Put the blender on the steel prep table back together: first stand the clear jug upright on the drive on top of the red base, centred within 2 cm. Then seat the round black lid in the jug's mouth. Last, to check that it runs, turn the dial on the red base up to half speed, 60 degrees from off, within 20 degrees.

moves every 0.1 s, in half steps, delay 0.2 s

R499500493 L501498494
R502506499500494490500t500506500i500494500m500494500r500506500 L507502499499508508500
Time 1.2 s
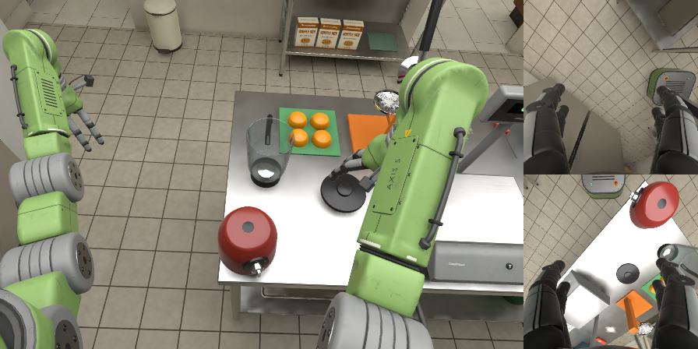C558 R560630321500600500431500572126t518426647i518574647m482574647r482426647e533592252 L385679396500600500569500428126t518574647i518426647m482426647r482574647e410634324

R508516509499486477500t500512500i500489500m500489500r500511500 L515506506499520521500
R512528524497476461500t500511500i500489500m500489500r500511500 L529510513501534536500
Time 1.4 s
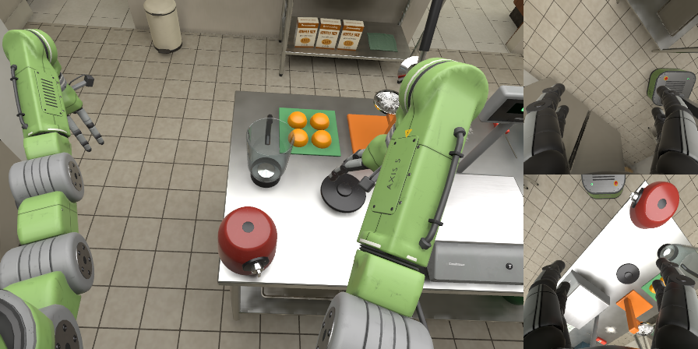C558 R560630322503600500430502571126t518428647i518572647m482572647r482428647e533592253 L385679396498600500568501426126t518574647i518426647m482426647r482574647e411634325

R517532536495466447500t500509499i500490499m500490499r500510499 L541508518500546547500
R518532540493462438500t500506500i500489500m500489500r500511500 L548504517497552557500
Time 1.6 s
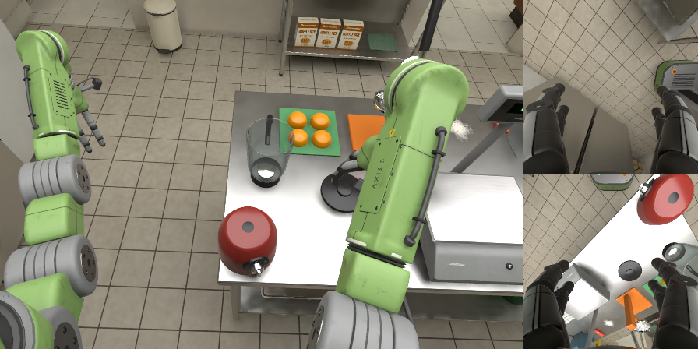C558 R562633325516599499425513565110t518437647i518563647m482563647r482437647e530596255 L388680398485599501557509419126t518574647i518426647m482426647r482574647e416638324

R513530541491462435500t500505500i500489500m500489500r500511500 L551498515497552559500
R509528539488462435500t500505500i500488500m500488500r500512500 L553492511494552559500
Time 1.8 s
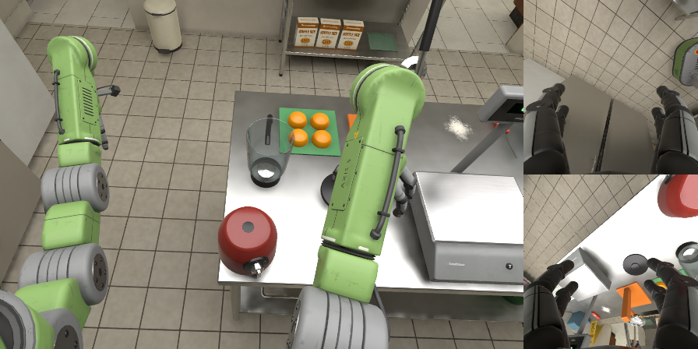C558 R565637330537593500421532553099t518442647i518557647m482557647r482443647e524603257 L392681401466594505537519409126t518574647i518426647m482426647r482574647e425643323

R508528538486462433500t500507500i500489500m500489500r500511500 L554488505492550559500
R508530538485464435500t500508500i500489500m500489500r500511500 L555486501490550560500
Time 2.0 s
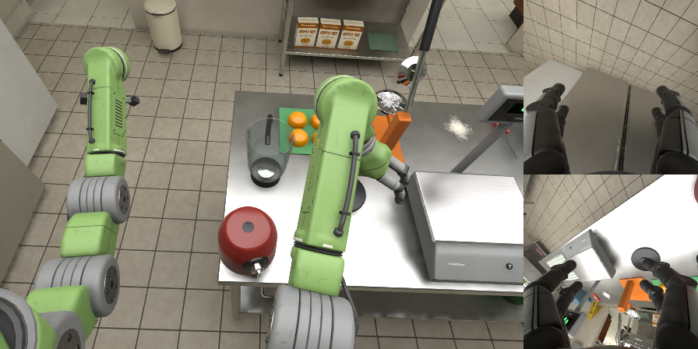C558 R567640335558582502425552540089t518445647i518550647m482550647r482450647e518611259 L397680402448585512514523404126t518574647i518426647m482426647r482574647e433650320

R508532538482464434500t500508500i500495500m500495500r500505500 L556486498490550560500
R511532538482462434500t500509500i500495500m500495500r500505500 L556488495488548561500
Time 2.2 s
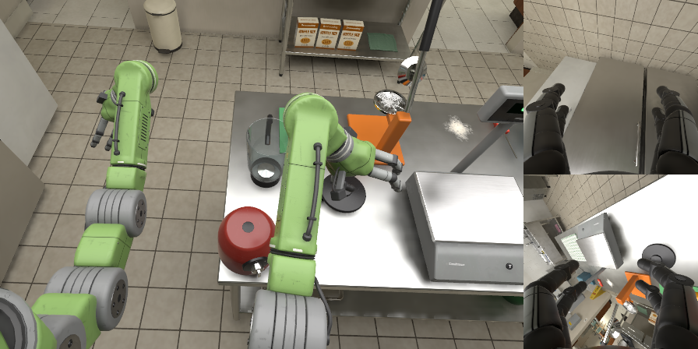C558 R568643339575566507435571526078t518450647i518543647m482543647r482457647e513620260 L403679403434572521491520402126t518574647i518426647m482426647r482574647e440656316

R511534538482462434500t500509500 L555488494488548561500
R514532535481462436500t500501500i500492499m500492499r500508499 L555490491488546561500
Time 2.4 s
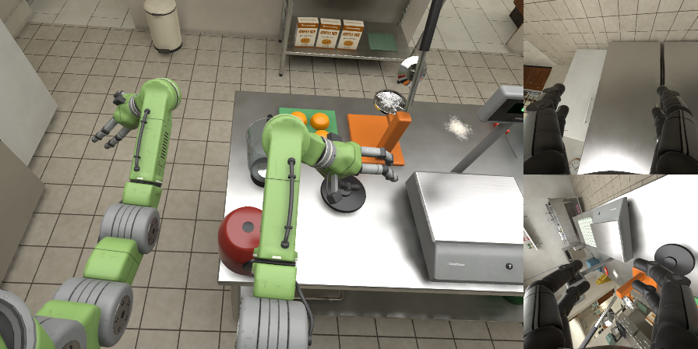C558 R570646344587548514451586512070t518455647i518541647m482541647r482459647e510629259 L409677403424557531469511405126t518574647i518426647m482426647r482574647e445662310

R517532536480460438500t500514498i500475495m500475495r500525495 L552490491490546563500
R519532536480458438500t500502500i500498500m500498500r500503500 L551490489488546564500
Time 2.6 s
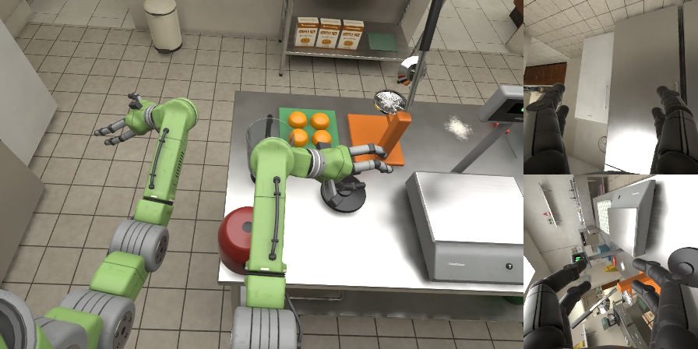C558 R571649349593528523471596500063t518459647i518538647m482538647r482462647e509639257 L414675403420541543452498412126t518574647i518426647m482426647r482574647e448669303

R521530535479456440500t500501500i500508501m500508501r500492501 L552490488487544566500
R521530532476454442500 L552490488488544564500
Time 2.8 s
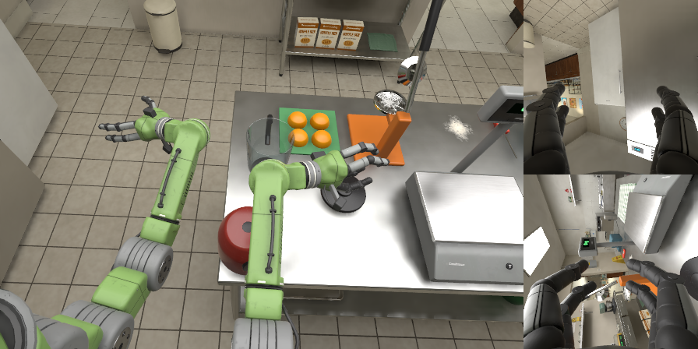C558 R574652354593509535494599489043t518466646i518525645m482525645r482475645e510647254 L420674403421524556440481422126t518574647i518426647m482426647r482574647e449675295

R521526529474454444500 L551492489488544564500
R522526526471454446500t500499500 L551492489488542567500
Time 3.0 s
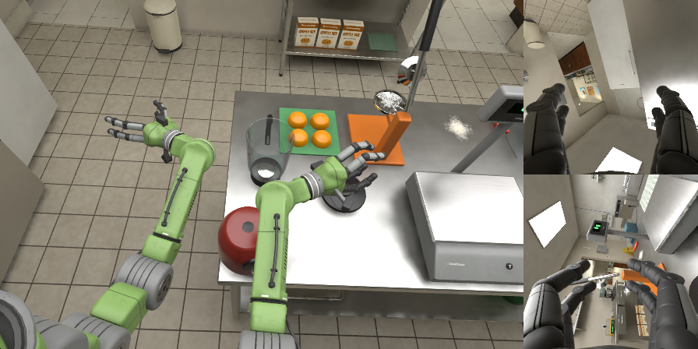C558 R576654358586494550517597481057t518462646i518536646m482536646r482464646e513655250 L426672402427509568435463434126t518574647i518426647m482426647r482574647e449680287

R522522523465454448500 L549494488490540566500
R517522520459454451500 L551494486491540567500
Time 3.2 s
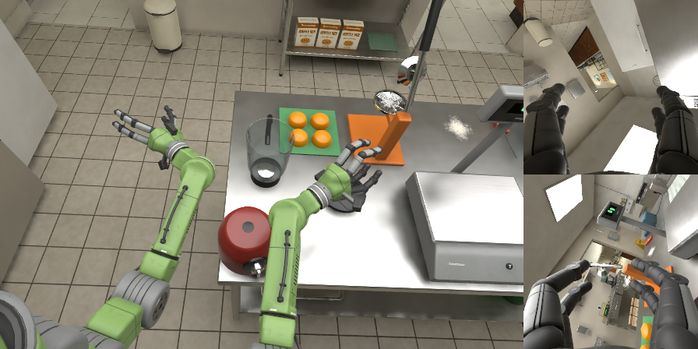C558 R578657362575485564539589475060t518462646i518538647m482538647r482462646e517661246 L432671402438496578437444447126t518574647i518426647m482426647r482574647e447684280

R512520518456456453500 L553492485492540569500
R506518516452460457500 L554492484493538570500
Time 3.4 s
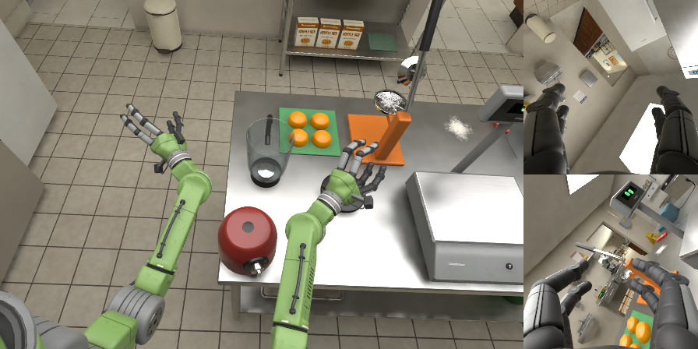C558 R579659366560483578559575471061t518462646i518538646m482538646r482462646e521664242 L438670401452485587446427458126t518574647i518426647m482426647r482574647e444687273

R498514517448466460500 L551494484495536569500
R495508512455474467500 L543494486497530557500
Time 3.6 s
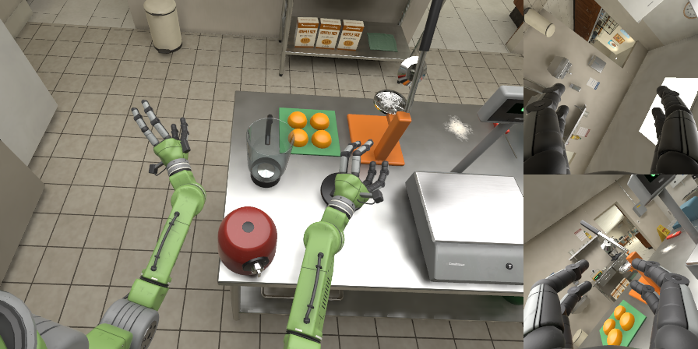C558 R579662368546490588574559468061t518462646i518538646m482538646r482462646e526663240 L445669399470478593462414467126t518574647i518426647m482426647r482574647e442689267

R497504505469484481500 L525496490499518537500
R498504501480492488500 L516496494501512523500
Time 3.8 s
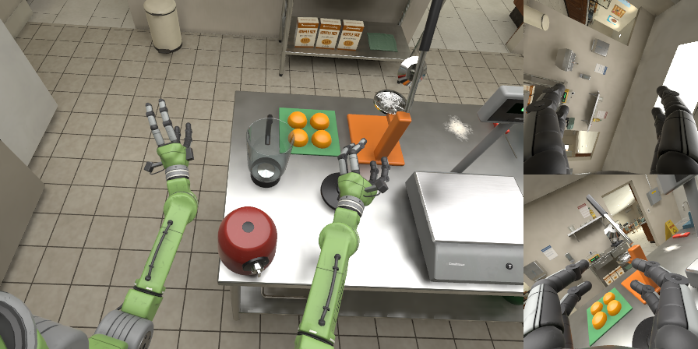C558 R578664371537500593584543467061t518462646i518538646m482538646r482462646e528654240 L451668398486474596479407472126t518574647i518426647m482426647r482574647e440690263

R497502500481494490500 L513496494501510520500
R496500501482492491500e506458508 L515494493501510520500
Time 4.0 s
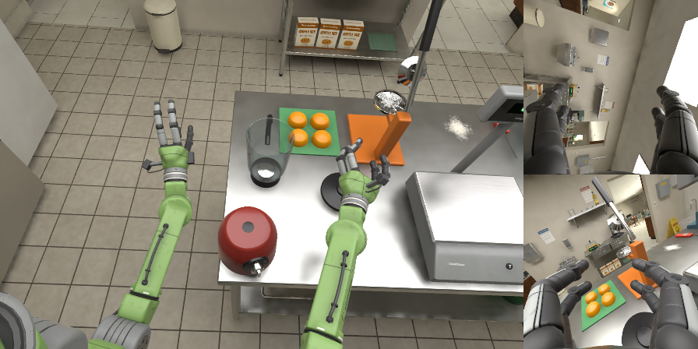C558 R578664371534506594587536466061t518462646i518538646m482538646r482462646e529648241 L453668398493473596486405472126t518574647i518426647m482426647r482574647e439690262

R496498501484494490500e506476508 L516494492501510520500
R499504498481496490500 L515494493502510519500
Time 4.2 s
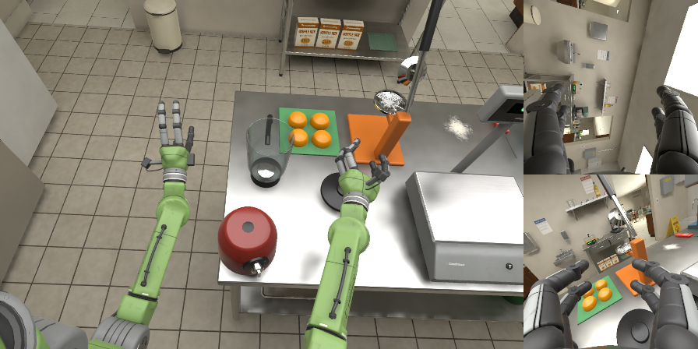C558 R577665372531511594589531467061t518462646i518538646m482538646r482462646e530643241 L455668397498473596493404473126t518574647i518426647m482426647r482574647e439691261

R499498498484496490500 L515494493502508519500
R497500497486496493500 L515494493501508517500
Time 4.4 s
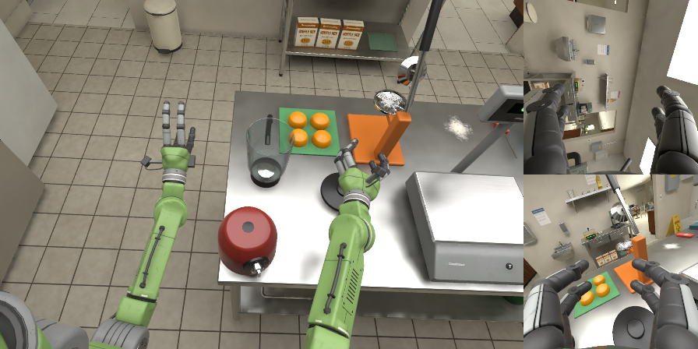C558 R577666372530516594591525466061t518462646i518538646m482538646r482462646e530642242 L457668397504472596499404472126t518574647i518426647m482426647r482574647e439692261

R499500496488498495500e501500502 L515494493501508517500e500502500
R501496494488500495500 L515496493502508519500
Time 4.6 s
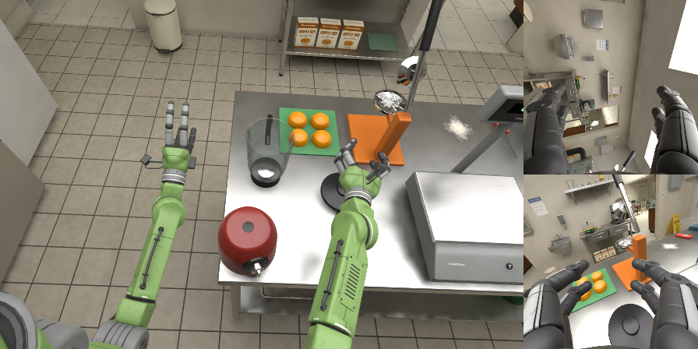C558 R577666372530520593592520467061t518462646i518538646m482538646r482462646e530641242 L458667396508472596504404472126t518574647i518426647m482426647r482574647e439693261

R499498493489500493500 L515498493502508519500
R499498496489498493500 L515496496501508517500
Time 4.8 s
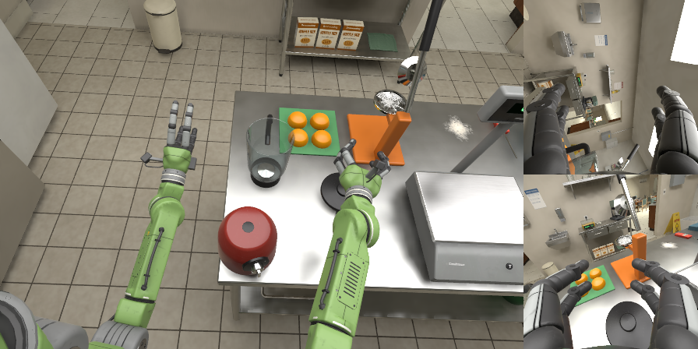C558 R577666372530524592592517466061t518462646i518538646m482538646r482462646e530640242 L460667396513472595510405471126t518574647i518426647m482426647r482574647e438694260

R497500497488498495500 L516494494501508517500
R499498496489500493500 L516494492501510517500
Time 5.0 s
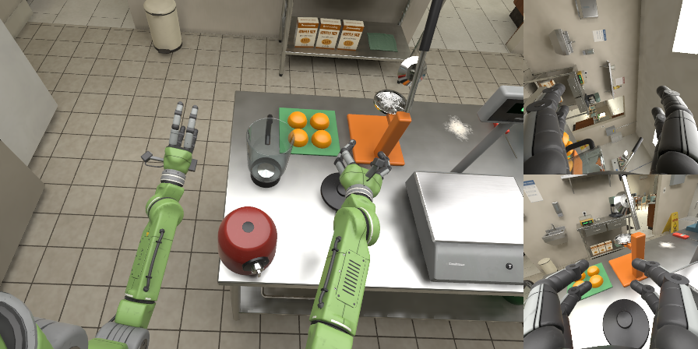C558 R577666372530527592593513466061t518462646i518538646m482538646r482462646e530639243 L462667396517473595516406470126t518574647i518426647m482426647r482574647e438696261

R501498494486500493500e499500506 L525492490505514527500e500502503
R502496490482500491500 L543488486511524548500
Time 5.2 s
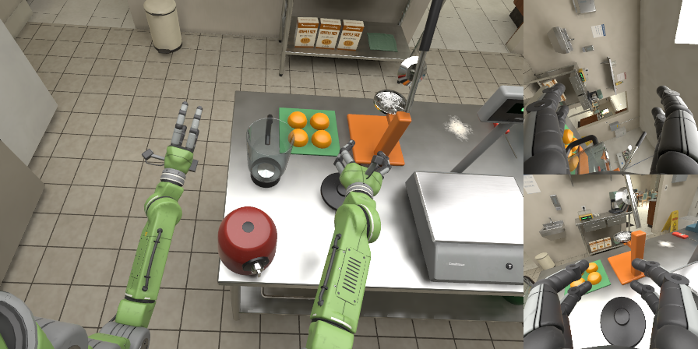C558 R577667372531530590593509465061t518462646i518538646m482538646r482462646e530638243 L464667395522474594521407470126t518574647i518426647m482426647r482574647e438698261

R504494489484500490500e499498506 L558486483517530564500e498498510
L564490481518534568500
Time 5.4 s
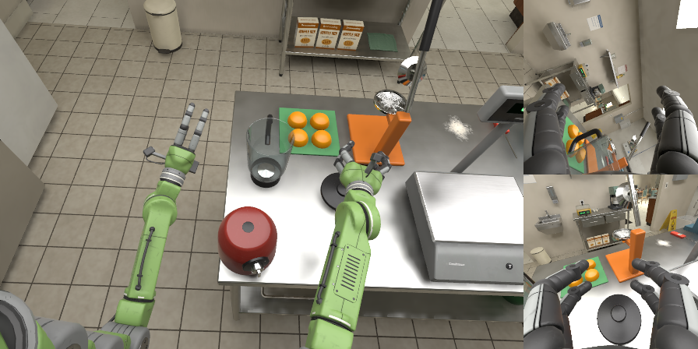C558 R577667371532535588594504465061t518462646i518538646m482538646r482462646e530638243 L469666394533476591534413464126t518574647i518426647m482426647r482574647e438697262

L566492482519536567500
L564494481522536567500
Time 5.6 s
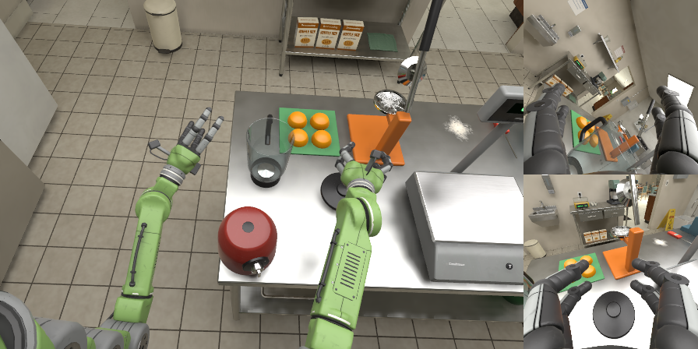C558 R578666371532537587594500465061t518462646i518538646m482538646r482462646e530638243 L476665392550480584550427454126t518574647i518426647m482426647r482574647e438697264

L563496479524536566500
L561498476525538565500
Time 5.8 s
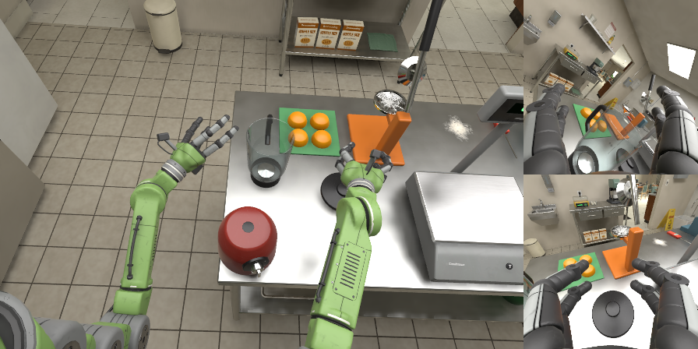C558 R578667371532537587594500465061t518462646i518538646m482538646r482462646e530638244 L484665390564488576559445441126t518574647i518426647m482426647r482574647e438696269

L555500475525536562500
L542500478523532553500
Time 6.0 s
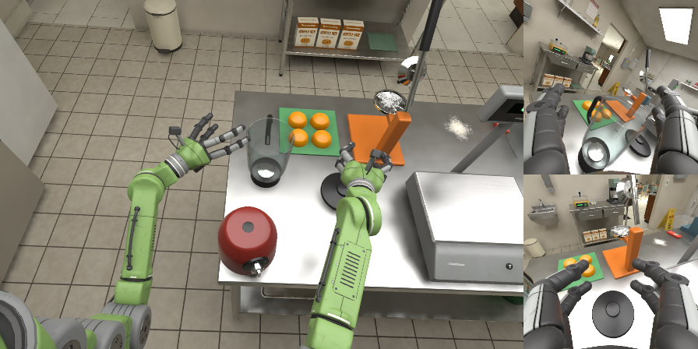C558 R578667371532537587594500465061t518462646i518538646m482538646r482462646e530638244 L491665387576497565561466428126t518574647i518426647m482426647r482574647e438694274

L532500482519528542500
L520500486513520531500
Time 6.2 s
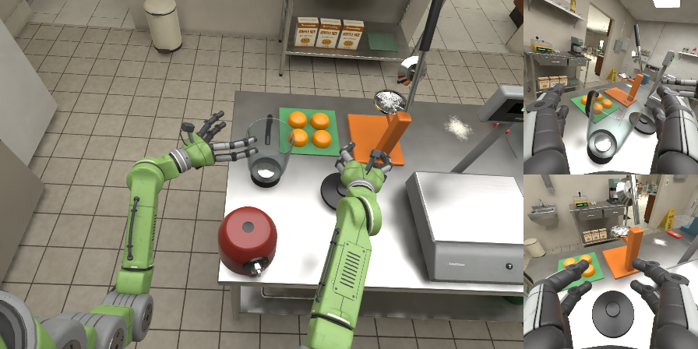C558 R578667371532537587594500465061t518462646i518538646m482538646r482462646e530638243 L496665385582508556557485419126t518574647i518426647m482426647r482574647e439693279

L511500491509512521500
L505498493505506509500
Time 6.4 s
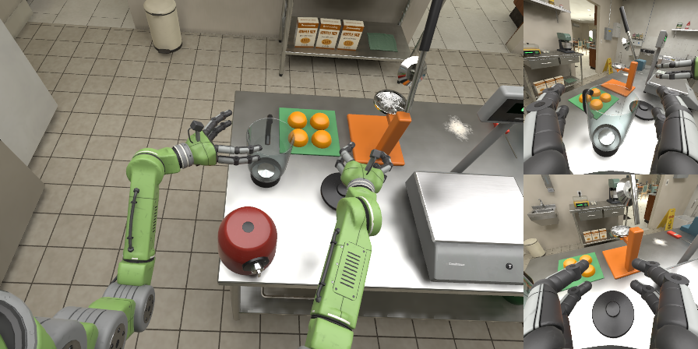C558 R578667371532537587594500465061t518462646i518538646m482538646r482462646e530638243 L498666383585515550551496414126t518574647i518426647m482426647r482574647e439691282

hold
hold
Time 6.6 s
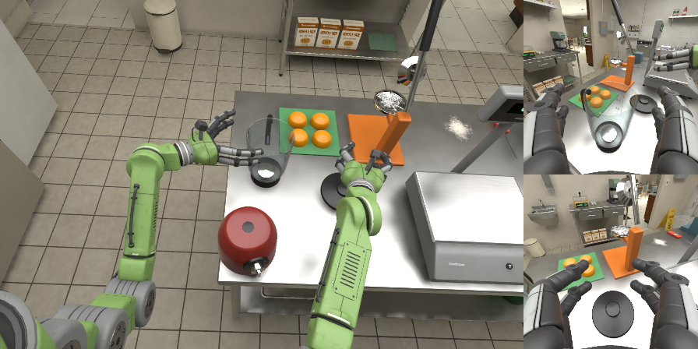C558 R578667371532537587594500465061t518462646i518538646m482538646r482462646e530638243 L499666383586517549549500413126t518574647i518426647m482426647r482574647e439691283

hold
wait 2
R499496493 L501498494
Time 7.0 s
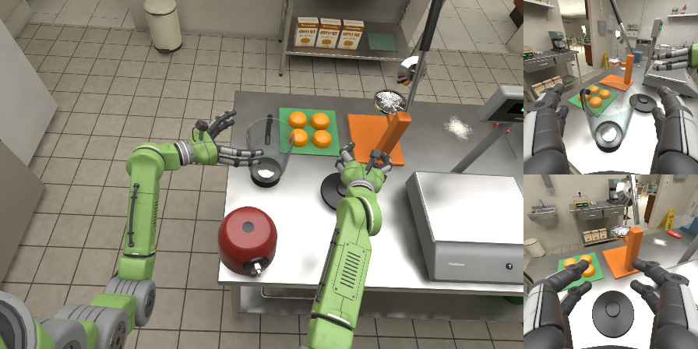C558 R578667371532537587594500465061t518462646i518538646m482538646r482462646e530638243 L499666383586517549549500413126t518574647i518426647m482426647r482574647e439691284

hold
R499496493
L499496496
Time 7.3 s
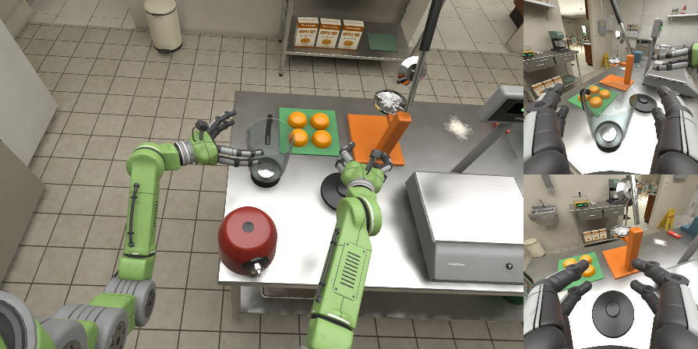C558 R578666370532537587594500465061t518462646i518538646m482538646r482462646e530639243 L499666383586517549549500413126t518574647i518426647m482426647r482574647e439691283

hold
hold
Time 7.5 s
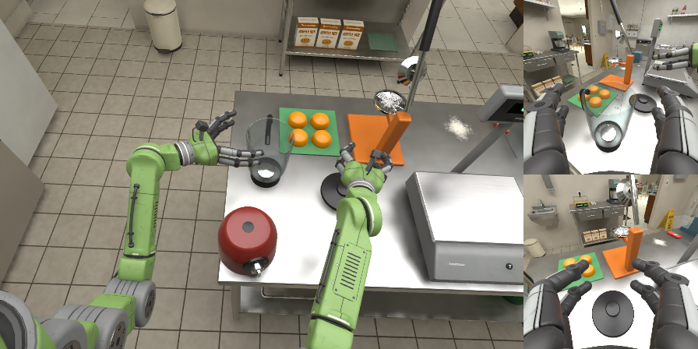C558 R578666370532537587594500465061t518462646i518538646m482538646r482462646e529639243 L499666382586517549549500413126t518574647i518426647m482426647r482574647e439691283

R499502496 L500502497
R499514496e501512504 L500514497e501514504
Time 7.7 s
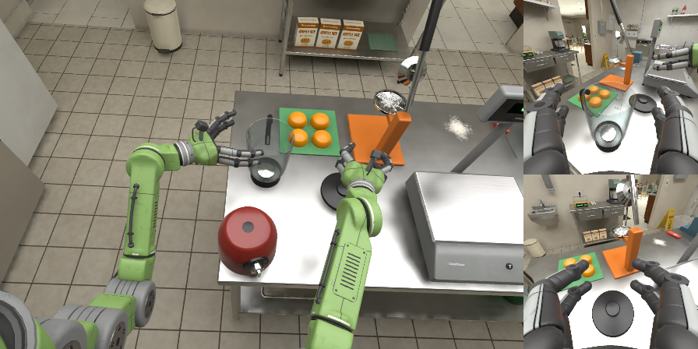C558 R578666370532537587594500465061t518462646i518538646m482538646r482462646e530639243 L499666382586517549549500413126t518574647i518426647m482426647r482574647e439691283

R499528496e501528504 L500526497e501530504
R500538497e501540504 L500538497e501540504
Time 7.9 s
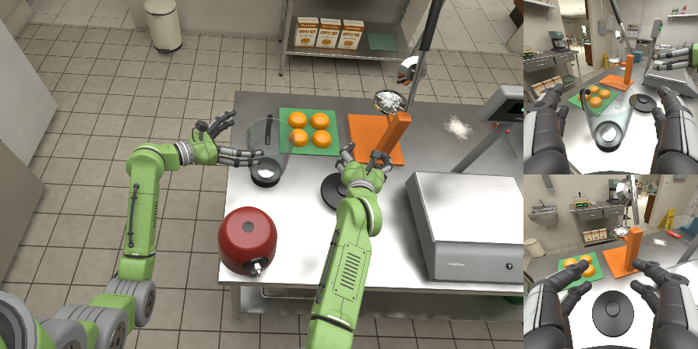C558 R578667370532537587594500465061t518462646i518538646m482538646r482462646e529640243 L499666382586517549549500413126t518574647i518426647m482426647r482574647e439692283

R500546497e501544504 L500546497e500542500
R499550496e501544504 L500552497e502542499
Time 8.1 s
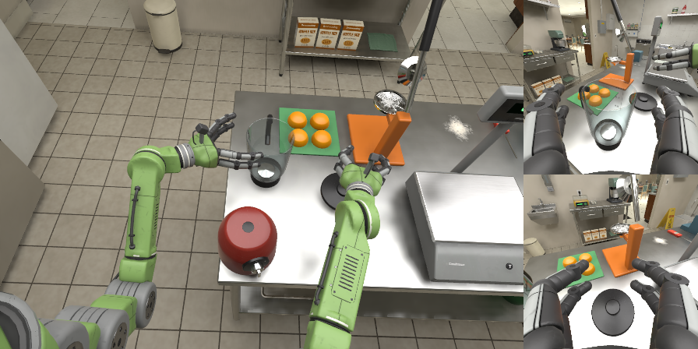C558 R577671370532537587594500465061t518462646i518538646m482538646r482462646e530644243 L499670382586517549549500413126t518574647i518426647m482426647r482574647e439696283

R499544496e501542504 L500544497e500540500
R499538496e501538504 L499538496e500538503
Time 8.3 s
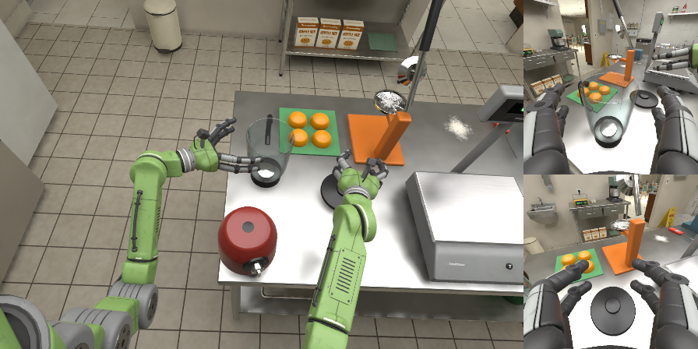C558 R578677370532537587594500465061t518462646i518538646m482538646r482462646e530649243 L499676383586517549549500413126t518574647i518426647m482426647r482574647e439701283

R501534494e501536504 L499534496e501538504
R499534496e501538504 L499534496e501538504
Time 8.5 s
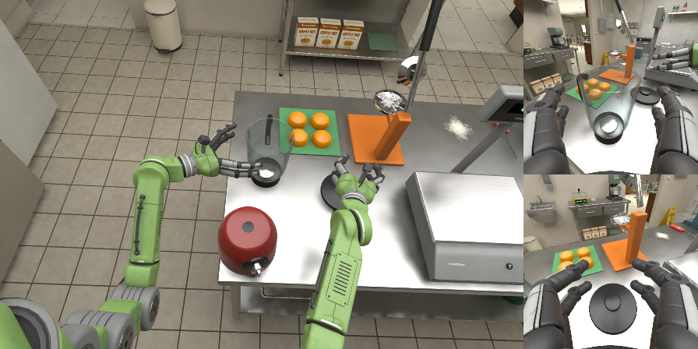C558 R578682370532537587594500465061t518462646i518538646m482538646r482462646e529654243 L499681383586517549549500413126t518574647i518426647m482426647r482574647e439705283

R499540496e501540504 L500538497e501538504
R500538497e501538504 L500540497e501538504
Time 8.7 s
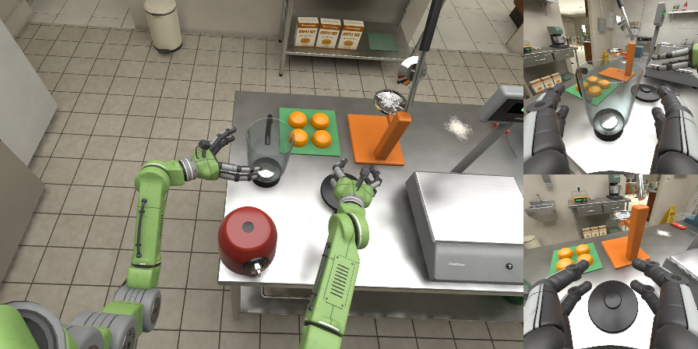C558 R578686370532537587594500465061t518462646i518538646m482538646r482462646e530658243 L499685382586517549549500413126t518574647i518426647m482426647r482574647e439710283

R500536497e501538504 L500538497e501538504
R499534496e501538504 L500534497e501538504
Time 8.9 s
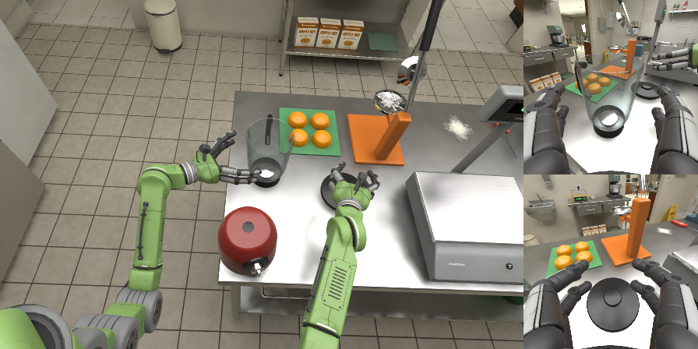C558 R577690370532537587594500465061t518462646i518538646m482538646r482462646e530662243 L499690382586517549549500413126t518574647i518426647m482426647r482574647e439714283

R499538496e500538503 L500536497e501538504
R499534496e501536504 L499534496e501538504
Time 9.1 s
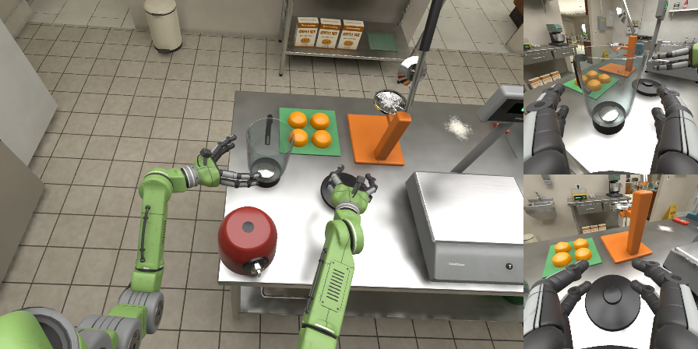C558 R578694370532537587594500465061t518462646i518538646m482538646r482462646e529667243 L499694383586517549549500413126t518574647i518426647m482426647r482574647e439719283

R499524496e501532504 L499524496e502536509
R499510496e501518504 L500510497
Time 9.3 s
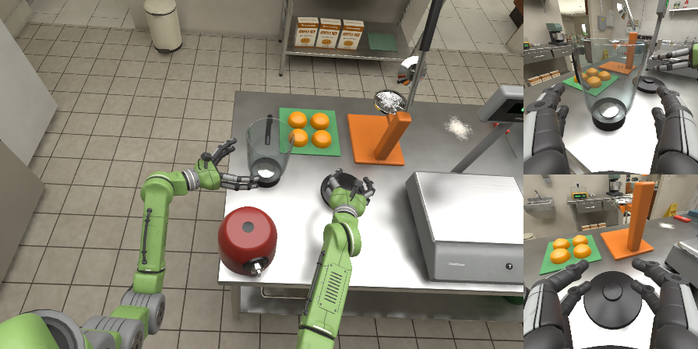C558 R577699370532537587594500465061t518462646i518538646m482538646r482462646e529671243 L499698383586517549549500413126t518574647i518426647m482426647r482574647e439723283

Re501504504
hold
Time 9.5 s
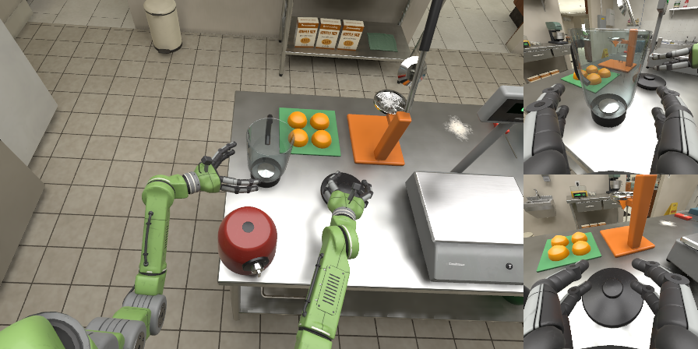C558 R577701370532537587594500465061t518462646i518538646m482538646r482462646e529674243 L499701382586517549549500413126t518574647i518426647m482426647r482574647e439726284

hold
hold
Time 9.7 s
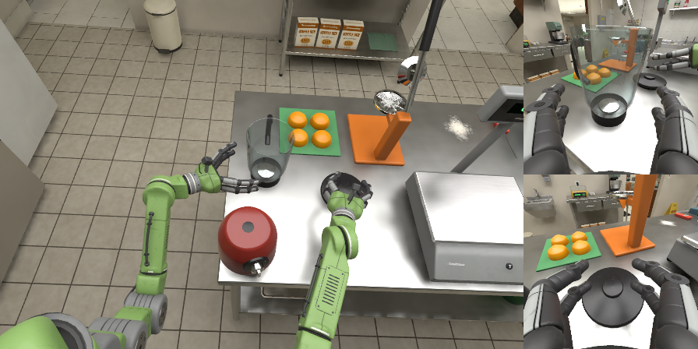C558 R577701370532537587594500465061t518462646i518538646m482538646r482462646e529673243 L499701383586517549549500413126t518574647i518426647m482426647r482574647e439726284

L512502505
L524506514
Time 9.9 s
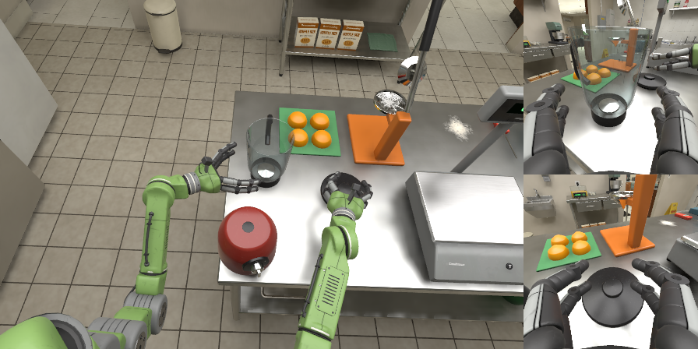C558 R577701370532537587594500465061t518462646i518538646m482538646r482462646e529673243 L499701382586517549549500413126t518574647i518426647m482426647r482574647e439726284

L533508522
L542510525
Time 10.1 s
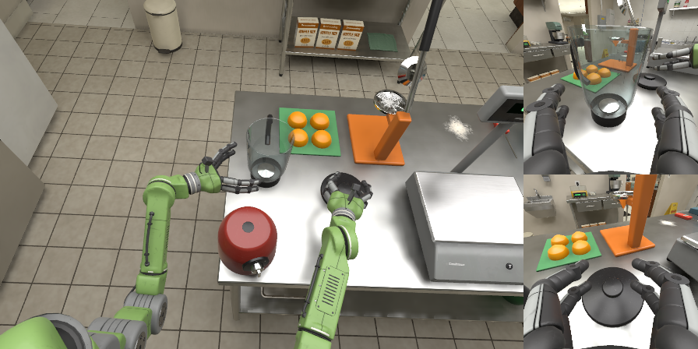C558 R577701370532537587594500465061t518462646i518538646m482538646r482462646e529673243 L501701384586517548549500413126t518574647i518426647m482426647r482574647e440725285

L543508524
L541506521
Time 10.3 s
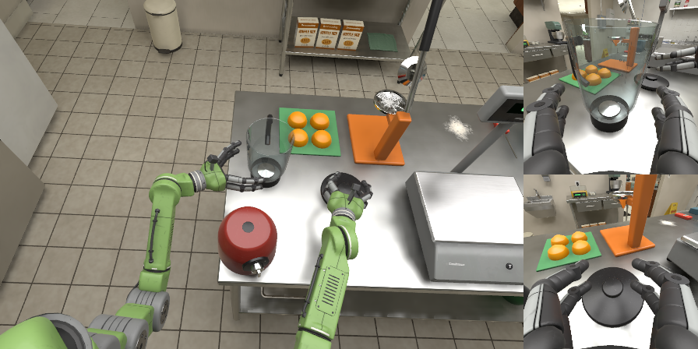C558 R577701370532537587594500465061t518462646i518538646m482538646r482462646e529673243 L505702387586517548549500413126t518574647i518426647m482426647r482574647e442724287

L535504518
L531504513
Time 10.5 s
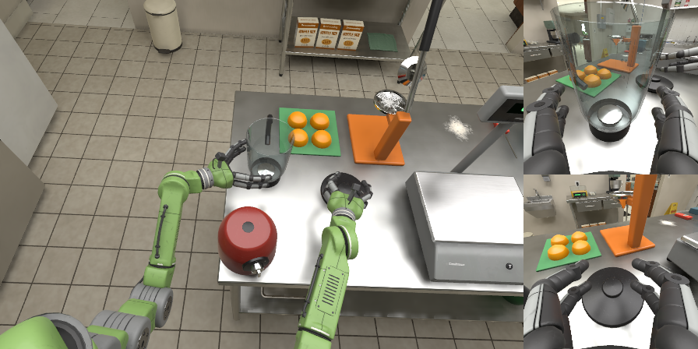C558 R577701370532537587594500465061t518462646i518538646m482538646r482462646e529673243 L510704390586517548549500413126t518574647i518426647m482426647r482574647e444723289

L523502509
L515502506
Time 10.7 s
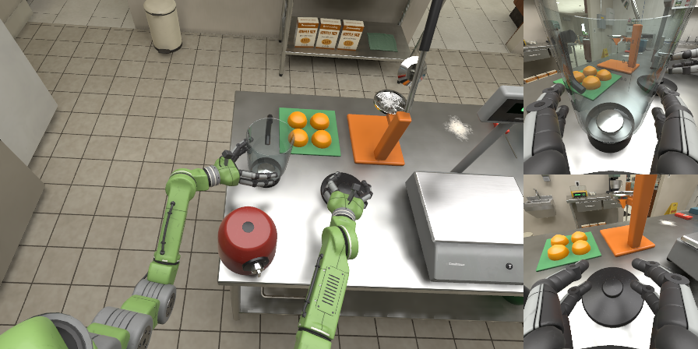C558 R577701370532537587594500465061t518462646i518538646m482538646r482462646e529673243 L513704392586517548549500413126t518574647i518426647m482426647r482574647e445722291

L507498502500500500500
hold
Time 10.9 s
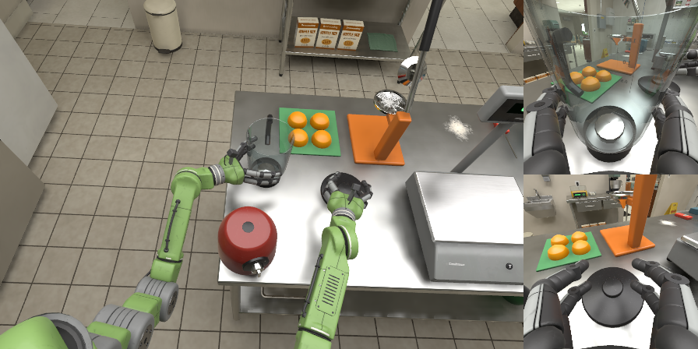C558 R577701370532537587594500465061t518462646i518538646m482538646r482462646e529673243 L516705393586517548549500413126t518574647i518426647m482426647r482574647e446721292

hold
Lm500503500r500497500
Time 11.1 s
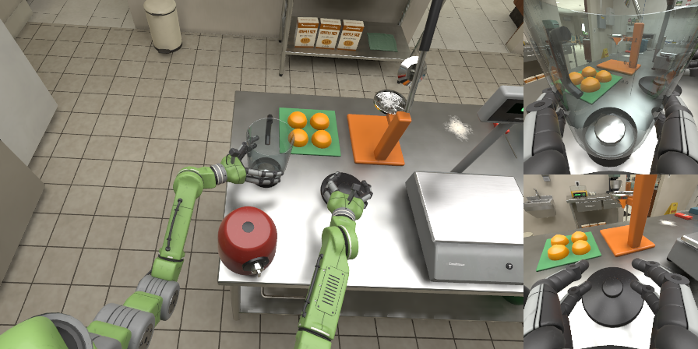C558 R577701370532537587594500465061t518462646i518538646m482538646r482462646e529673243 L516705393586517548549500413126t518574647i518426646m482426647r482574647e446721292

Lm500509500r500491500
Lm500512500r500488500
Lt500492503i500512504m500508503r500491503
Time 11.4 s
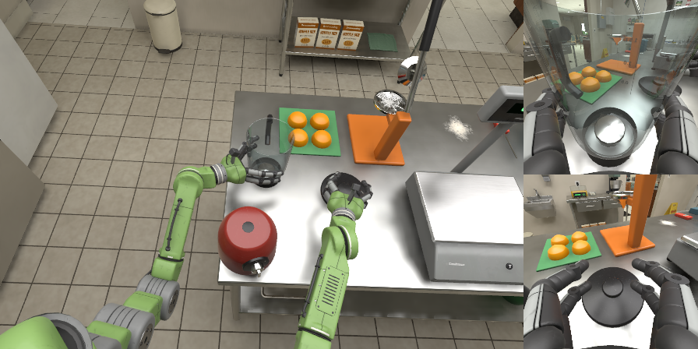C558 R577701370532537587594500465061t518462646i518538646m482538646r482462646e529673243 L516705393586517548549500413126t518574647i518426646m482430647r482570647e446721292

Lt500476505i500537507m500531506r500468506
Lt500461505i500559503m500556502r500444502
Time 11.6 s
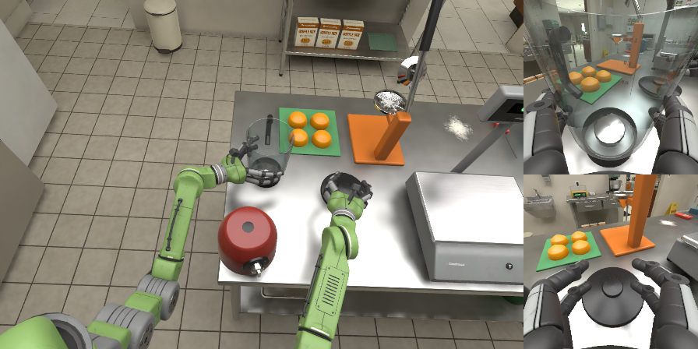C558 R578701370532537587594500465061t518462646i518538646m482538646r482462646e529673243 L516705393586517548549500413126t518573647i518426647m482432646r482569646e446721292

Lt500457504i500563500m500563497r500437498
Lt500458503r500437497
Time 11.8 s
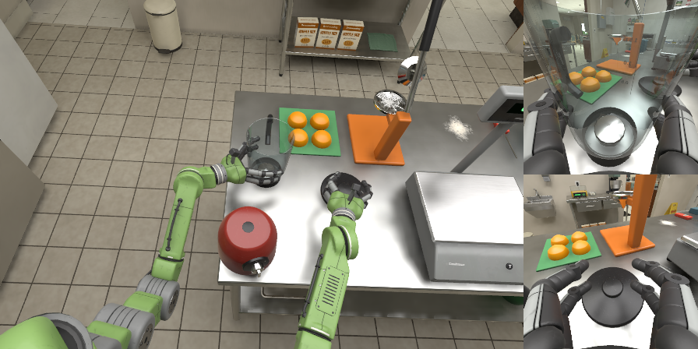C558 R577701370532537587594500465061t518462646i518538646m482538646r482462646e529673243 L516705393586517548549500413123t518570648i518431648m482434648r482567648e446721292

hold
R500498497
hold
L500494497
L500474497
L499448496
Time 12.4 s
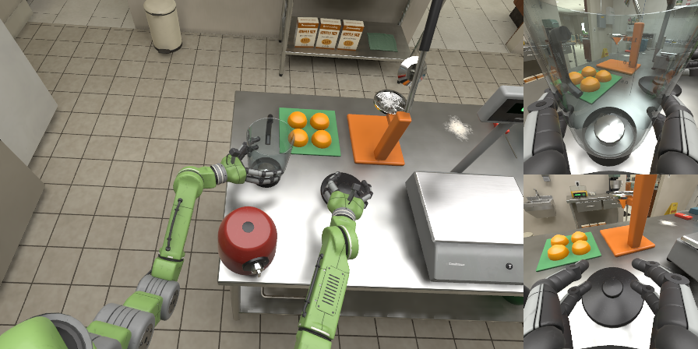C558 R578701370532537587594500465061t518462646i518538646m482538646r482462646e529673243 L516705393586517548549500413123t518569648i518431648m482434648r482566648e446721292

L497416484502504499500
L493400469503506500500
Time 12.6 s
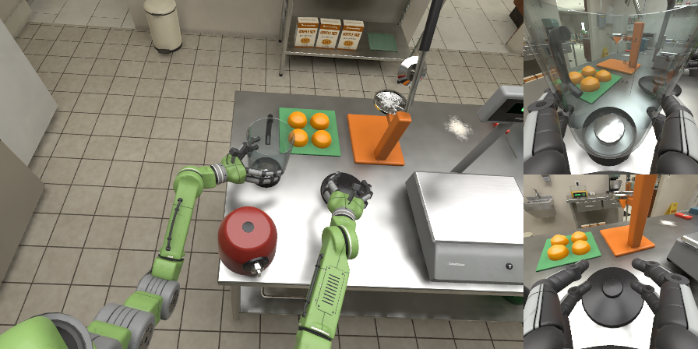C558 R578701370532537587594500465061t518462646i518538646m482538646r482462646e529673243 L516703393586518548549499413123t518569648i518430648m482434648r482566648e446720293

L489396455503510500500
R499496493 L487402446502512499500
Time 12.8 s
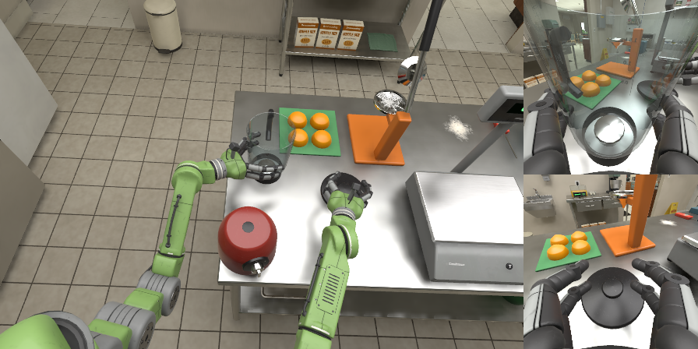C558 R578701371532537587594500465061t518462646i518538646m482538646r482462646e529673243 L516694392587518547548499412123t518569648i518430648m482434648r482566648e447718296

L487408443502514499500
L487410443502514499500
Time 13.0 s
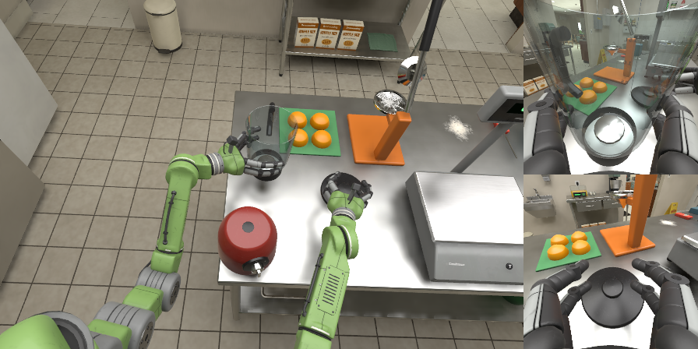C558 R578701370532537587594500465061t518462646i518538646m482538646r482462646e529673243 L515684387588518544544500410123t518569648i518430648m482434648r482566648e446716298

L487416441502516499500
L486426433503516500500
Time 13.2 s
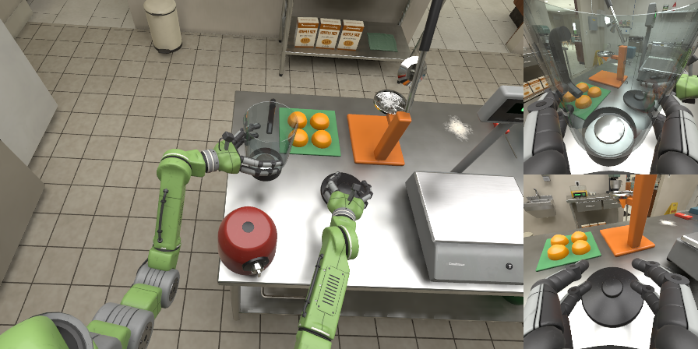C558 R578701370532537587594500465061t518462646i518538646m482538646r482462646e529673243 L513675381590518539540500408123t518569648i518430648m482434648r482566648e446714300

L483440423503518500500
L481454417502520499500
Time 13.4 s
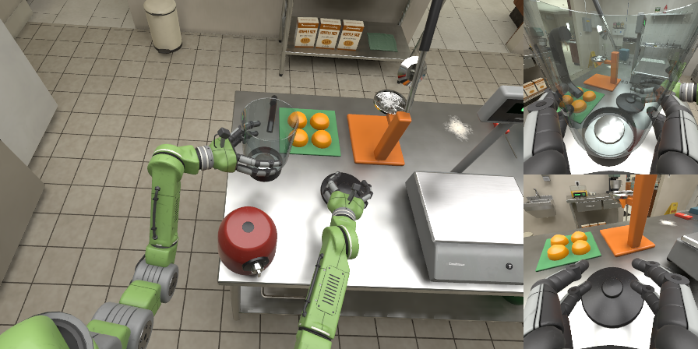C558 R578701370532537587594500465061t518462646i518538646m482538646r482462646e529673243 L512667375592518535535499406123t518569648i518430648m482433648r482566648e445712302

L479472411502522499500
L478486404502524499500
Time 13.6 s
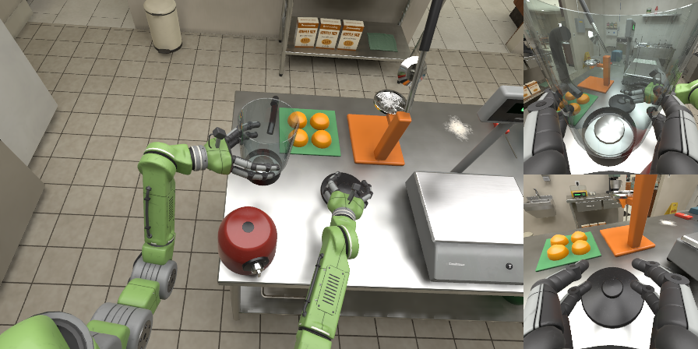C558 R578701370532537587594500465061t518462646i518538646m482538646r482462646e529673243 L510661366594518529529500404123t518569648i518430648m482434648r482566648e444711302

L477494400500526500500
L478496401500526500500
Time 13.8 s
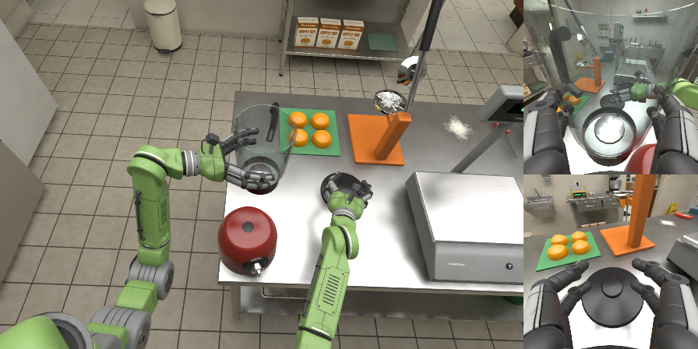C558 R578701370532537587594500465061t518462646i518538646m482538646r482462646e529673243 L508659357596518522522500402123t518569648i518430648m482434648r482566648e442713299

L481496412502524499500
L483496423502520499500i500563499r500439497
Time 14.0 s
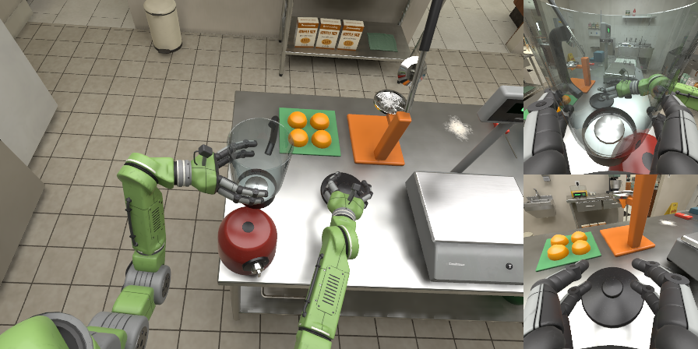C558 R578701370532537587594500465061t518462646i518538646m482538646r482462646e529673243 L505659346598518513513500401123t518569648i518430648m482434648r482566648e440714297

L487496441500516500500
L491496458500512500500
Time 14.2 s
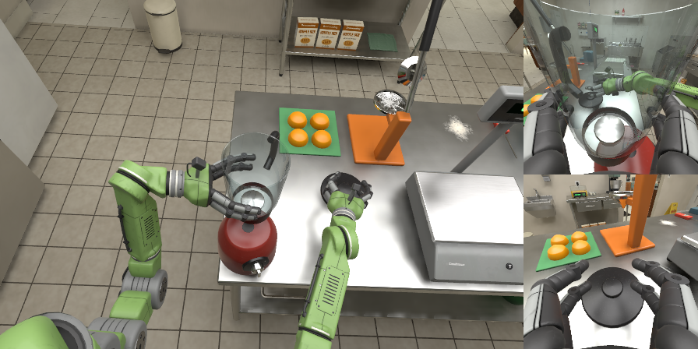C558 R578701370532537587594500465061t518462646i518538646m482538646r482462646e530673243 L503659337598517506506500400123t518569648i518431648m482434648r482566648e439715294

L495496475
hold
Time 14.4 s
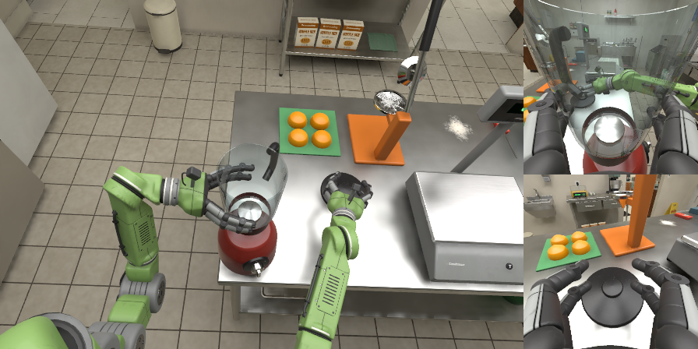C558 R578701370532537587594500465061t518462646i518538646m482538646r482462646e530673243 L502659331598518501501500400123t518569648i518431648m482434648r482566648e438716293

hold
hold
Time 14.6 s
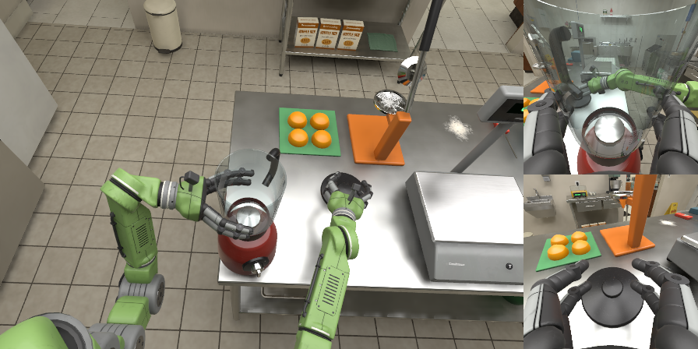C558 R578701370532537587594500465061t518462646i518538646m482538646r482462646e530673243 L502659330598518499499500400123t518569648i518431648m482434648r482566648e438716293

L500512497
L500528497
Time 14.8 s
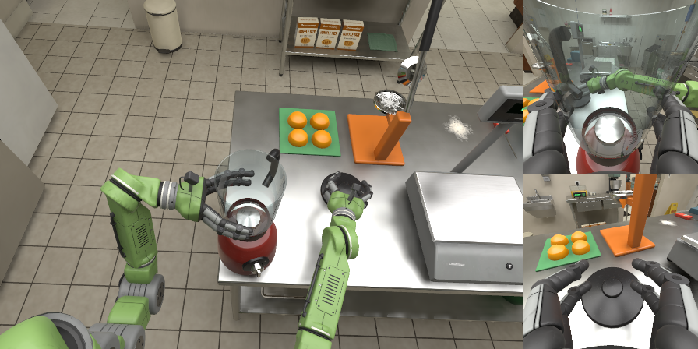C558 R578701370532537587594500465061t518462646i518538646m482538646r482462646e530673243 L502659330598518499499500400123t518569648i518431648m482434648r482566648e438716293

L499530496
L499522496
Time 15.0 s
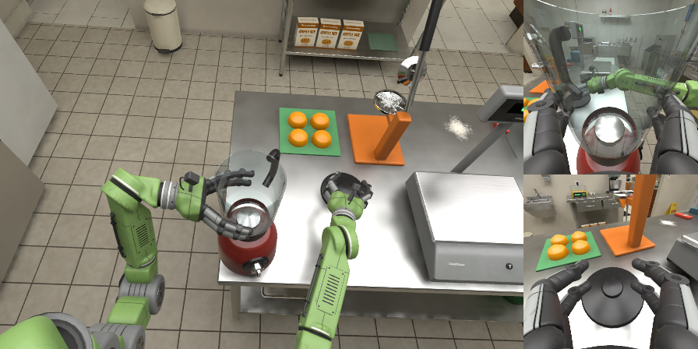C558 R578701370532537587594500465061t518462646i518538646m482538646r482462646e530673243 L502662330598518499499500400123t518569648i518431648m482434648r482566648e438718291

L499516496
L499512496
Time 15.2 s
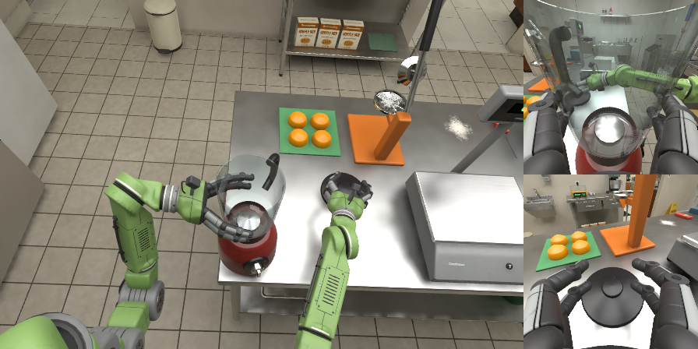C558 R578701370532537587594500465061t518462646i518538646m482538646r482462646e530673243 L502665330598518499499500400123t518569648i518431648m482434648r482566648e438719288

Le502506506
L499500498501500502500
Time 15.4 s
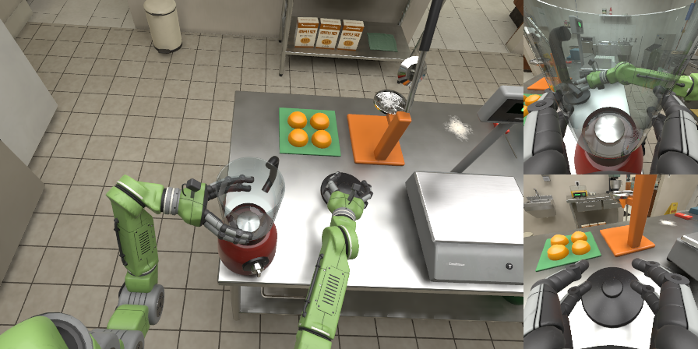C558 R578701370532537587594500465061t518462646i518538646m482538646r482462646e530673243 L502667330598517499499500400123t518569648i518431648m482434648r482566648e438720287

hold
hold
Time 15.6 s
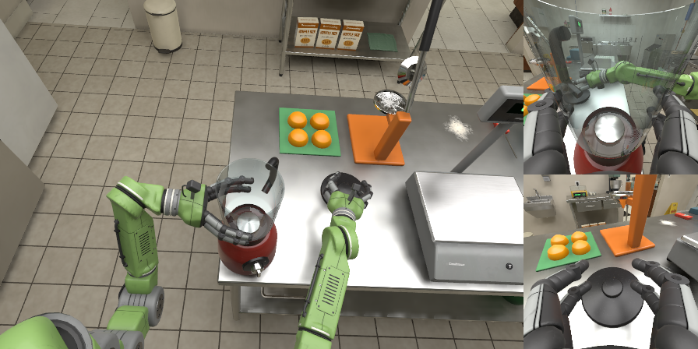C558 R578701370532537587594500465061t518462646i518538646m482538646r482462646e530673243 L502667330598517499499500400123t518569648i518431648m482434648r482566648e438720288

L500504497t500464504i499553503m500556499r500448500
Lt500470504i500541505m500542504r500461503
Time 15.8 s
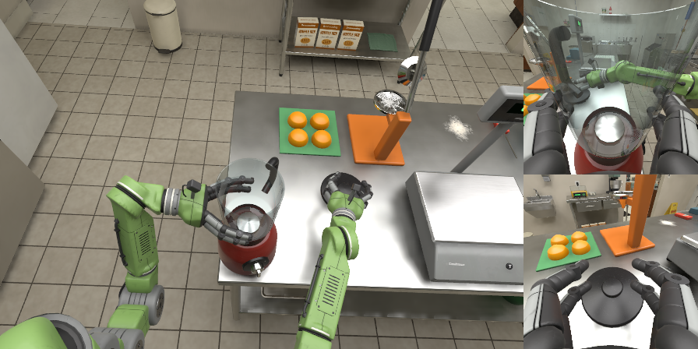C558 R578701370532537587594500465061t518462646i518538646m482538646r482462646e530673243 L502668330598518499499500400123t518569648i518431648m482434648r482566648e438720288

Lt500493501i500516504m500514503r500486503
Lt500517490i500484492m500481492r500519492
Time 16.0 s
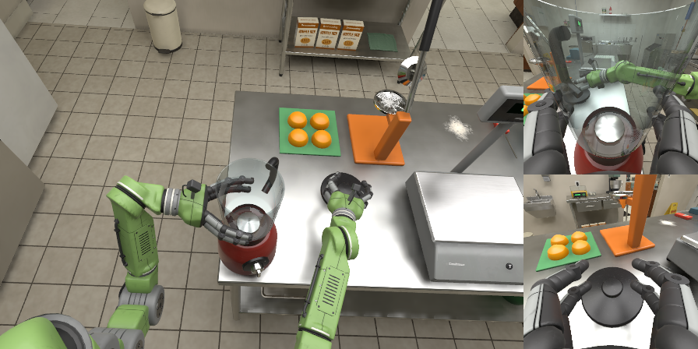C558 R577701370532537587594500465061t518462646i518538646m482538646r482462646e530673243 L502668330598518499499500400123t519569648i518430648m482433648r482567648e438720288

Lt500528482i500469482m500471485r500530485
Lt500525484i500471483m500468482r500527486
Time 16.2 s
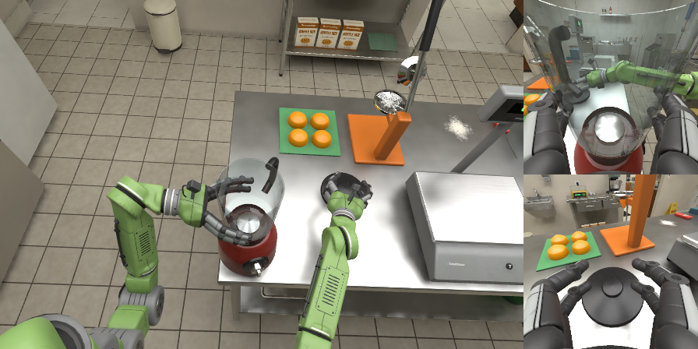C558 R578701370532537587594500465061t518462646i518538646m482538646r482462646e530673243 L502668330598518499499500400126t519573646i518428647m482431648r482569647e438720288

Lt500515489i500481487m500479486r500521486
L499496496t500507494
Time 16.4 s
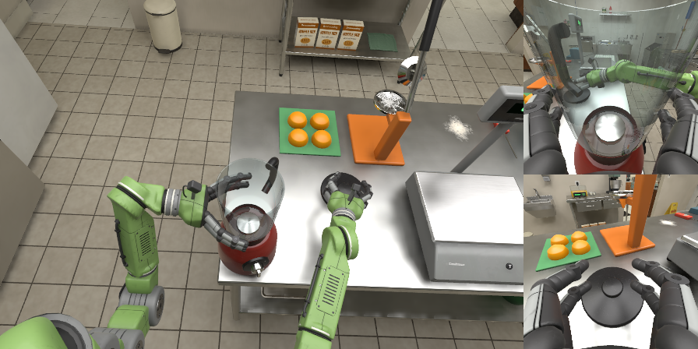C558 R578701370532537587594500465061t518462646i518538646m482538646r482462646e530673243 L502668330598518499499500400126t519594632i518405634m482408636r482592637e438721287

hold
R500500497 L497498497t500498501i500503502m500502501r500498501
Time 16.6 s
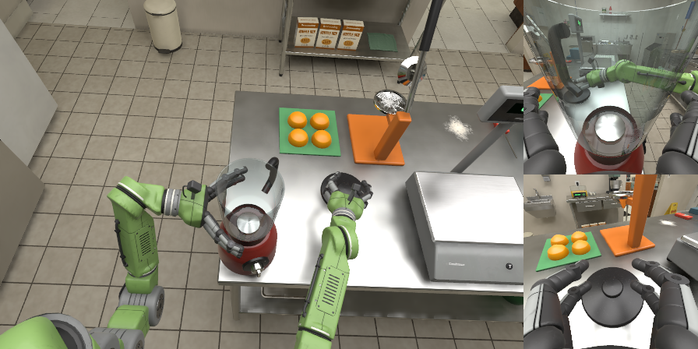C558 R578701370532537587594500465061t518462646i518538646m482538646r482462646e530673243 L502668330598518499499500400126t519600628i518399630m482399630r482600630e438721287

R504510507e504506515 L490494498t500492507i500510506m500510506r500490506e499500498
R508524516 L479490497t500488510i500513508m500513508r500487508
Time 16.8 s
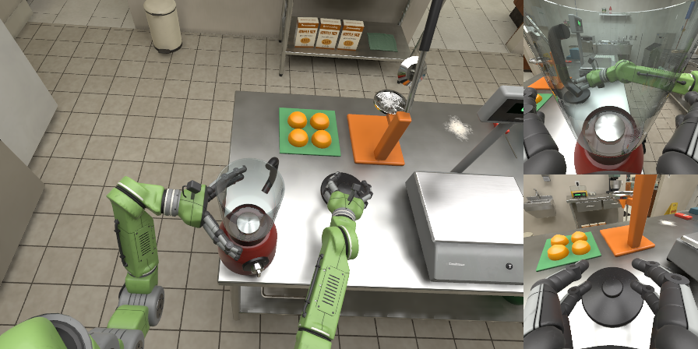C558 R578701370532537587594500465061t518462646i518538646m482538646r482462646e530673243 L501668330598518499499500400126t519600628i518399630m482399630r482601629e438721287

R512538527 L459488498t500488510i500512508m500512508r500488508
R514546530 L442488499t500488509i500511508m500511508r500489508
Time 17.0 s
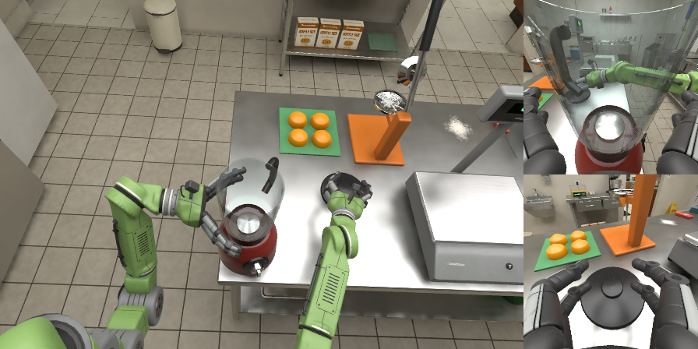C558 R578704372532537587594500465061t518462646i518538646m482538646r482462646e531674246 L499667330598518499499500400126t519593634i518407635m482407635r482593635e437720288

R510538518 L433486498t500495503i500505504m500506504r500494504
R503528503 L433486498t500495503i500506504m500506504r500494504
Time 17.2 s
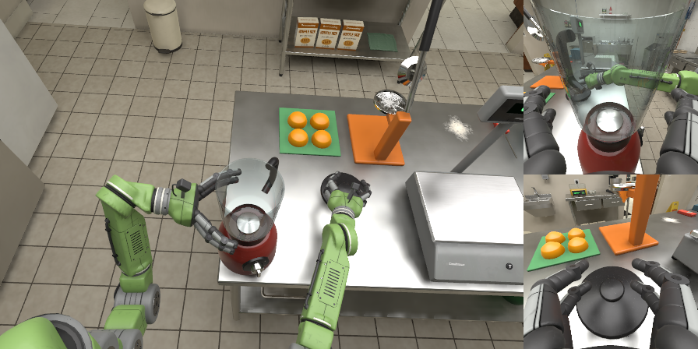C558 R580709376532537587594500465061t518462646i518538646m482538646r482462646e532672250 L493666330598518499499500400126t519586640i518413639m482413639r482587639e434719288

R499522496 L445488496t500499500i500505502m500505502r500496502
R499514496t500503500i500497500m500497500r500503500 L459490498t500498501i500507503m500506503r500494503
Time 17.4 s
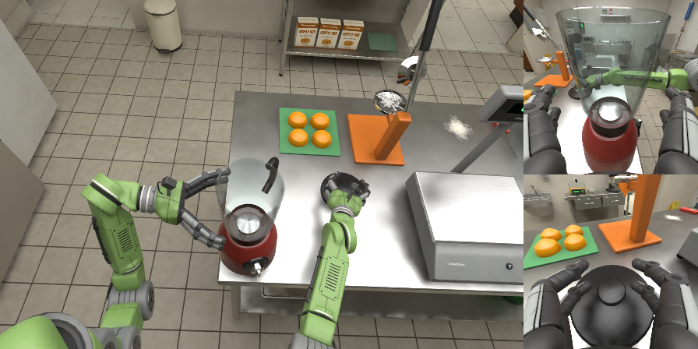C558 R581713377532537587594500465061t518462646i518538646m482538646r482462646e533672252 L486665330598518499499500400126t519583641i518416641m482417641r482583641e430718289

R501506494t500508500i500492500m500492500r500508500e502496506 L465494514t500504497i500498499m500498499r500502499e481494524
Rt500512500i500488500m500488500r500512500e497524497 L465498529t500513491i500485492m500485492r500514492e488496520
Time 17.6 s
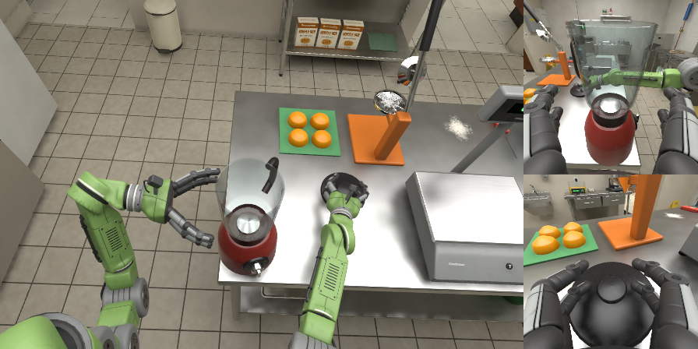C558 R581715377532537587594500465060t518462646i518538647m482538647r482462647e533672253 L481664330598518499499500400126t519582642i518421643m482420643r482580643e428717290

Rt500505500i500496500m500496500r500504500 L467498532t500518486i500478486m500478486r500522486
Rt500503499i500494499m500494499r500506499 L475496523t500514489i500482488m500482488r500518488
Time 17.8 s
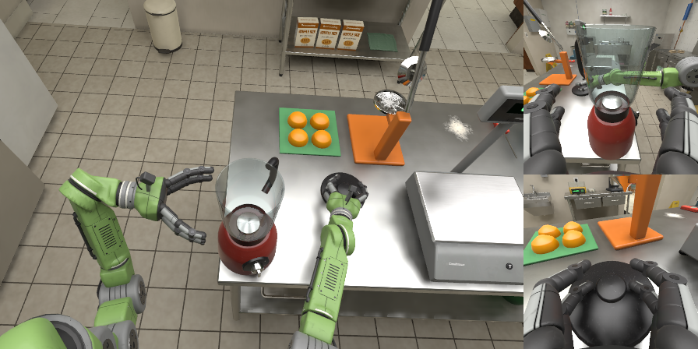C558 R581715377532537587594500465046t518469647i518532647m482532647r482468647e533675252 L477664334598518499499500400126t519587638i518416641m482416641r482584641e426717293

Rt500506498i500490497m500487497r500513497 L488498510i500490492m500490492r500510492
Rt500511496i500482494m500479494r500520494
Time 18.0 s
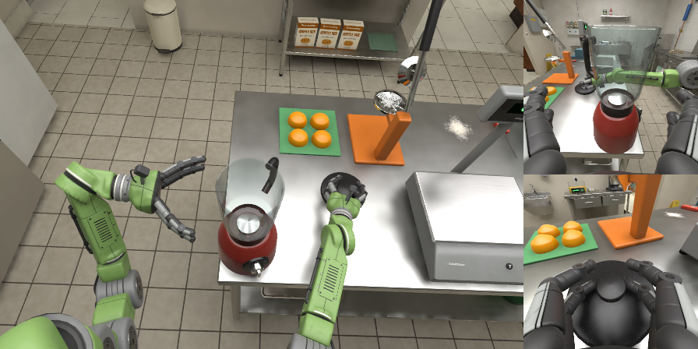C558 R581715377532537587594500465042t518471646i518529646m482532647r482468647e533676252 L474664337598518499499500400126t519599629i518402632m482401632r482599632e424715294

Rt500509497i500486495 L500498497
Rt500505499i500492498
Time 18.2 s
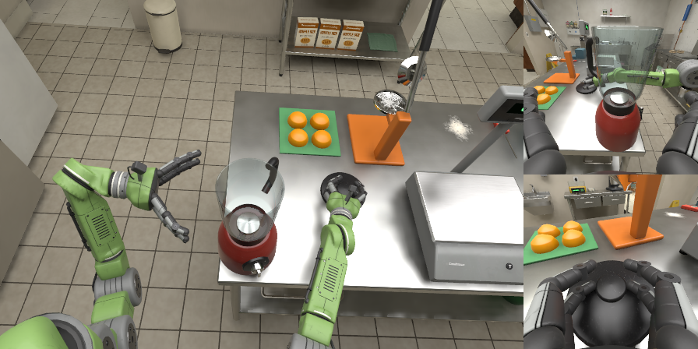C558 R581715377532537587594500465027t518477644i518520644m482531646r482469646e533676252 L474664337598518499499500400126t519601628i518398629m482398629r482602629e424715295

Rt500501500i500498500r500519495
Ri500500501
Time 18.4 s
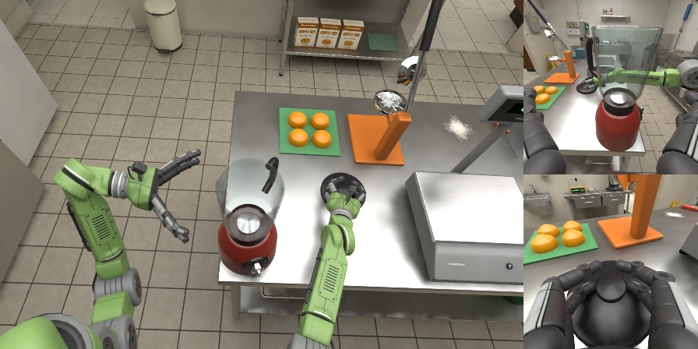C558 R581715377532537587594500465015t518482643i518513641m482530646r482470646e533676252 L474664338598518499499500400126t519601628i518398629m482398628r482602629e424715295

R499492496
R499472496
R496446493
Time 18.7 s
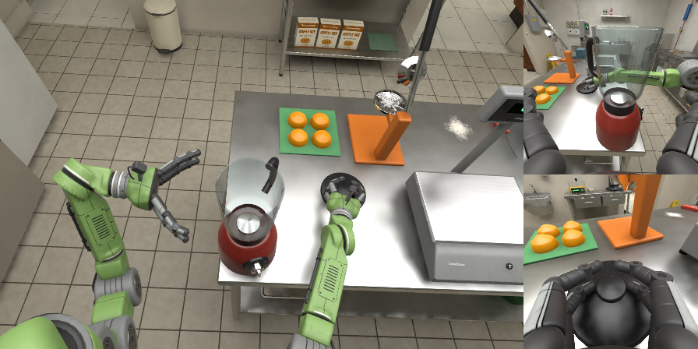C558 R581715377532537587594500465015t518482643i518513642m482530646r482470646e533676252 L474664338598518499499500400126t519601628i518398629m482398629r482602629e424715295

R484418487500500500500e489504483
R472404479e482504478 Le501502504
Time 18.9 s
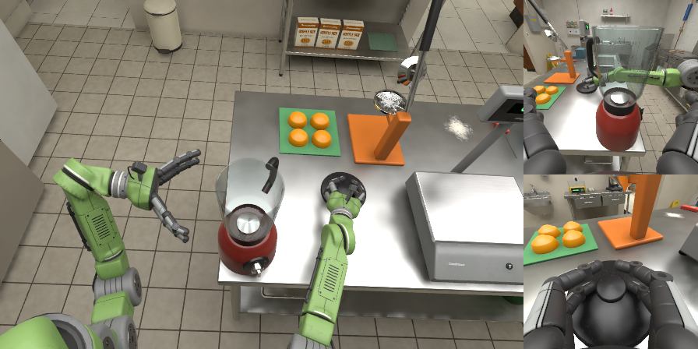C558 R581712377532537587594500465015t518482643i518513642m482530646r482470646e533675251 L474664338598518499499500400126t519601628i518398629m482398629r482602629e424715295

R464398472e479500478
R457400470500498500500e479494478 Le501500502
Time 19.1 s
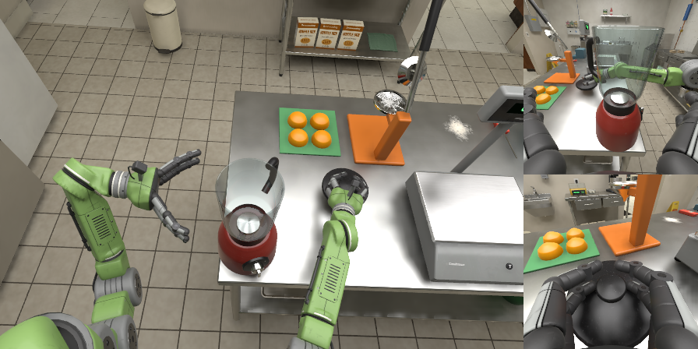C558 R579703376532537587594500465015t518482643i518513642m482530646r482470646e531676248 L474664338598518499499500400126t519601628i518398629m482398629r482602629e424715295

R455398470
R456402469500498500500
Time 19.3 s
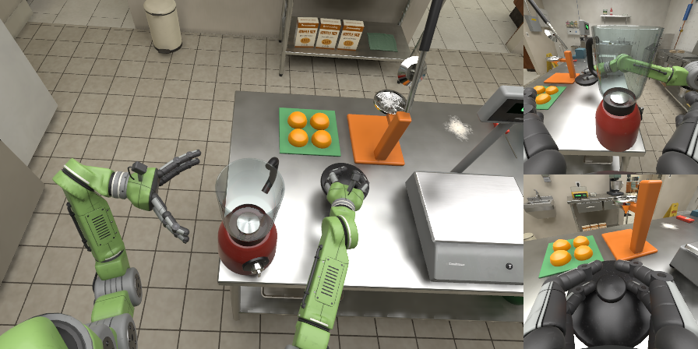C558 R574692373532537587594500465015t518482643i518513642m482530646r482470646e528676245 L474664338598518499499500400126t519601628i518398629m482398629r482602629e424715295

R457400470500498500500
R455400470
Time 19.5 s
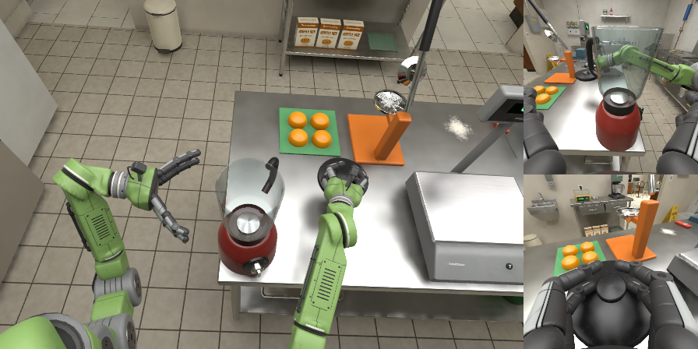C558 R569681370531537587594500466015t518482643i518513642m482530646r482470646e526675243 L474664338598518499499500400126t519601628i518398629m482398629r482602629e424715295

R455400470500498500500
R456400469
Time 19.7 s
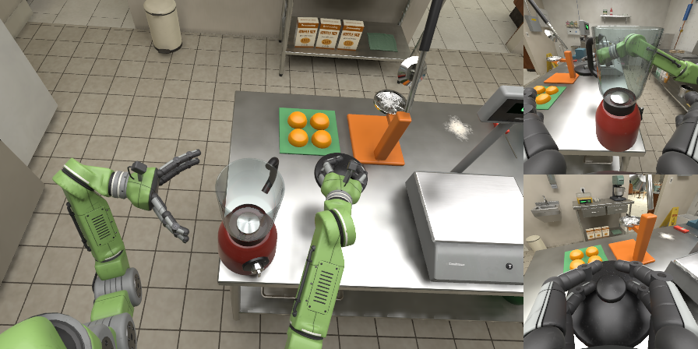C558 R565671367531537588594500467015t518482643i518513642m482530646r482470646e524672242 L474664338598518499499500400126t519601628i518398629m482398629r482602629e424715295

R456400469500496500500
R456400469
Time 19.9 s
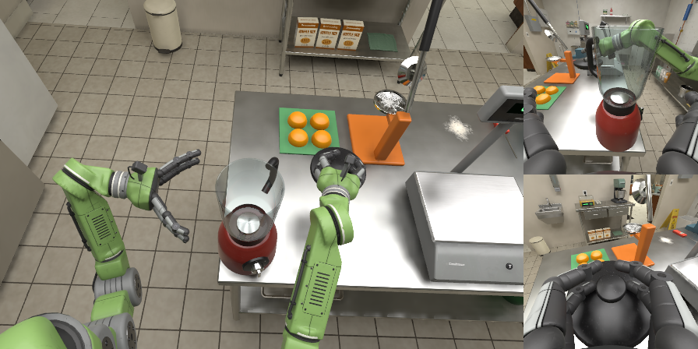C558 R560660364530537588595500467015t518482643i518513642m482530646r482470646e522669241 L474664338598518499499500400126t519601628i518398629m482398629r482602629e424715295

R456400469
R453402469498498501500
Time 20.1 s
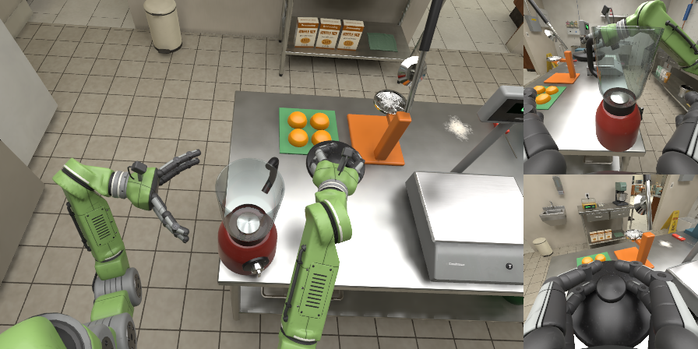C558 R555650361529537588595500469015t518482643i518513642m482530646r482470646e520664241 L474664338598518499499500400126t519601628i518398629m482398629r482602629e424715295

R449410467
R444424463500498500500
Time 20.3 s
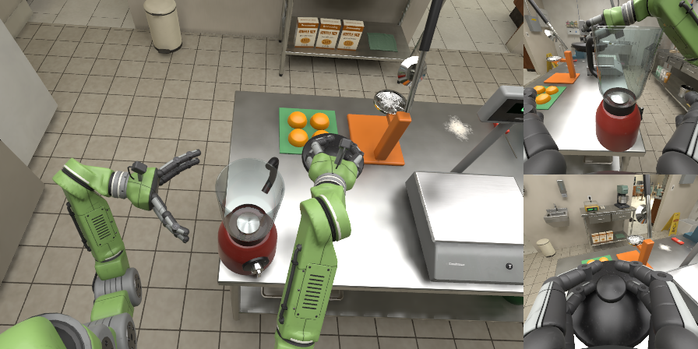C558 R550639358529537588595500469015t518482643i518513642m482530646r482470646e518659241 L474664338598518499499500400126t519601628i518398629m482398629r482602629e424715295

R439440457500496500500
R431454451
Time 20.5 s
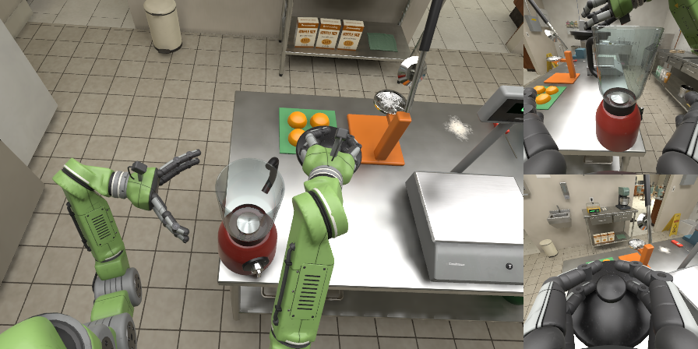C558 R544630355528537588595500470015t518482643i518513642m482530646r482470646e515655240 L474664338598518499499500400126t519601628i518398629m482398629r482602629e424715295

R421474448500496500500
R414488444
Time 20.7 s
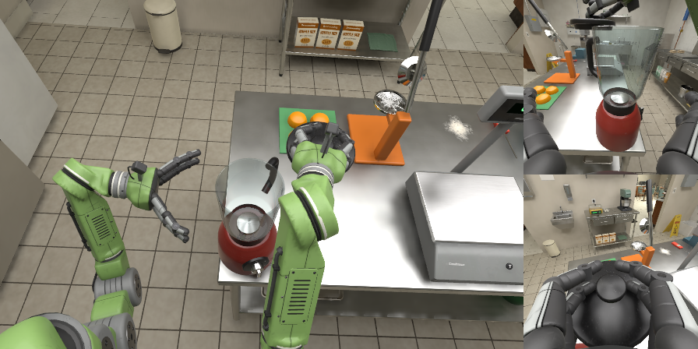C558 R537624350527537589596500471015t518482643i518513642m482530646r482470646e512654238 L474664338598518499499500400126t519601628i518398629m482398629r482602629e424715295

R410496442500496500500e456528482 Le499500498
R410500442e455534490 Le500498500
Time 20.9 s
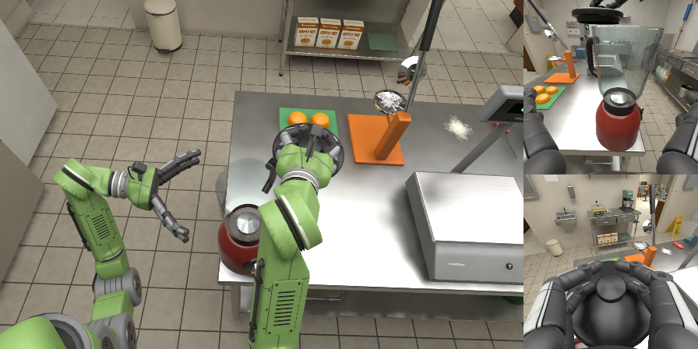C558 R528622345526537589596500472015t518482643i518513642m482530646r482470646e507656235 L474664338598518499499500400126t519601628i518398629m482398629r482602629e424715295

R420502447498498501500e458530493 Le500498500
R432502455498498501500
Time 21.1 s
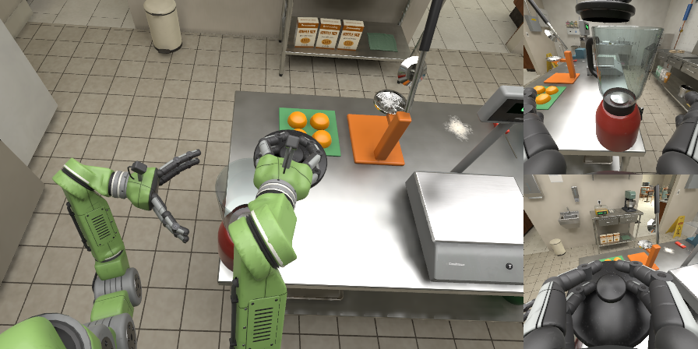C558 R518622339525537590596500474015t518482643i518513642m482530646r482470646e502660233 L474664337598518499499500400126t519601628i518398629m482398629r482602629e424715295

R448502465
R464502475498498501500
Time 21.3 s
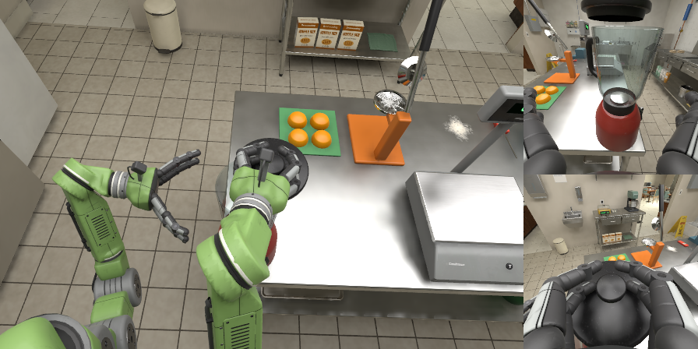C558 R510622333524537590597500474015t518482643i518513642m482530646r482470646e498662232 L474664338598518499499500400126t519601628i518398629m482398629r482602629e424715295

R480500485
hold
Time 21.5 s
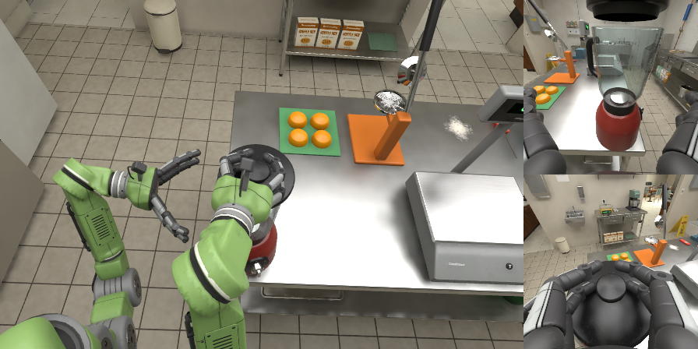C558 R505622330523537590597500475015t518482643i518513642m482530646r482470646e496663231 L474664338598518499499500400126t519601628i518398629m482398629r482602629e424715295

hold
hold
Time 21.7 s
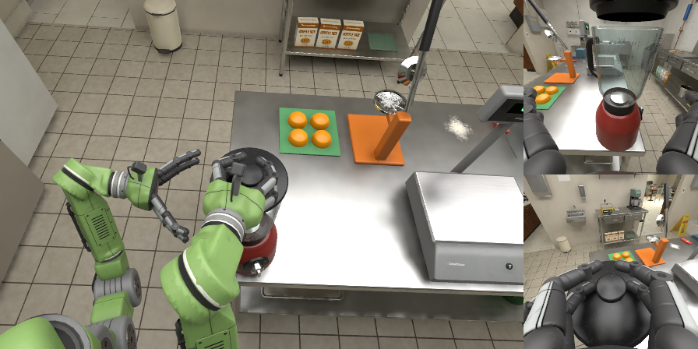C558 R503622329523537590597500475015t518482643i518513642m482530646r482470646e496663230 L474664338598518499499500400126t519601628i518398629m482398629r482602629e424715295

hold
R502502499 L499498496
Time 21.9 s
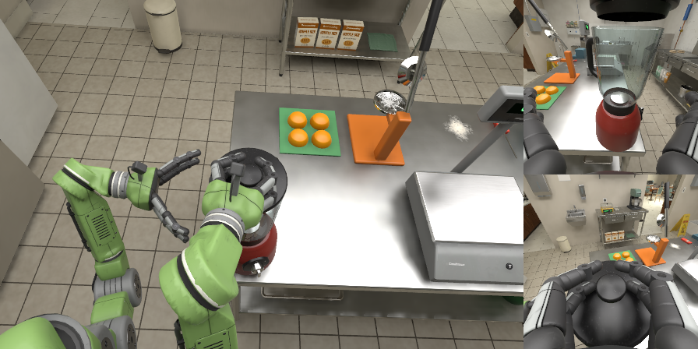C558 R503623329523538590597500475015t518482643i518513642m482530646r482470646e496663230 L474664338598518499499500400126t519601628i518398629m482398629r482602629e424715294

R503508500
R504512502
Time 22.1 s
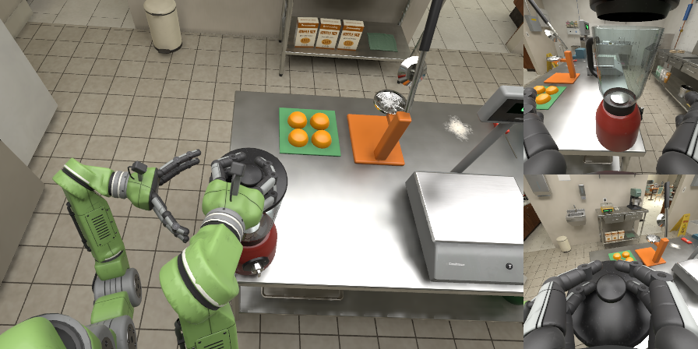C558 R503623330523538590597500475015t518482643i518513642m482530646r482470646e496663230 L474664338598518499499500400126t519601628i518398629m482398629r482602629e424715294

R504516502
R503518500
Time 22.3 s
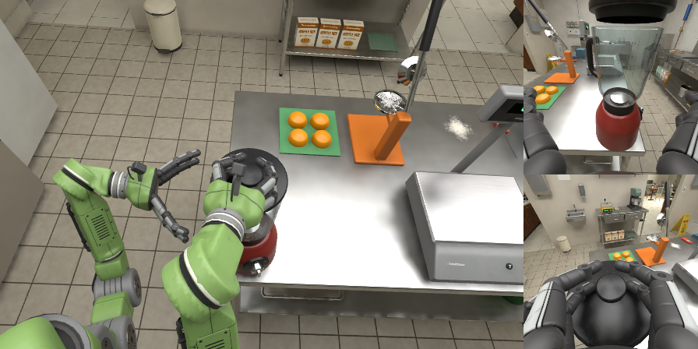C558 R504624330523538590597500475015t518482643i518513642m482530646r482470646e496664230 L474664337598518499499500400126t519601628i518398629m482398629r482602629e424715294

R500516497
R499516496
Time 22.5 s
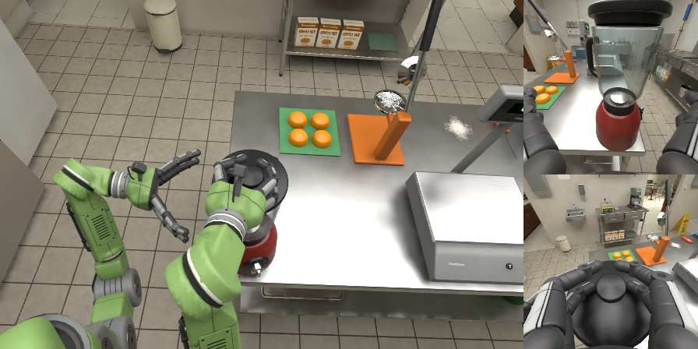C558 R504627331523538590597500475015t518482643i518513642m482530646r482470646e497666230 L474664338598518499499500400126t519601628i518398629m482398629r482602629e424715294

R499512496
R500508497
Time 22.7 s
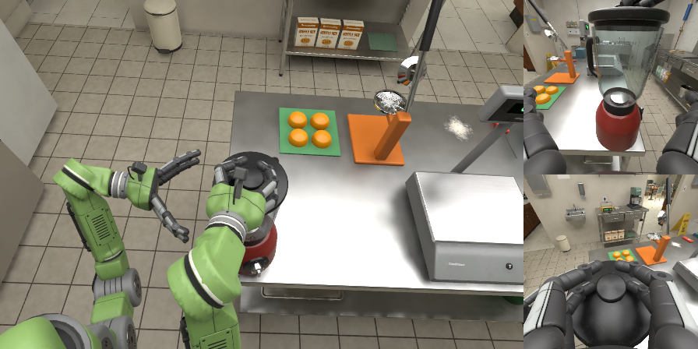C558 R504628331523538590597500475015t518482643i518513642m482530646r482470646e497667229 L474664338598518499499500400126t519601628i518398629m482398629r482602629e424715294

R500506497
hold
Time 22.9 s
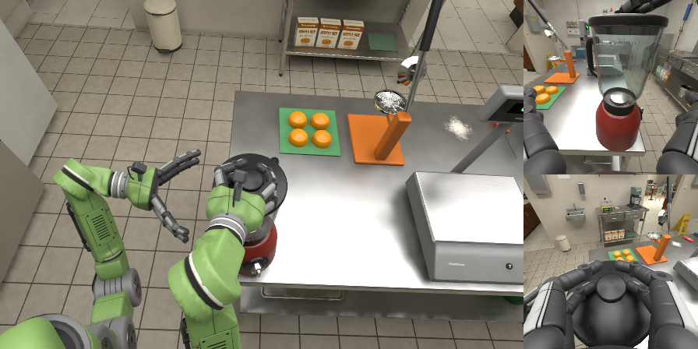C558 R504630331523537590597500475015t518482643i518513642m482530646r482470646e497668229 L474664337598518499499500400126t519601628i518398629m482398629r482602629e424715294

hold
R500496497m500481495
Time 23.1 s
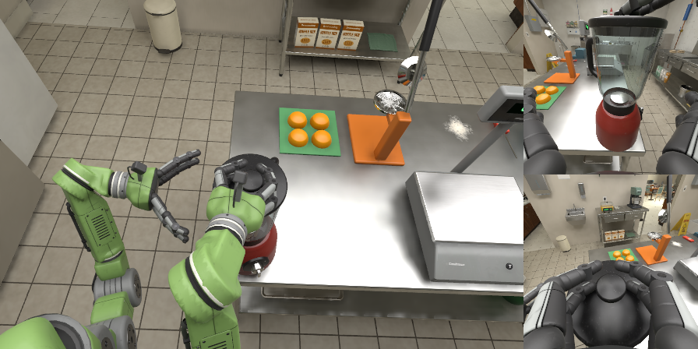C558 R504630331523537590597500475015t518482643i518513642m482530646r482470646e497668229 L474664337598518499499500400126t519601628i518398629m482398629r482602629e424715294

R500492497t500495502i500506502m500487497r500513497
Rt500486503i500517504m500499500r500501500e497508515 Le498504504
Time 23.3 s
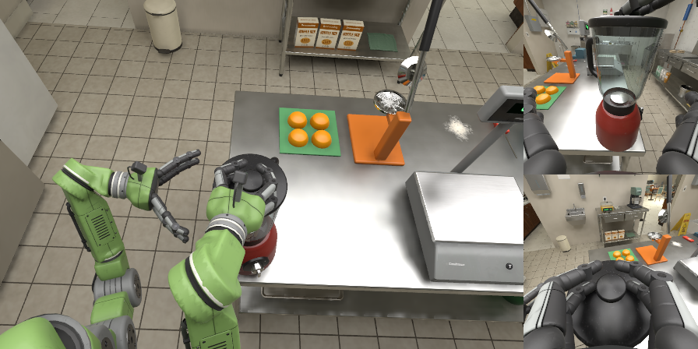C558 R504630331523538590597500475015t518482643i518513642m482530646r482470646e497668229 L474664337598518499499500400126t519601628i518398629m482398629r482602629e424715294

R501494494t500481503i500524504m500508500r500493500e498510517 Le498502504
Ri500520502m500509500r500491500
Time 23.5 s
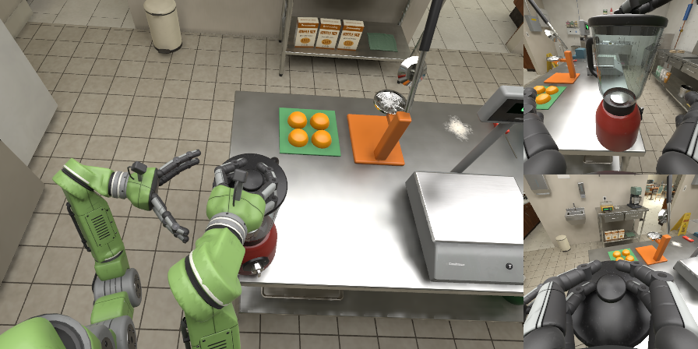C558 R504629331523538590597500475027t518476645i518519644m482531646r482469646e497668230 L474664337598518499499500400126t519601628i518398629m482398629r482602629e424715295

Rm500508500r500492500
Rt500497500i500505500m500503500r500496500
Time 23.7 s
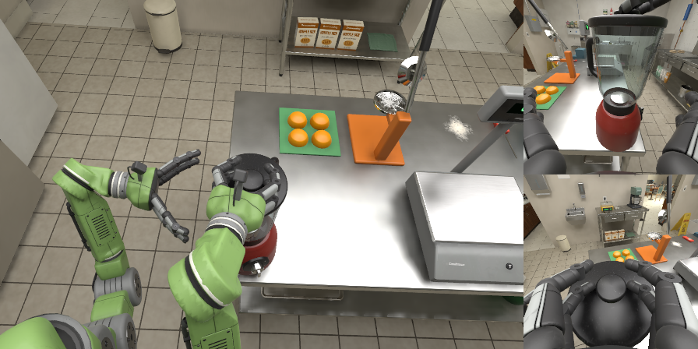C558 R504629331523538590597500475054t518464647i518534646m482536646r482464646e496669231 L474664338598518499499500400126t519601628i518398629m482398629r482602629e424715295

Rr500499500
hold
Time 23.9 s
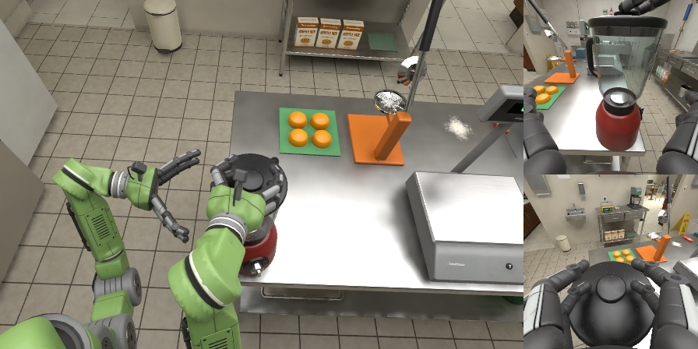C558 R504629331523538590597500475061t518461647i518539646m482539646r482461646e496669231 L474664337598518499499500400126t519601628i518398629m482398629r482602629e424715295

R500490497
R499482496
R498474488
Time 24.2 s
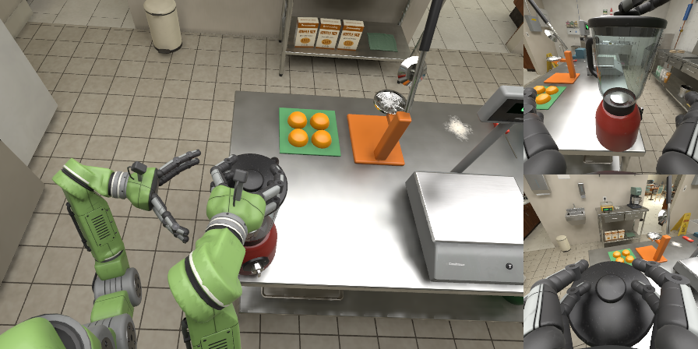C558 R504629331523538590597500475062t518461646i518539646m482539646r482461646e496668231 L474664337598518499499500400126t519601628i518398629m482398629r482602629e424715295

R495466478
R492466465
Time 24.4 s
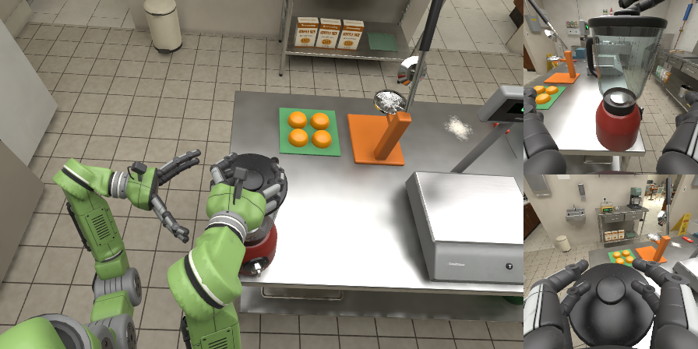C558 R504627331523538590597500475062t518461646i518539646m482539646r482461646e496666232 L474664338598518499499500400126t519601628i518398629m482398629r482602629e424715295

R489472449502498499500t500503500i500497500m500497500r500503500e490502498 Le500498500
R486468423513492497500t500508500i500492500m500492500r500508500e491532492 Le500496500
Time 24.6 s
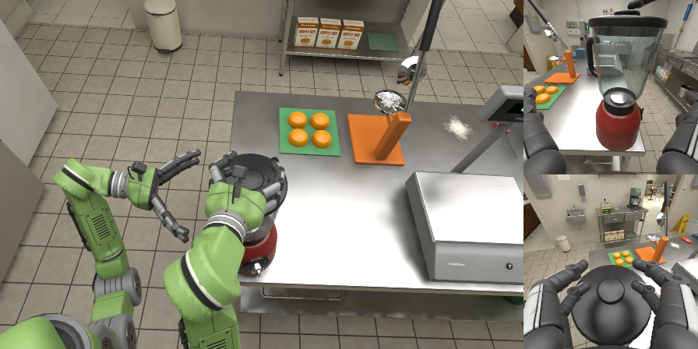C558 R503623328523538590597500475062t518461646i518539646m482539646r482461646e496664231 L474664338598518499499500400126t519601628i518398629m482398629r482602629e424715295

R487470402523486494500t500502500i500498500m500498500r500502500
R490498394525484492500t500506499i500491499m500491499r500509499
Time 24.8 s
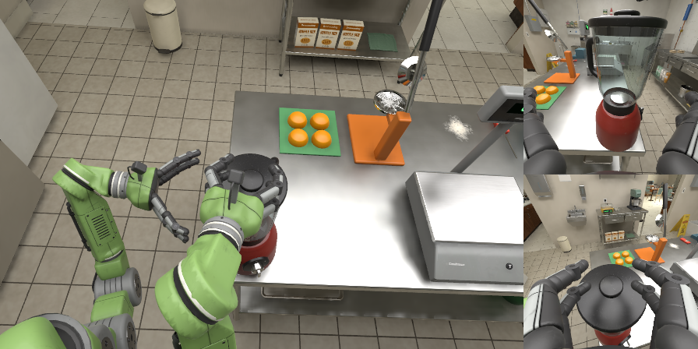C558 R502620322522536591597500477059t518462647i518538646m482538646r482462646e495668230 L474664338598518499499500400126t519601628i518398629m482398629r482602629e424715295

R495536400521484493500t500504500i500496500m500496500r500504500
R503572425512484495500t500505500i500495500m500495500r500505500
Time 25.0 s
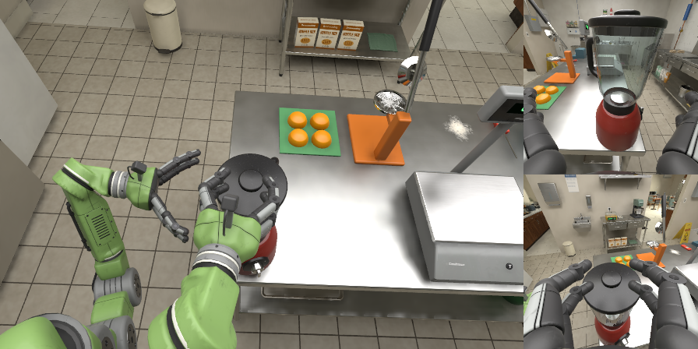C558 R500617311517526595598499482053t518465647i518534646m482535646r482465646e495676224 L474664338598518499499500400126t519601628i518398629m482398629r482602629e424715295

R507600452503486495500t500501500
R511612473497488497500t500507499i500489498m500489498r500511498
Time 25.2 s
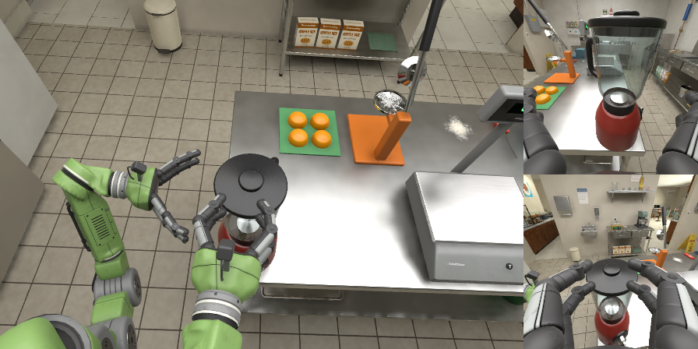C558 R500622301512518598599498488045t518469646i518530646m482531646r482469646e498687216 L474664337598518499499500400126t519601628i518398629m482398629r482602629e424715295

R513616481493490498500t500501500i500498500m500498500r500502500
R514616486492492499500t500506499i500492499m500492499r500508499
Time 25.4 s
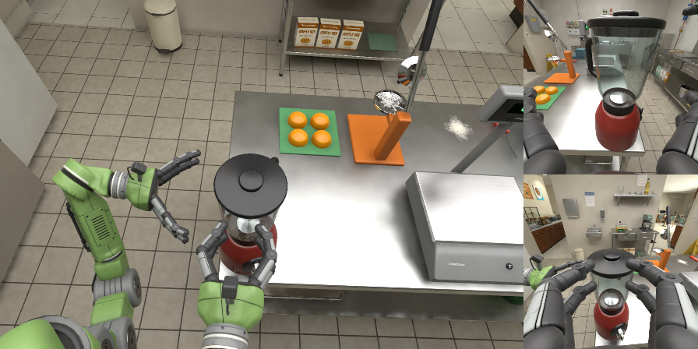C558 R500634297507517598600496494042t518470646i518529646m482529646r482471646e501697208 L474664337598518499499500400126t519601628i518398629m482398629r482602629e424715295

R516616484492492499500t500498501i500505501m500504501r500496501
R516614484493490501500
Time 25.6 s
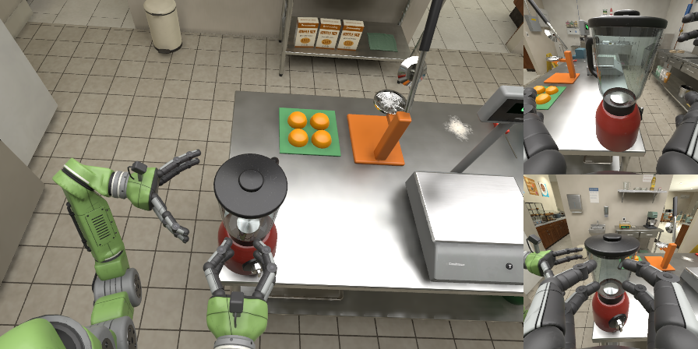C558 R502646296504520598600496497035t518473646i518524646m482525646r482475646e503705199 L474664338598518499499500400126t519601628i518398629m482398629r482602629e424715295

R518614488493490501500
R519614492494492499500
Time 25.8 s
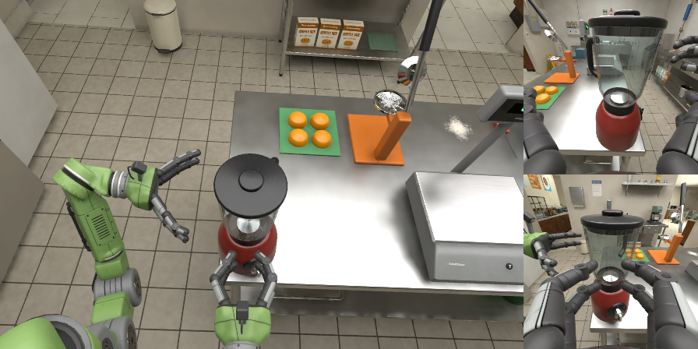C558 R503659294500523597600495501035t518474646i518525646m482525646r482475646e505711190 L474664338598518499499500400126t519601628i518398629m482398629r482602629e424715295

R518616493496492501500
R516614494496494501500
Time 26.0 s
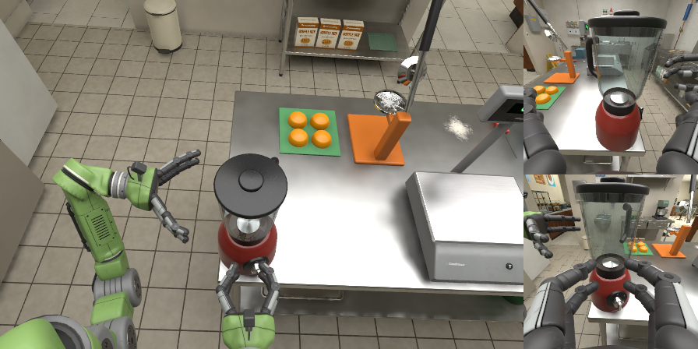C558 R505672293497525597600496504040t518472647i518528646m482527646r482472646e505716181 L474664337598518499499500400126t519601628i518398629m482398629r482602629e424715295

R516610492496496501500
R515598490497496503500
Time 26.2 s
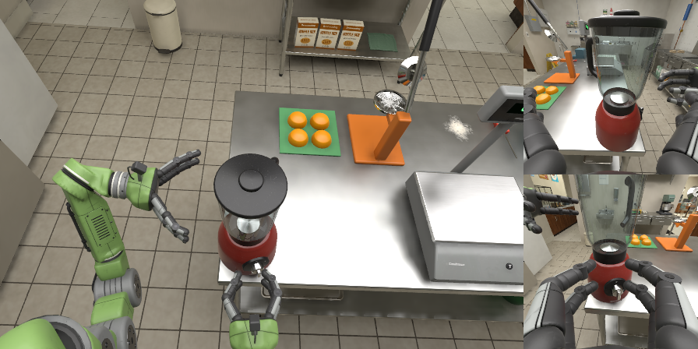C558 R507684293494526596600496507040t518472647i518528646m482528646r482472646e504719173 L474664338598518499499500400126t519601628i518398629m482398629r482602629e424715295

R515582487497498503500
R512562490497502503500
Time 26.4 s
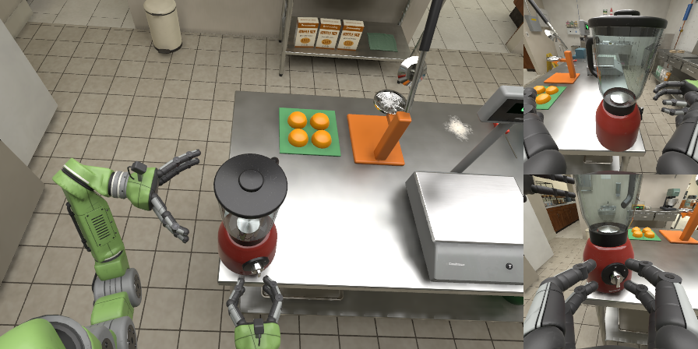C558 R509696292492528596600497509040t518472647i518528646m482528646r482472646e503721167 L474664338598518499499500400126t519601628i518398629m482398629r482602629e424715295

R508544491
R505522493
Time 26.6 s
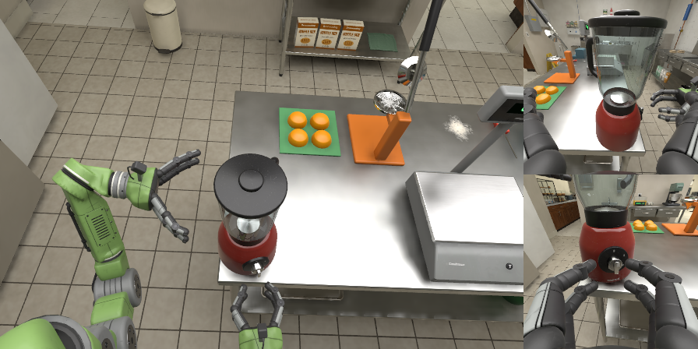C558 R510704291492529595600498509040t518472647i518528646m482528646r482472646e502721164 L474664337598518499499500400126t519601628i518398629m482398629r482602629e424715295

R502506496
hold
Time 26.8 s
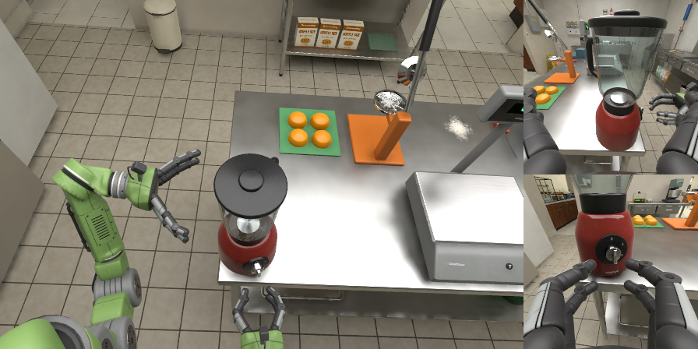C558 R511709291492529595600499509040t518472647i518528646m482528646r482472646e501722162 L474664337598518499499500400126t519601628i518398629m482398629r482602629e424715295

hold
hold
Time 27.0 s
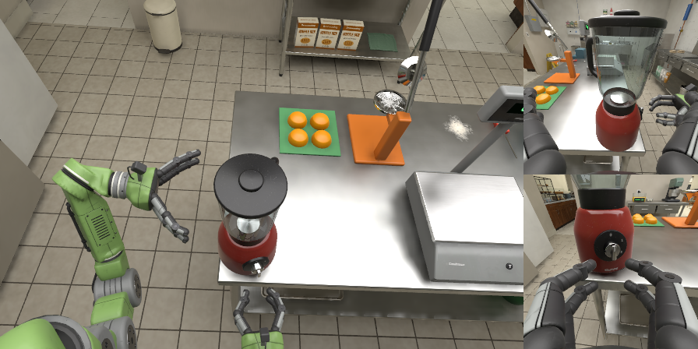C558 R511709291492529595600499509040t518472647i518528646m482528646r482472646e501722162 L474664338598518499499500400126t519601628i518398629m482398629r482602629e424715295

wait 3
R501502520500498500500
R500506541500494500500
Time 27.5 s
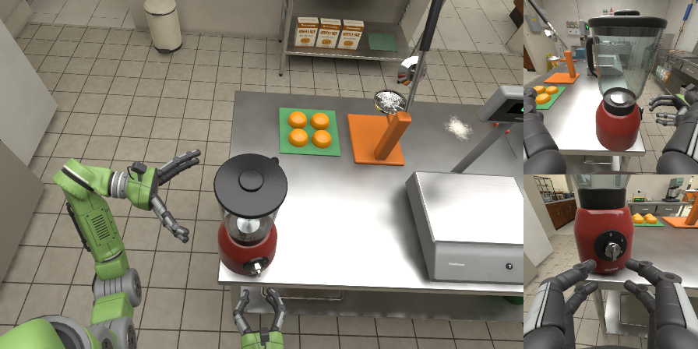C558 R511709291492529595600499509040t518472647i518528646m482528646r482472646e501722162 L474664337598518499499500400126t519601628i518398629m482398629r482602629e424715295

R500508550498492501500
R501508548498494501500
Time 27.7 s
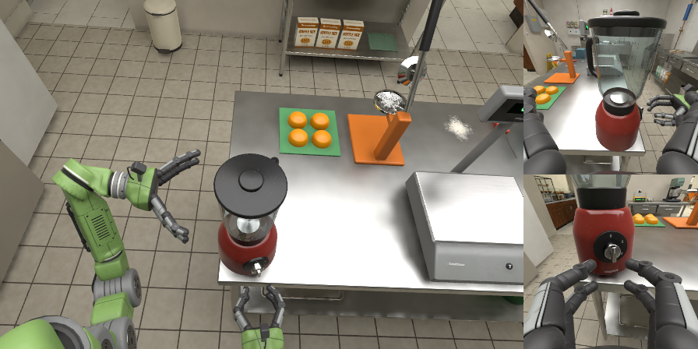C558 R511710295490529595599499511040t518472647i518528646m482528646r482472646e502723167 L474664337598518499499500400126t519601628i518398629m482398629r482602629e424715295

R501506538500494500500
R500504528
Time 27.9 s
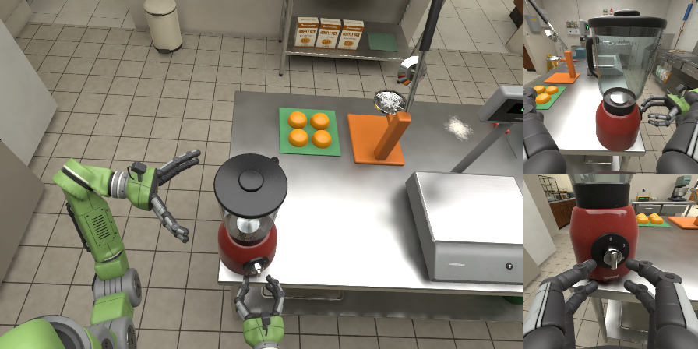C558 R511711301488530595599499513040t518472647i518528646m482528646r482472646e504723173 L474664338598518499499500400126t519601628i518398629m482398629r482602629e424715295

R500502513
hold
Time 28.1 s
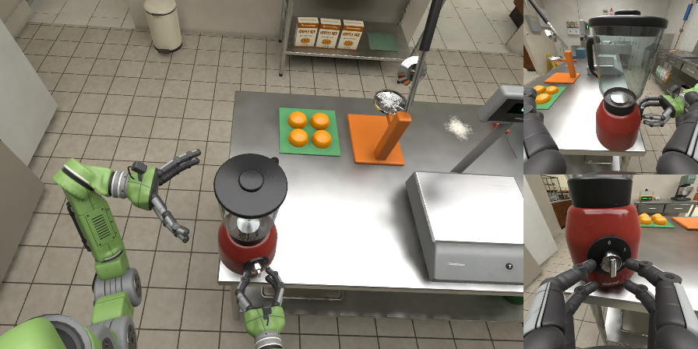C558 R511711305486530594599499515040t518472647i518528646m482528646r482472646e504723177 L474664338598518499499500400126t519601628i518398629m482398629r482602629e424715295

hold
R500498497t500503500i500498500m500498500r500502500
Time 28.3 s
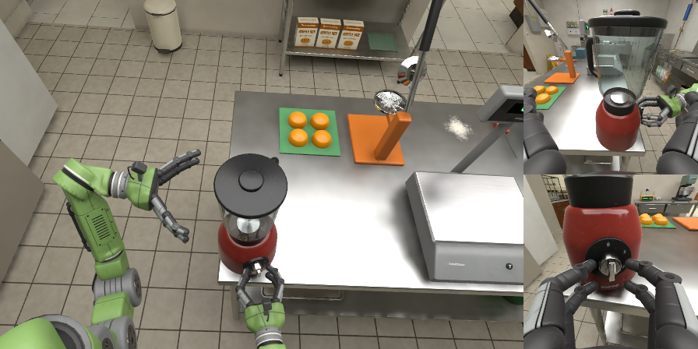C558 R511711305486530594599499515040t518472647i518528646m482528646r482472646e504723177 L474664337598518499499500400126t519601628i518398629m482398629r482602629e424715295

Rt500509500i500492500m500492500r500508500
Rt500512500i500489500m500489500r500511500
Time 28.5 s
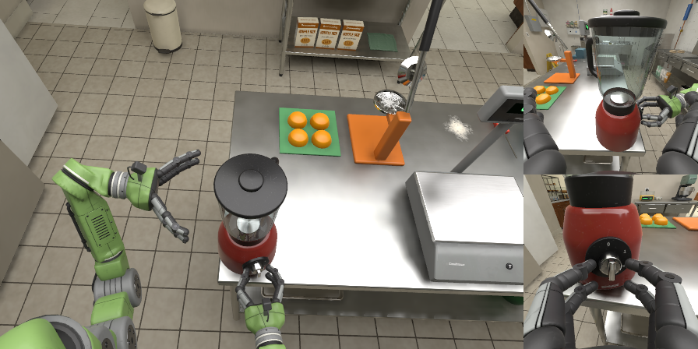C558 R511711305486530594599499515040t518473647i518528646m482528646r482472646e504723177 L474664337598518499499500400126t519601628i518398629m482398629r482602629e424715295

Rt500505500i500489500m500489500r500511500
Rt500504498i500497499m500498499r500502499
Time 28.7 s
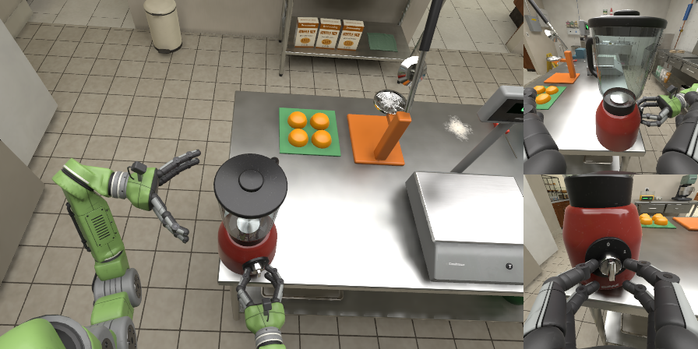C558 R511711305486530594599499515030t518477648i518523647m482522646r482478646e505723177 L474664337598518499499500400126t519601628i518398629m482398629r482602629e424715295

Rt500509495i500489495m500494496r500506496
Rt500515494i500482492m500488494r500512494
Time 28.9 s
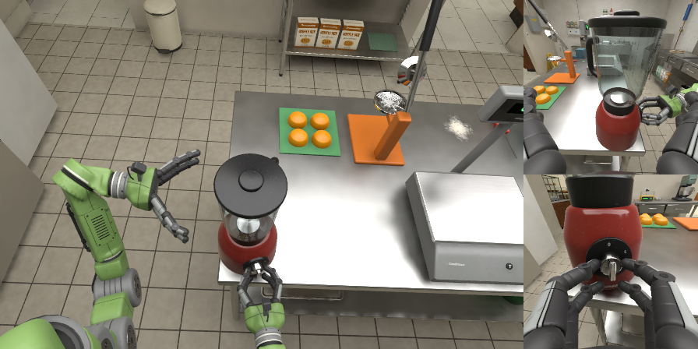C558 R511711305486530594599499515029t518477648i518523647m482517646r482483646e504723177 L474664337598518499499500400126t519601628i518398629m482398629r482602629e424715295

Rm500488495
Rt500516495i500481493m500491497r500509497
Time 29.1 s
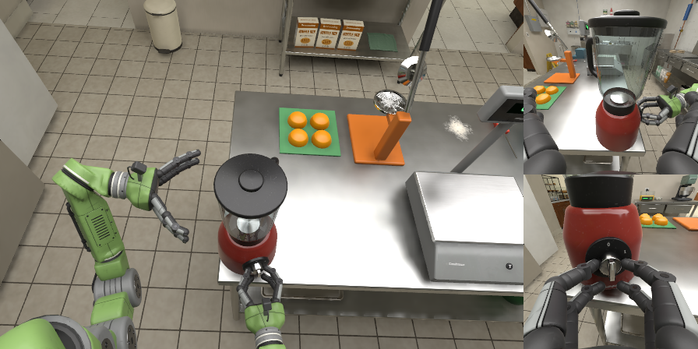C558 R511711306486530594599499515028t518478646i518522646m482512643r482487643e505723177 L474664338598518499499500400126t519601628i518398629m482398629r482602629e424715295

R499498496498500507500
R499498496496500517500
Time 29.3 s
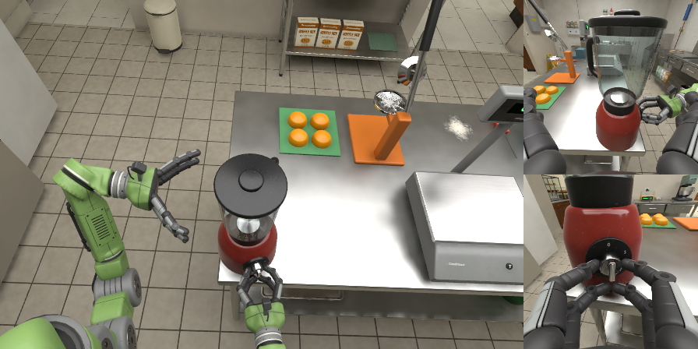C558 R511711306486530594599499515027t518478646i518522646m482507641r482493641e505723177 L474664338598518499499500400126t519601628i518398629m482398629r482602629e424715295

R497498497492502525500
R497498497490502529500
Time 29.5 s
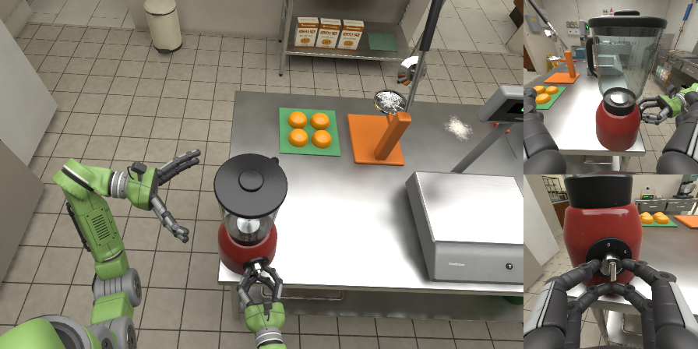C558 R511711305484531594599505515027t518479647i518522646m482506641r482493641e505723178 L474664338598518499499500400126t519601628i518398629m482398629r482602629e424715295

R496498495490502532500
R496498495490502535500
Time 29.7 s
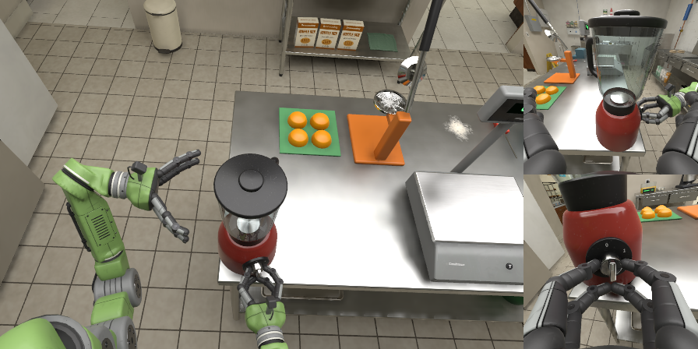C558 R510711305481532593598516514027t518479647i518522646m482506641r482493641e505722179 L474664337598518499499500400126t519601628i518398629m482398629r482602629e424715295

R497496497490502535500
R497496497490502532500
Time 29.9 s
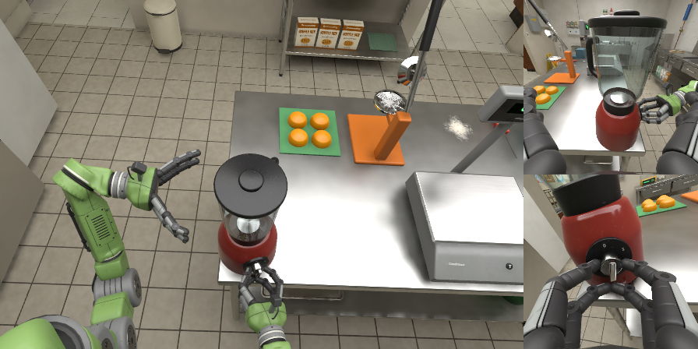C558 R510711305478533592595529512027t518479647i518522646m482506641r482493641e505722180 L474664338598518499499500400126t519601628i518398629m482398629r482602629e424715295

R497496497490504532500
R497496497488504533500
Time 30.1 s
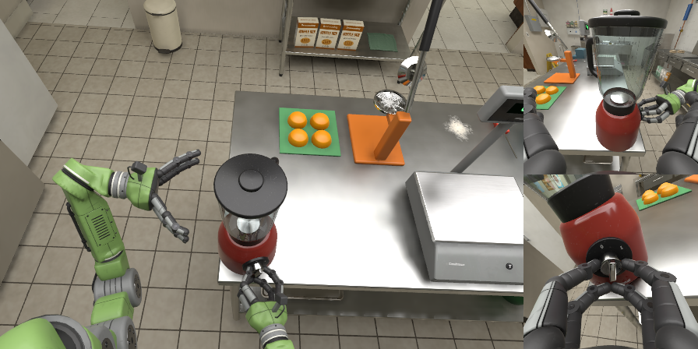C558 R509711305474534590591541510027t518479647i518522646m482506641r482493641e505721181 L474664337598518499499500400126t519601628i518398629m482398629r482602629e424715295

R497496497488502533500
R497496497490502532500
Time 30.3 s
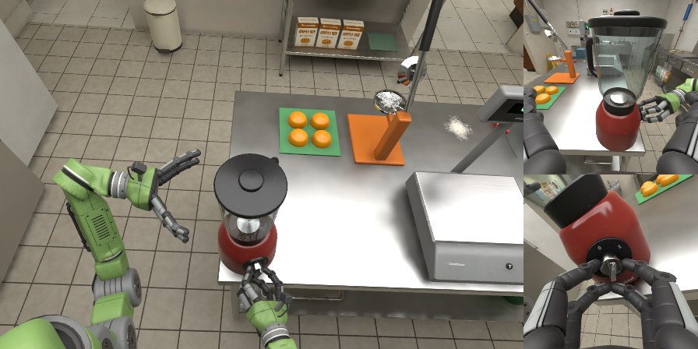C558 R509710305471534589585553507027t518479647i518522646m482506641r482493641e506720182 L474664337598518499499500400126t519601628i518398629m482398629r482602629e424715295

R497496497490502532500
R497496497490502535500
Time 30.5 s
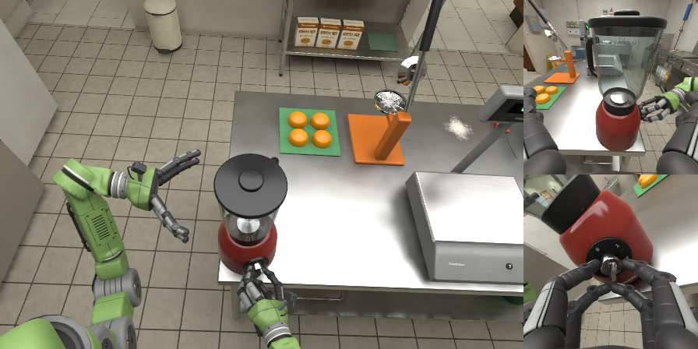C558 R509710305468534588578563504027t518479647i518522646m482506641r482493641e506720183 L474664337598518499499500400126t519601628i518398629m482398629r482602629e424715295

R497496497491502533500
R499496496490502532500
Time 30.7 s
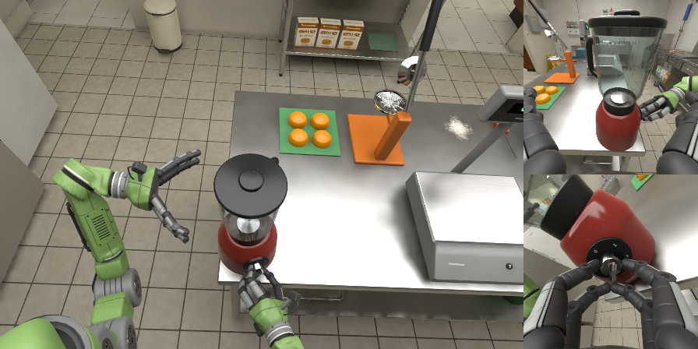C558 R508710305464533587569572501027t518479647i518522646m482506641r482493641e507719183 L474664337598518499499500400126t519601628i518398629m482398629r482602629e424715295

R499496496490502526500
R497498497492502519500t500511496i500485495m500498499r500502499
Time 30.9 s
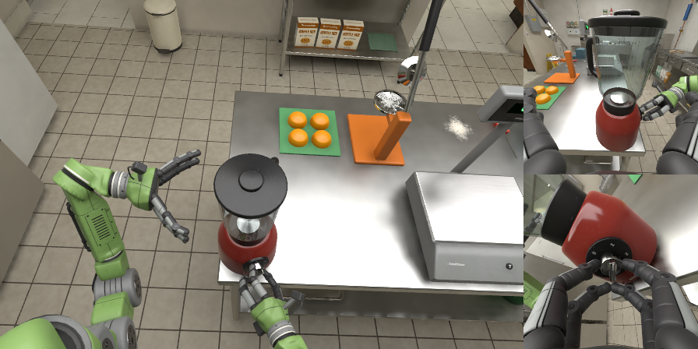C558 R508709305461532586559580498027t519479647i518522646m482506641r482493641e507719184 L474664338598518499499500400126t519601628i518398629m482398629r482602629e424715295

Rt500504499i500495499m500499500r500501500
R499498496500500503500t500499500i500501500m500501500r500499500
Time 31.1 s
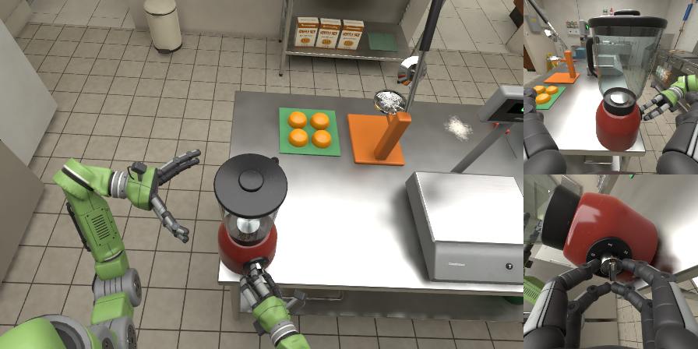C558 R508709305459531586553585495027t519479647i518522646m482506641r482493641e507718184 L474664338598518499499500400126t519601628i518398629m482398629r482602629e424715295

Rt500499500i500501500r500499500
Rt500498500i500501500m500502500r500498500
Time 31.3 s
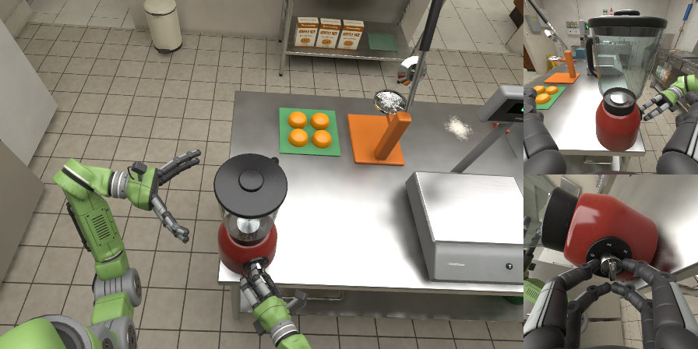C558 R508709305458531586552585495030t519478647i518523647m482507641r482493641e507718184 L474664337598518499499500400126t519601628i518398629m482398629r482602629e424715295

Rt500498500i500502500m500503500r500497500
Rt500495500i500505500m500509502r500491502
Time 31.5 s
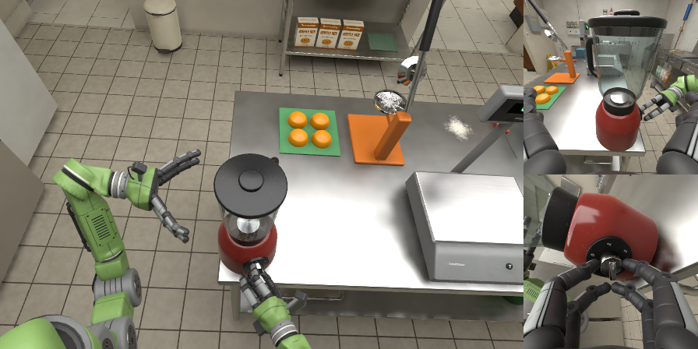C558 R508709304458531586552585495032t519477647i518525647m482508641r482492641e507718184 L474664337598518499499500400126t519601628i518398629m482398629r482602629e424715295

Rt500495500i500507500m500515504r500486504
Rt500497500i500504500m500515504r500485504
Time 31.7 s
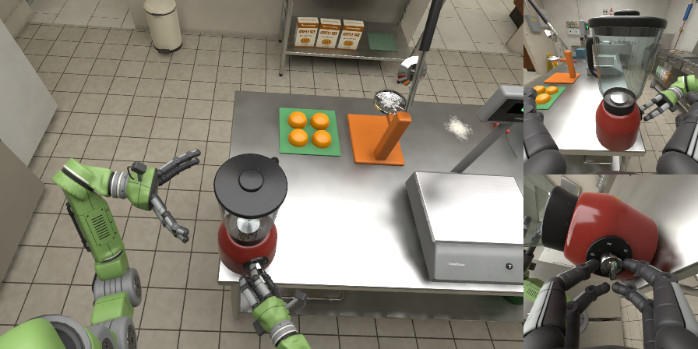C558 R508709304458531586552585495036t519475647i518526647m482511642r482489642e507718184 L474664338598518499499500400126t519601628i518398629m482398629r482602629e424715295

Ri500500499m500511503r500489503
Rt500499500i500499500m500508502r500492502
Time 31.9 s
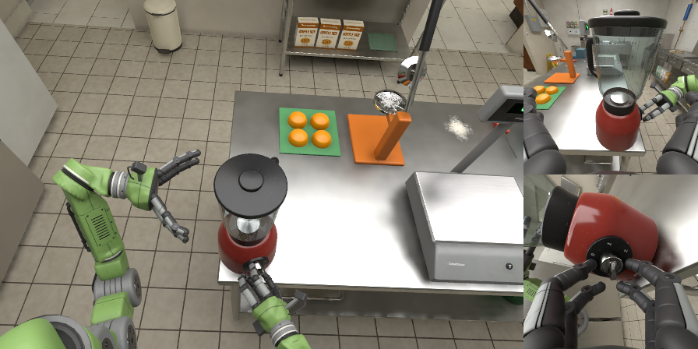C558 R508709304458531586552585495043t519472647i518530647m482521645r482479645e507718184 L474664337598518499499500400126t519601628i518398629m482398629r482602629e424715295

R504498486t500494500i500504500m500510501r500490501
R510494474
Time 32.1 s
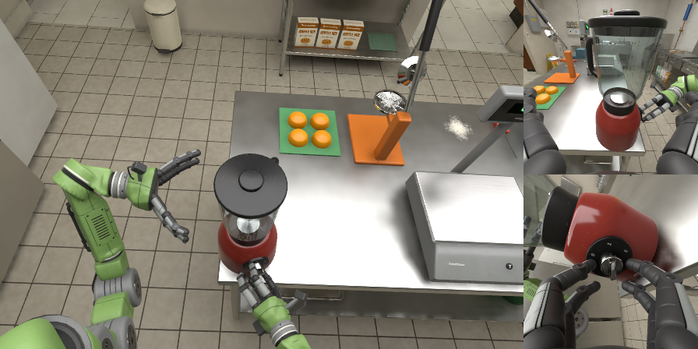C558 R508709305458531586552585495042t519471647i518529646m482526646r482474646e507718184 L474664337598518499499500400126t519601628i518398629m482398629r482602629e424715295

R515490459i500504500
R519488448
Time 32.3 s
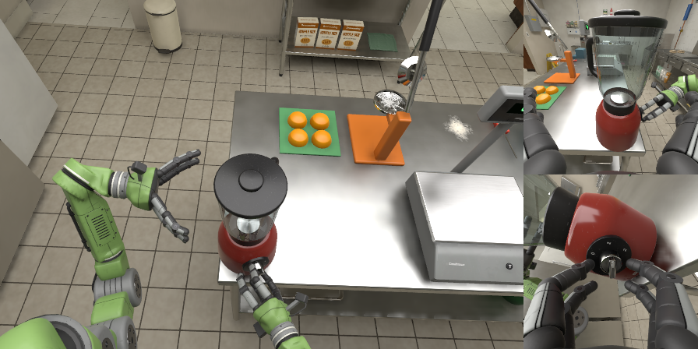C558 R509709302459531586552585495049t519467647i518532646m482532647r482468647e507718182 L474664338598518499499500400126t519601628i518398629m482398629r482602629e424715295

R521488447
R519490451
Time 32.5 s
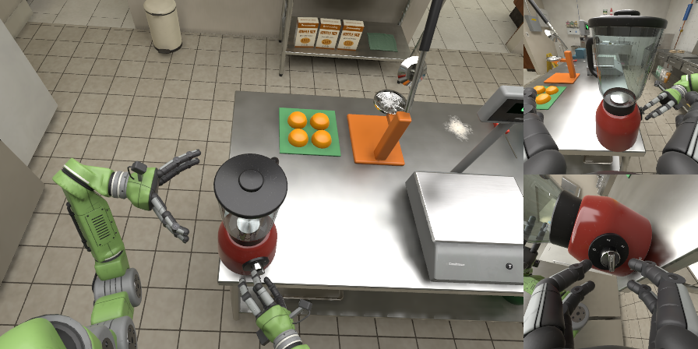C558 R511707297459531586552585495052t519466647i518534646m482534647r482466647e505718179 L474664337598518499499500400126t519601628i518398629m482398629r482602629e424715295

R513492463
R508494478
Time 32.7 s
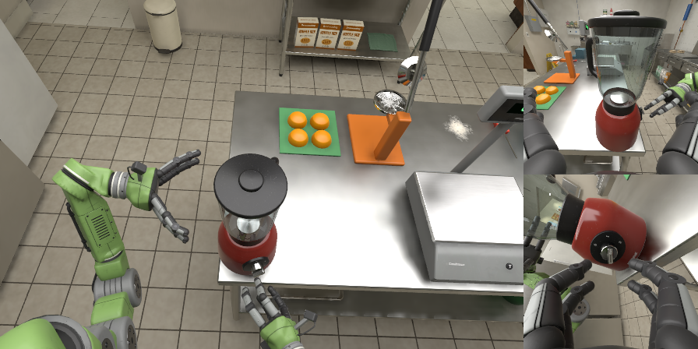C558 R513706291459531586552585495052t519466647i518534646m482534647r482466647e503717176 L474664337598518499499500400126t519601628i518398629m482398629r482602629e424715295

R504498489
hold
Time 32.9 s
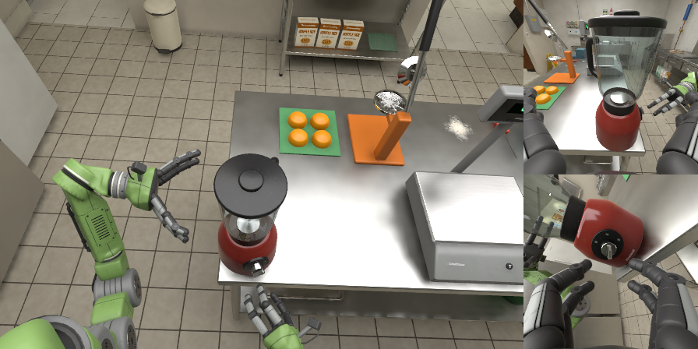C558 R514706289459531586552585495052t519466647i518534646m482534647r482466647e503717175 L474664337598518499499500400126t519601628i518398629m482398629r482602629e424715295

hold
hold
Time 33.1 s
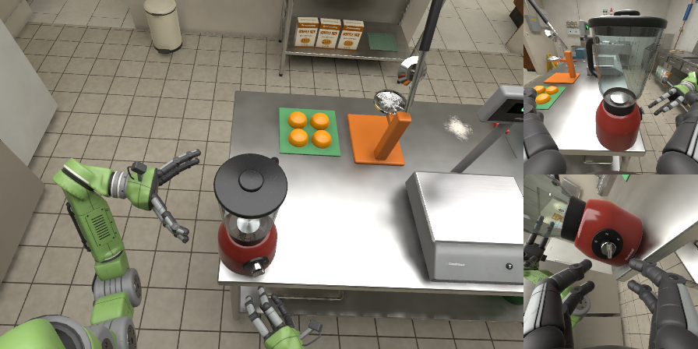C558 R514706289458531586552585495052t519466647i518534646m482534647r482466647e503717175 L474664338598518499499500400126t519601628i518398629m482398629r482602629e424715295

hold
hold
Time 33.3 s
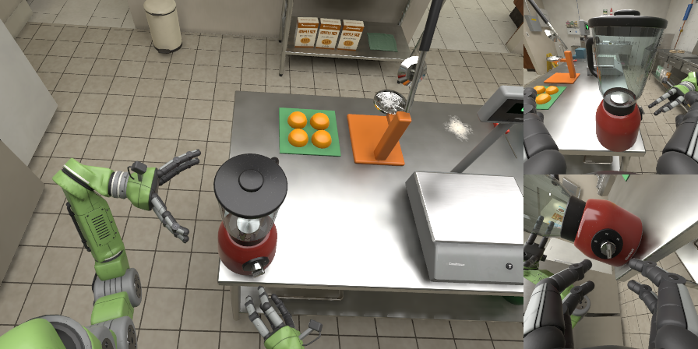C558 R514706289458531586552585495052t519466647i518534646m482534647r482466647e503717175 L474664338598518499499500400126t519601628i518398629m482398629r482602629e424715295

hold
hold
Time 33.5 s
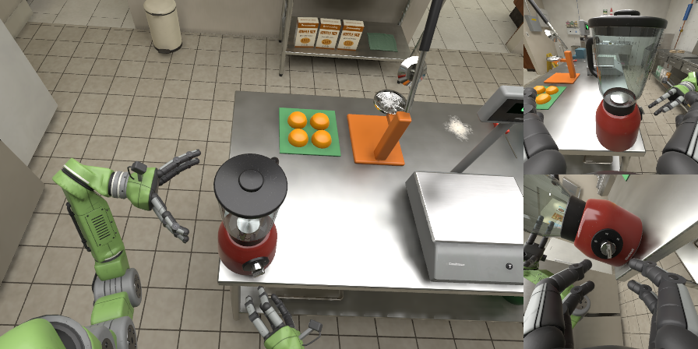C558 R514706289458531586552585495052t519466647i518534646m482534647r482466647e503717175 L474664338598518499499500400126t519601628i518398629m482398629r482602629e424715295

hold
hold
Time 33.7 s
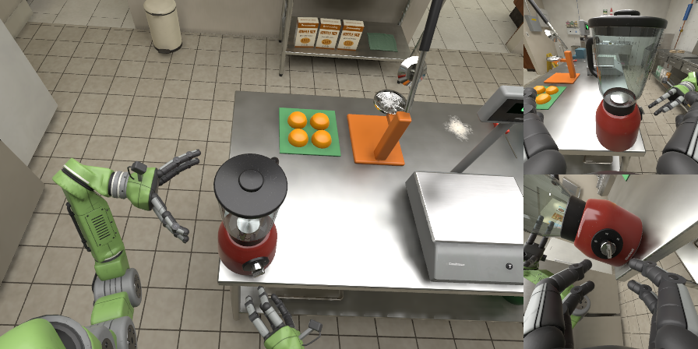C558 R514706289458531586552585495052t519466647i518534646m482534647r482466647e503717175 L474664338598518499499500400126t519601628i518398629m482398629r482602629e424715295

hold
hold
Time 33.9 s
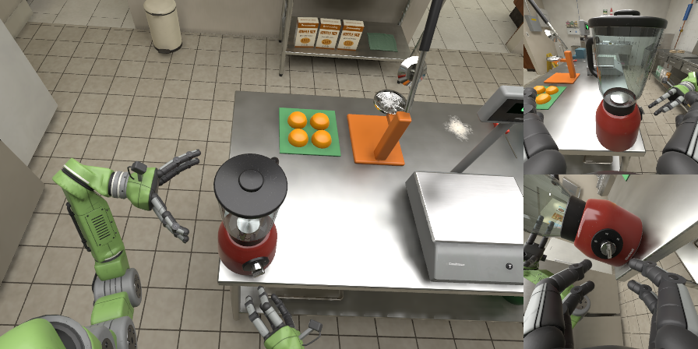C558 R514706289458531586552585495052t519466647i518534646m482534647r482466647e503717175 L474664338598518499499500400126t519601628i518398629m482398629r482602629e424715295

hold
hold
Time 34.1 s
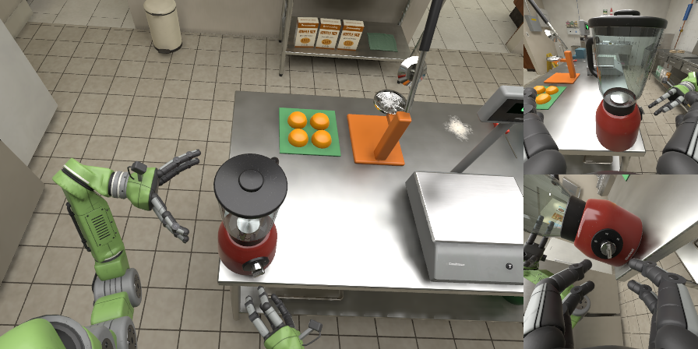C558 R514706289458531586552585495052t519466647i518534646m482534647r482466647e503717175 L474664338598518499499500400126t519601628i518398629m482398629r482602629e424715295

hold
hold
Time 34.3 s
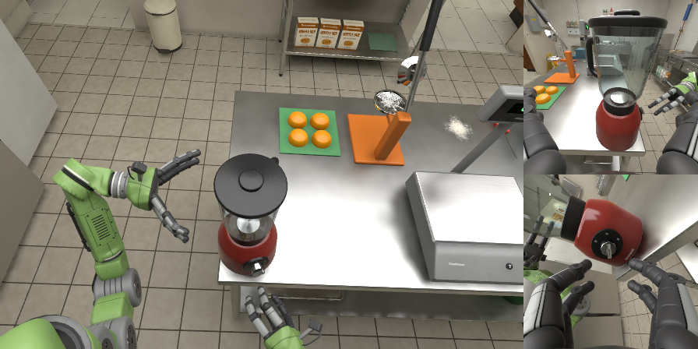C558 R514706289458531586552585495052t519466647i518534646m482534647r482466647e503717175 L474664338598518499499500400126t519601628i518398629m482398629r482602629e424715295

hold
hold
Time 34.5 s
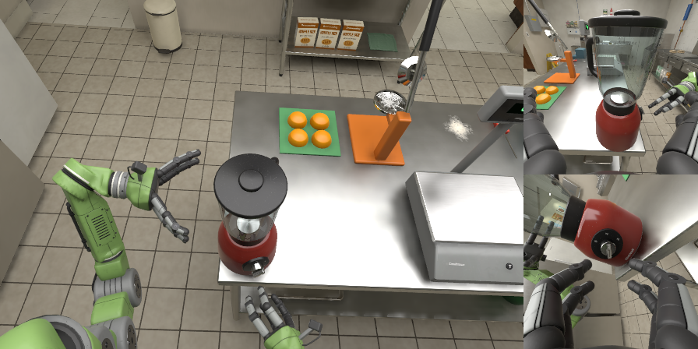C558 R514706289458531586552585495052t519466647i518534646m482534647r482466647e503717175 L474664338598518499499500400126t519601628i518398629m482398629r482602629e424715295

hold
hold
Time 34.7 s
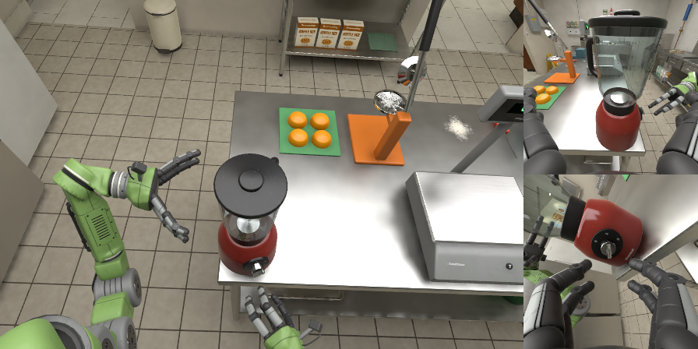C558 R514706289458531586552585495052t519466647i518534646m482534647r482466647e503717175 L474664338598518499499500400126t519601628i518398629m482398629r482602629e424715295

hold
hold
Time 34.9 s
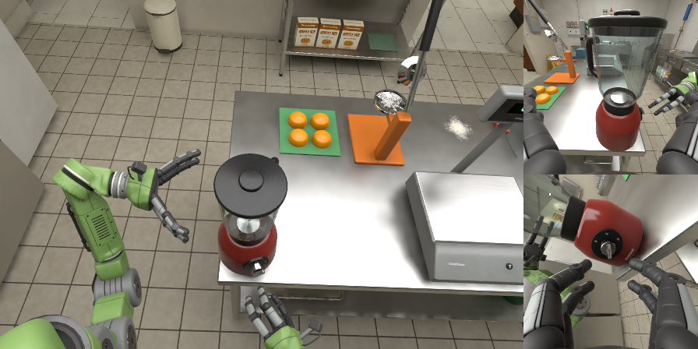C558 R514706289458531586552585495052t519466647i518534646m482534647r482466647e503717175 L474664338598518499499500400126t519601628i518398629m482398629r482602629e424715295

hold
hold
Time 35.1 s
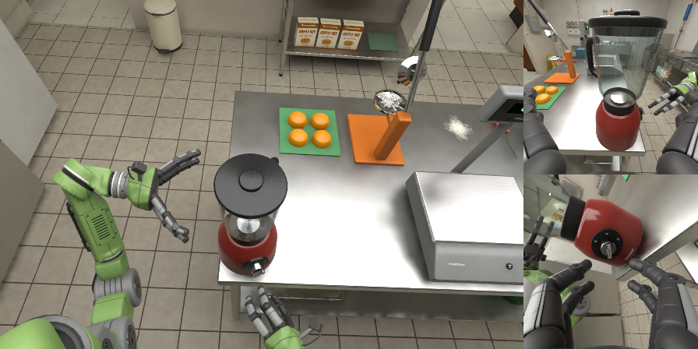C558 R514706289458531586552585495052t519466647i518534646m482534647r482466647e503717175 L474664338598518499499500400126t519601628i518398629m482398629r482602629e424715295

done
